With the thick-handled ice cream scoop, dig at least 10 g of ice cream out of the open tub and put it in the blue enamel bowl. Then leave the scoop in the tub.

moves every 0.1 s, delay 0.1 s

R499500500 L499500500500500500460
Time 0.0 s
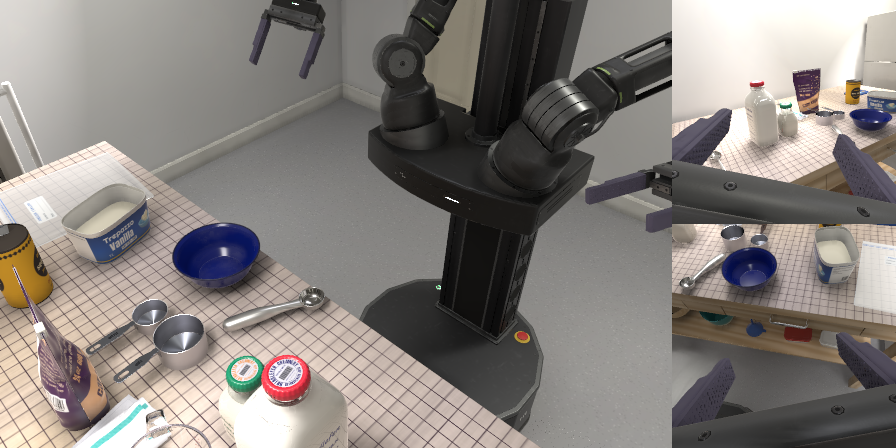C539 R470629540465573442409488540110e577570580 L599624404404507472475530592110e678604505

L495501497503501498460
L489503493507502496460
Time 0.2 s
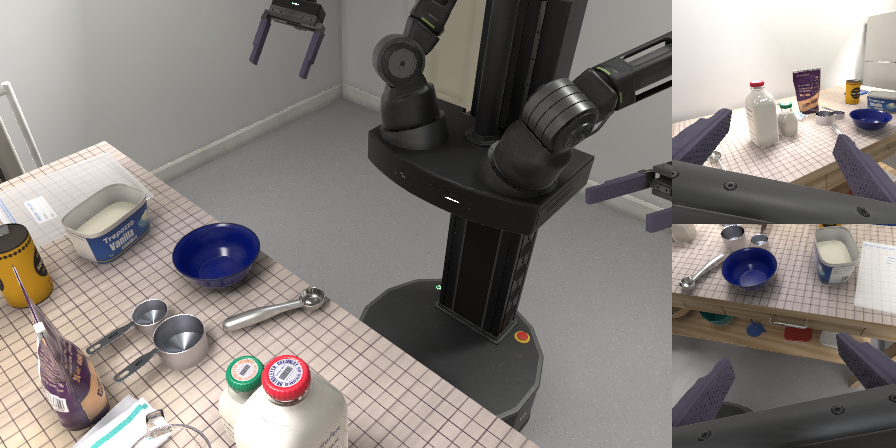C539 R470629540464573442409488540110e577570580 L598624403404507472475530592109e678604505

L482506489511503494460
L476508487514504491460
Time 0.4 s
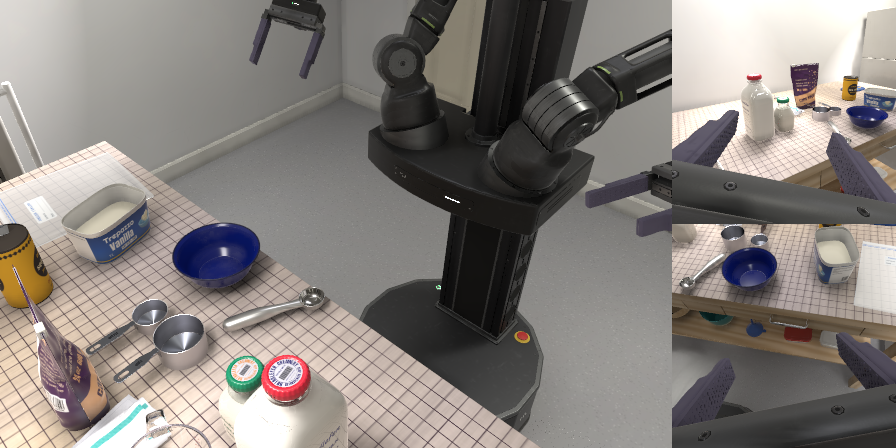C539 R470629540464573442409488540110e577570580 L596625402404513474478524594091e677601501

L471509486515503489460
L467509486514503488460
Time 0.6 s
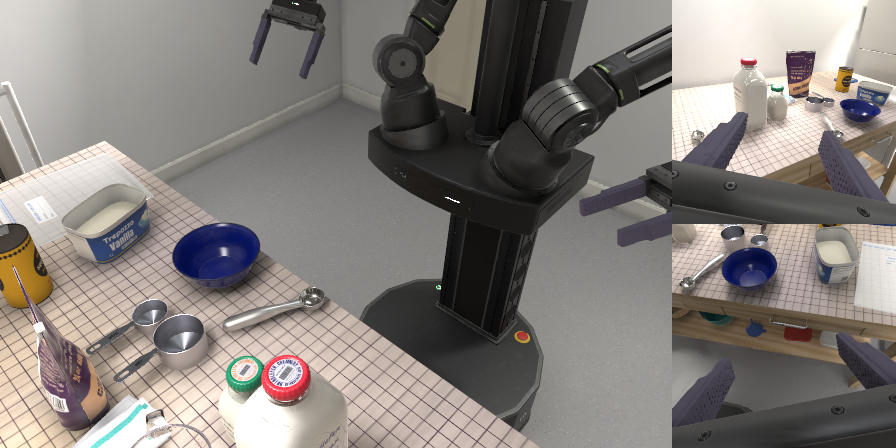C539 R470629540464573442409487540110e577570580 L590627399405522479483515597073e674594494

L464509486513502487461
L462510486512500486500e468468468
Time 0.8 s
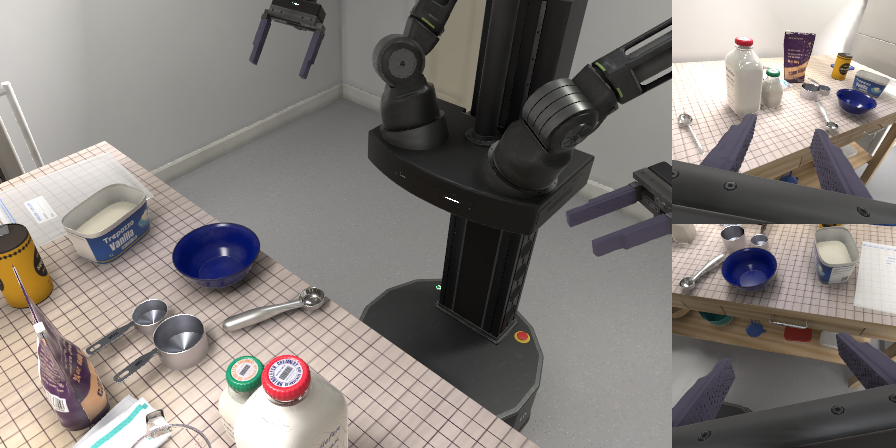C539 R470629540464573442409487540110e577571580 L583629395407533485486506599055e669586486

L458510488511499485500e463470471
L454509491510499484500
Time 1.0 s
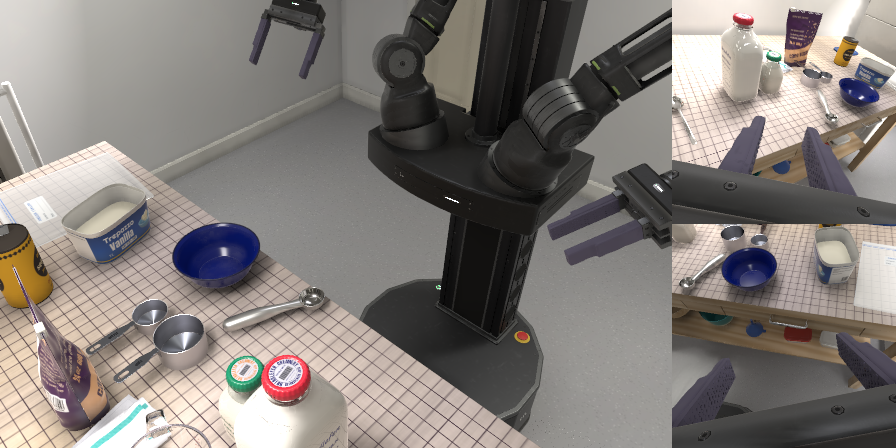C539 R470629540464573442409487540110e577571580 L572632392412547489486496599033e658576475

L451509494509499484500
L448509497509499485500
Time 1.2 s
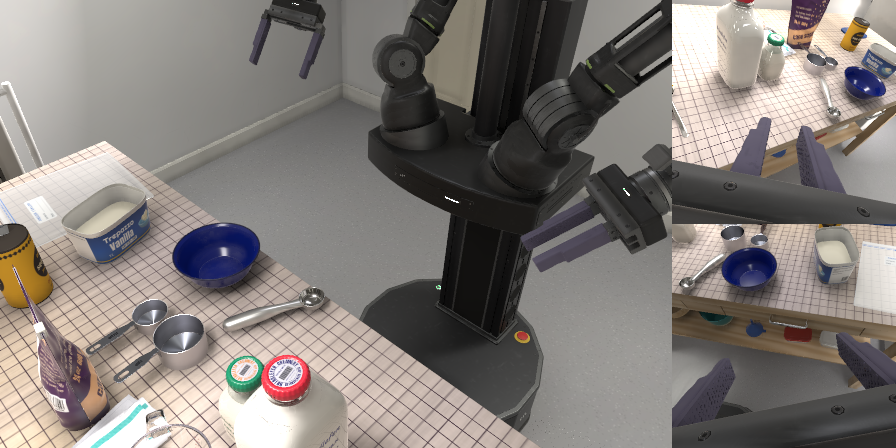C539 R470629540464573442409487540110e578571580 L564634390417556492485492599030e652572472

L448510501508499486500
L448511505507499486500
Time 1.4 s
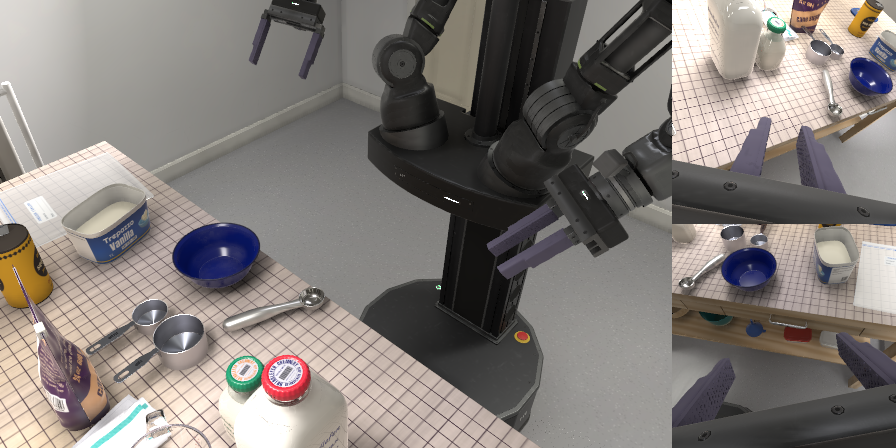C539 R469629540464573442409487540110e578571580 L550637390426567497483486598030e634564465

L448511508505498487500
L449512510503498487500
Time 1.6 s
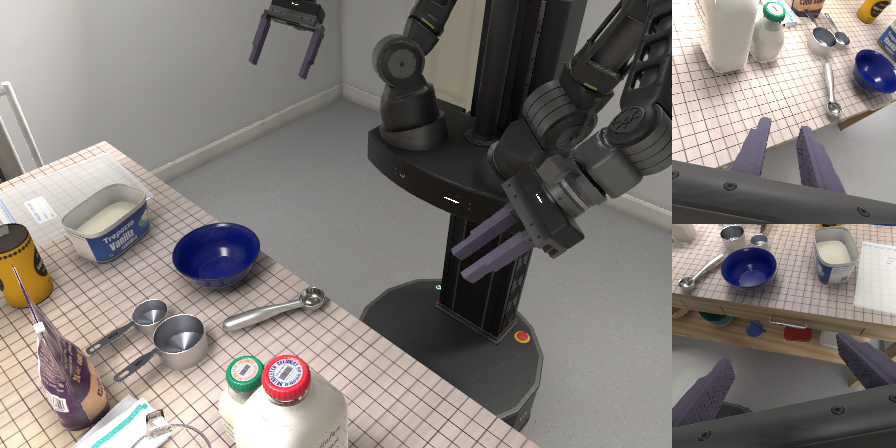C539 R469629540464573442409487540110e578571580 L541638391432573499481484597030e628563464

L450513513501498488500
L451513515500498489500
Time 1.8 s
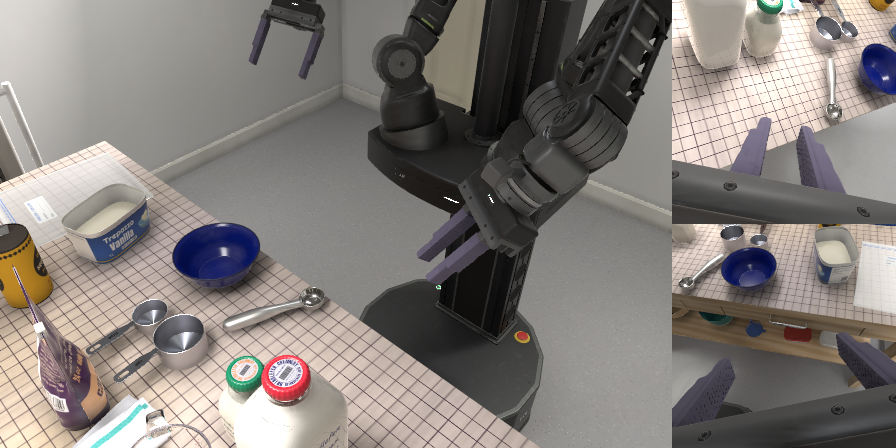C539 R469629540464573442409487540110e578571580 L530641393439579500479484596030e617561461

L453514519499498489500e455498505
L455516523498497489500e455499511
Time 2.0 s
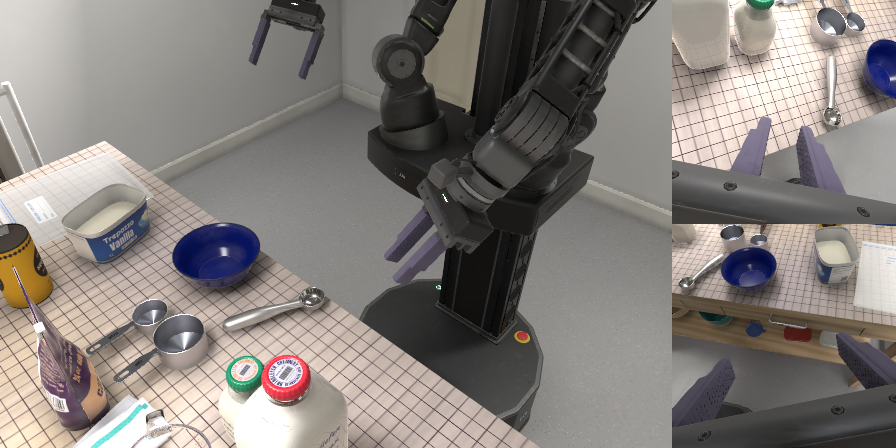C539 R469629540464573442409488540110e578571580 L519645397446584499476486596030e608561461

L458516528497497491500e459501514
L461516531496498492500
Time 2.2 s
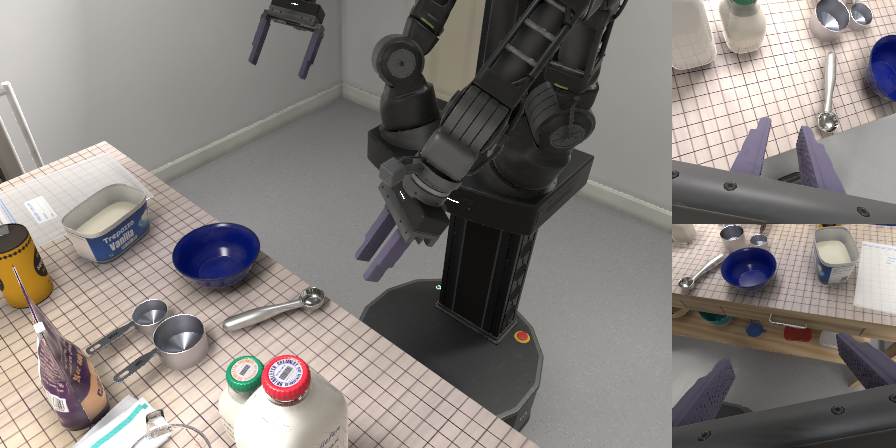C539 R469629540464573442409488540110e577570580 L507649404455589496472490596030e593561465

L462517532496498492500
L463518532496498492500
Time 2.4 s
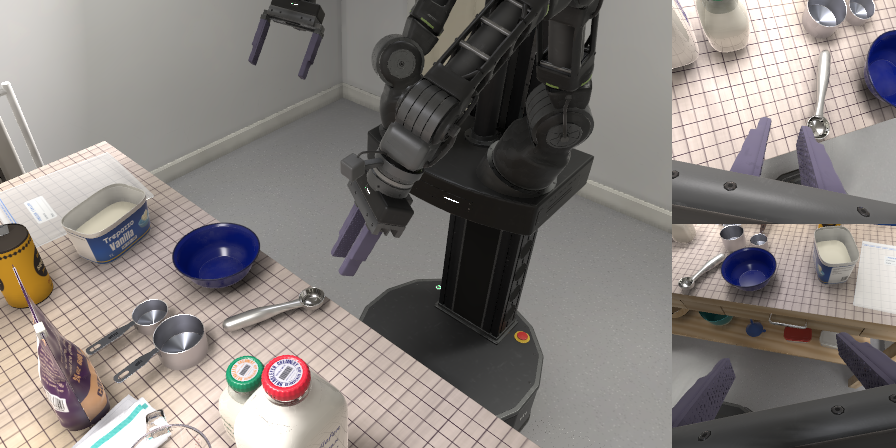C539 R469629540464573442409488540110e577570580 L501652409459591494471494595030e589561467

L464521532496498492500
L465524531496498493500
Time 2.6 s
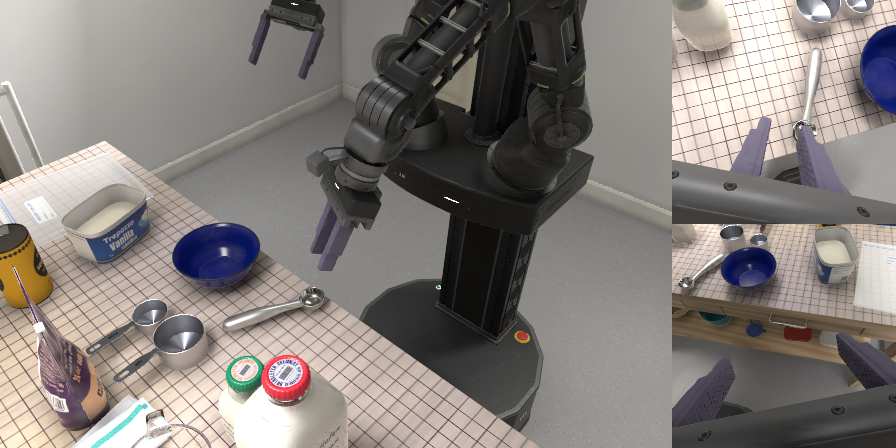C539 R469629540464573442409488540110e577570580 L492656416465593490469498595030e580563471

L469529524497499495500
L476534513498499497500
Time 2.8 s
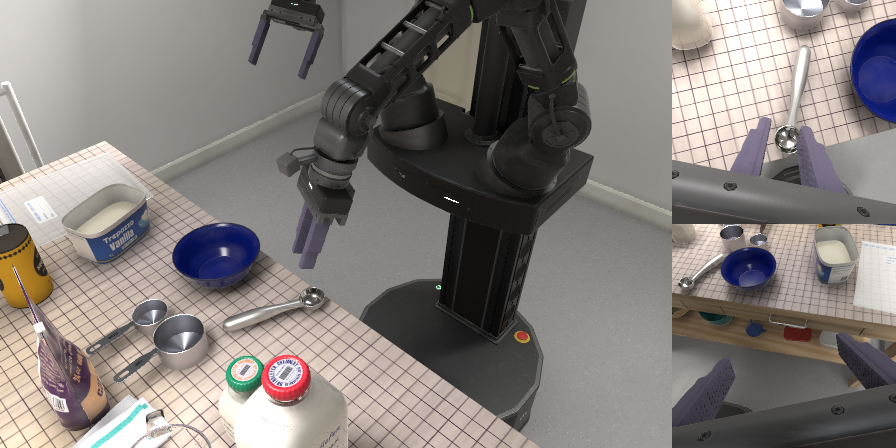C539 R469629540464573442409488540110e578570580 L483664424471595487468503595030e566568478

L485533502
L492527497
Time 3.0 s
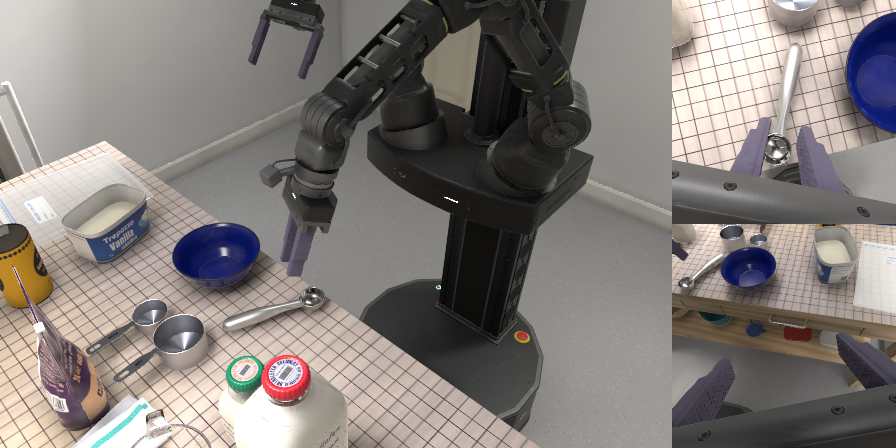C539 R469629540464573442409488540110e577570580 L480670425473595486467505594030e563571479

L497517496
hold
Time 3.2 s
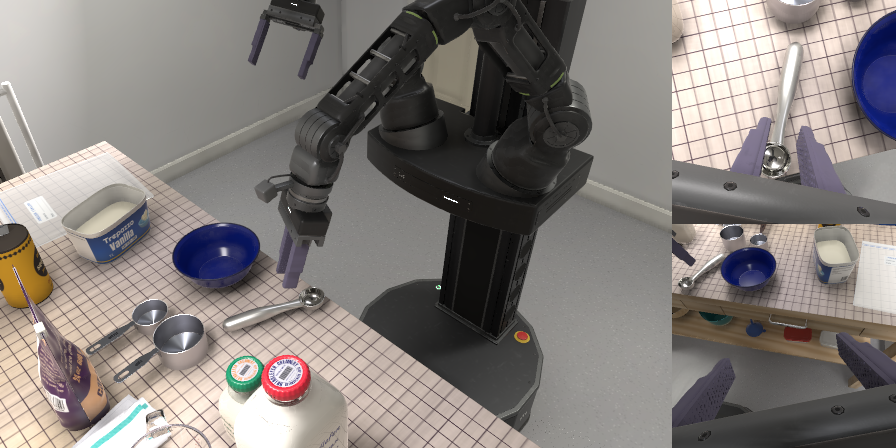C539 R469629540465573442409488540110e577570580 L478676424473595486467505594030e558574478

L501500500
hold
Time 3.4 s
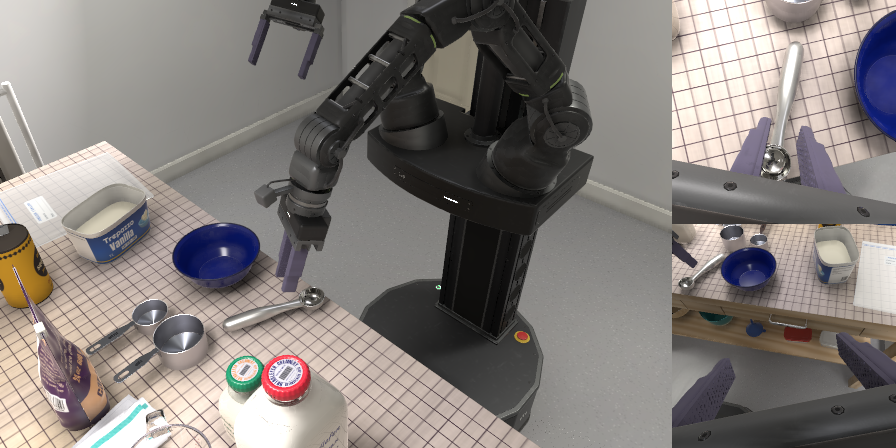C539 R469629540465573442409488540110e577570580 L478676424473595486467504594030e558575477

hold
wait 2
L502498499
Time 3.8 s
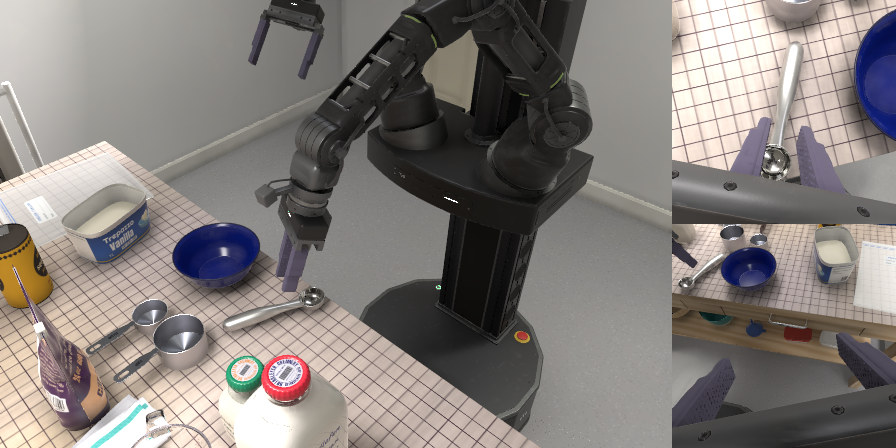C539 R469629540465573442409488540110e577570580 L478676424472595486467504594030e558574477

hold
hold
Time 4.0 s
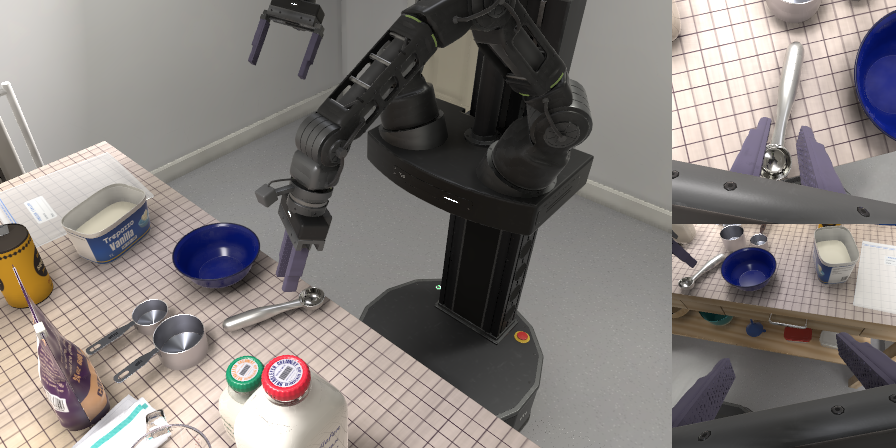C539 R469629540465573442409488540110e577570580 L478676423472595486467504594030e559574477

L500501500
L498509498500499500500
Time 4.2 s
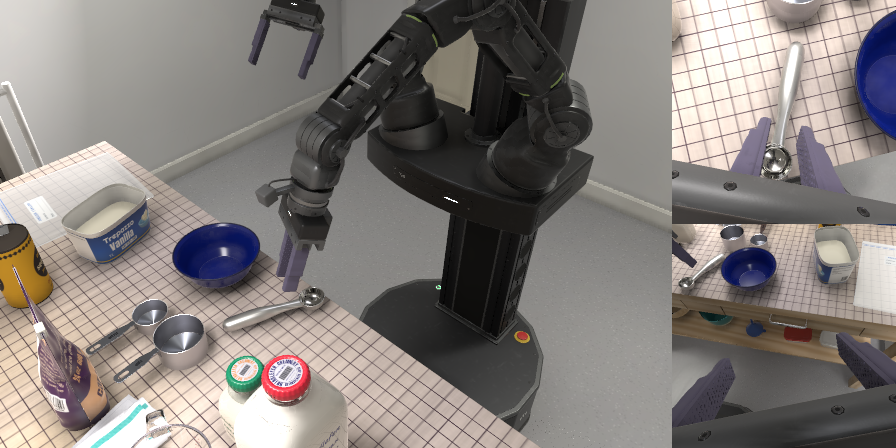C539 R469629540465573442409488540110e577570580 L478676423472595486467504594030e559574477

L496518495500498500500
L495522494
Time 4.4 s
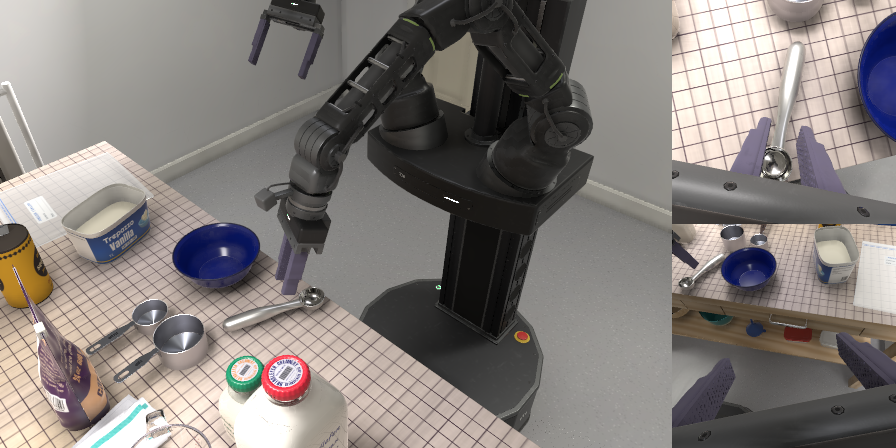C539 R469629540465573442409488540110e577570580 L477679423473595486466504594030e558575477

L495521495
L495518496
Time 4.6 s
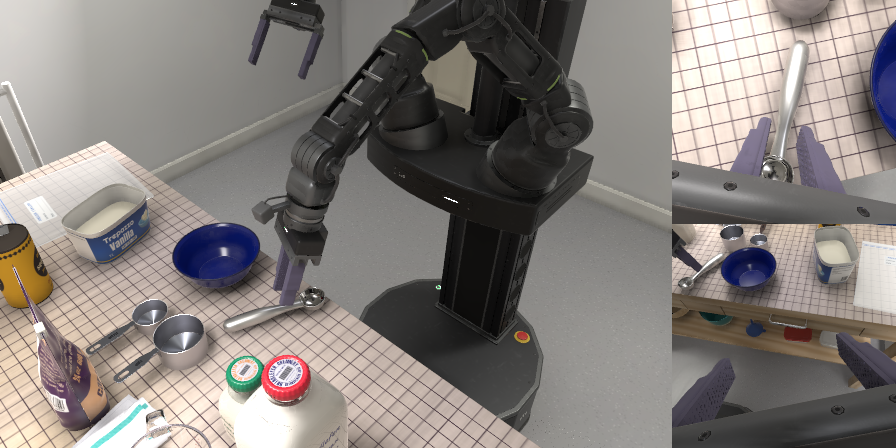C539 R469629540465573442409488540110e577570580 L476684421473595486465504594030e555578476

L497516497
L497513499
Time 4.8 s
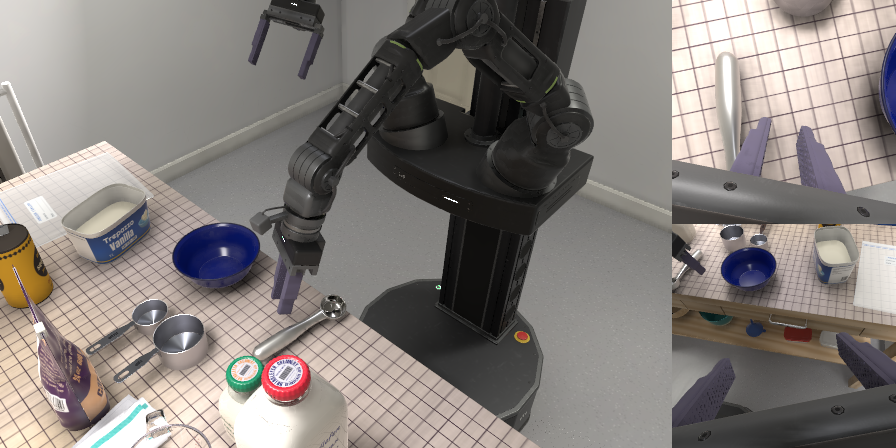C539 R469629540465573442409488540110e577570580 L475689420473595486465504594030e552582474

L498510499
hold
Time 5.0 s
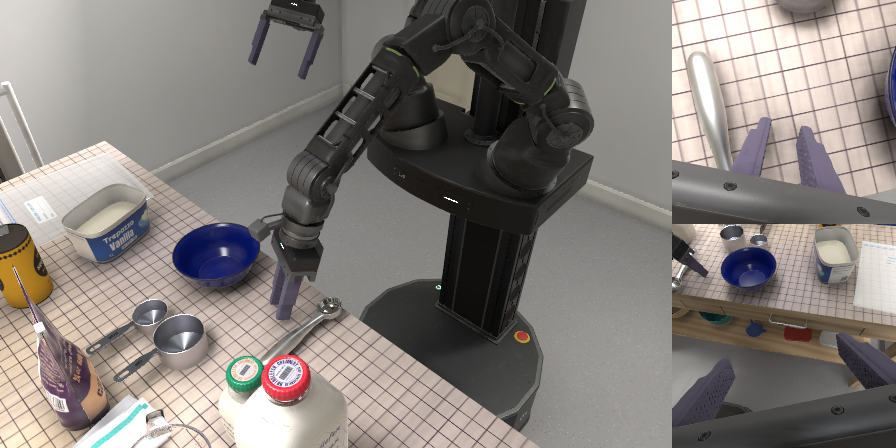C539 R469629540465573442409488540110e577570580 L474691420473595485465504594030e551583473

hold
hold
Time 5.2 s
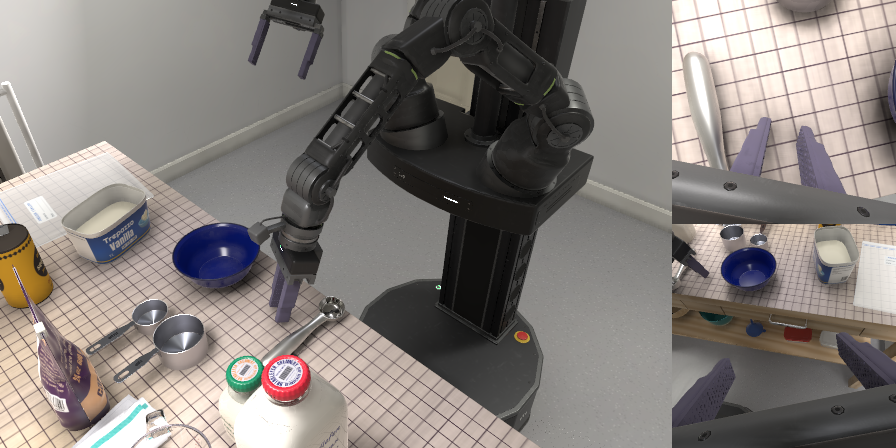C539 R469629540465573442409488540110e577570580 L474692420473595485465504594030e551583473

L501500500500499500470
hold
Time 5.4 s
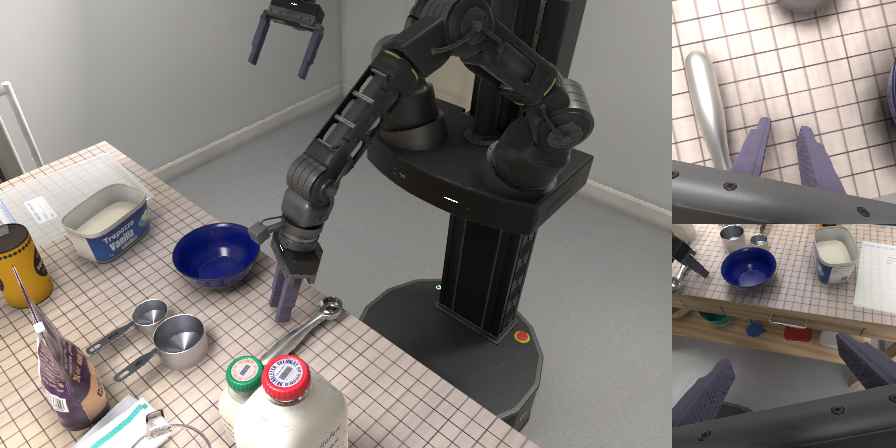C539 R469629540465573442409488540110e577570580 L474692420473595485465504594030e550583473

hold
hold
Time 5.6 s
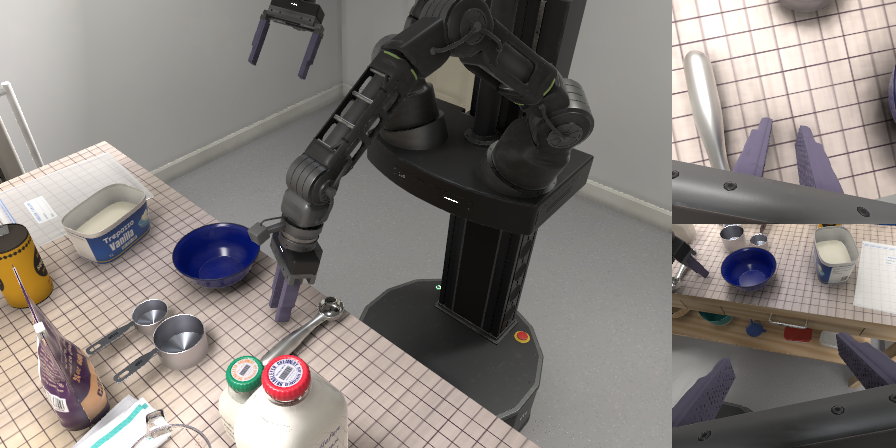C539 R469629540465573442409488540110e577570580 L474692420473595485465504593023e550583474

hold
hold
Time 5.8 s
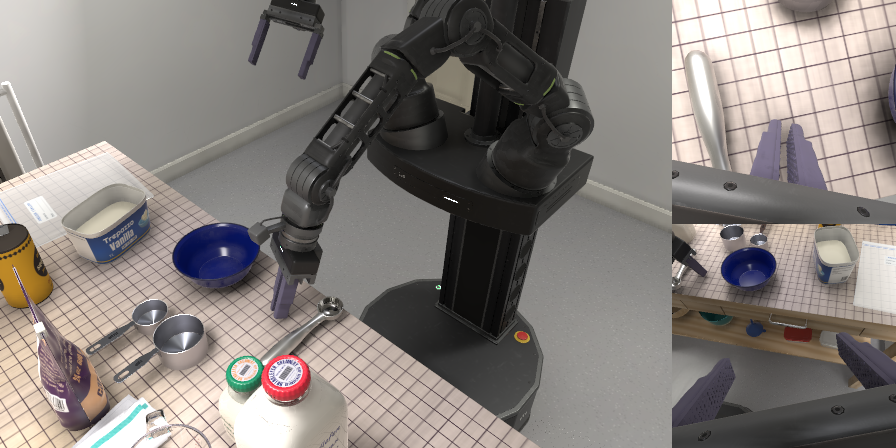C539 R469629540465573442409488540110e577570580 L474692420473595485465504593000e550583474

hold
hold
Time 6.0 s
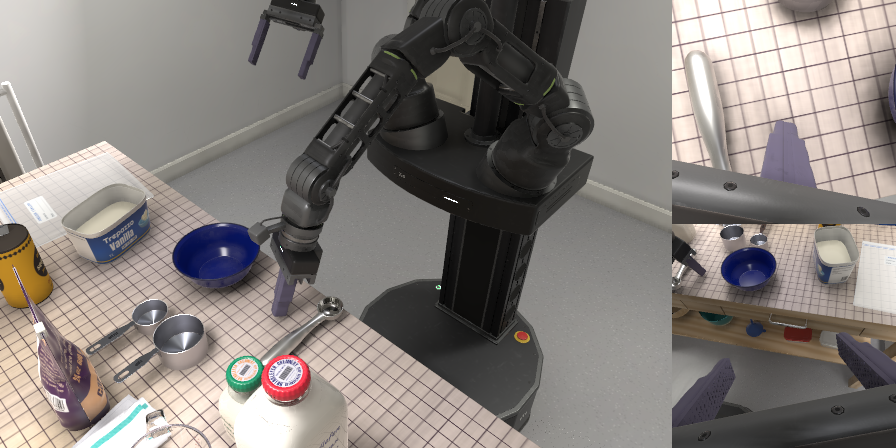C539 R469629540465573442409488540110e577570580 L474692420473595485465504593000e550583474

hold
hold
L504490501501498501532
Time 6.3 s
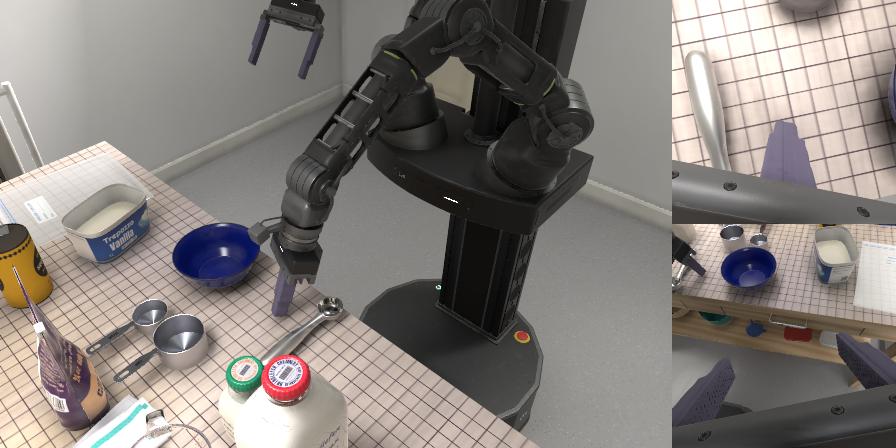C539 R469629540465573442409488540110e577570580 L474692420473595485465504593000e550583474

L508481501501496501500
L513476499502492501500
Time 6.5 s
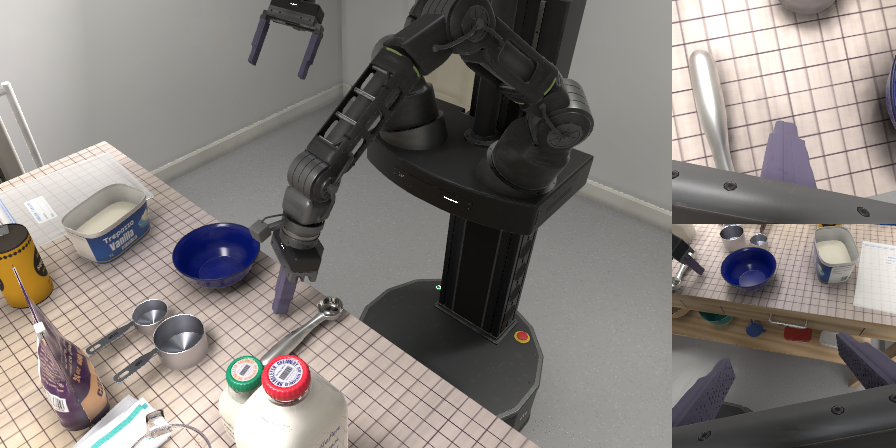C539 R469629540465573442409488540110e577570580 L475689420473595485463503593000e551582474

L517476495503488502500e510487513
L521479490503485502500e506491516
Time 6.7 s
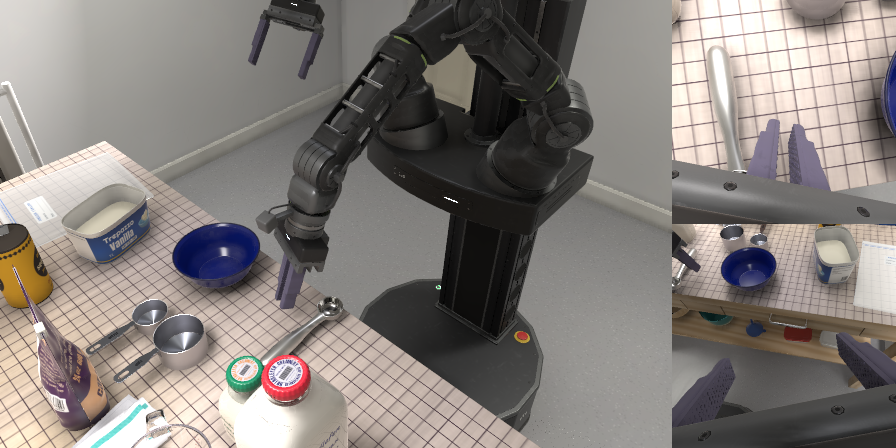C539 R469629540465573442409488540110e577570580 L478684420473595485456501590018e554579475

L522486487503483502500e502495515
L520496483504483502500e498501509
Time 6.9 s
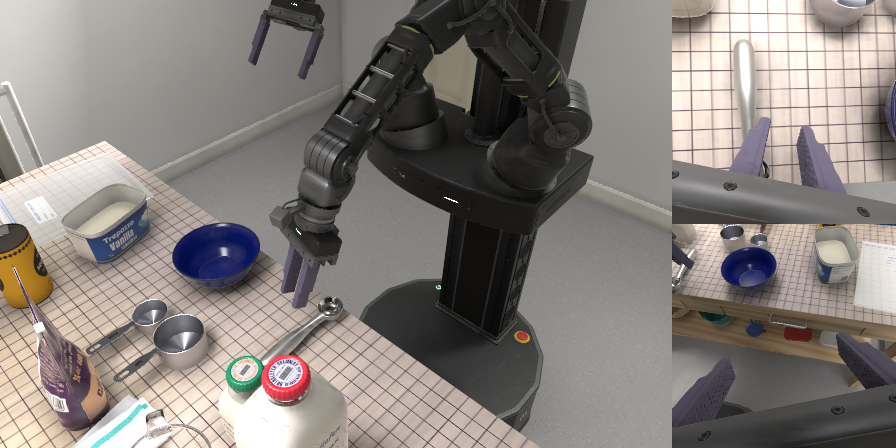C539 R469629540465573442409488540110e577570580 L482680417473595484446499584032e555577479

L517505482504484502500e493506504
L510513485502488501500e489510502
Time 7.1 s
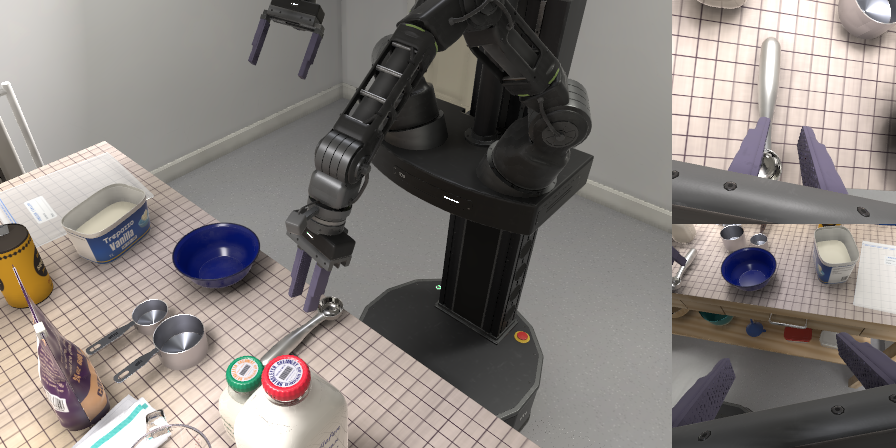C539 R469629540465573442409488540110e577570580 L486680414473595484435495576032e555577481

L504518490501493501500e489511498
L500519493501496501500
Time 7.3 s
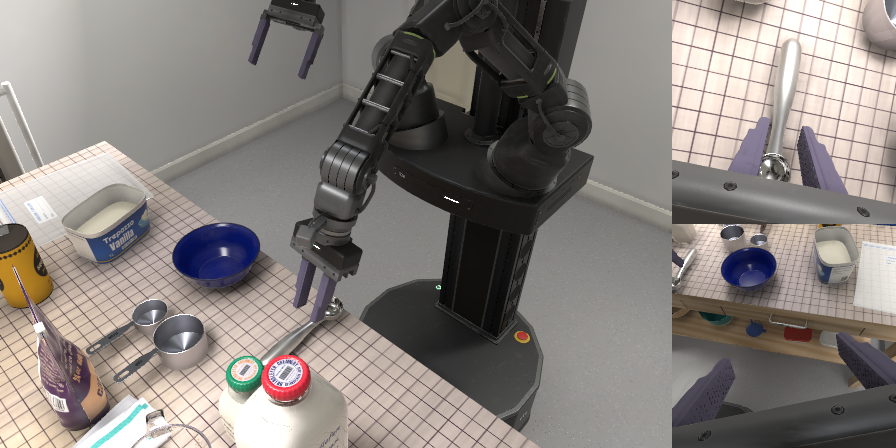C539 R469629540465573442409488540110e577570580 L488684410474595483429493570032e552580481

L498517495500499500500
L497514497
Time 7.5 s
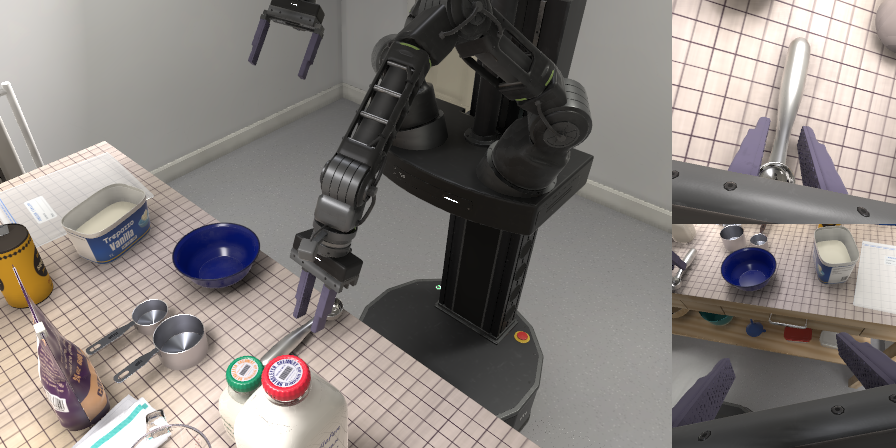C539 R469629540465573442409488540110e577570580 L487687409474595483428492569032e551581480

L497511499
L498505500
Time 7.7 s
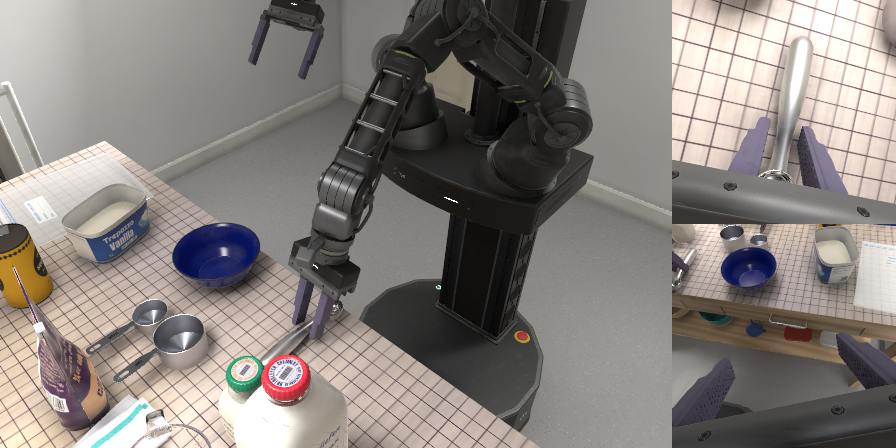C539 R469629540465573442409488540110e577570580 L486691409474595483428493569032e549584478

L500501500
hold
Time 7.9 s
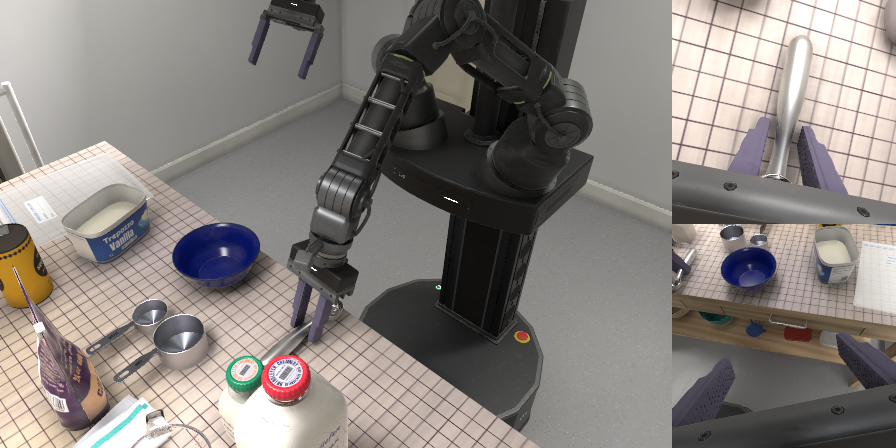C539 R469629540465573442409488540110e577570580 L486692409474595483428493569032e549584478

L501499500500500500468
hold
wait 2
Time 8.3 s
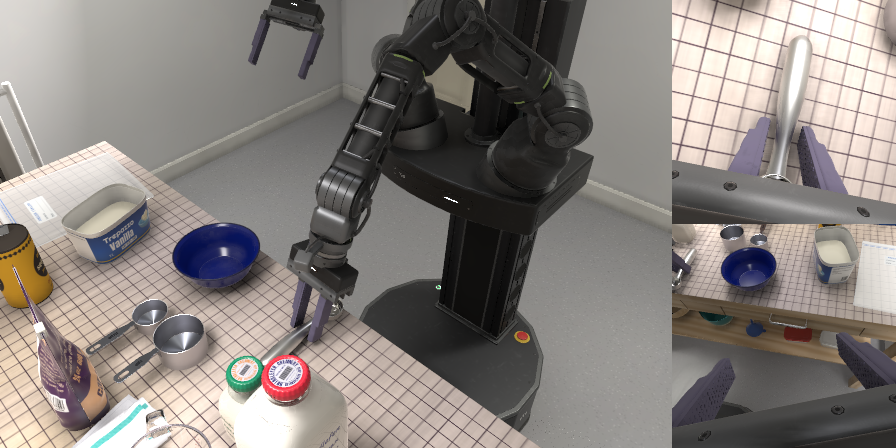C539 R469629540465573442409488540110e577570580 L486691409474595483428493569032e549584478

hold
hold
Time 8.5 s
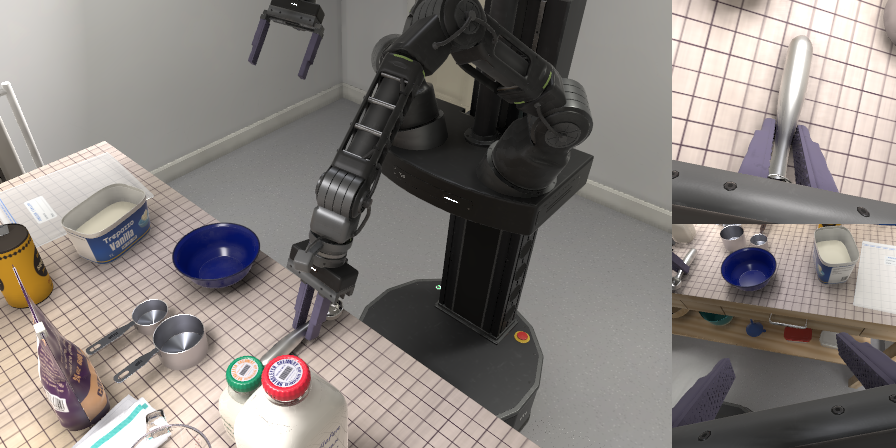C539 R469629540465573442409488540110e577570580 L486691409474595483428493569021e549584478

hold
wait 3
R500498496501495505460 L501489500
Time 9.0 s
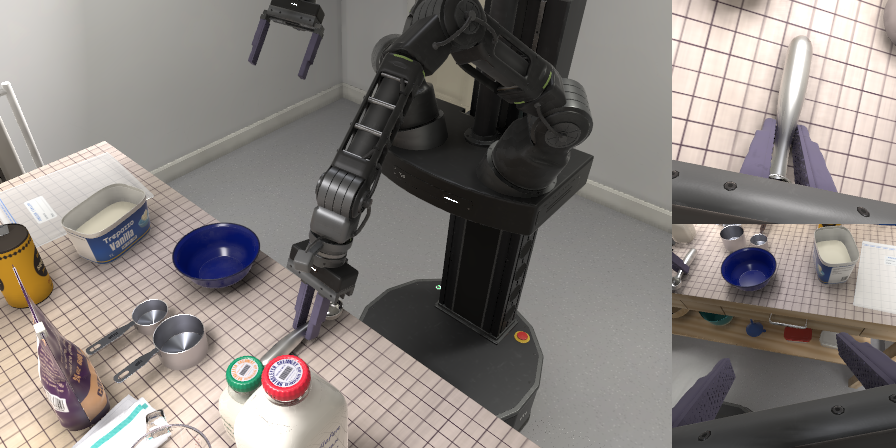C539 R469629540465573442409488540110e577570580 L486691409474595483428493570020e549584478

R500496492502490510460 L501478500
R500495489502486513460 L501468500
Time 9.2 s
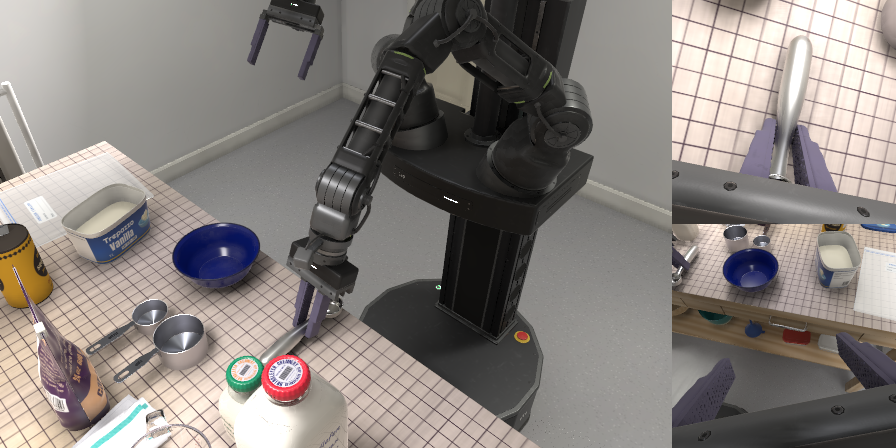C539 R469629539464572441408483535110e577571581 L486689409474595483428493569020e549584479

R500495488503484515460 L501463501
R499495487503483517460 L499460505499505501500
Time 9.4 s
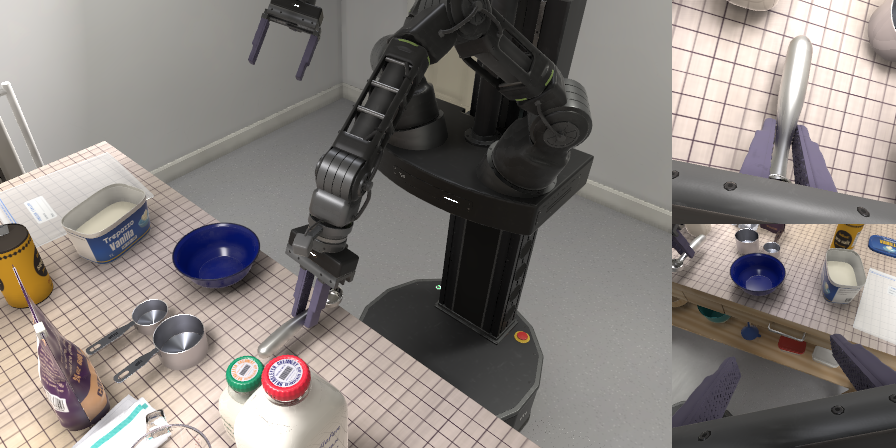C539 R468628535463569437407469521089e577573587 L486679409474595483428493570020e552580481

R500494487503483517460 L497460509498511501500
R500494488503483517467 L495466517497519501500
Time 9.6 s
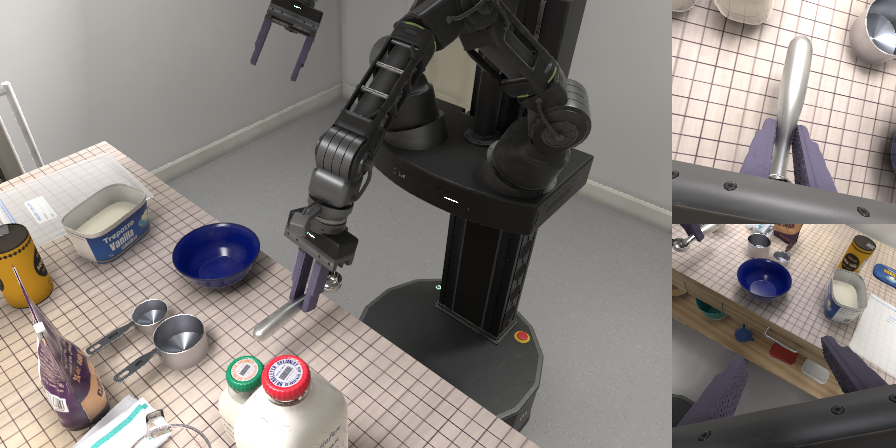C539 R468627533463565434410457508071e576575592 L485671411472594483434494575020e556576482

R500495489503483517500 L492473524495527502500
R500495489503483517500 L491480527495531503500
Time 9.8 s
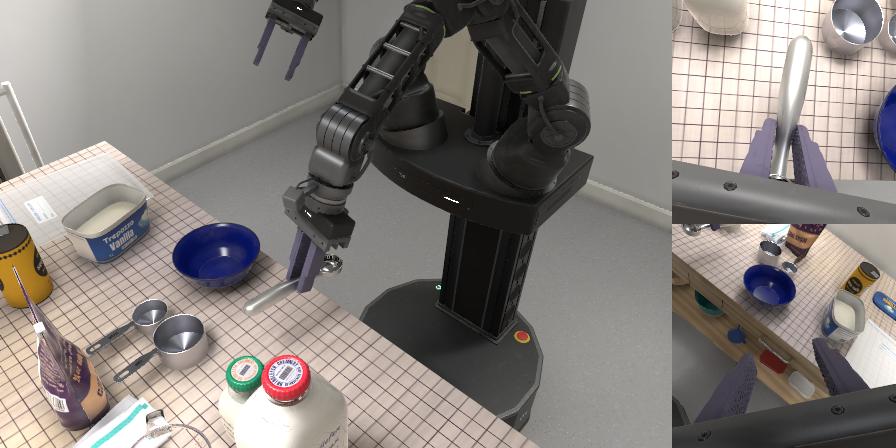C539 R468626531464563431414448498057e575576594 L484666414469594485445495584020e558574483

R501495488503483517500 L491484529495532503500
R501495488503483517500 L491486529495532503500
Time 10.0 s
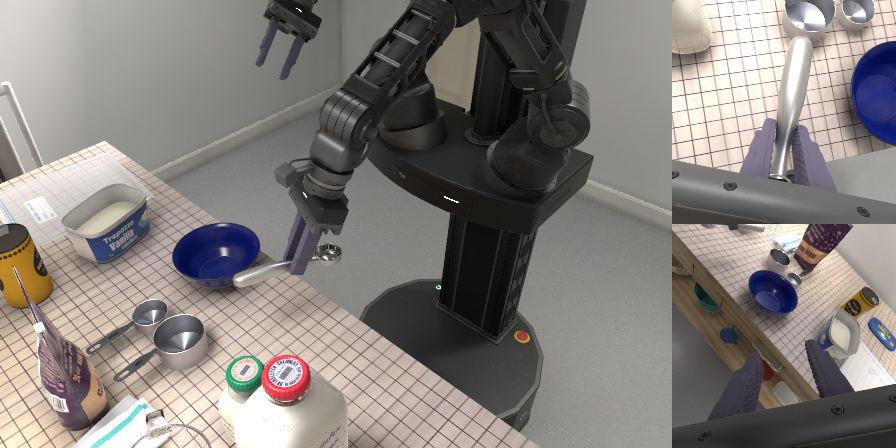C539 R468625528465560428423438486047e573578599 L482662420464593489467498595020e563570482

R501495489503483516500 L491486530495531504500
R500495489504483516500 L491486531496531505500
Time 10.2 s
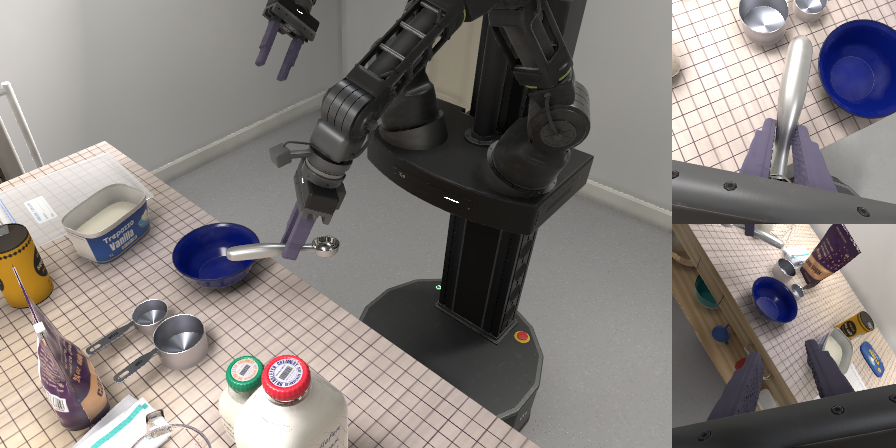C539 R468624525468557424437428473047e569580606 L479658429459591496497503600020e569566480

R500496489504483517500 L490486533496531505500
R501496490503483517500 L490485535496531506500
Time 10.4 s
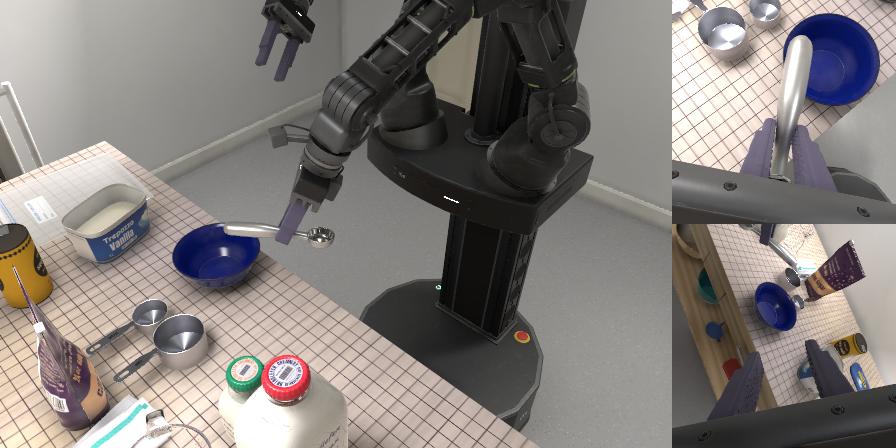C539 R467623523470556422447423465047e567581608 L477656434456590502515505599020e571565479

R501495490503482517500 L489483537498531508500
R501495489503483517500 L489483538500530510500
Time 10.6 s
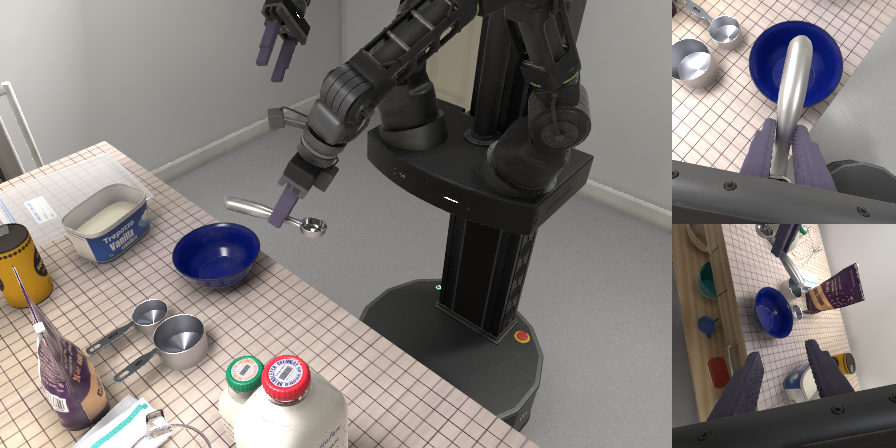C539 R467622521474554420463418457047e562583612 L475653442453588510537509592020e574564477

R501496488503483516500 L489484537502530512500
R502496489503483516500e476508513 L491484536504529514500
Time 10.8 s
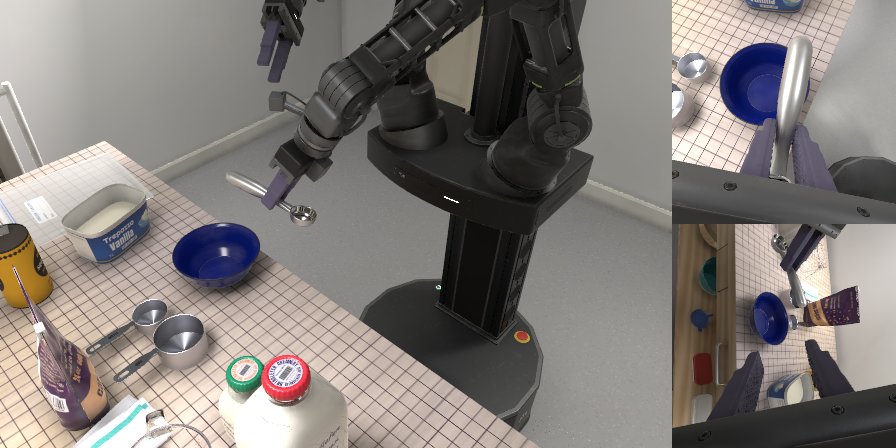C539 R467621518479552417484415450047e555584616 L471649453449583525561514578020e577564472

R502496489503483517500e476508512 L491485534505529514500
R501495489503483517500e475505509 L492486534506529514500
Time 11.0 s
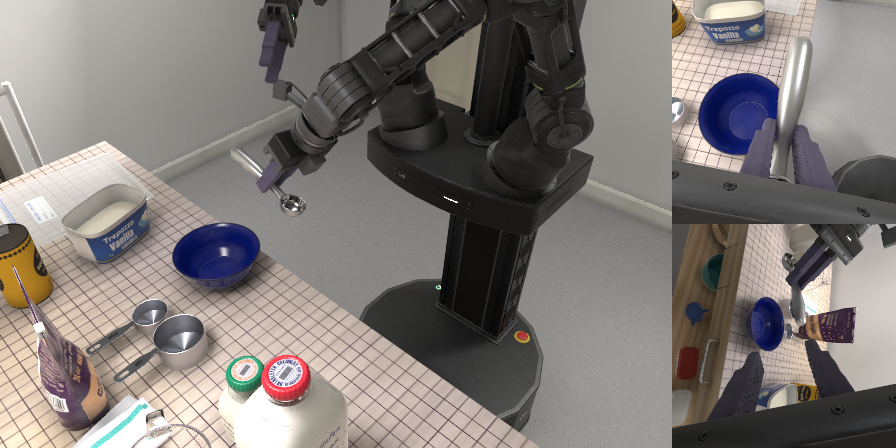C539 R468621516482552416497415448047e552585618 L470646458448578535571518568020e578565470

R501496488503483517500 L493488533508528515500
R501496487503483517500 L494489531509527515500
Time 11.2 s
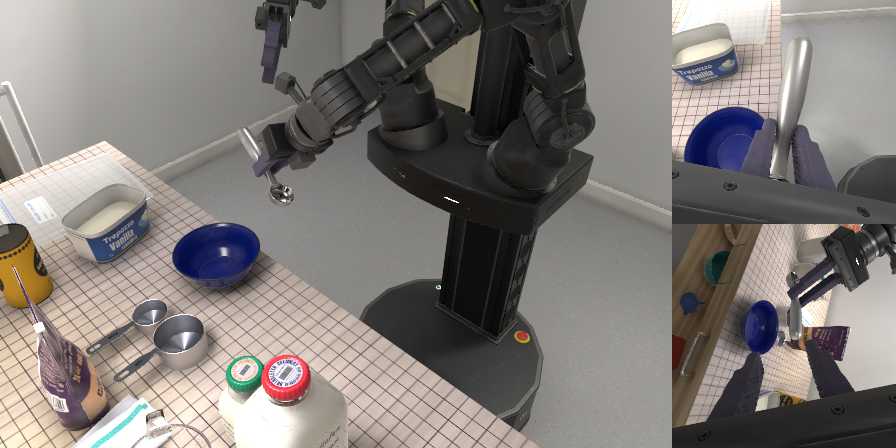C539 R467620514487552415515417447047e547587620 L468643466449571549583523551020e576567466

R501495488503483516500 L495489530509526515500
R501496490503486514500 L496491525509522513500
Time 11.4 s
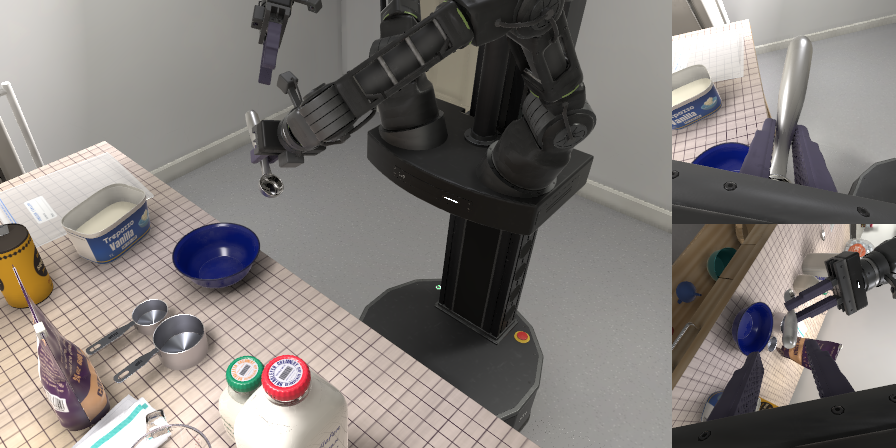C539 R467619511491552415533421448047e541587621 L466641473454562564589530535020e572570462

R501497492502490511500 L498494519507517510500
R502498495501494506500 L500496510504509505500
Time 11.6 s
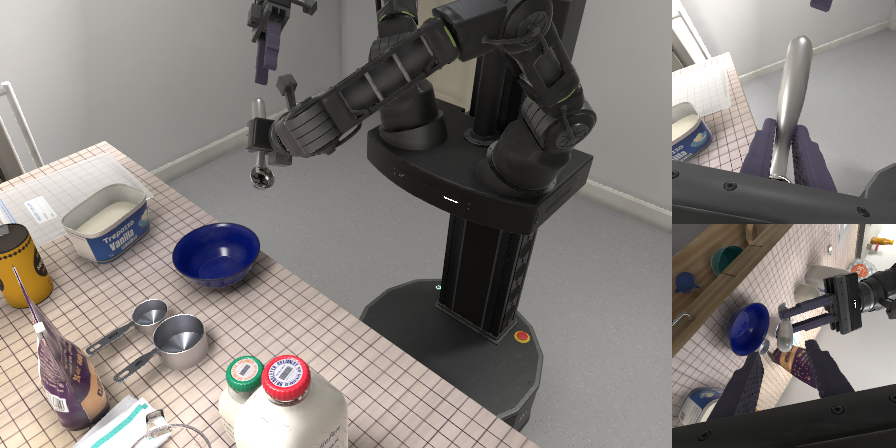C539 R467618508495553416547427451047e535587621 L465639479460552576590538521020e566576457

L502498503502503502500
hold
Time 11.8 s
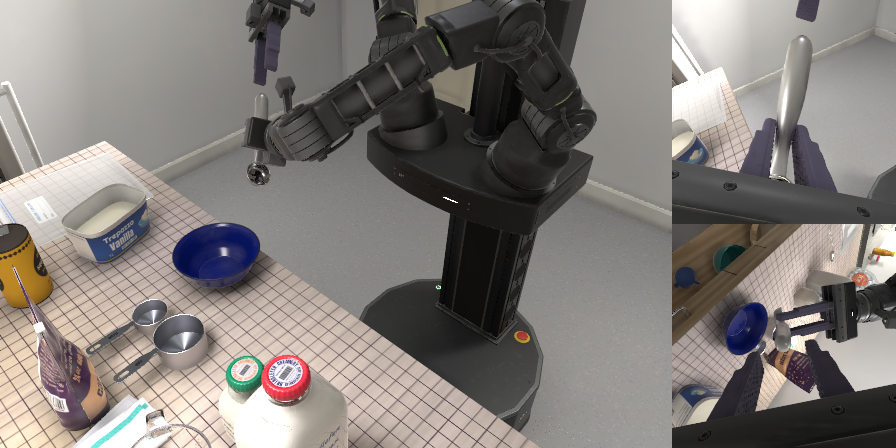C539 R467618508496553416550428452047e534587621 L465639479462550577590539520020e565577457

L502499500
hold
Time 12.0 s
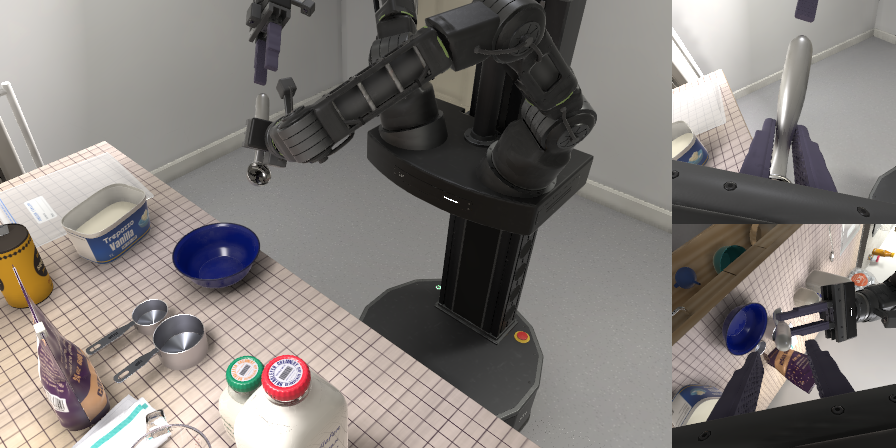C539 R467618508496553416549428452047e534587621 L465639479462550578590539520020e565577457

hold
R503498500
hold
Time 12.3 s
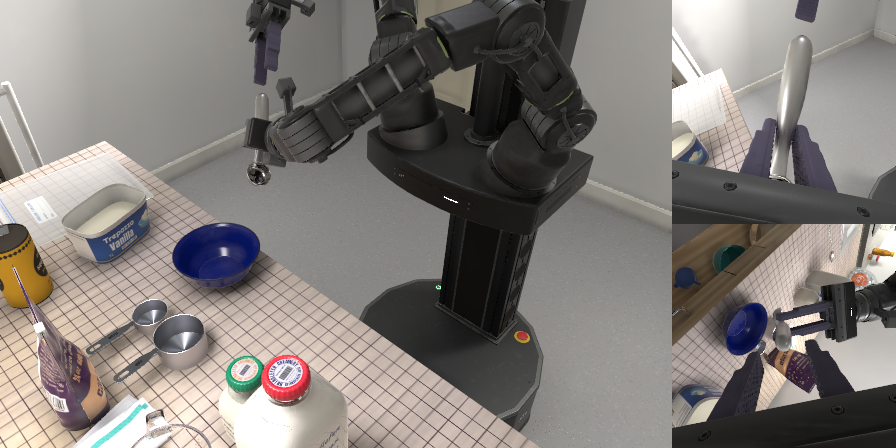C539 R467618508496553416549428452047e534587621 L465639479462550577590539520020e565577457

R503499500
hold
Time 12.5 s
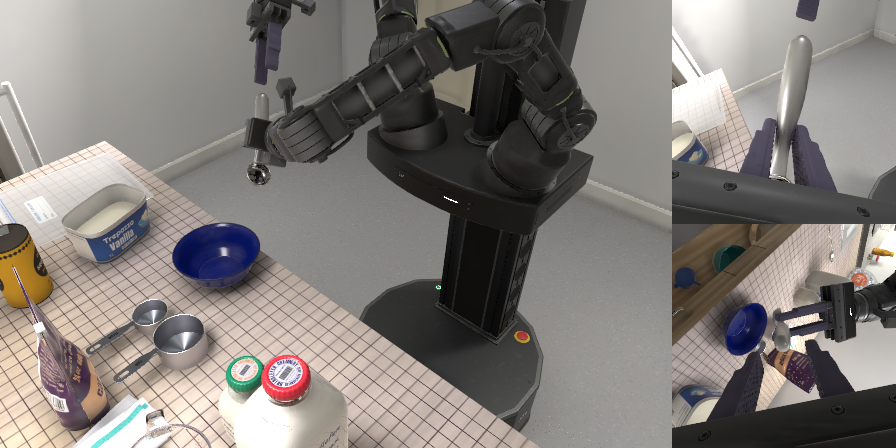C539 R468618508496553416549428452047e534587621 L465639479462550577590539520020e565577457

hold
R501505490
R500511480
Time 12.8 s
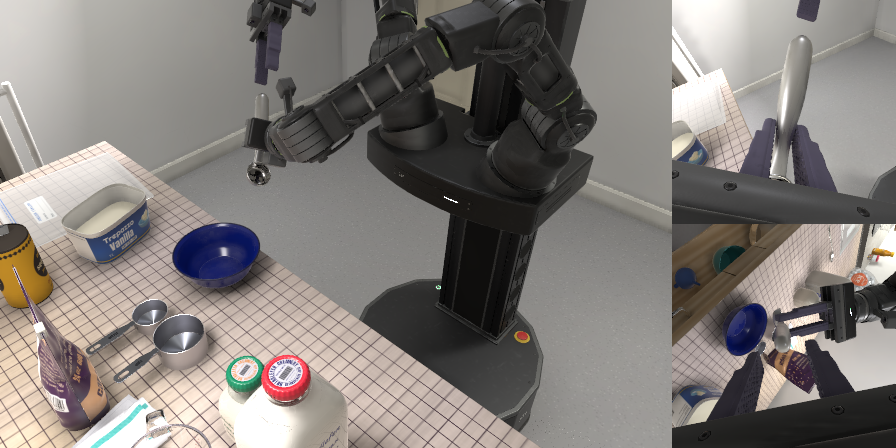C539 R468618508496553415549428452047e533586621 L465639479462550577590539520020e565577457

R499514475
R499514474
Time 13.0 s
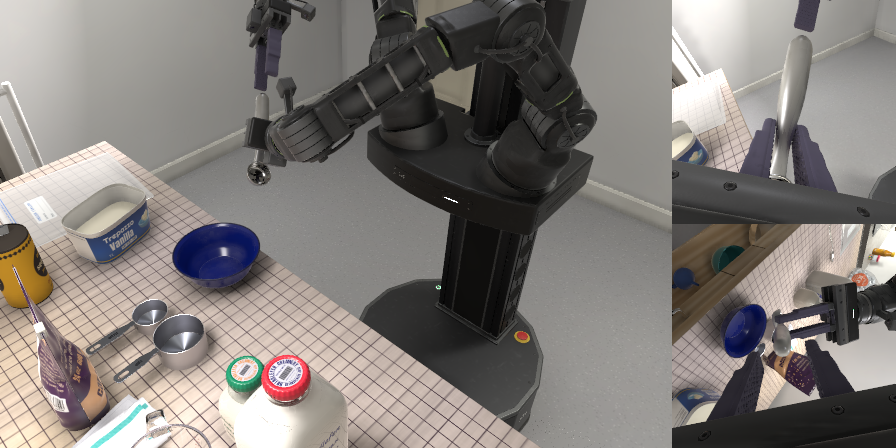C539 R467621504496553416549427452047e531585620 L465639479461550577590539520020e565577457

R500514475
R500514476
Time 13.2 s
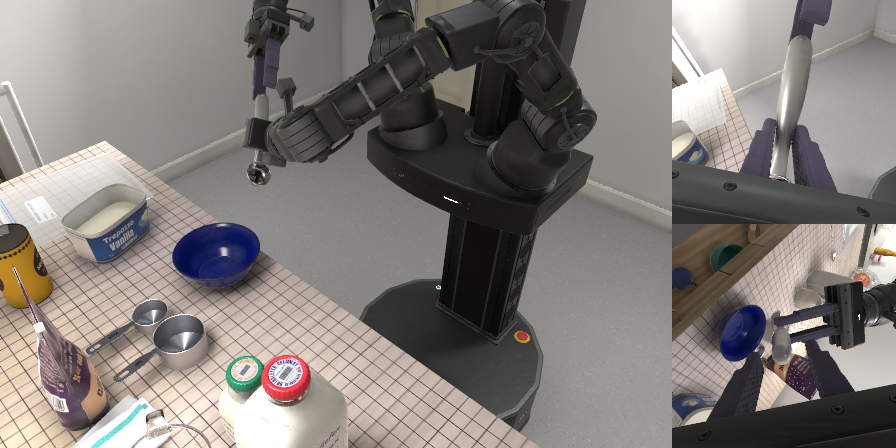C539 R467624498496554416549428452047e527583617 L465639479461550577590539520020e565577457

R500514476
R501514477
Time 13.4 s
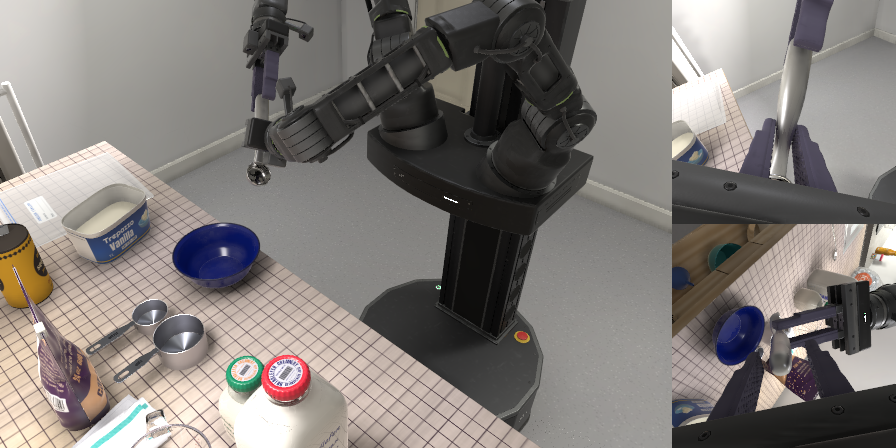C539 R466627493496553416549428452047e523581614 L465639479461550577590539520020e565577457

R501512481
R501509487
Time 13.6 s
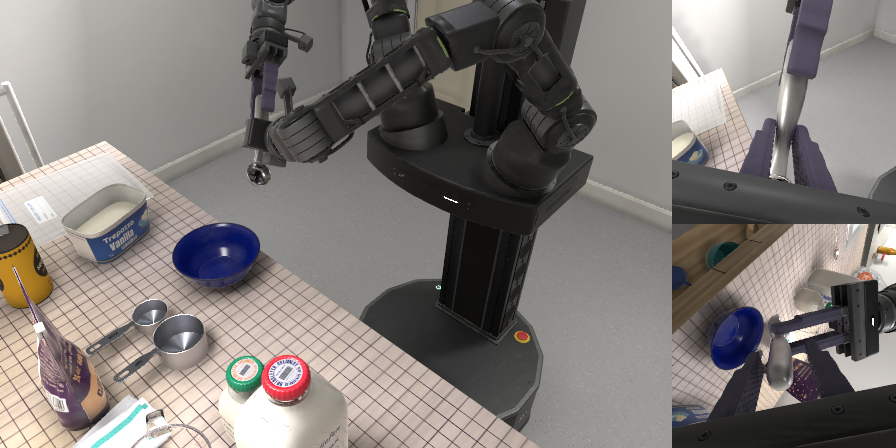C539 R466632486496554416549428452047e518578610 L465639479461550577590539520020e565577457

R501504493
hold
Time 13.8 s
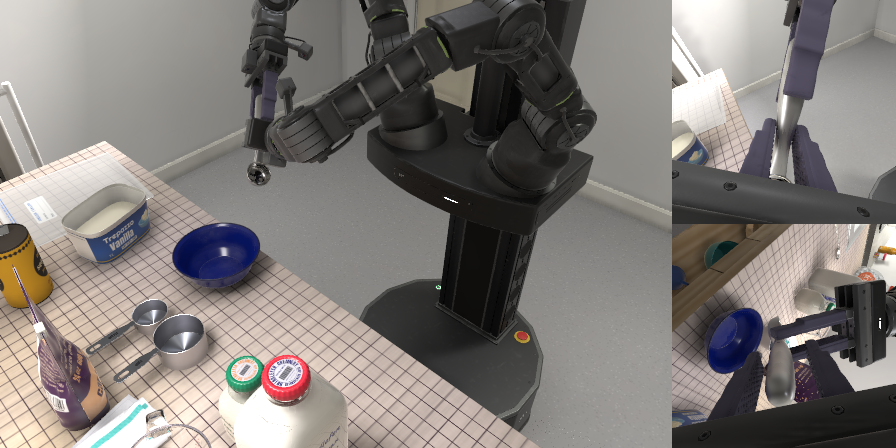C539 R466633484496553416549428452047e516578609 L465639479461550577590539520020e565577457

hold
R502499501501500500460
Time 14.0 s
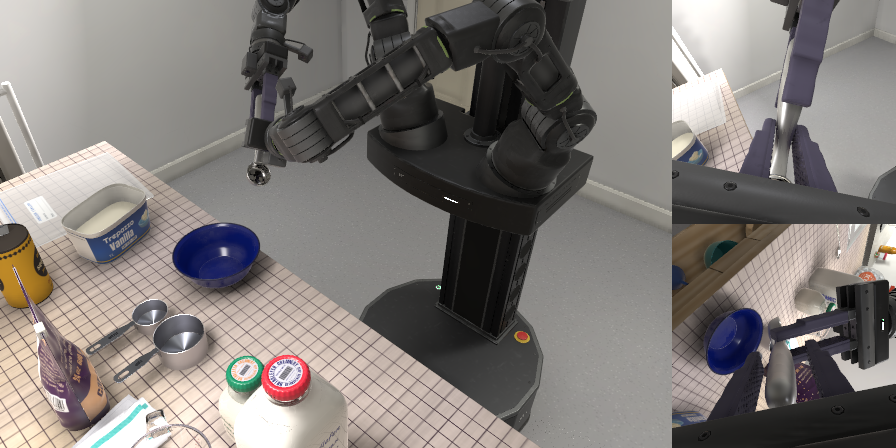C539 R466633483496553416549428452047e516578609 L465639479462550577590539520020e565577457

R502499500501500500460
R502499500500500501460
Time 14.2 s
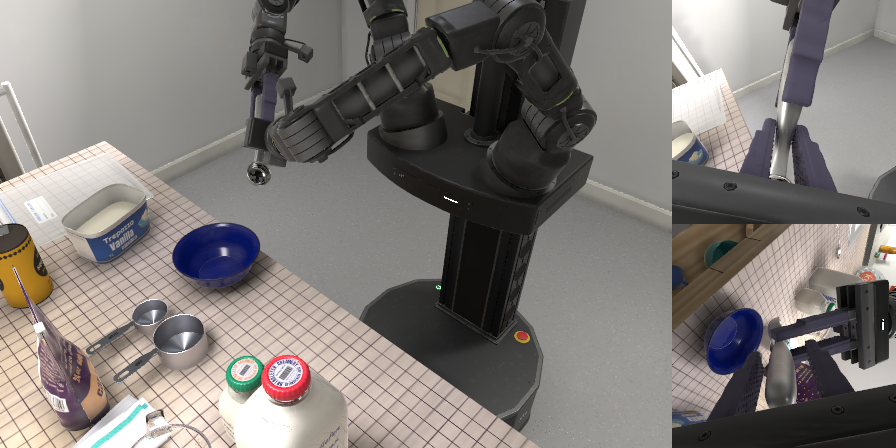C539 R466634484496554416549428451047e516577608 L465639479462550577590539520020e565577457

hold
R501499500500500500462
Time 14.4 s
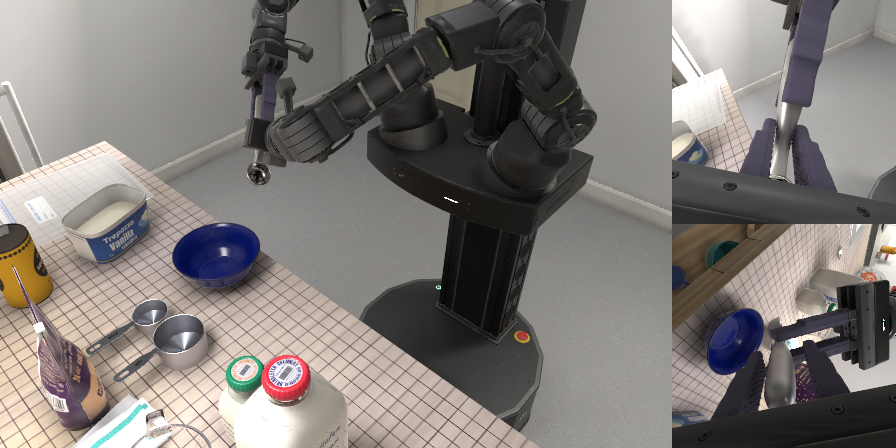C539 R466634483495554416550428451033e516578609 L465639479462550577590539520020e565577457

R501499500
hold
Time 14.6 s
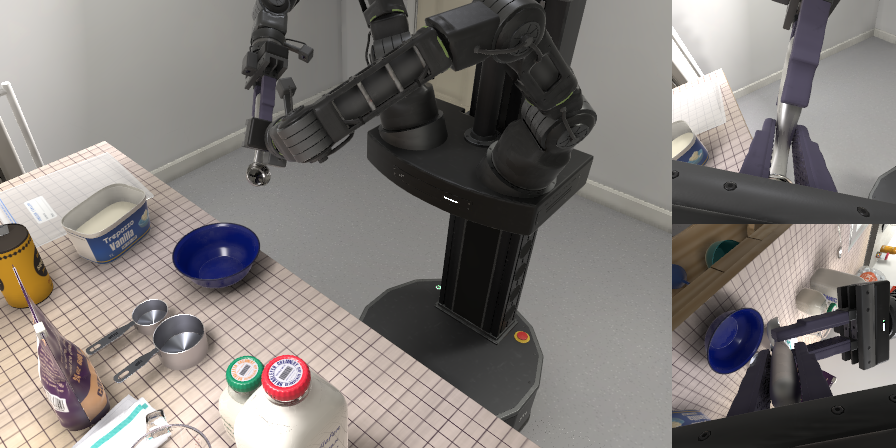C539 R466634484496554416549428451023e516577608 L465639479461550577590539520020e565577457

hold
hold
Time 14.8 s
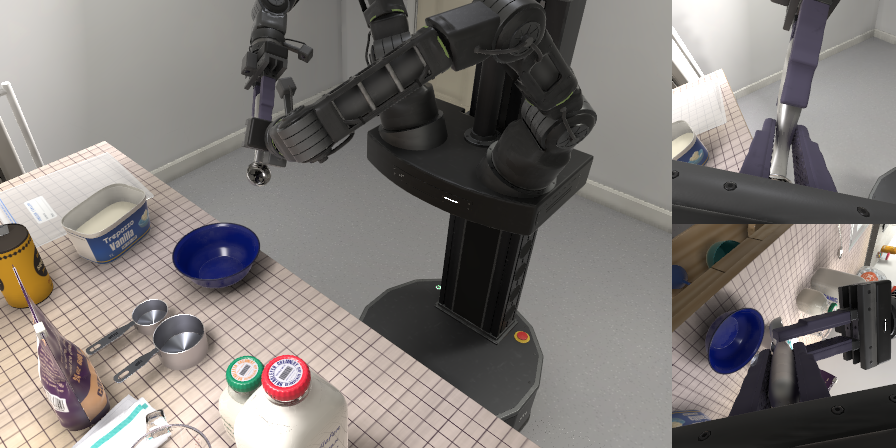C539 R466634484495554416549428451022e516577608 L465639479461550578590539520020e565577457

hold
L501500501499500500520
hold
L501500501500500500500
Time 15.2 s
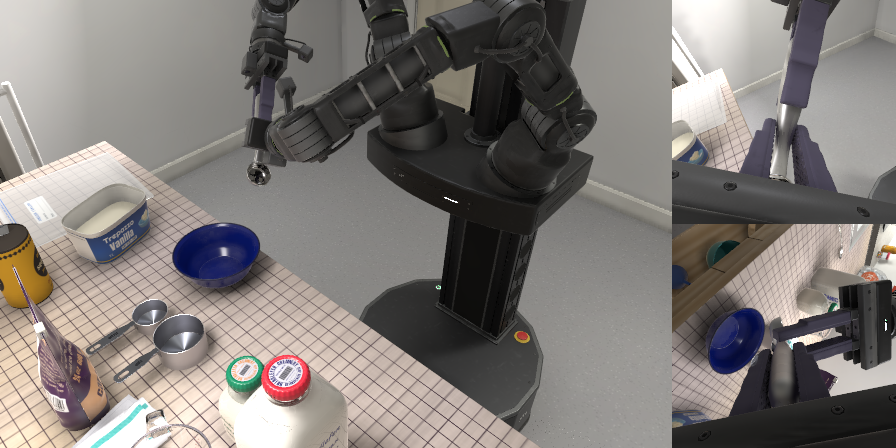C539 R466634484495554416549428451022e516577608 L465639479461550577590539520020e565577457

hold
hold
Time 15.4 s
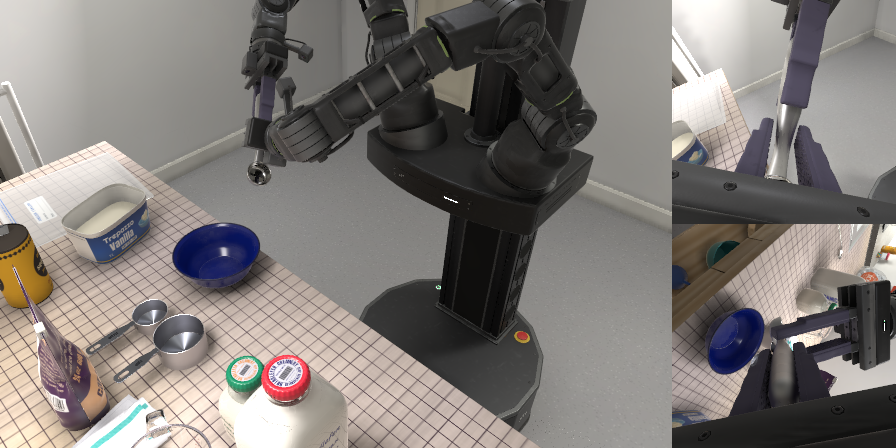C539 R466634484496554416549428451022e516577608 L465639479462550577590538520030e565577457

hold
hold
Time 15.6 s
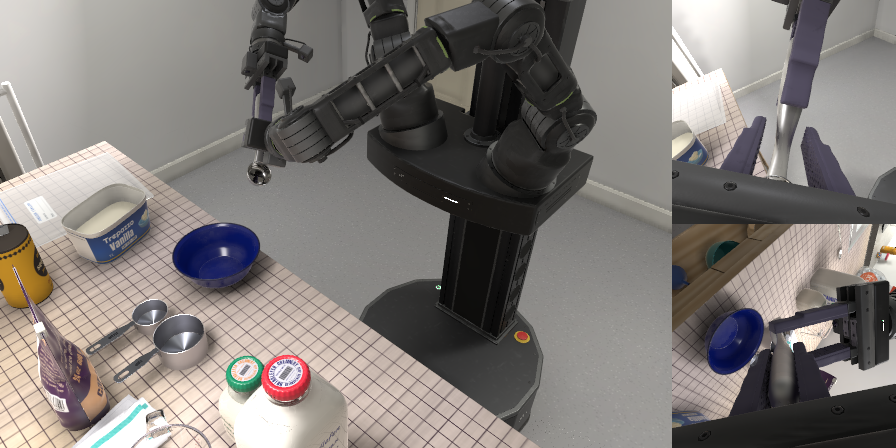C539 R466634483496554416549428451022e516577608 L465639479462550577590538520040e565577457

hold
R501498504 L503495496
R500498512 L505489489e505500492
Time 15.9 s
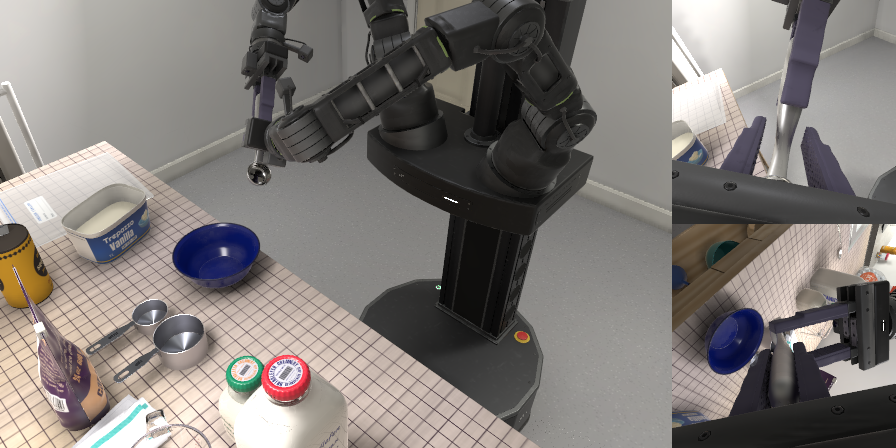C539 R466634484496554416549428451022e516577608 L465639479462550577590538520040e565577457

R493499520500501500500 L510486481e511501485
R481500526500502499500 L518487475e516501482
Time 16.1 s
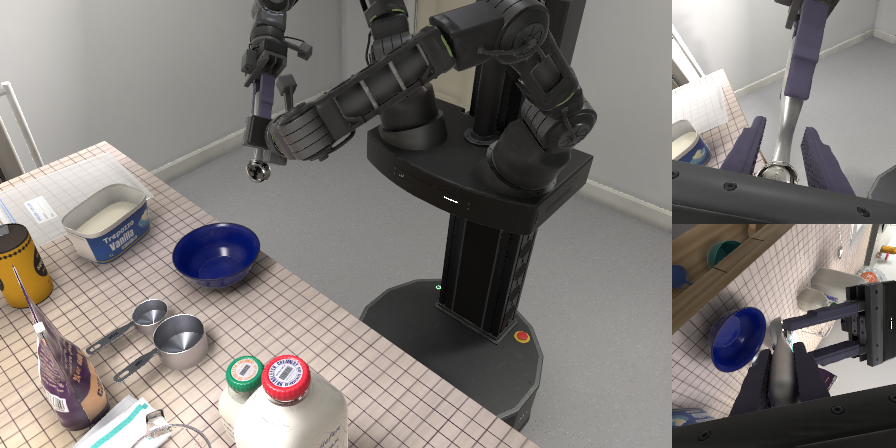C539 R465633487495554416549428451022e518578610 L466636476462550577590538520040e566577455

R470501527501505497500 L526492471498500499500e522498483
R464504525502510495500 L535498468495500498500e524493488
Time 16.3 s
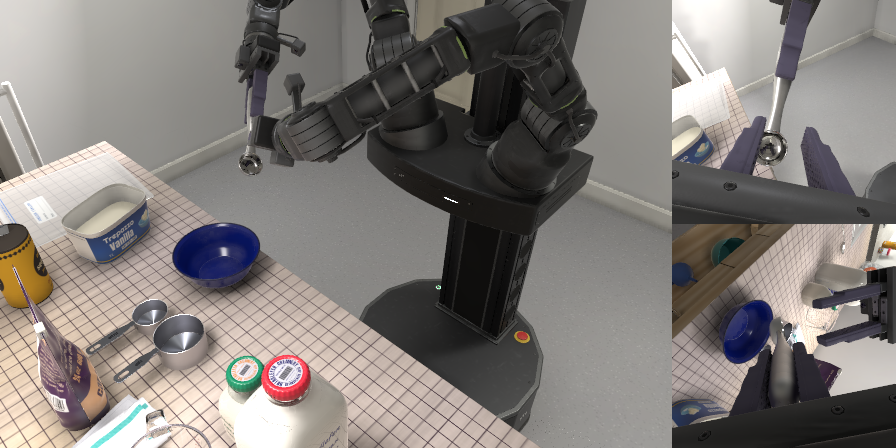C539 R460634493494554416547427450022e519580612 L470634470461551577590539520040e570577452

R462505519502514493500 L541504468492500496500
R463506513502517492500 L544508471490501495500
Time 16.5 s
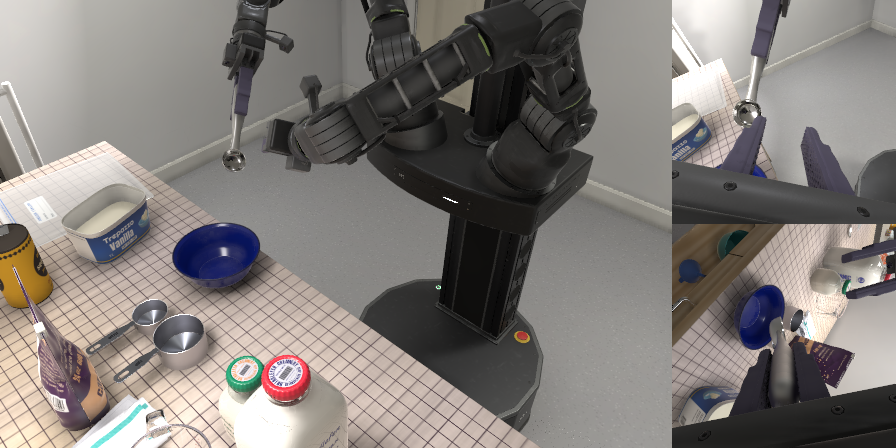C539 R449635499488556418536426444022e518578610 L480634461463557573591537518040e579574449

R465506507503517492500 L546512474489501494500
R467505503503517492500 L547516476488500493500
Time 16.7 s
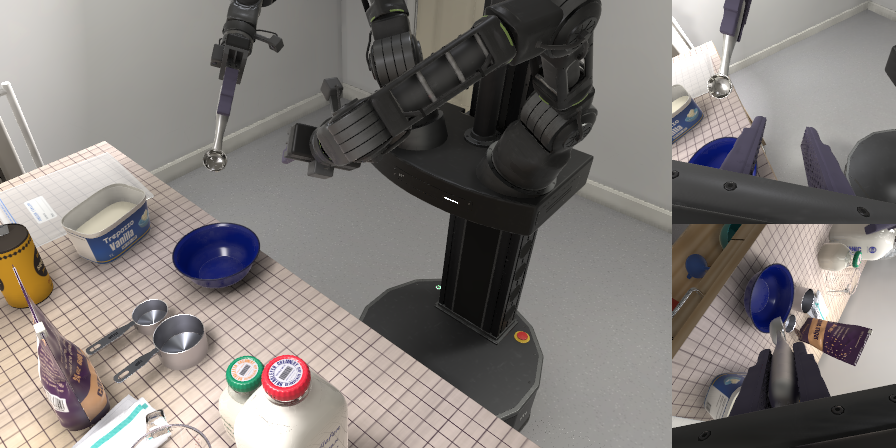C539 R443636500483558420527425440022e518576608 L488636457465562570592535515040e581572449

R469505501502517492500 L542516479488500494500
R469505499502517492500 L535514484490501495500
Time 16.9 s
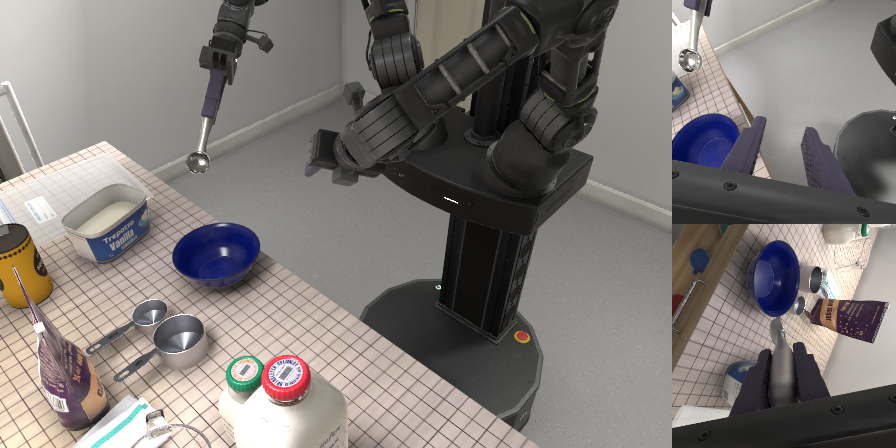C539 R435638501478561424514425435022e516572602 L497640452468570564594532513040e587569451

R468505497502517492500 L524510491493501496500
R467505495503517492500 L511505496
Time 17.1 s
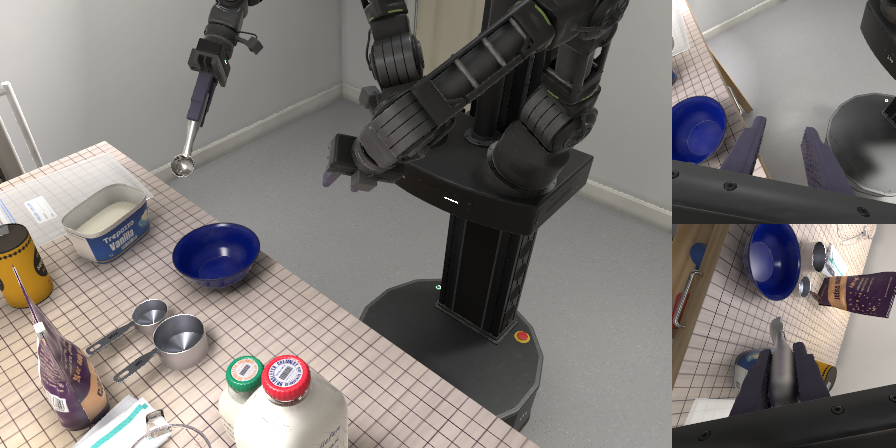C539 R426640500471565430497426433022e513567591 L505643449470575559595530510040e593567453

R468506494503517491500
R467506493502517492500
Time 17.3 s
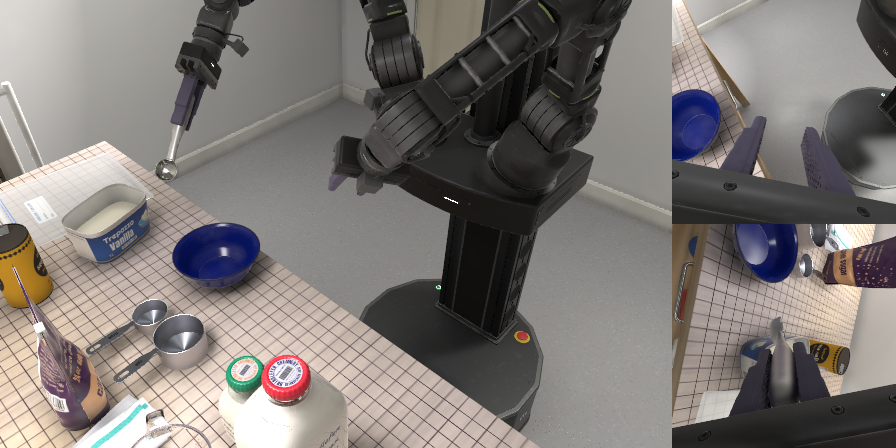C539 R421641499468568434487428432022e512565586 L505644448471576558595529510040e593566453

R465504492502517493500e491491433
R464503491502517492500
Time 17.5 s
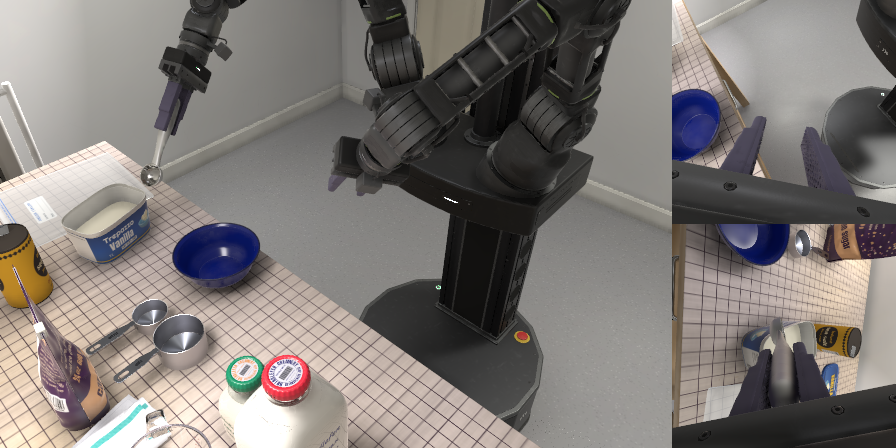C539 R413642497465571439474430433022e510562573 L505644448471576558595529509040e593567453

R467503490502515493500
R472505492502512495500
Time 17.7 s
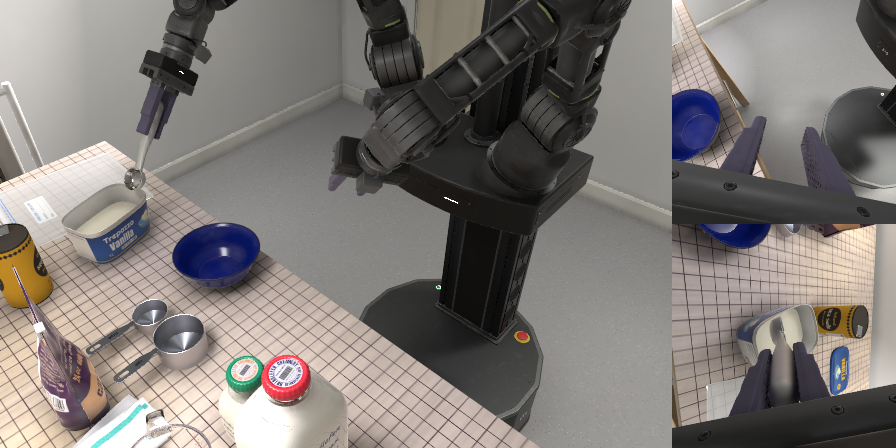C539 R403643494462576447458435437022e506563552 L505644448471576558595529509040e593566453

R482503495501508497500
R493500498
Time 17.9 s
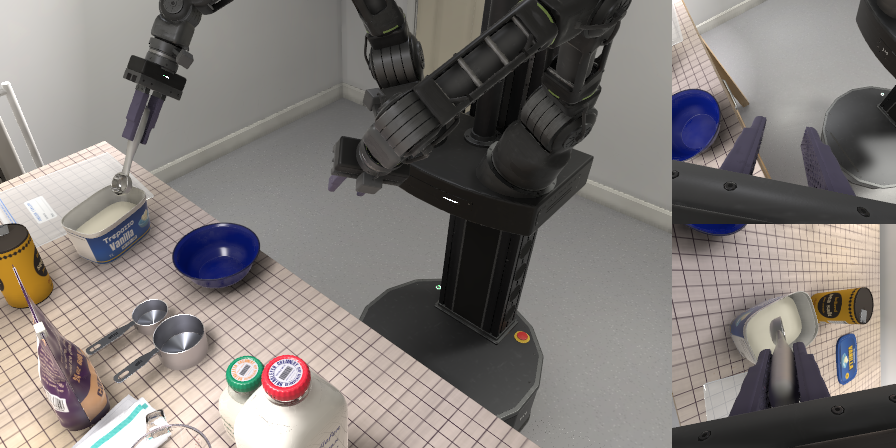C539 R399644493461577450453436439022e505564547 L505644448471576558595529509040e593566453

R500498500500501500500 L502499501
hold
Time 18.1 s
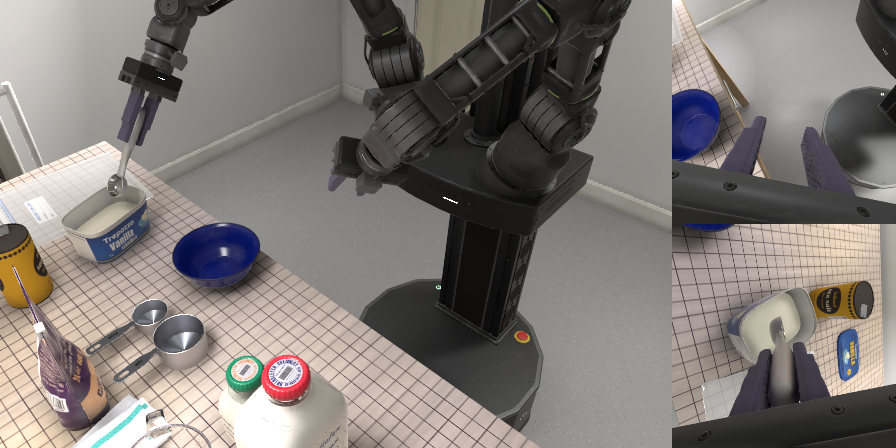C539 R398645493460577450452437439022e504565545 L505644448471576558595529509040e593566453

hold
R500509498501500499500
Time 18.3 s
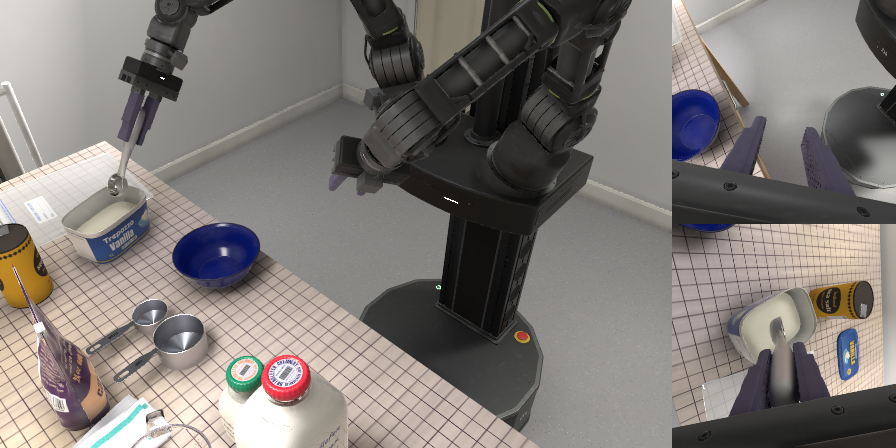C539 R398644493460577451452437439022e504565544 L505644448471576558595529509040e593566453

R498520495503501497500
R496526492504501497500
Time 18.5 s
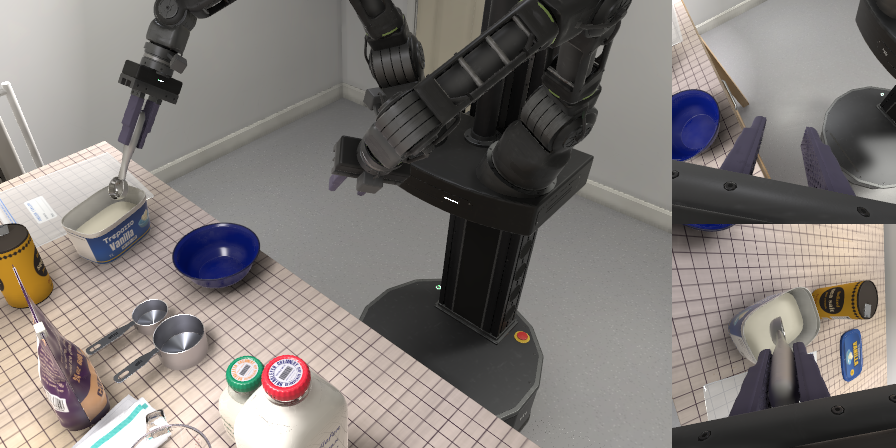C539 R398649492462579453450439438022e502567541 L505644448471576558595529509040e593566453

R496526492504501497500
R496523493
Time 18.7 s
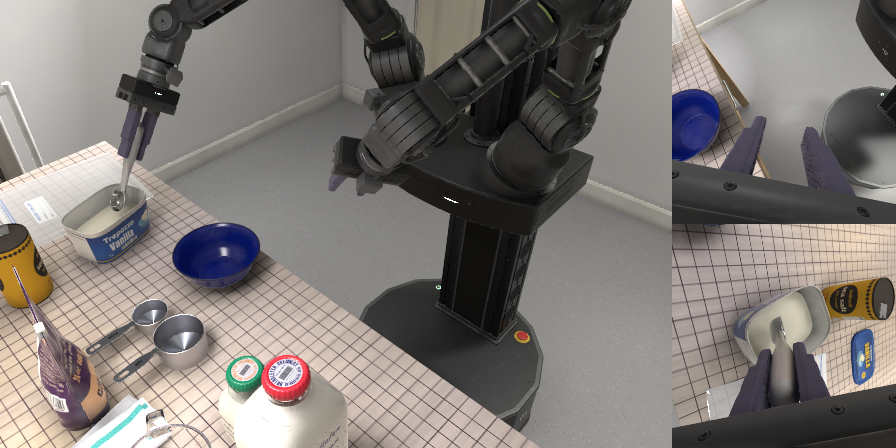C539 R397654490463581455449442437022e500568538 L505644448471576558595529509040e593566453

R497519495501500499500
R498515497
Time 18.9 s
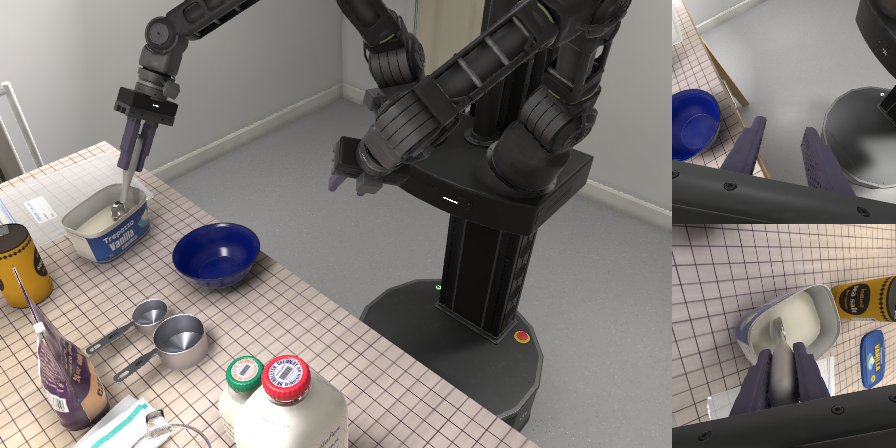C539 R395659488464582456448443436022e498571535 L505644448471576558595529509040e593566453

R499513497
R498511497
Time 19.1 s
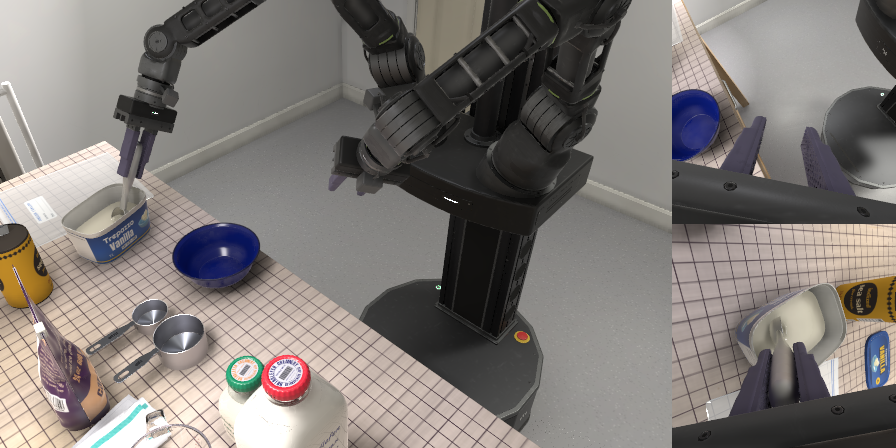C539 R395662488464583456448444436022e496573534 L505644448471576558595529509040e593566453

R497509496
R497506495499500501500
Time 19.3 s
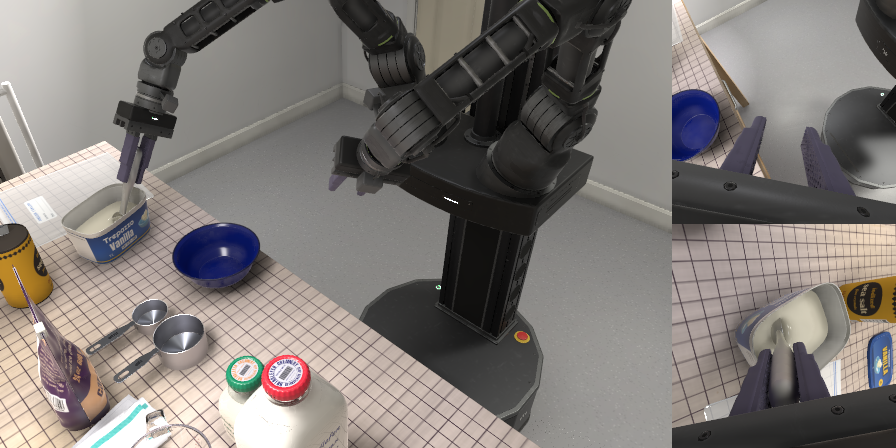C539 R394665487465583456448444436022e494575532 L505644448471576558595529509040e593566453

R497504494498500503500
R496503495496500504500
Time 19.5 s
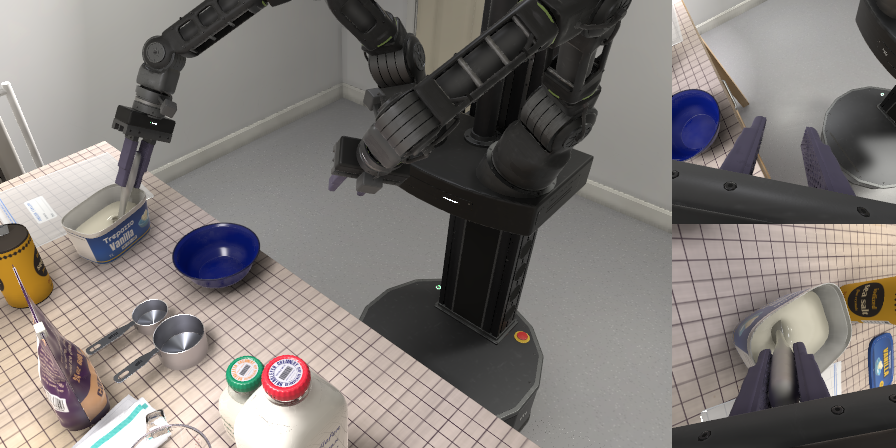C539 R393666486464582456448443437022e494575532 L505644448471576558595529509040e593566453

R496502495495500504500
R497502495494500504500e496501506
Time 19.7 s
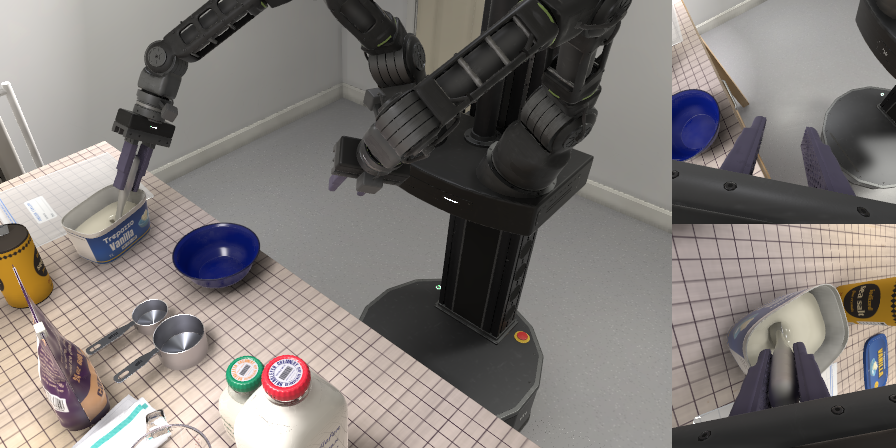C539 R392667484462580453450440438022e493575533 L505644448471576558595529509040e593566453

R497501495494500505500
R497501496495500505500
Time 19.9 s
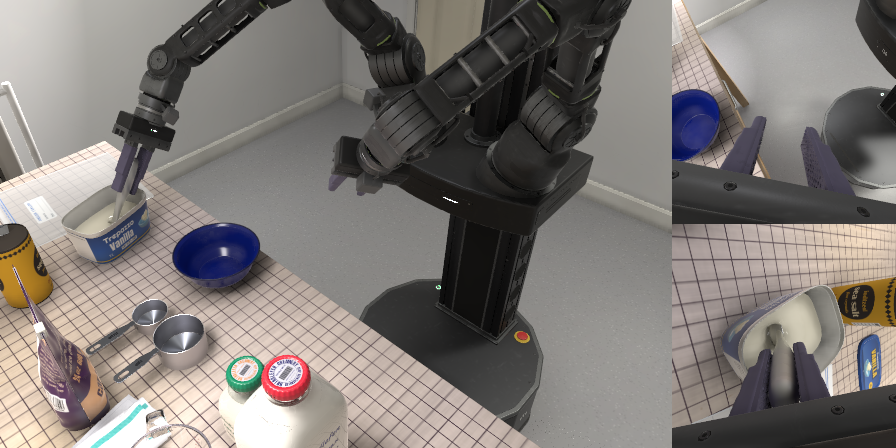C539 R391668483459576449452434442022e491575535 L505644448471576558595529509040e593566453

R497500496494500505500
R498499496493500505500
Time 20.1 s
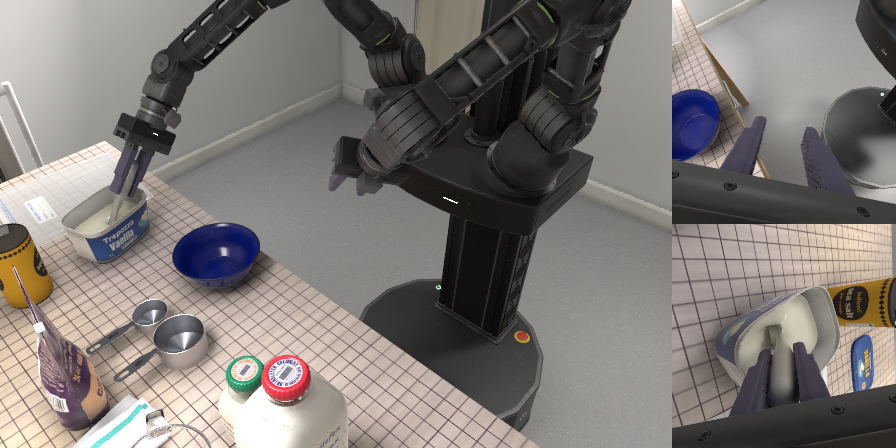C539 R390669482457573447454432443022e491575536 L505644448471576558595529509040e593566453

R499497498493500506500
R501496500492500506500
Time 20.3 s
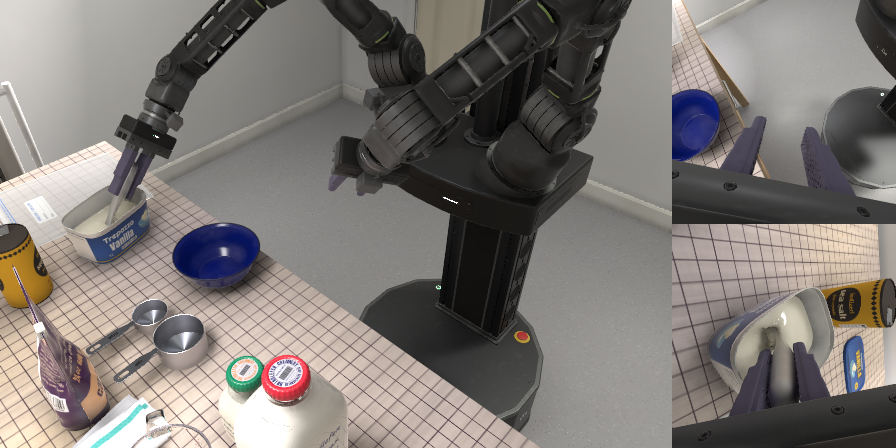C539 R390669481454569444456427447022e489575539 L505644448471576558595529509040e593566453

R502494501492500507500
R503492502492500507500
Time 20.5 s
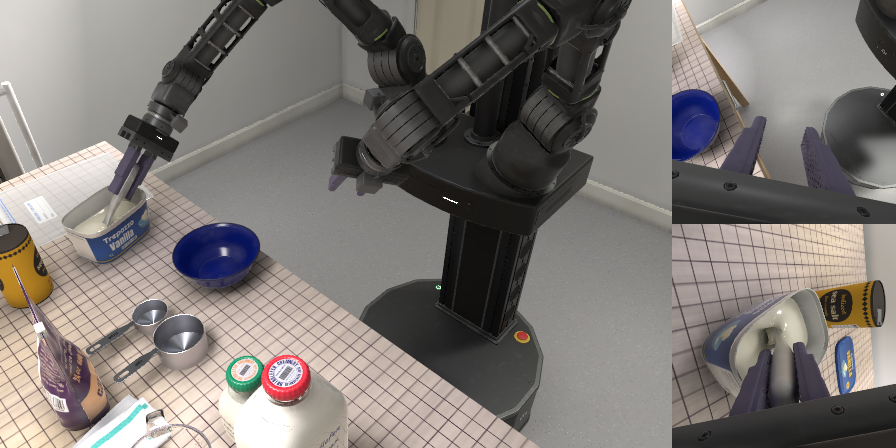C539 R390668482450562439461421453022e488575546 L505644448471576558595529509040e593566453

R503492502493500506500
R503490502494499505500
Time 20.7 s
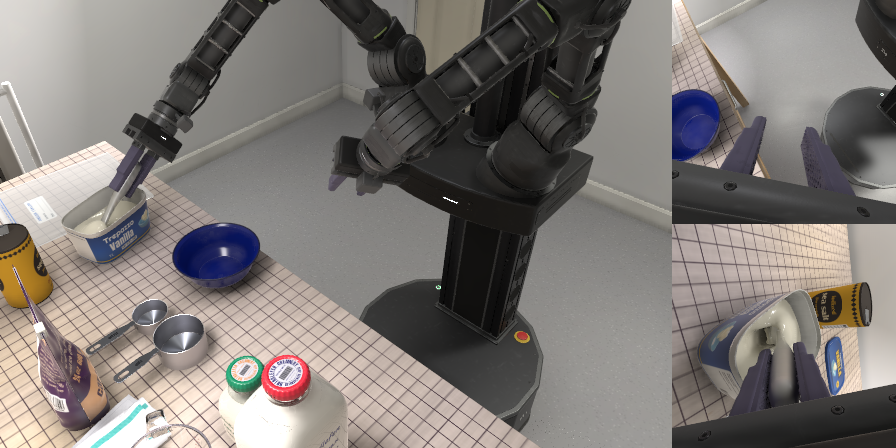C539 R390667482448557437463418456022e488575547 L505644448471576558595529509040e593566453

R503488503494500505500
R504484505494500505500
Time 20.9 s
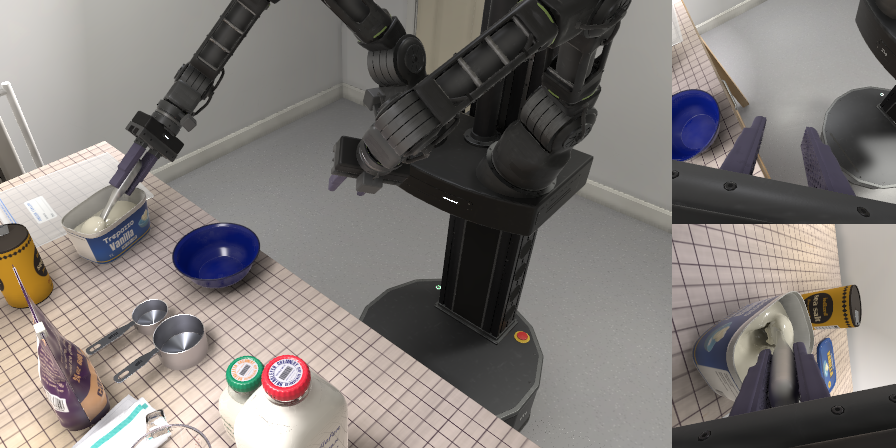C539 R391664483446551434467414460022e488574550 L505644448471576558595529509040e593566453

R506482507495500505500
R507481507495500504500
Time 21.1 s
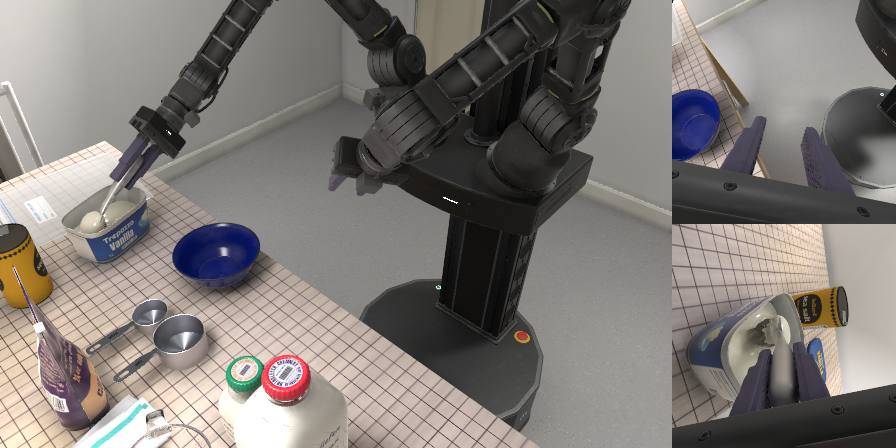C539 R392661484444547432470412464022e490572552 L505644448471576558595529509040e593566453

R507480506495500503500
R507479508496500503500
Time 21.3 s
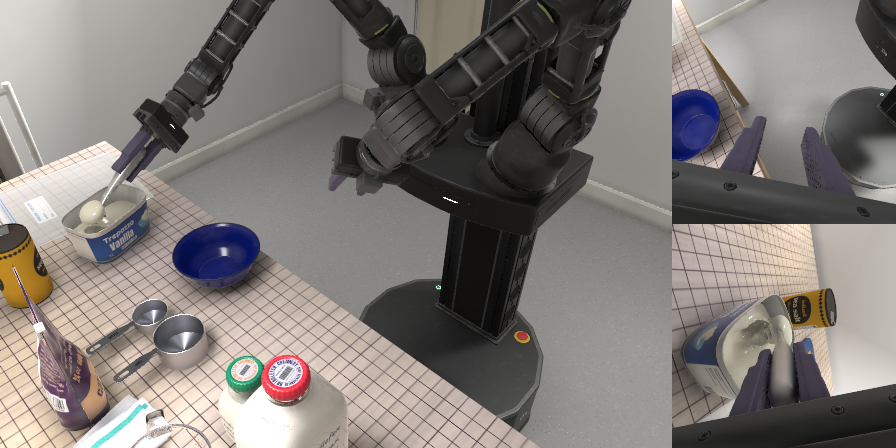C539 R393657486442543431472410467022e492571554 L505644448471576558595529509040e593566453

R508478508497499503500
R508481508498499502500
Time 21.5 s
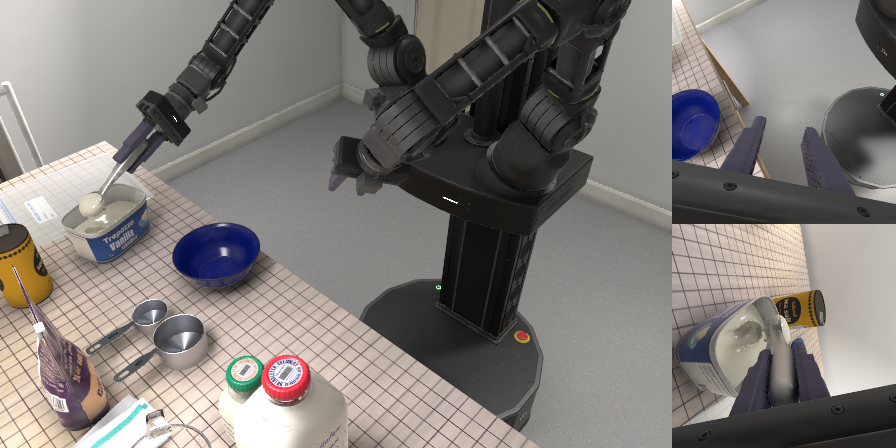C539 R394653487442541430474409469022e493570556 L505644448471576558595529509040e593566453

R507485506498500501500
R504491503499500501500
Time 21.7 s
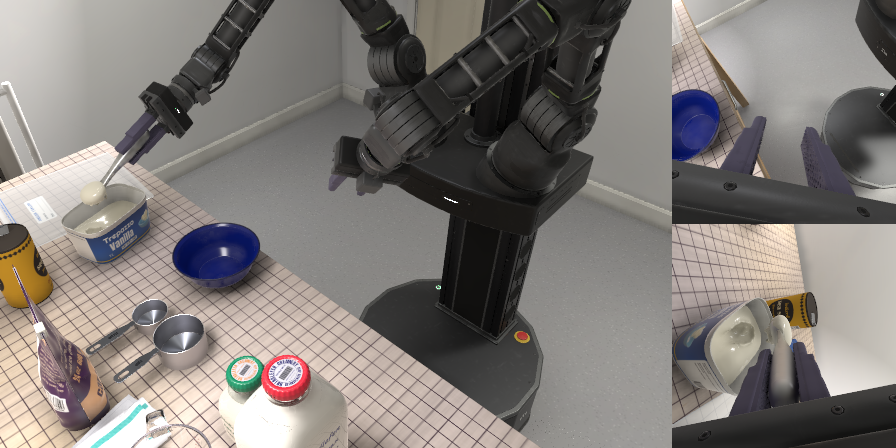C539 R395650489442539429475408470022e495568559 L505644448471576558595529509040e593566453

hold
hold
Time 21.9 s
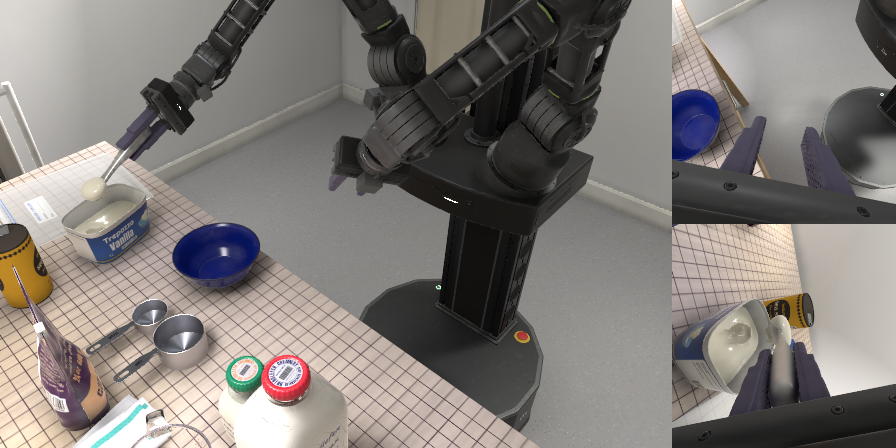C539 R396648489442539429475408470022e497567560 L505644448471576558595529509040e593566453

hold
hold
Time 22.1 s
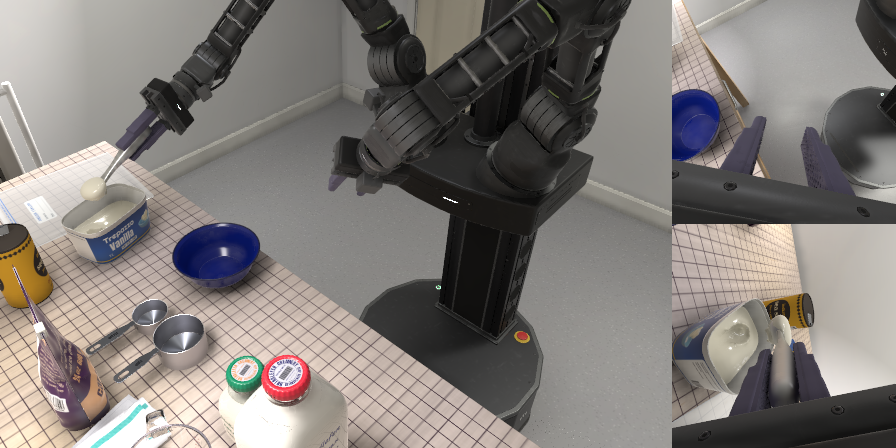C539 R396648489442539429475408470022e497567560 L505644448471576558595529509040e593566453

hold
hold
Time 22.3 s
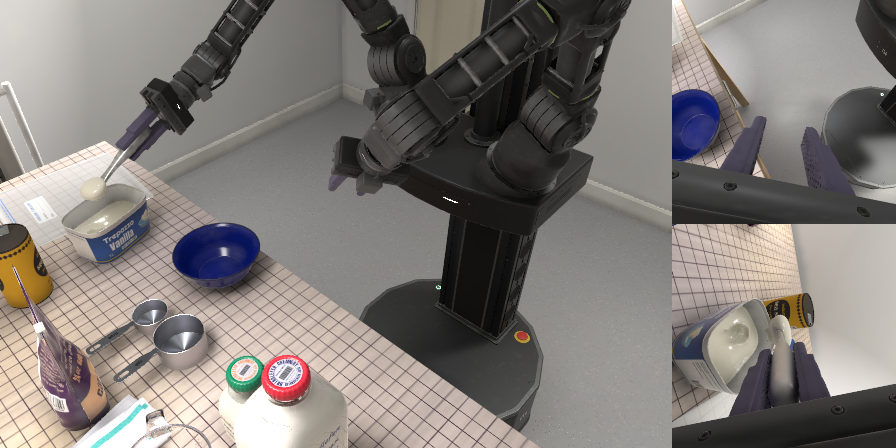C539 R396648489442539429475408470022e497567560 L505644448471576558595529509040e593566453

hold
hold
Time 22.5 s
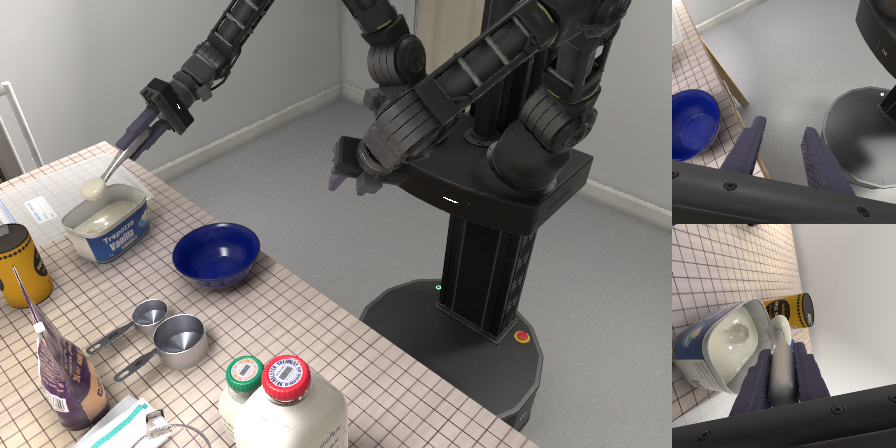C539 R396648489442539429476408470022e497567560 L505644448471576558595529509040e593566453

hold
R512499499498497500500
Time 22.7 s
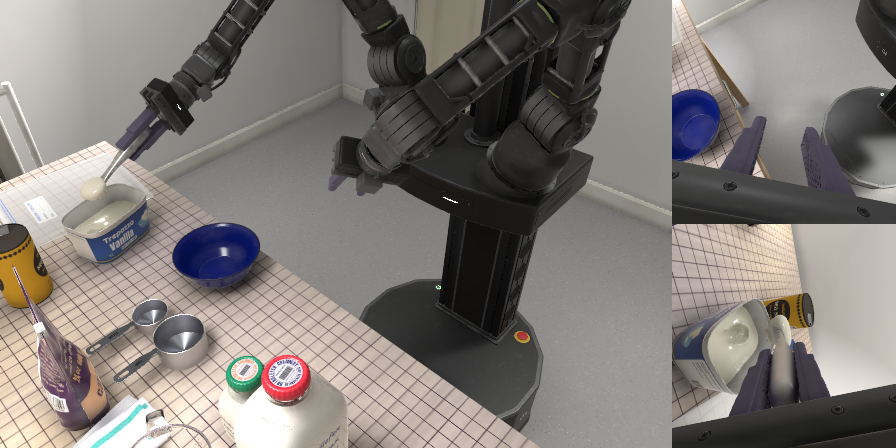C539 R396648489442539429476408470022e497567560 L505644448471576558595529509040e593566453

R524499497497492500500
R534499495496489499500
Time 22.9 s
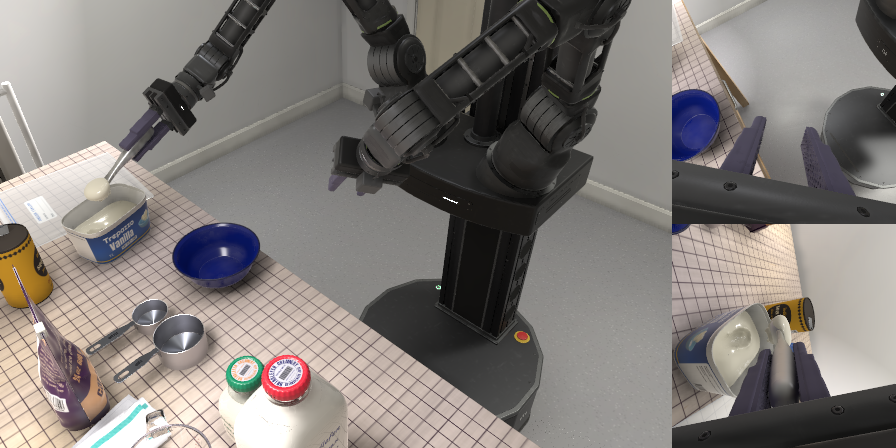C539 R399649488444538426476407471022e497567561 L505644448471576558595529509040e593566453

R540499493495487497500
R542499491495487496500
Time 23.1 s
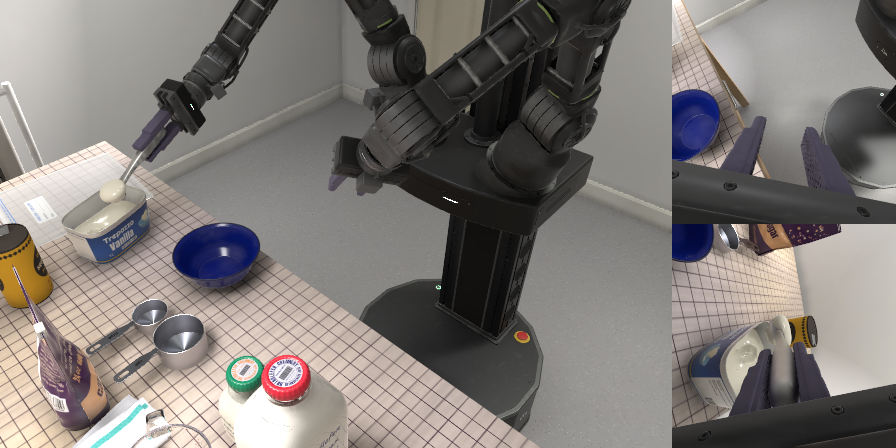C539 R409649487454536419478407472022e499566564 L505644448471576558595529509040e593566453

R542498491496487495500
R542498490496487493500
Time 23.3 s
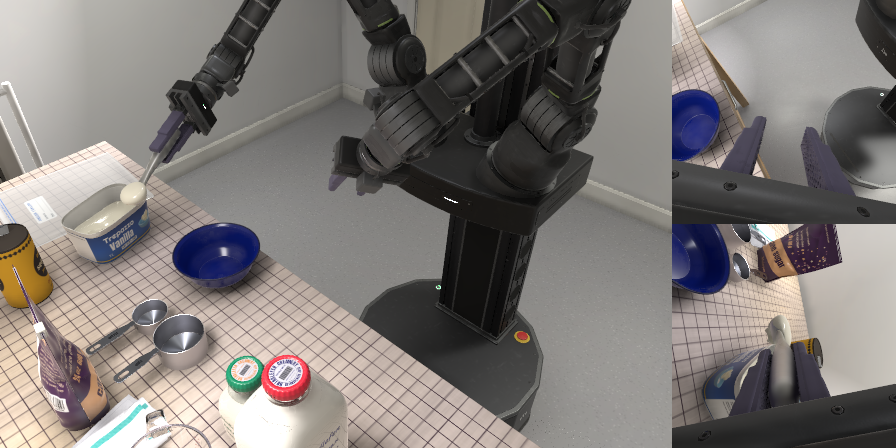C539 R418649485463535414477407472022e500566565 L505644448471576558595529509040e593566453

R541497489496486490500
R540495488496486486500
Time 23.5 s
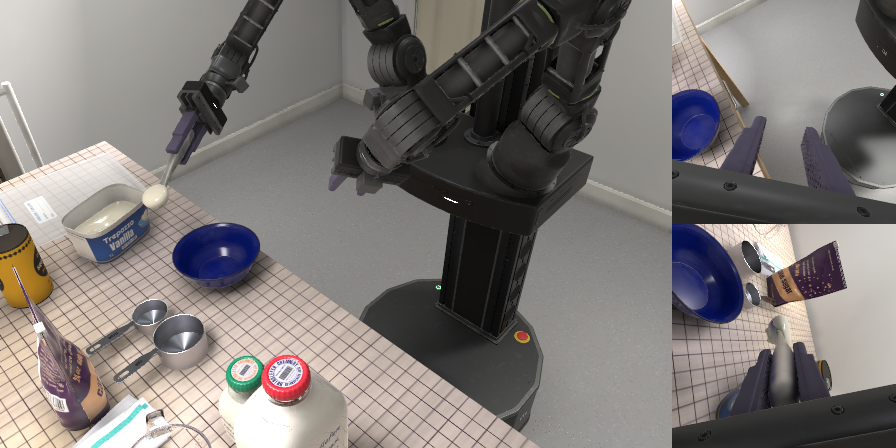C539 R424648483471534411474407473022e500565566 L505644448471576558595529509040e593566453

R536494488497486481500
R528492490499491472500
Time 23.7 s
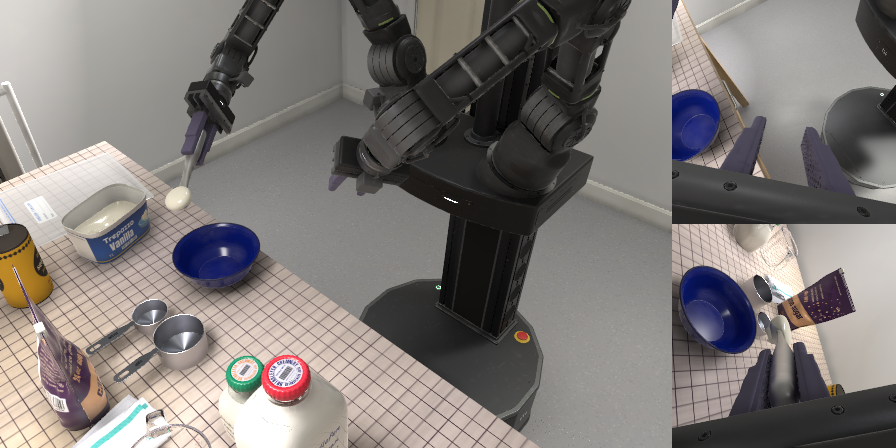C539 R434647480489535407463411471022e500566566 L505644448471576558595529509040e593566453

R519491492501498462500
R515491495502509458500
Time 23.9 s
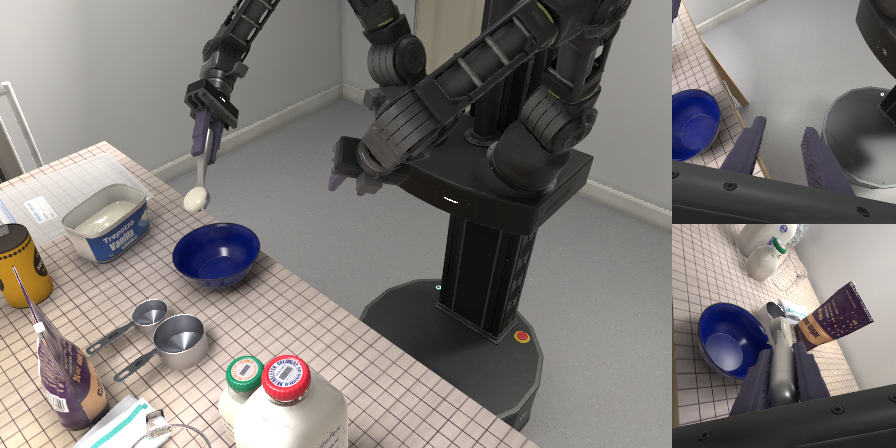C539 R438646478498537407447421469022e500566565 L505644448471576558595529509040e593566453

R513492497502518458500
R512491497501522458500
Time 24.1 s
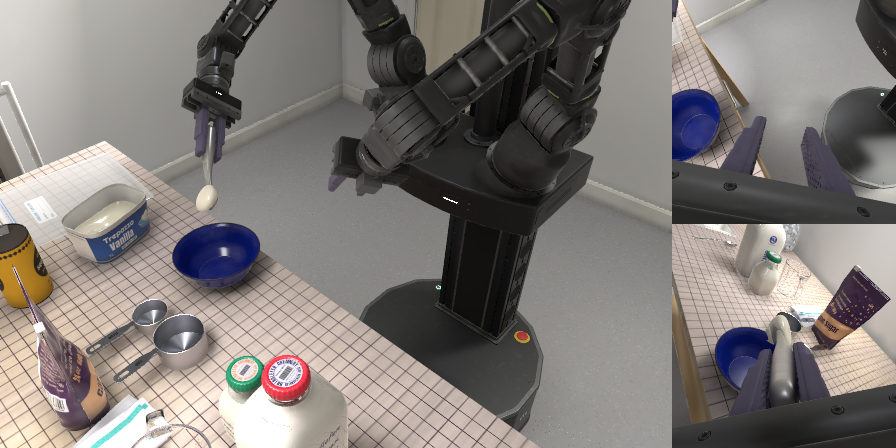C539 R441644477501539408417449477022e502565566 L505644448471576558595529509040e593566453

R510492498500523458500
R508493498498521458500
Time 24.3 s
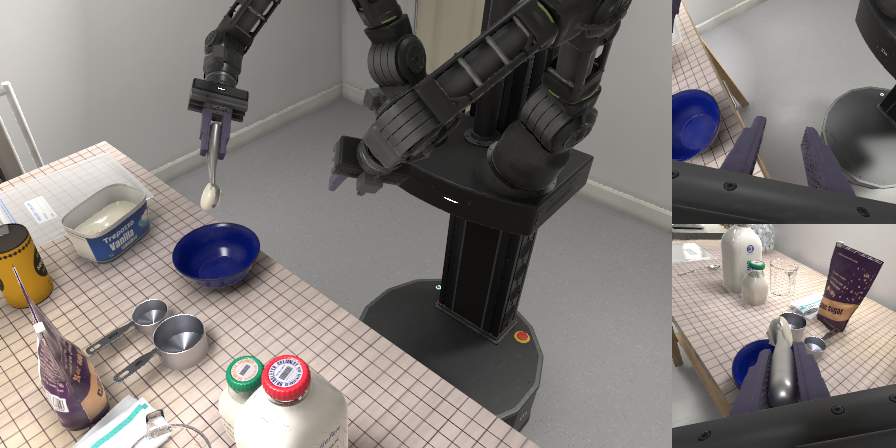C539 R443643477499540408405471489022e504564568 L505644449471576558595529509040e593566453

R505493499496520457500
R502491501494518456500
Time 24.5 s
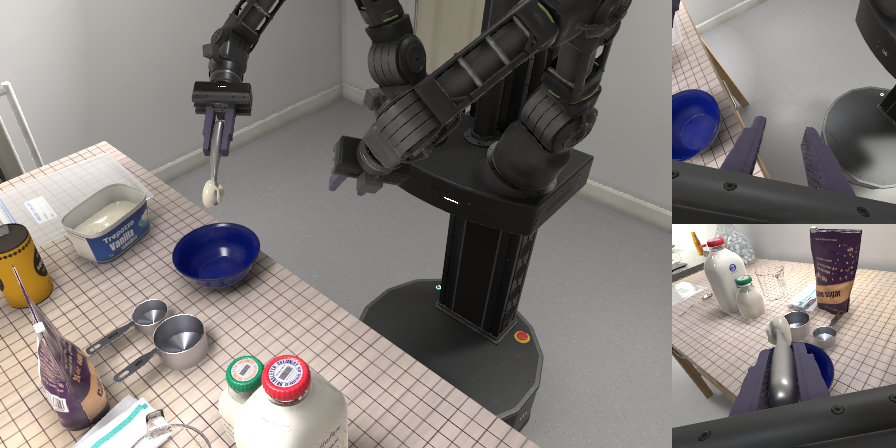C539 R444641476496539408401511508022e506563570 L505644448471576558595529509040e593566453

R501489502494517456500
R500487501495516456500
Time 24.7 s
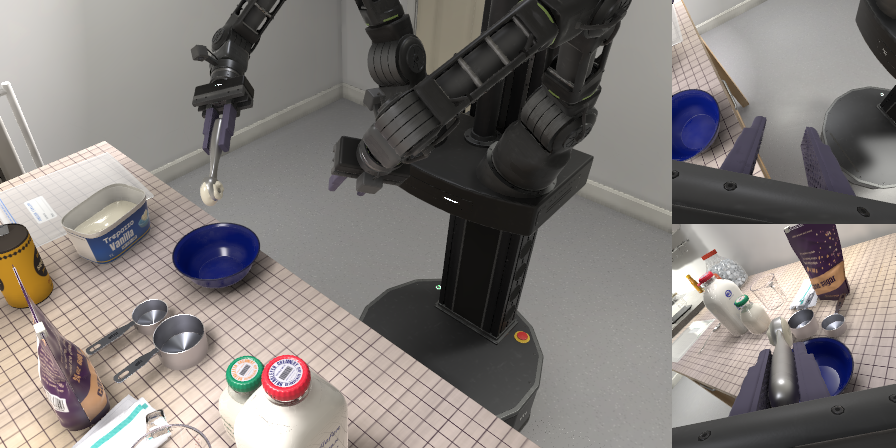C539 R444639477497536407412543519022e506563571 L505644448471576558595529509040e593566453

R499484500497515455500
R498481500498515454500
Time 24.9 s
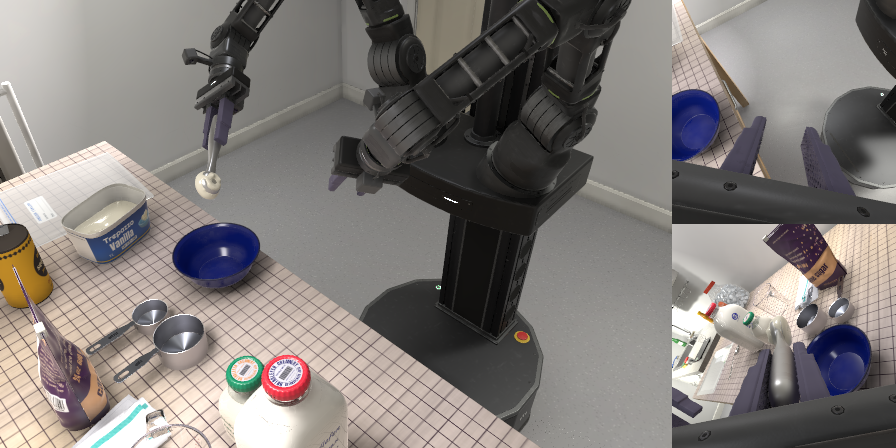C539 R444636477498534406434570527022e507563571 L505644448471576558595529509040e593566453

R498480500499514455500
R498481500500513458500
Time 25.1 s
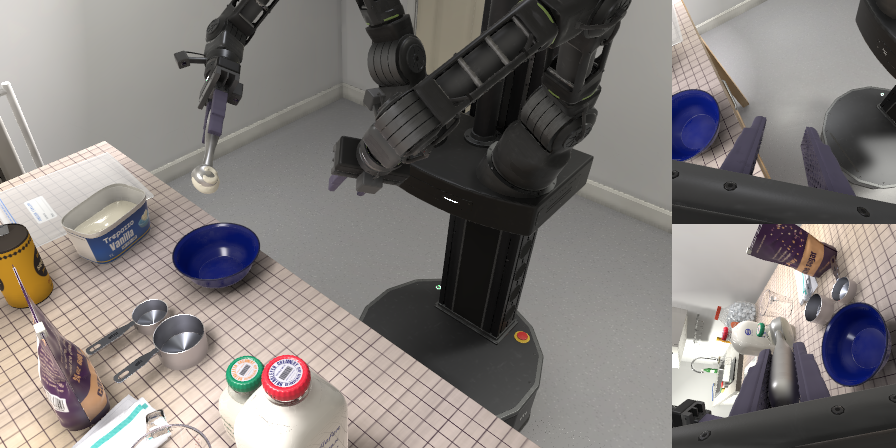C539 R443632477500534406465588532022e508563572 L505644448471576558595529509040e593566453

R498484500500511464500
R499489500500506479500
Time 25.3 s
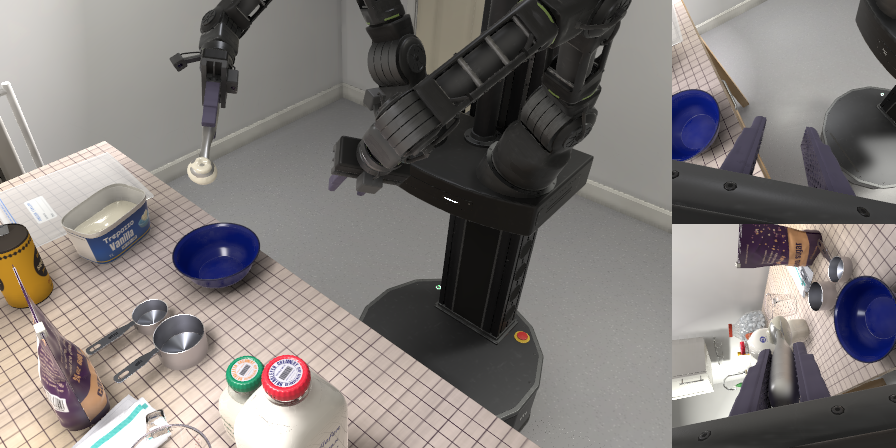C539 R442629476501535406493594535022e508563572 L505644448471576558595529509040e593566453

R500507499503502493500
R501568490521501499500
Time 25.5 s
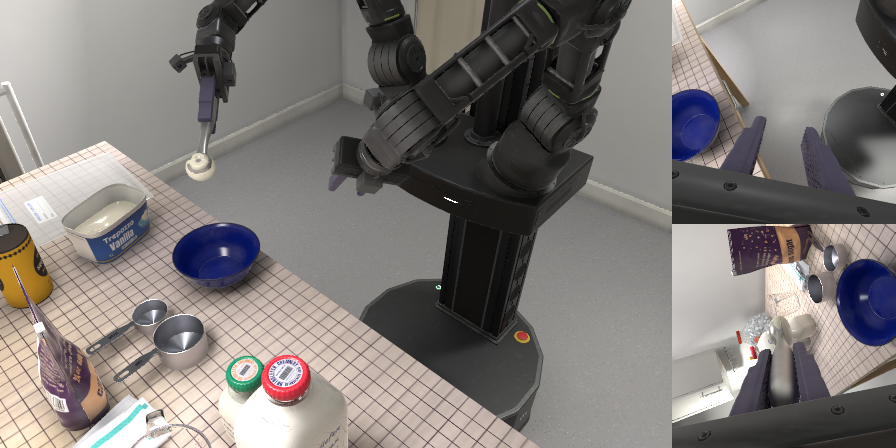C539 R442629476502537407499593537022e507563571 L505644448471576558595529509040e593566453

R502622482539500501500
R502553492517500501500
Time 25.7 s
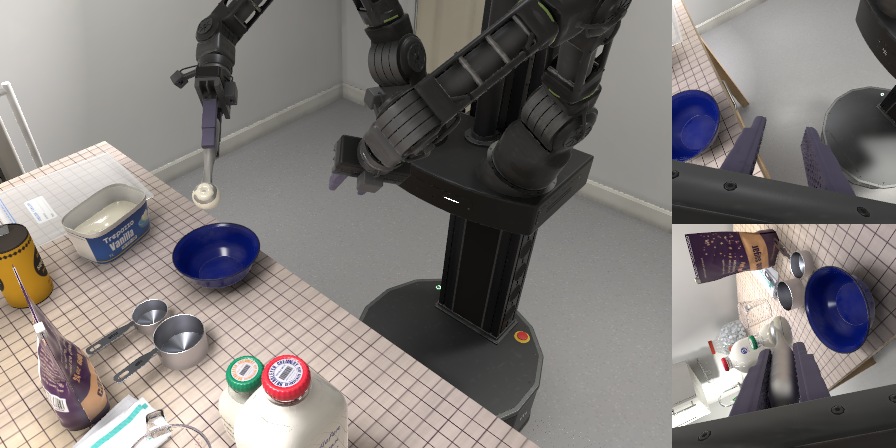C539 R442648474502554416500584554022e505563568 L505643449471576558595529509040e593566453

R501437510481501501500
R502404519472500501500
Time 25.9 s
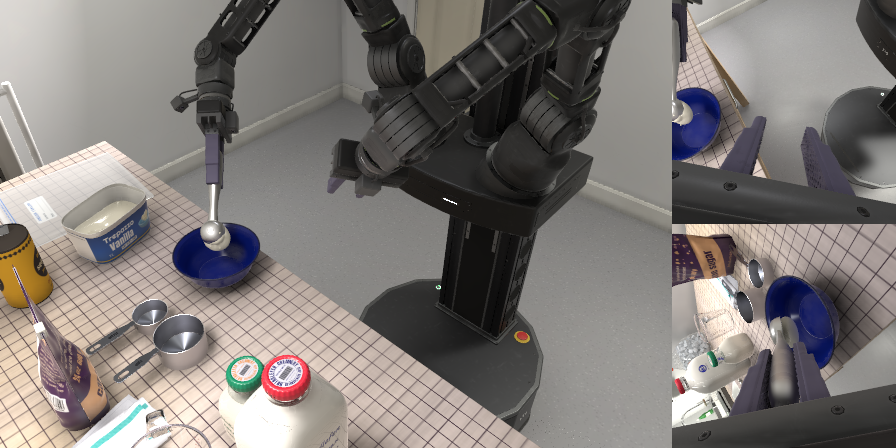C539 R442645473501552415500585552022e504564567 L505644448472576558595529509040e593566453

R502438512481499500500
R500472502490499500500
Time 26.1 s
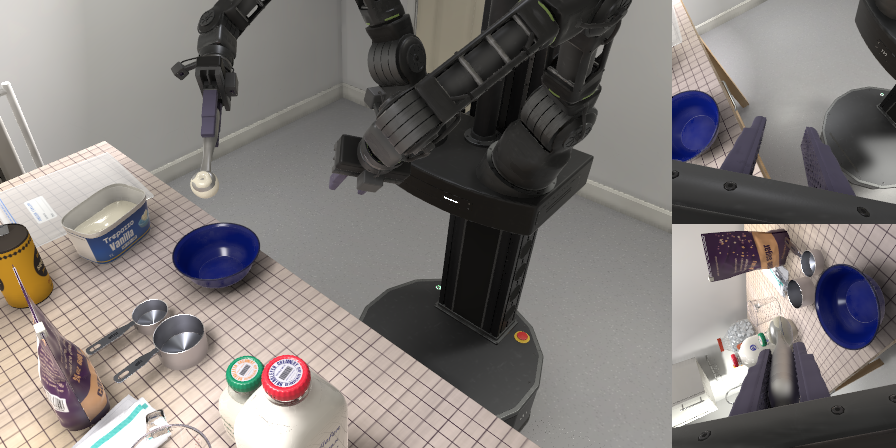C539 R443631477502539408499592539022e508563572 L506643449471576558595529509040e593566453

R499488499495500500500 L499501497
R501494500
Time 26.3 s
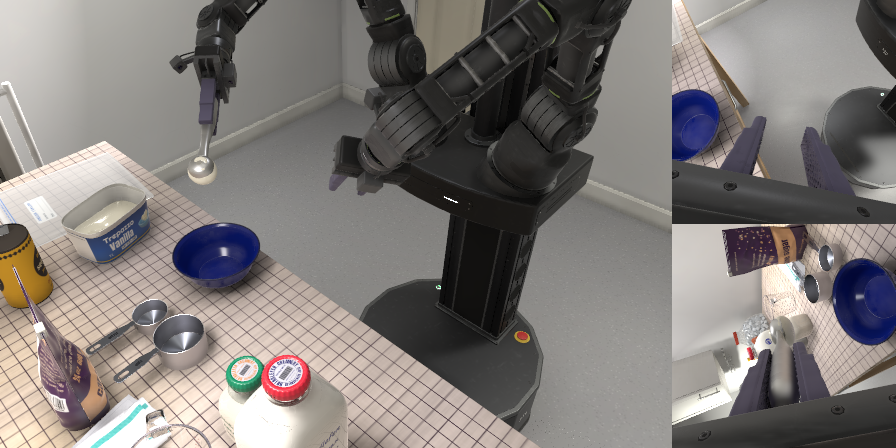C539 R442628476502536407499593536022e508563572 L505644448471576558595529509040e593566453

hold
R502498501499500500500
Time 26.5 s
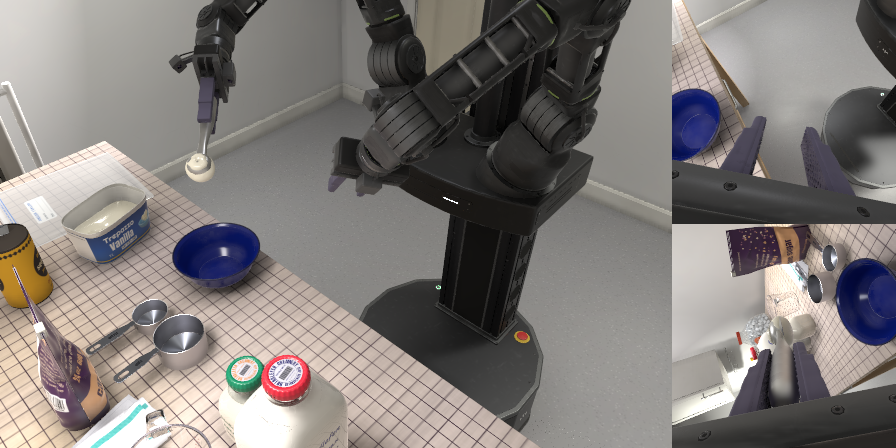C539 R442628476502535406500594535022e508563572 L505644448471576558595529509040e593567453

hold
hold
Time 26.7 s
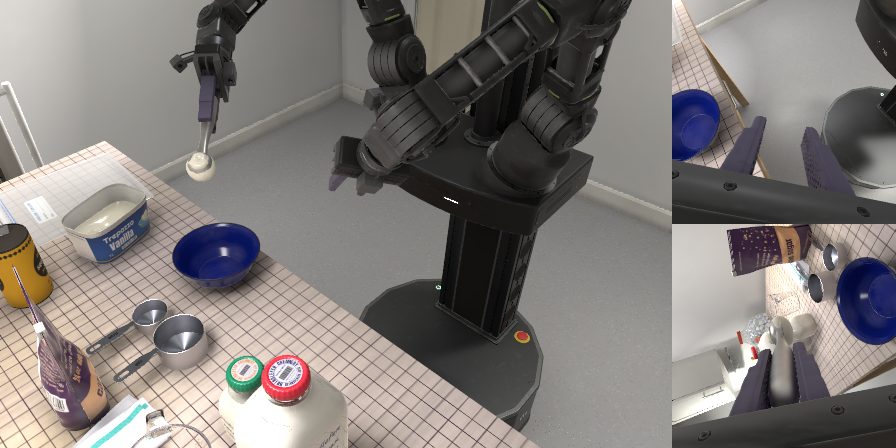C539 R442628476502535406500594535022e508563572 L505644448471576558595529509040e593566453

hold
hold
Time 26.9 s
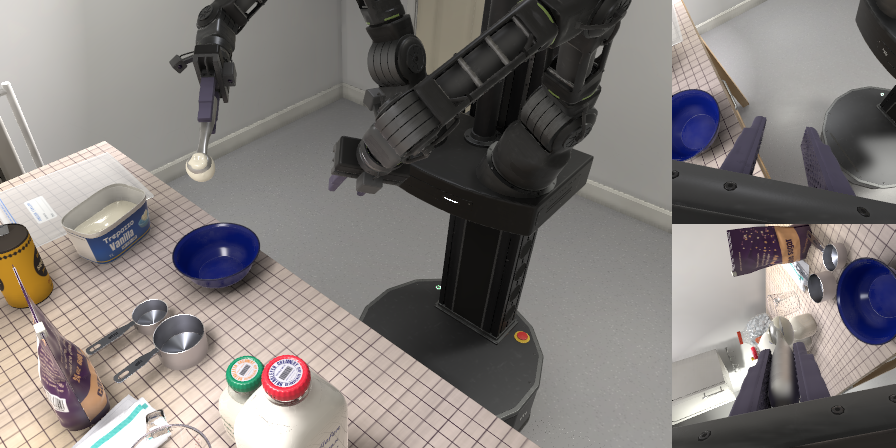C539 R442628476502535406500594535022e508563572 L505644448471576558595529509040e593566453

hold
hold
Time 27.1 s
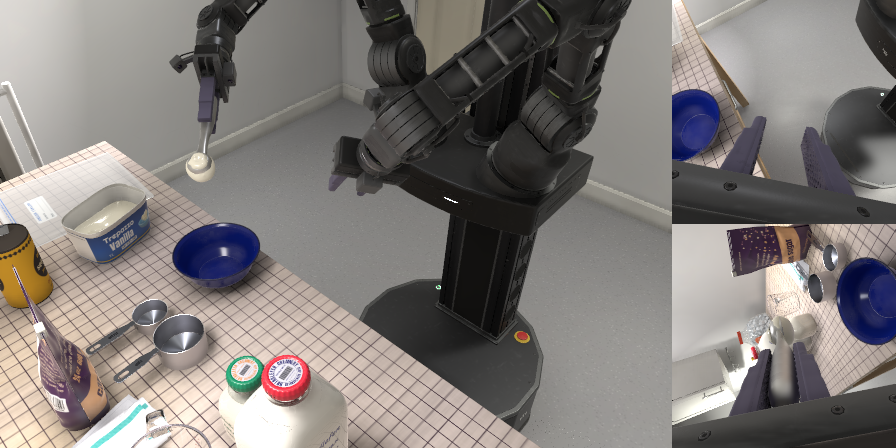C539 R442628476502535406500594535022e508563572 L505644448471576558595529509040e593566453

hold
hold
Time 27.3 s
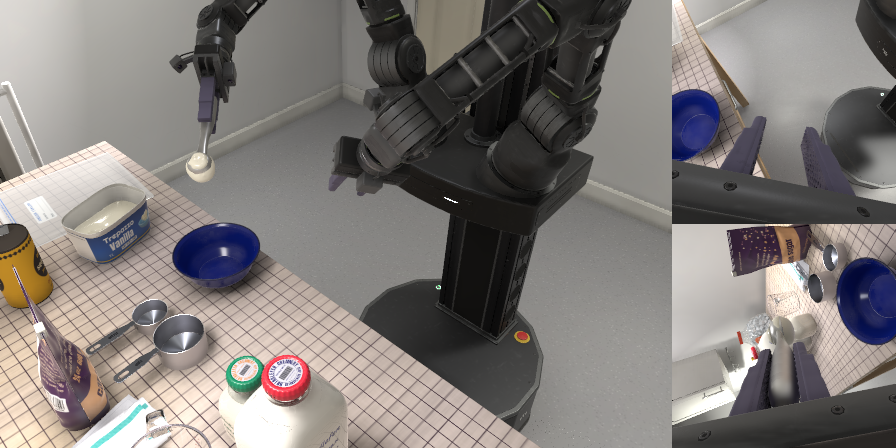C539 R442628476502535406500594535022e508563572 L505644448471576558595529509040e593566453

hold
hold
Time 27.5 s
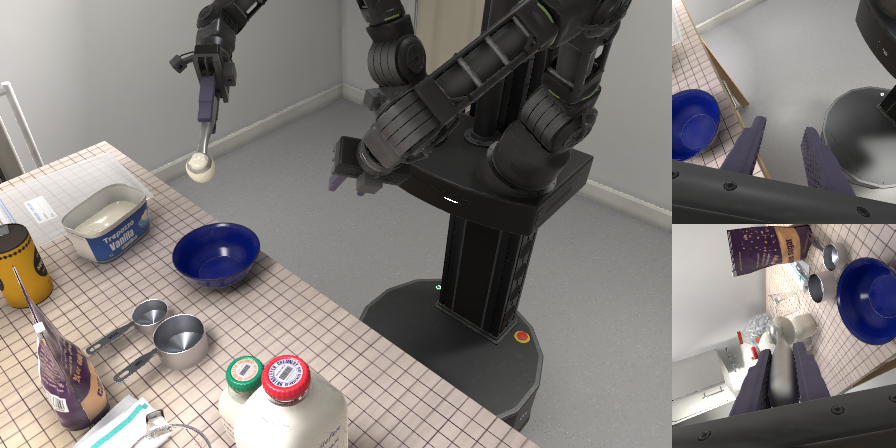C539 R442628476502535406500594535022e508563572 L505644448471576558595529509040e593566453

hold
R501568490522500500500
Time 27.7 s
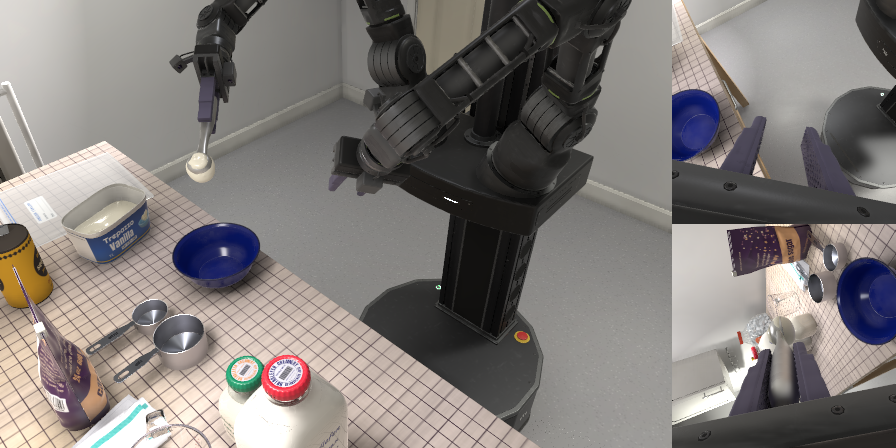C539 R442628476502535406500594535022e508563572 L505644448471576558595529509040e593566453

R501629482541500500500e467510442
R501558491518500501500
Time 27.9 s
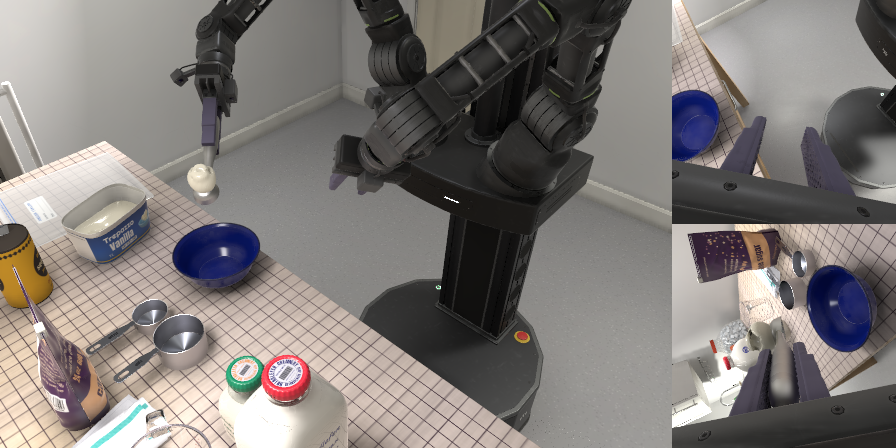C539 R443648474503554416500584554022e505563568 L506643449471576558595529509040e593566453

R501437510482501501500
R502404520472501501500
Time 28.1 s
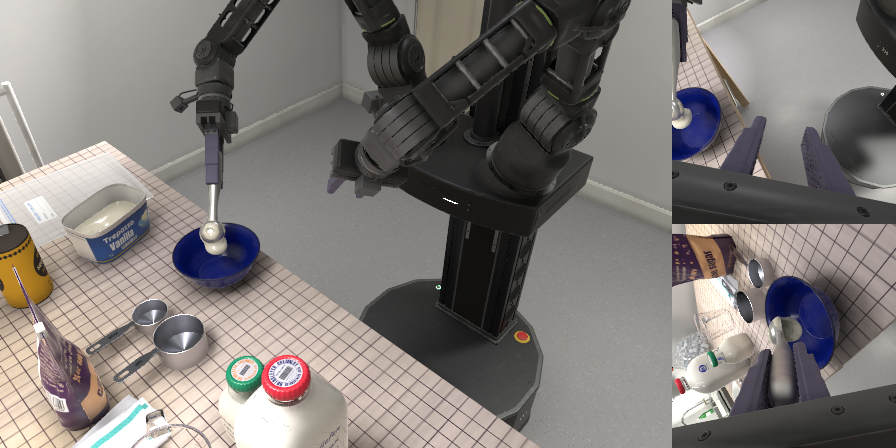C539 R442645473502552415500585552022e504563566 L505644448472576558595529509040e593566453

R503438512481499501500
R501472501490499500500
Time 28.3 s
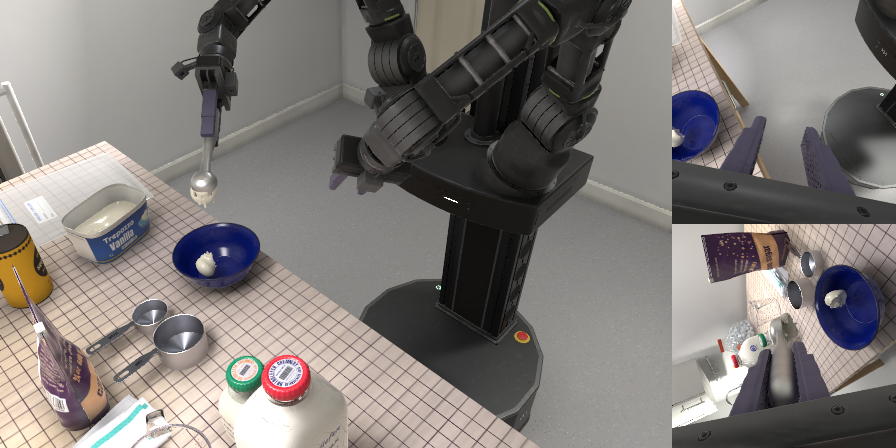C539 R443632477501541409499591541022e507563571 L506643449471576558595529509040e593566453

R499489498495500499500
R500495500
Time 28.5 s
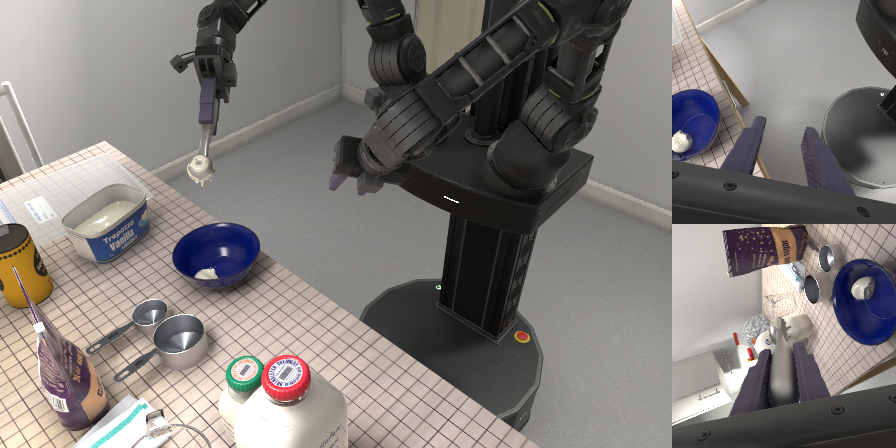C539 R442628476502536407500593536022e508563572 L505644448471576558595529509040e593566453

R502497502
hold
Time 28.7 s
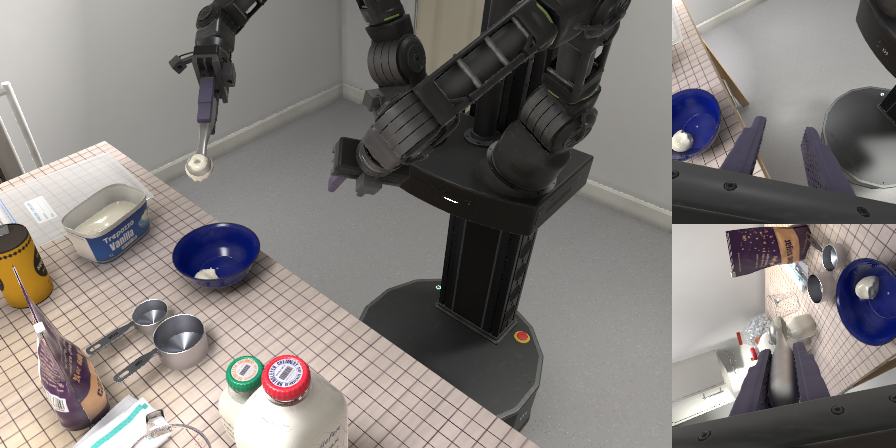C539 R442628476502535406500594535022e508563572 L505644448471576558595529509040e593566453

hold
R501499500
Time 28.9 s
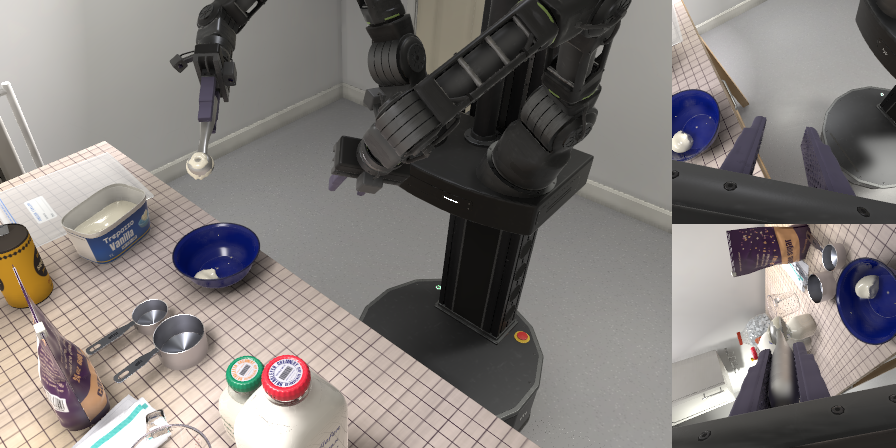C539 R442628477502535406500594535022e508563572 L505644448471576558595529509040e593566453

hold
hold
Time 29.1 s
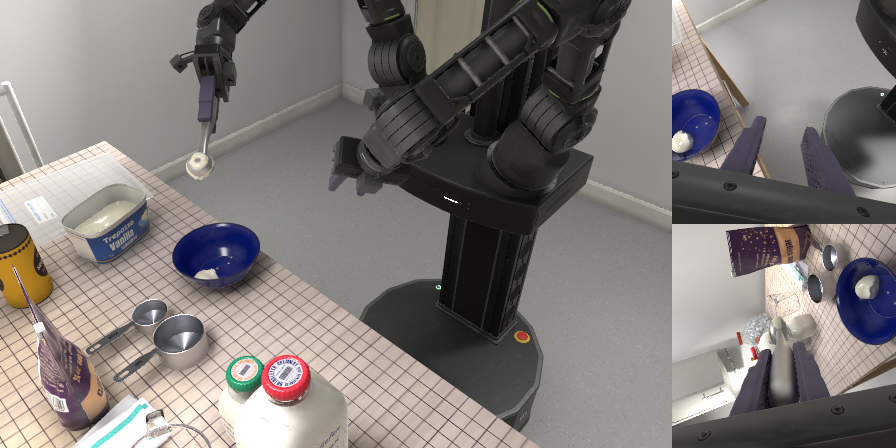C539 R442628476502535406500594535022e508563572 L505644448471576558595529509040e593566453

hold
hold
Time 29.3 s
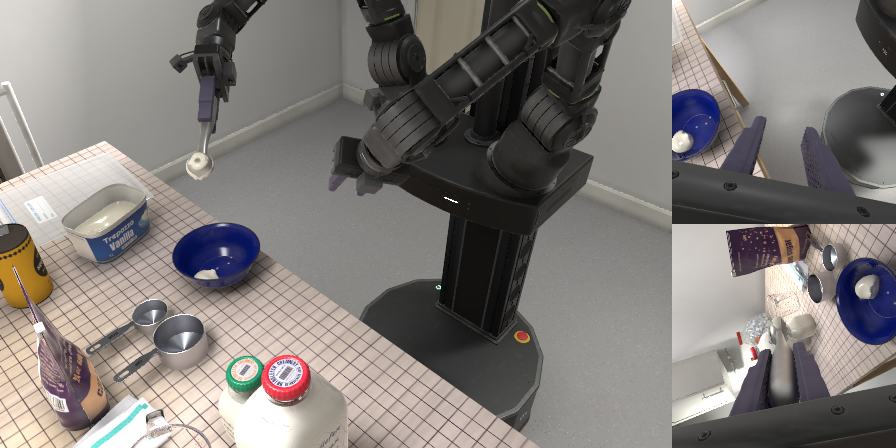C539 R442628477502535406500594535022e508563572 L505644448471576558595529509040e593566453

hold
hold
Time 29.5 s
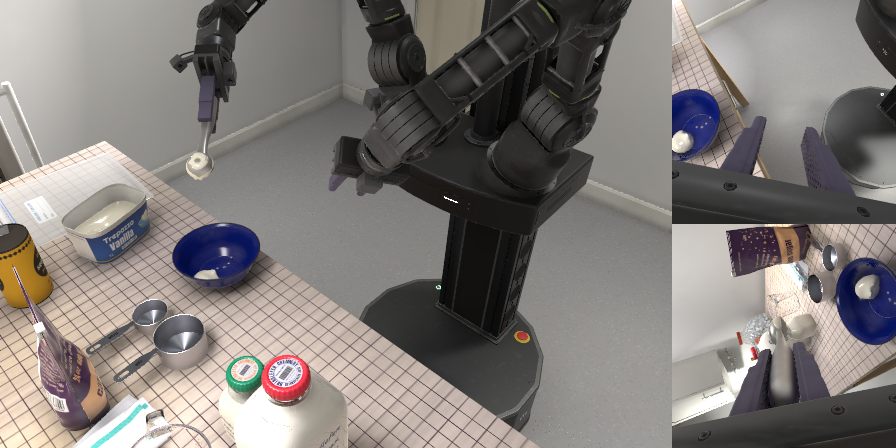C539 R442628477502535406500594535022e508563572 L505644448471576558595529509040e593566453

R488497503504499506500
R474495507508499512500
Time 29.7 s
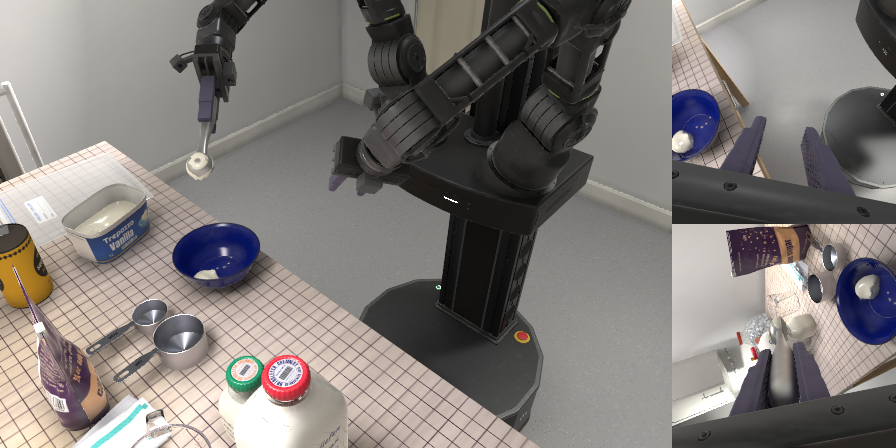C539 R440627477501537407496593537022e508563572 L505644448471576558595529509040e593566453

R464495510512499516500
R459495511514499519500
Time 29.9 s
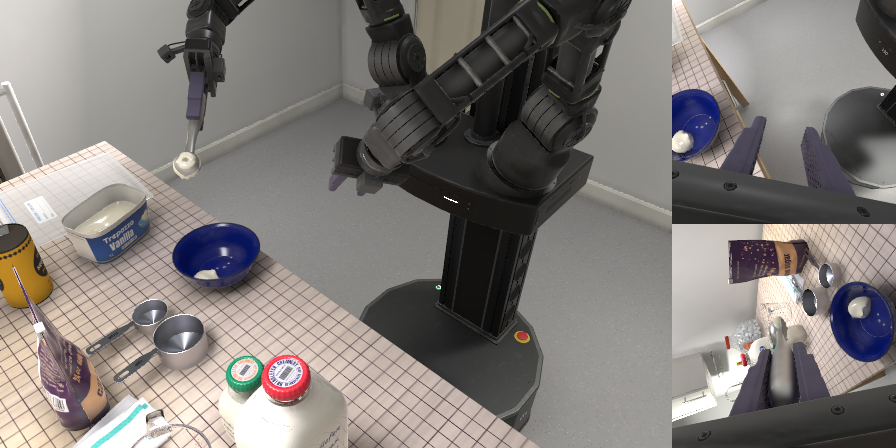C539 R435627478499543410489590543022e507563571 L505644448471576558595529509040e593566453

R458497511515499520500
R458500510515498521500
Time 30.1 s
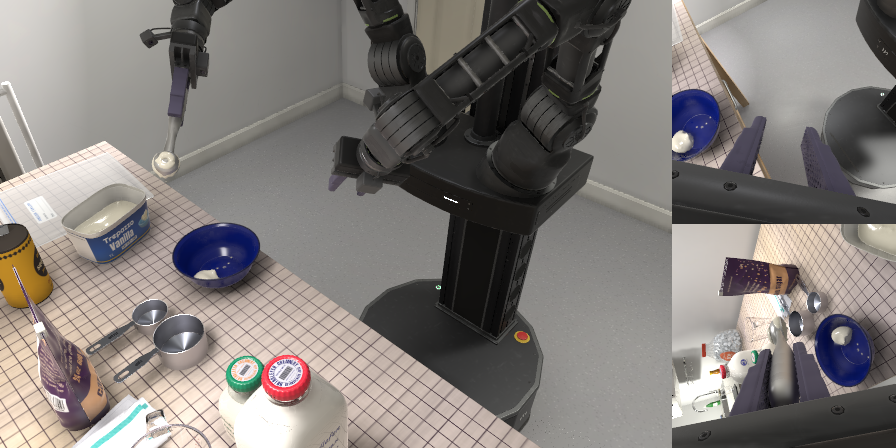C539 R425626481493552415475581553022e505563569 L505644448471576558595529509040e593566453

R459504509515498522500
R459508509515498522500
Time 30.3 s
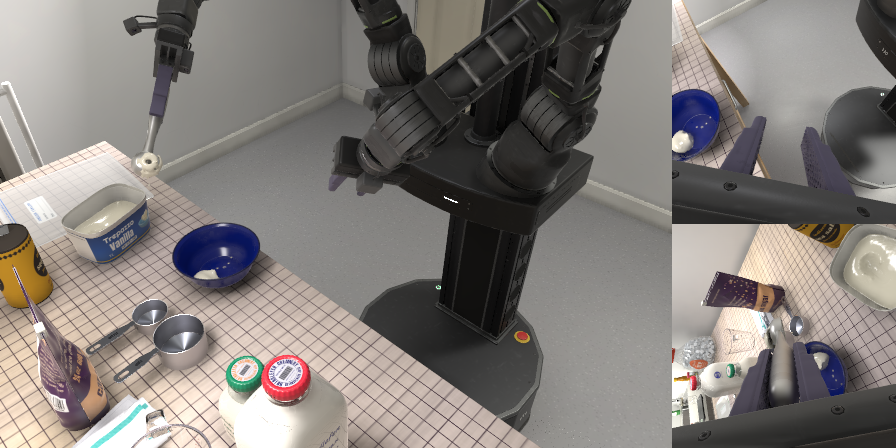C539 R416627483485560422462570561022e503564566 L505644448471576558595529509040e593566453

R462512508515497522500
R464516507514495523500
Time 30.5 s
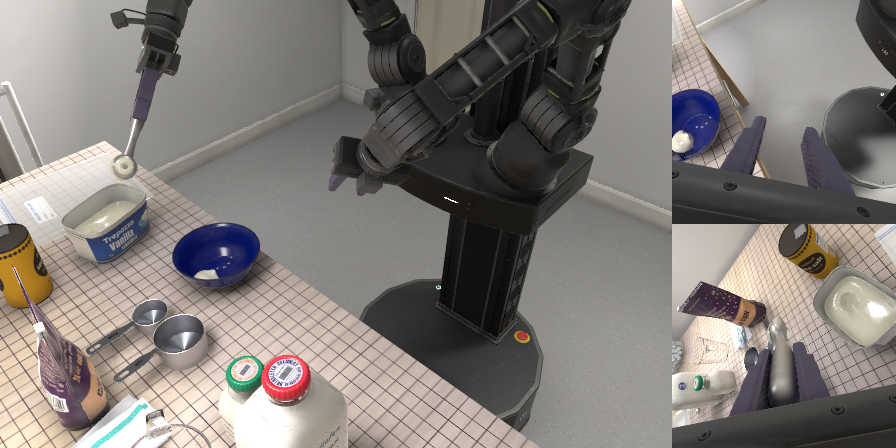C539 R406629484477566429450555567022e501565562 L505644448471576558595529509040e593566453

R468522505513494523500
R474528502512493522500
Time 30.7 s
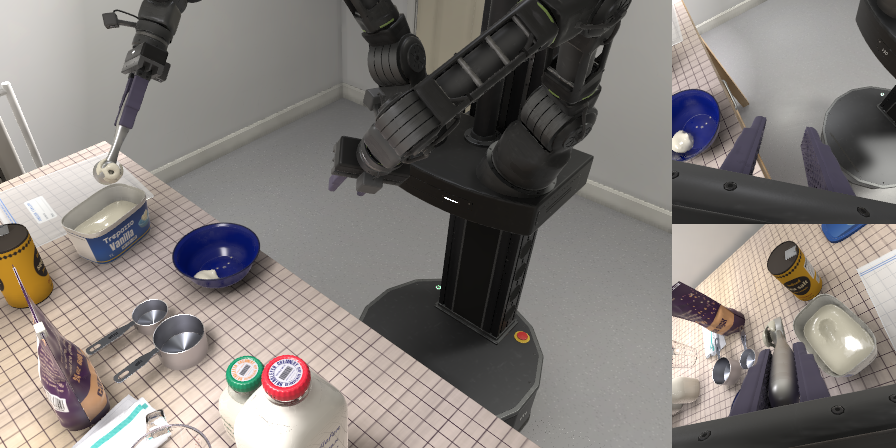C539 R397635486466569436437534570022e497567558 L505644448471576558595529509040e593566453

R484533498510490521500
R492536496508489518500
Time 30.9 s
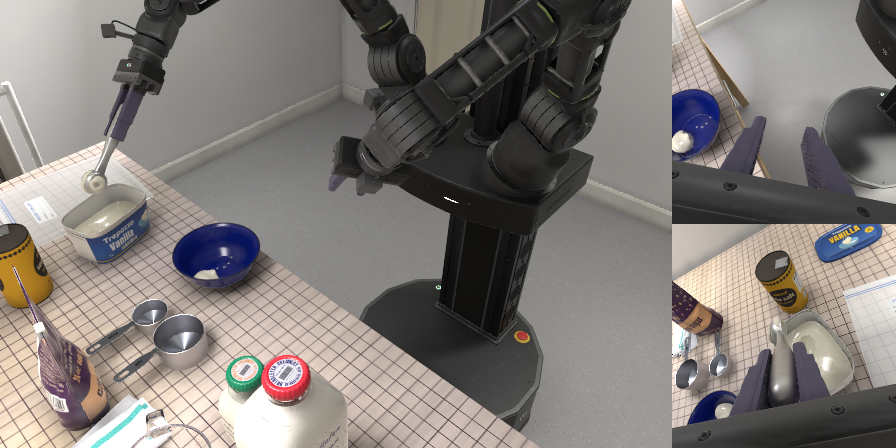C539 R393640485461568438430521568022e496567557 L505644448471576558595529509040e593566453

R497537496506489514500
R500537497504490511500
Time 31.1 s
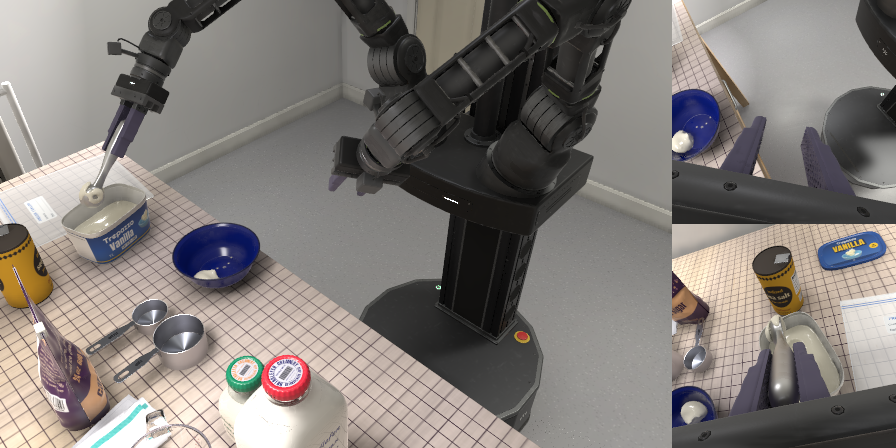C539 R391650484457566438421506561022e492570556 L505644448471576558595529509040e593566453

R501535498502492509500
R501530499501495506500
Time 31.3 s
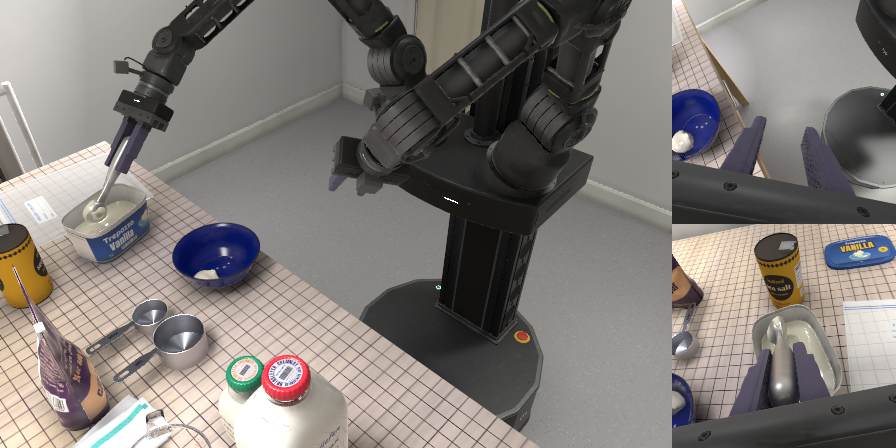C539 R391657484457565437418500557022e490572556 L505644448471576558595529509040e593566453

R501523499500497504500
R501517498498499502500
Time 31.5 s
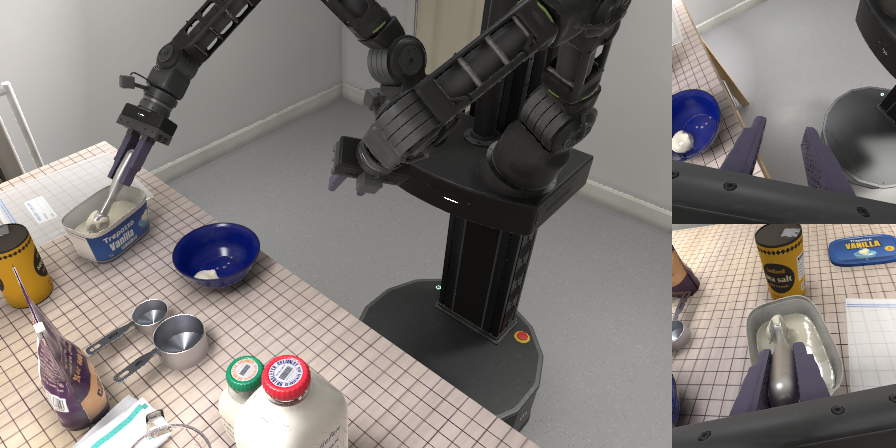C539 R391664483456563436416496554022e486575557 L505644448471576558595529509040e593566453

R501515499498500501500
R501513499498500502500
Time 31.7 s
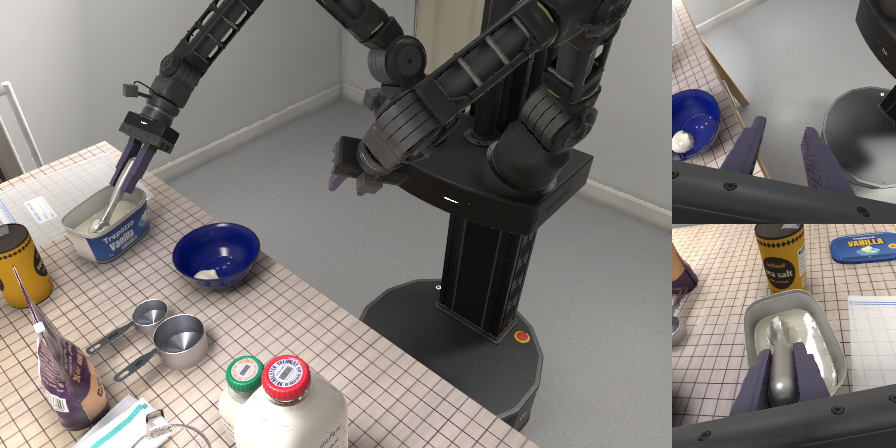C539 R391667483456562435416497554022e484576557 L505644448471576558595529509040e593566453

R501512499
R501509499498500501500
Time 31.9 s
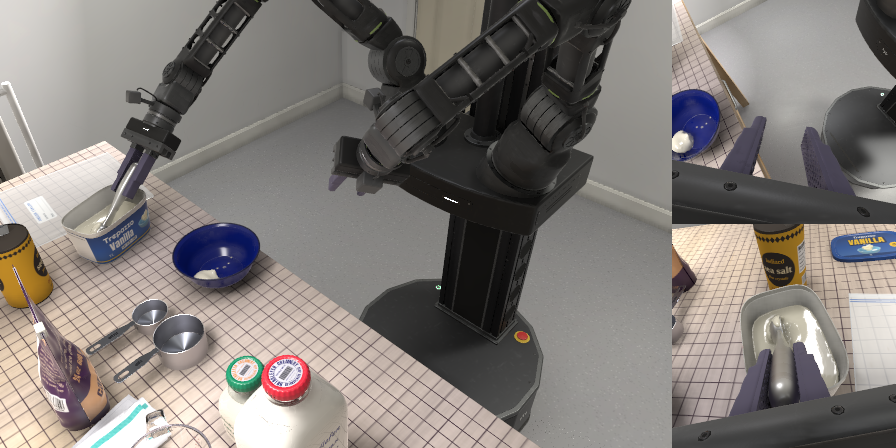C539 R390670483455561434416496554022e483578558 L505644448471576558595529509040e593566453

R501505499
hold
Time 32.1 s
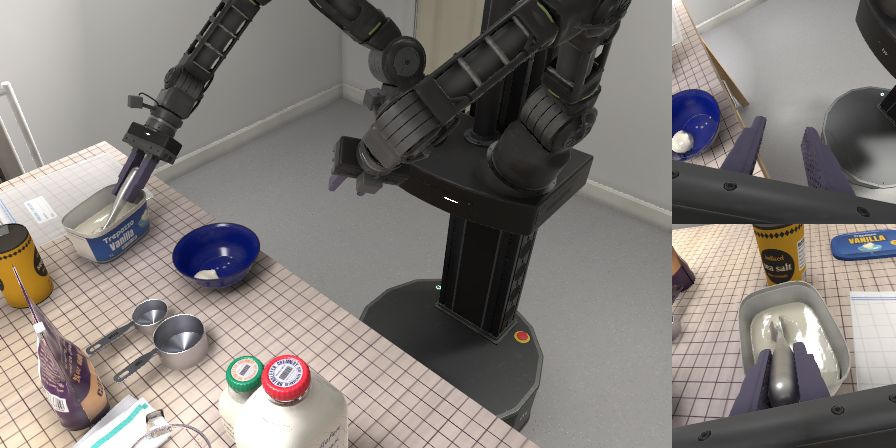C539 R390672482455560434416496554022e481580559 L505644448471576558595529509040e593566453

hold
hold
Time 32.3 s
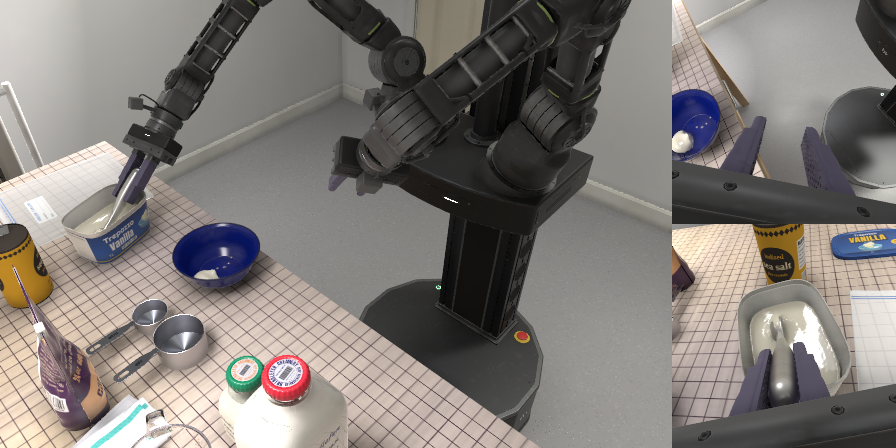C539 R390672482455560434416496554022e481580559 L505644448471576558595529509040e593566453

hold
hold
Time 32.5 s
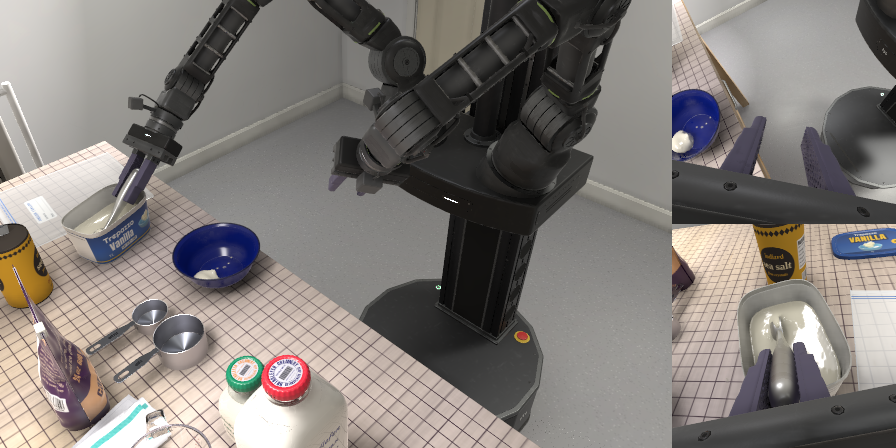C539 R390672482455560434416496554022e481580559 L505644448471576558595529509040e593566453

R501497501
hold
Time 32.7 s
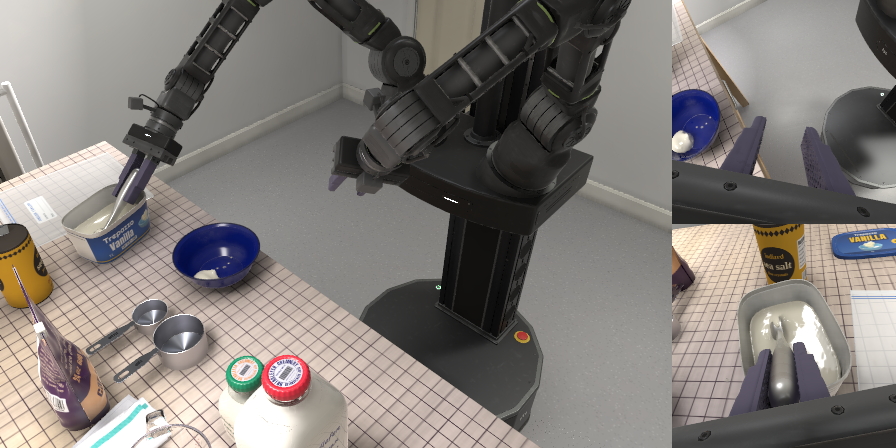C539 R390672482455560434416496554022e481580559 L505644448471576558595529509040e593566453

hold
hold
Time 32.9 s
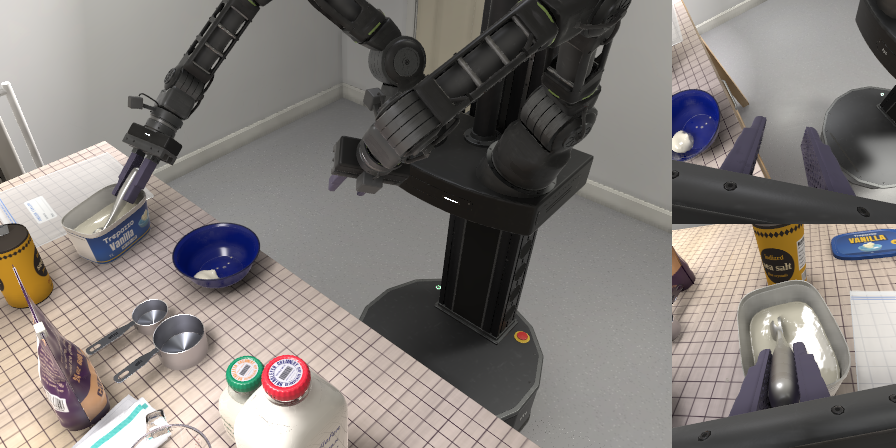C539 R390672483455560434416496554022e481580559 L505644448471576558595529509040e593566453

R501499500500500500510
hold
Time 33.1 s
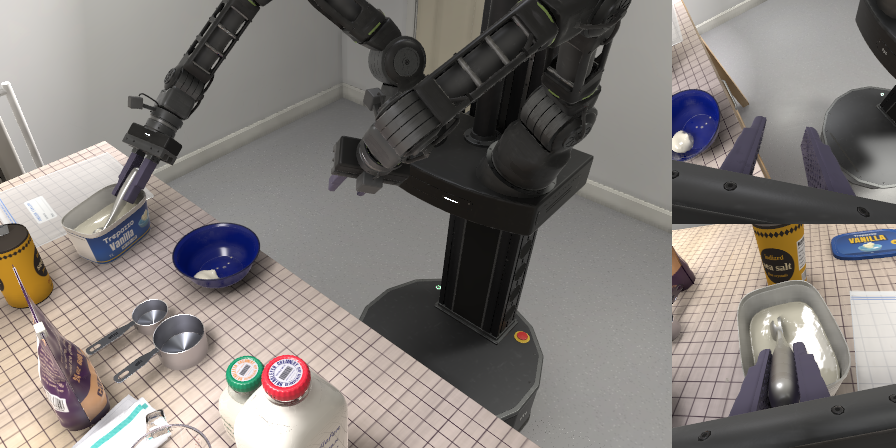C539 R390672483455560434416497554022e481580559 L505644448471576558595529509040e593566453

hold
hold
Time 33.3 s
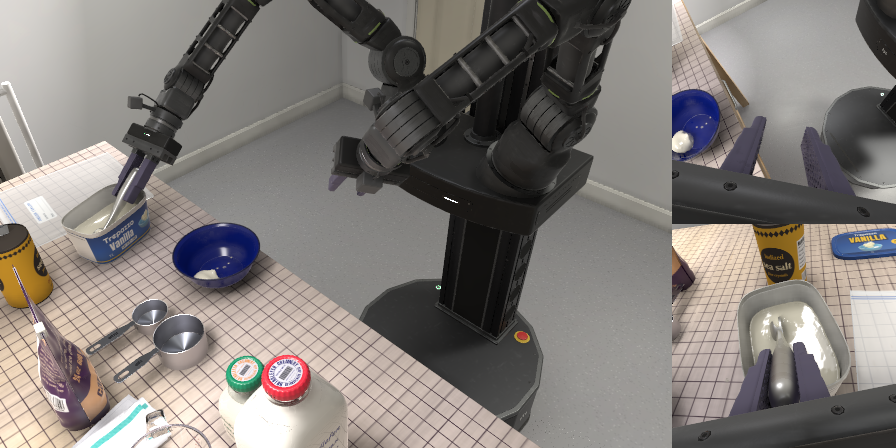C539 R390672482455560434416497554022e481580559 L505644448471576558595529509040e593566453

hold
hold
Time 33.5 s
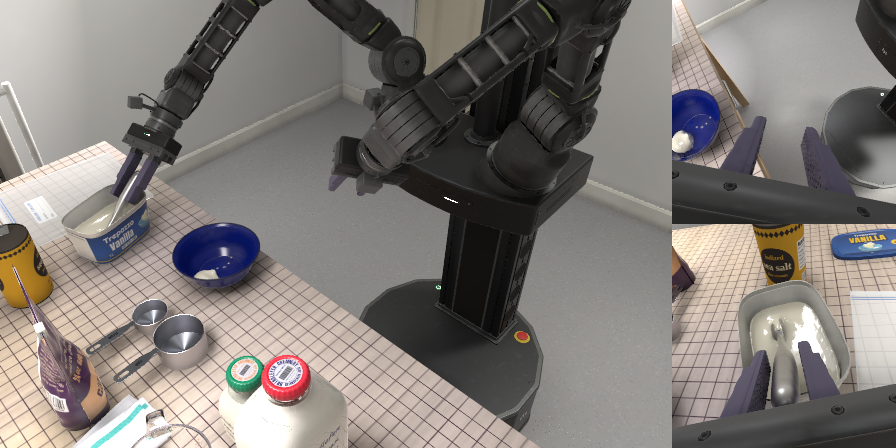C539 R390672482455560434416497554032e481580559 L505644448471576558595529509040e593566453

R503495503
R507488508
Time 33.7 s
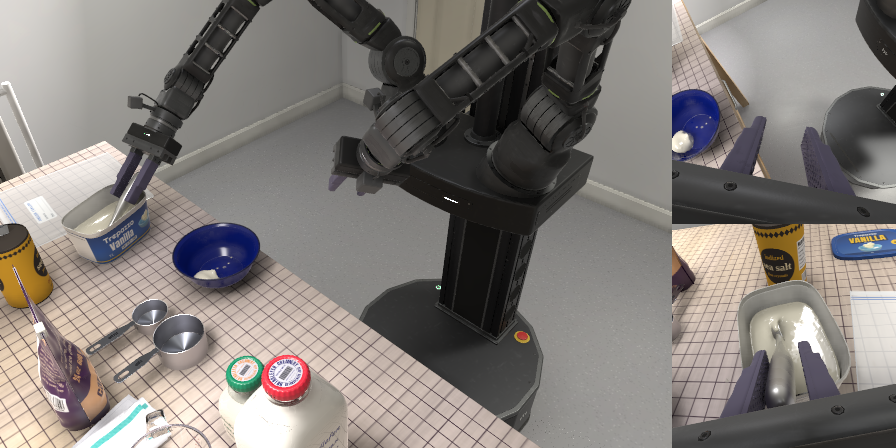C539 R390672483455560434416497554032e481580559 L505644448471576558595529509040e593566453

R511481514
R513477518
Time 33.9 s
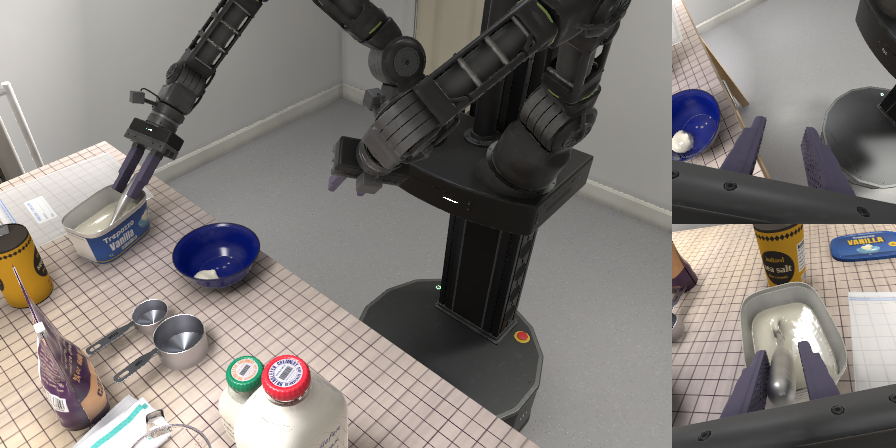C539 R392669485455560434416497554032e483578560 L505644448471576558595529509040e593566453

R517473523
R520469528
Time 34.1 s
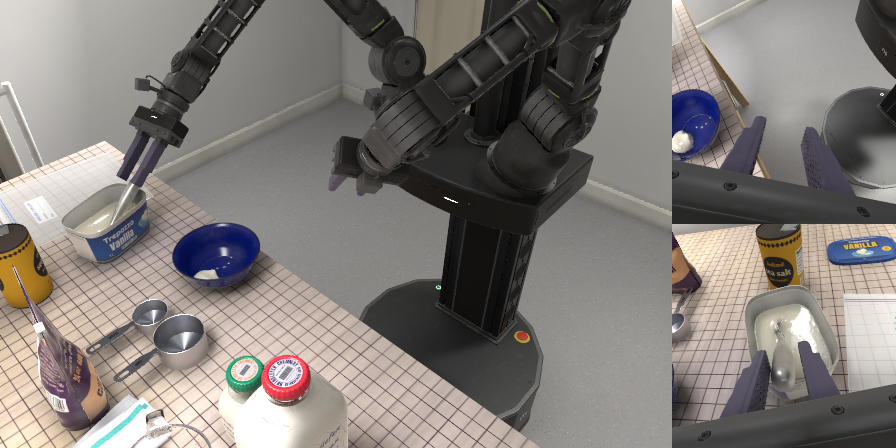C539 R396662491455560434416496554032e490572565 L505644448471576558595529509040e593566453

R520463528
R517456523
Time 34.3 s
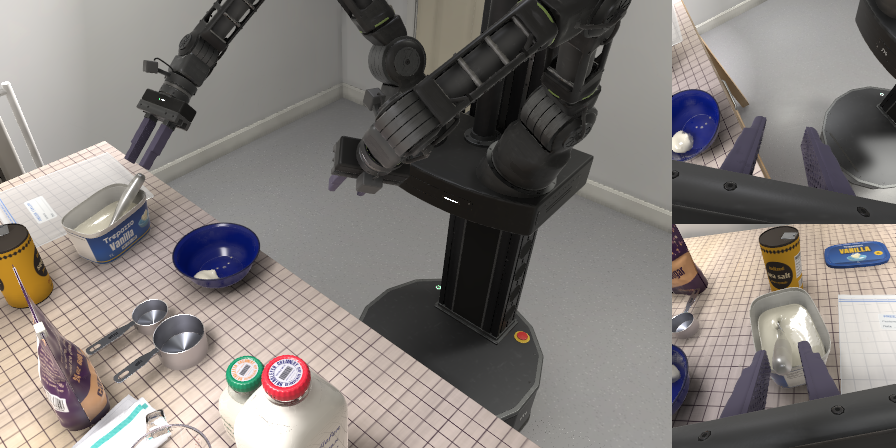C539 R400654497454559434416496554032e497567569 L505644448471576558595529509040e593566453

R512455516
R507460509
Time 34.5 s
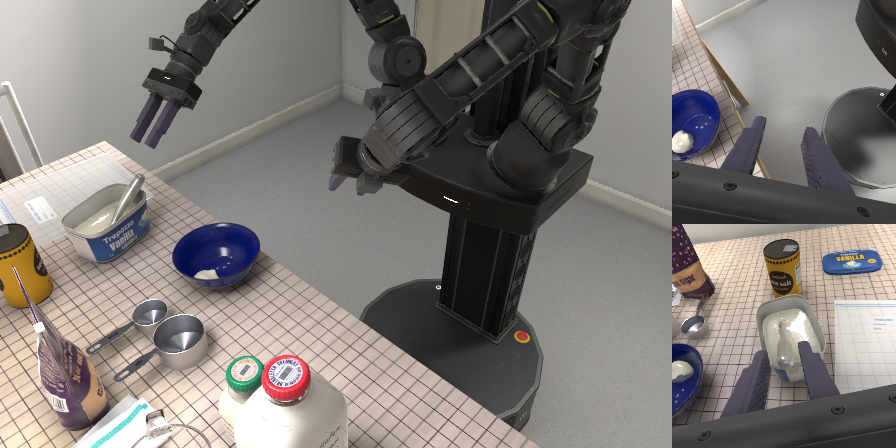C539 R402646500454559434416496554032e501566571 L505644448471576558595529509040e593566453

R504472504
R502488502
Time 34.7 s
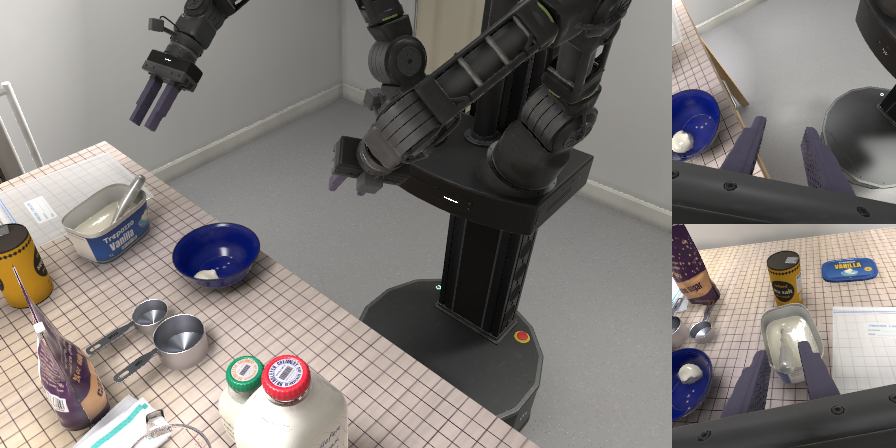C539 R403638502455560434416496554032e507563573 L505644448471576558595529509040e593566453

R501497500
hold
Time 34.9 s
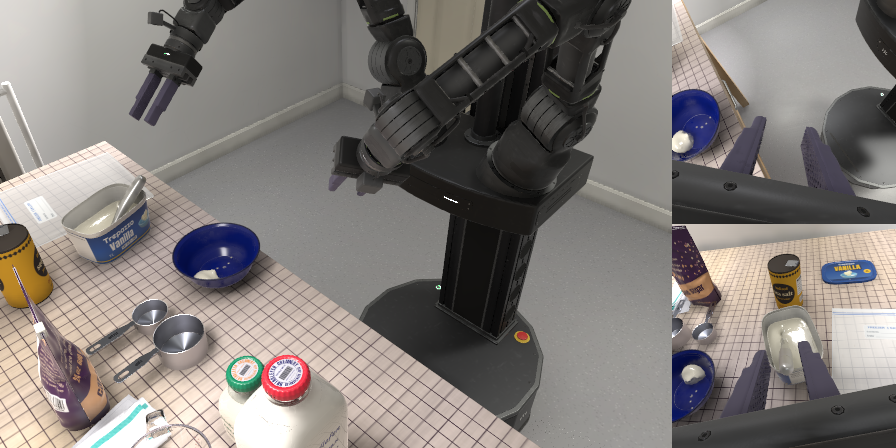C539 R403637502455560434416497554032e507563574 L505644448471576558595529509040e593566453

hold
hold
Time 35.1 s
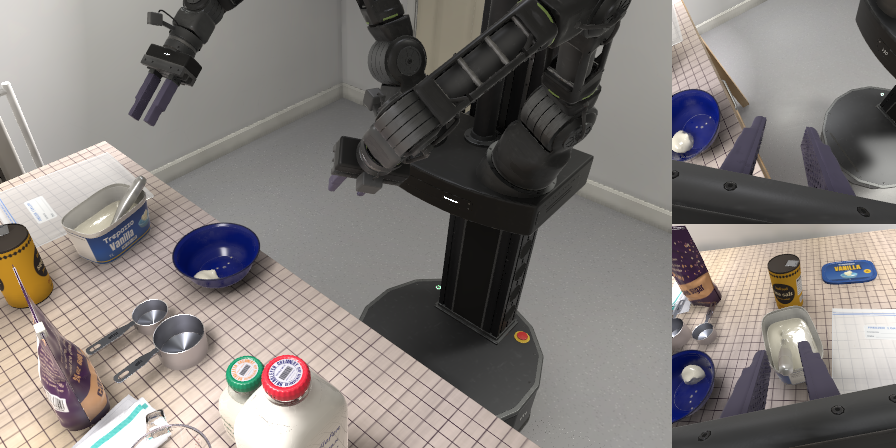C539 R403637502455560434416497554032e507563574 L505644448471576558595529509040e593566453

hold
hold
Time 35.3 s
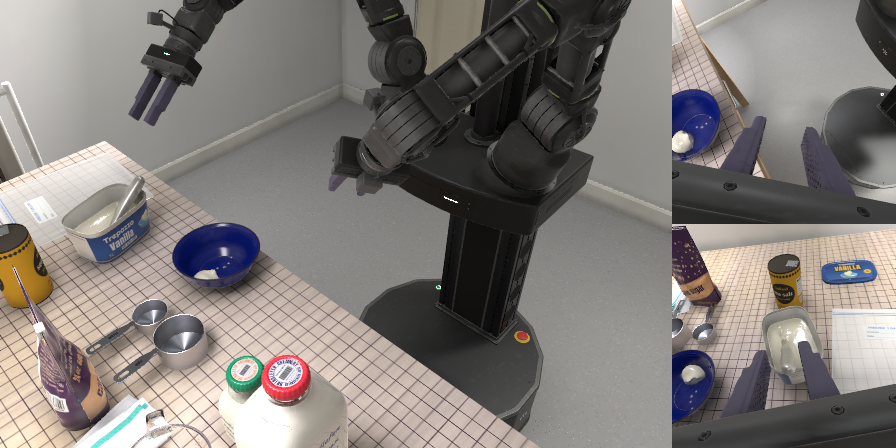C539 R403637502455560434416497554032e507563574 L505644448471576558595529509040e593566453

hold
hold
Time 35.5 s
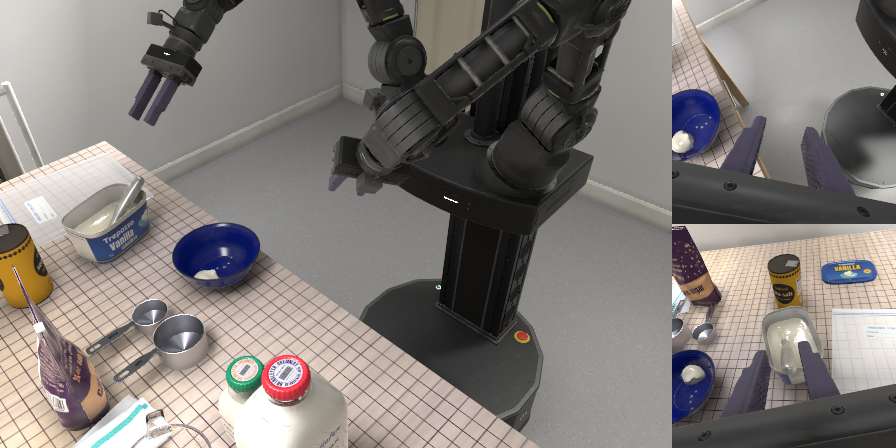C539 R403637502455560434416497554032e507563574 L505644448471576558595529509040e593566453

hold
hold
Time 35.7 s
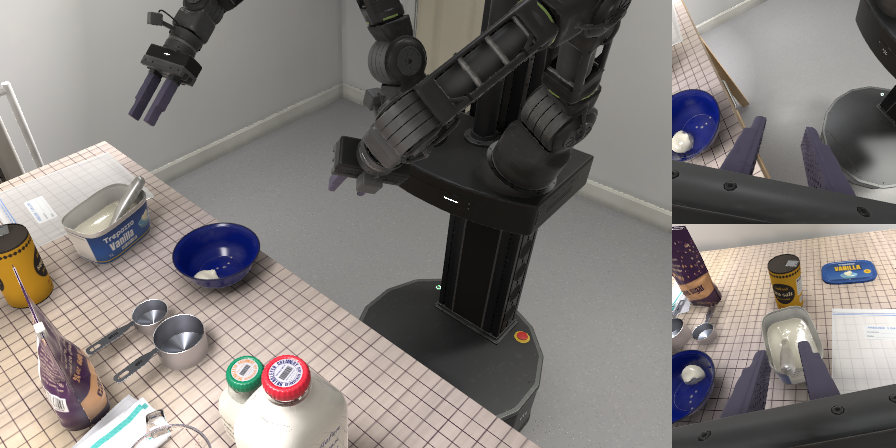C539 R403637502455560434416497554032e507563574 L505644448471576558595529509040e593566453

hold
hold
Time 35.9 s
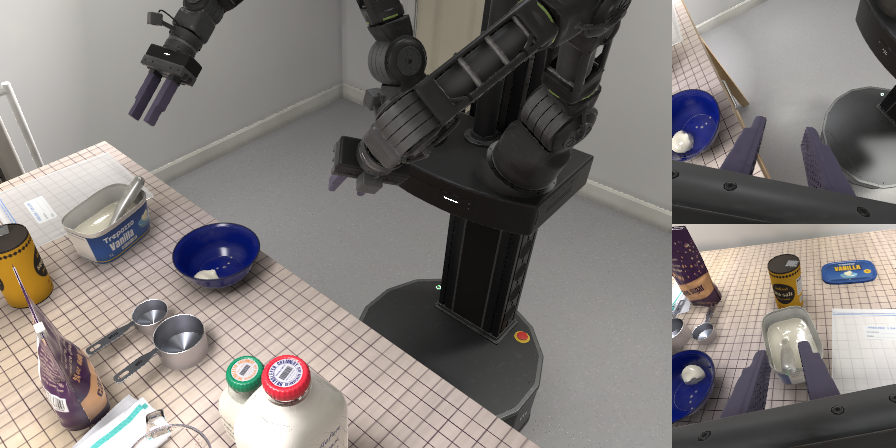C539 R403637502455560434416497554032e507563574 L505644448471576558595529509040e593566453

hold
hold
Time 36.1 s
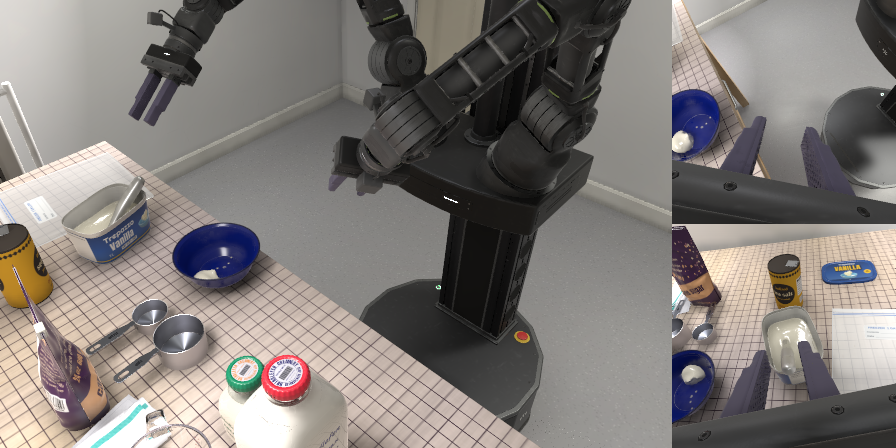C539 R403637502455560434416497554032e507563574 L505644448471576558595529509040e593566453

hold
hold
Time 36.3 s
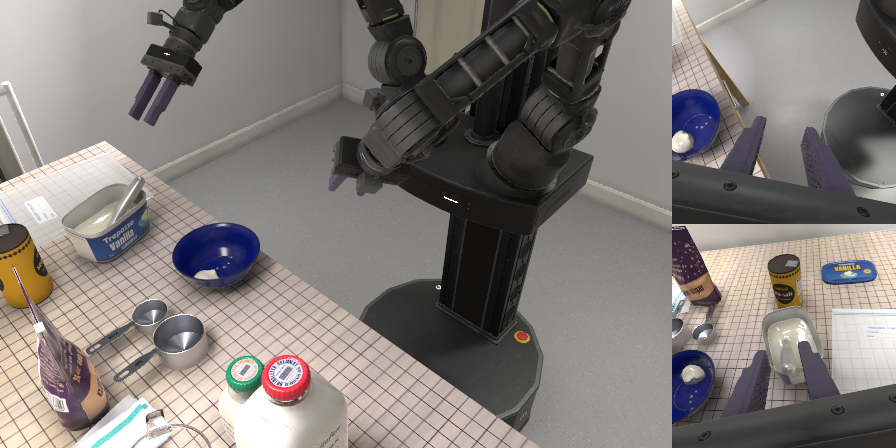C539 R403637502455560434416497554032e507563574 L505644448471576558595529509040e593566453

hold
hold
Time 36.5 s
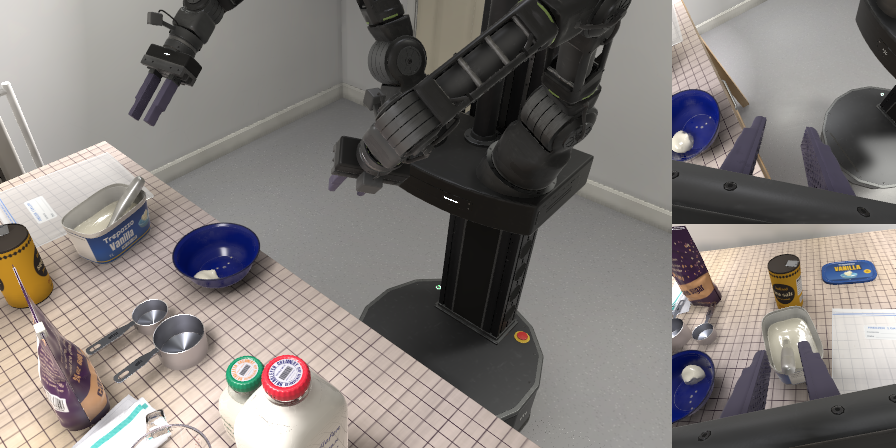C539 R403637502455560434416497554032e507563574 L505644448471576558595529509040e593566453

hold
hold
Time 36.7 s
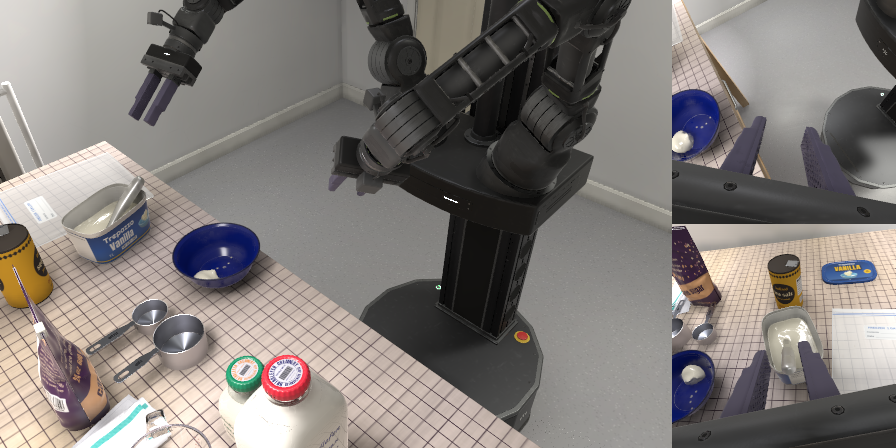C539 R403637502455560434416497554032e507563574 L505644448471576558595529509040e593566453

hold
hold
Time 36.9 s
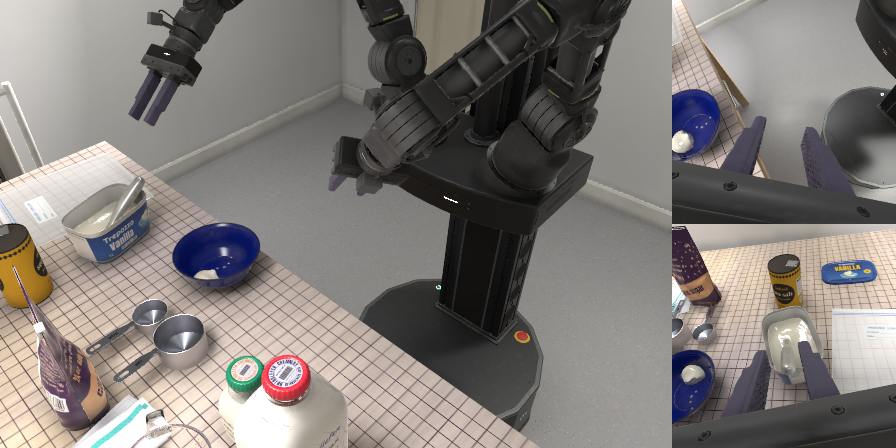C539 R403637502455560434416497554032e507563574 L505644448471576558595529509040e593566453

hold
hold
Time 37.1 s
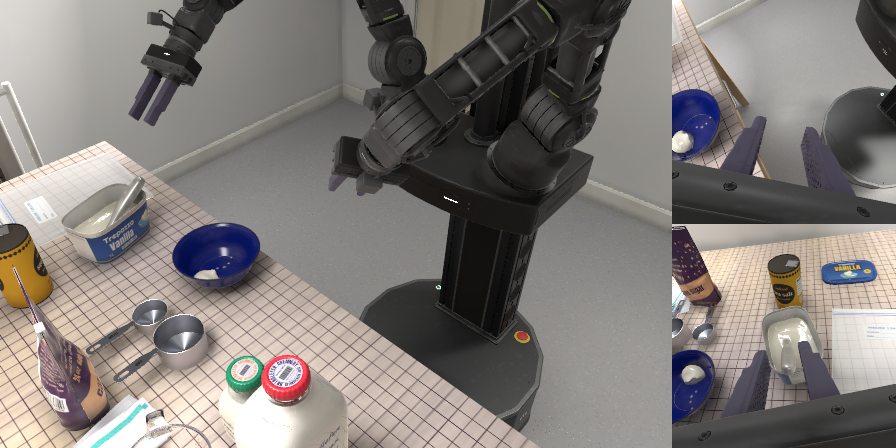C539 R403637502455560434416497554032e507563574 L505644448471576558595529509040e593566453

hold
hold
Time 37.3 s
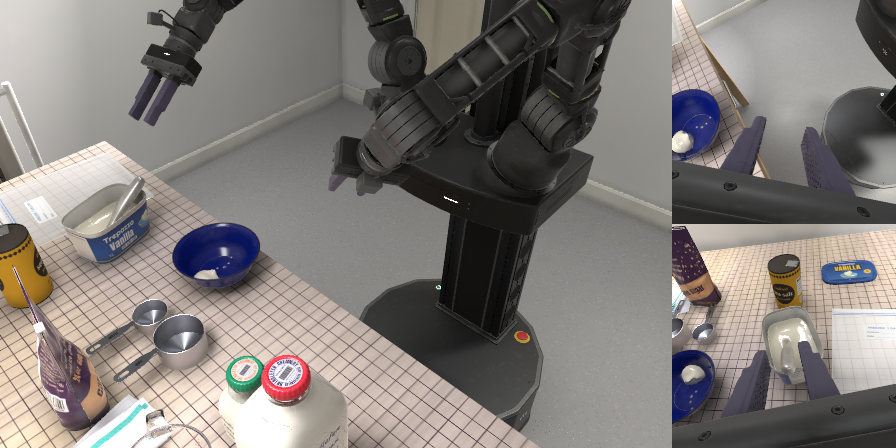C539 R403637502455560434416497554032e507563574 L505644448471576558595529509040e593566453

hold
hold
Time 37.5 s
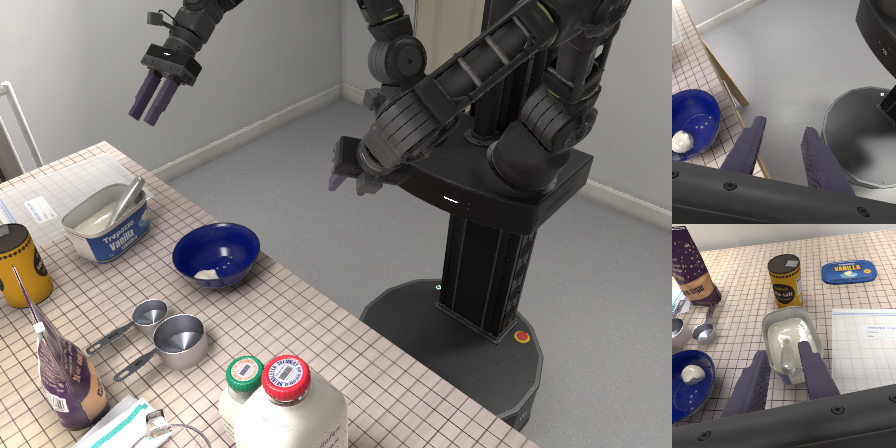C539 R403637502455560434416497554032e507563574 L505644448471576558595529509040e593566453

hold
hold
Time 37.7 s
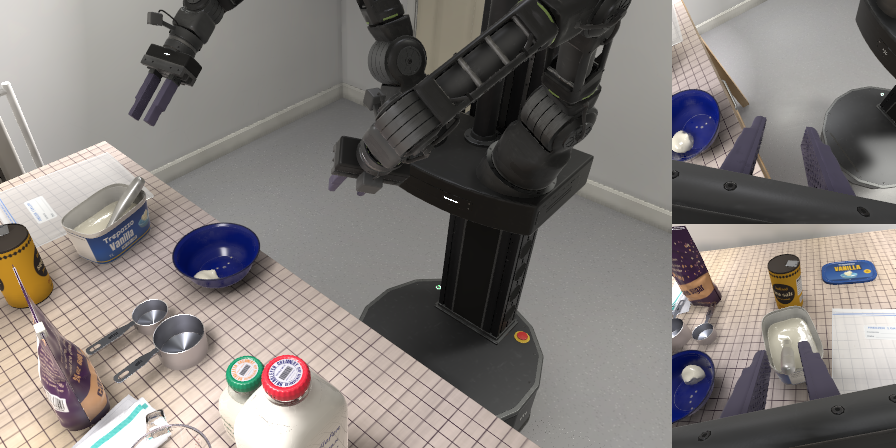C539 R403637502455560434416497554032e507563574 L505644448471576558595529509040e593566453

hold
hold
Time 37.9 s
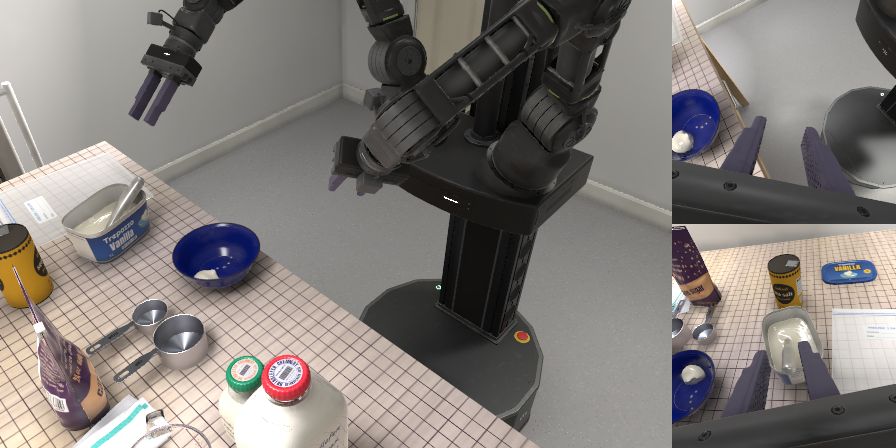C539 R403637502455560434416497554032e507563574 L505644448471576558595529509040e593566453

hold
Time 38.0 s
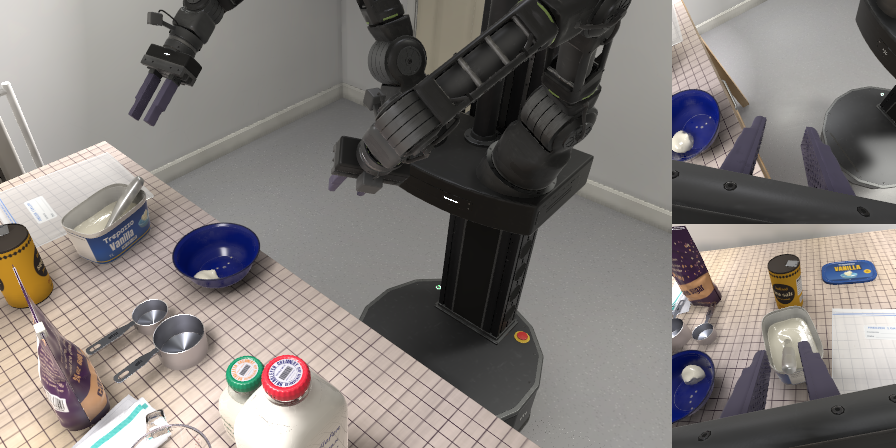C539 R403637502455560434416497554032e507563574 L505644448471576558595529509040e593566453

hold
hold
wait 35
done
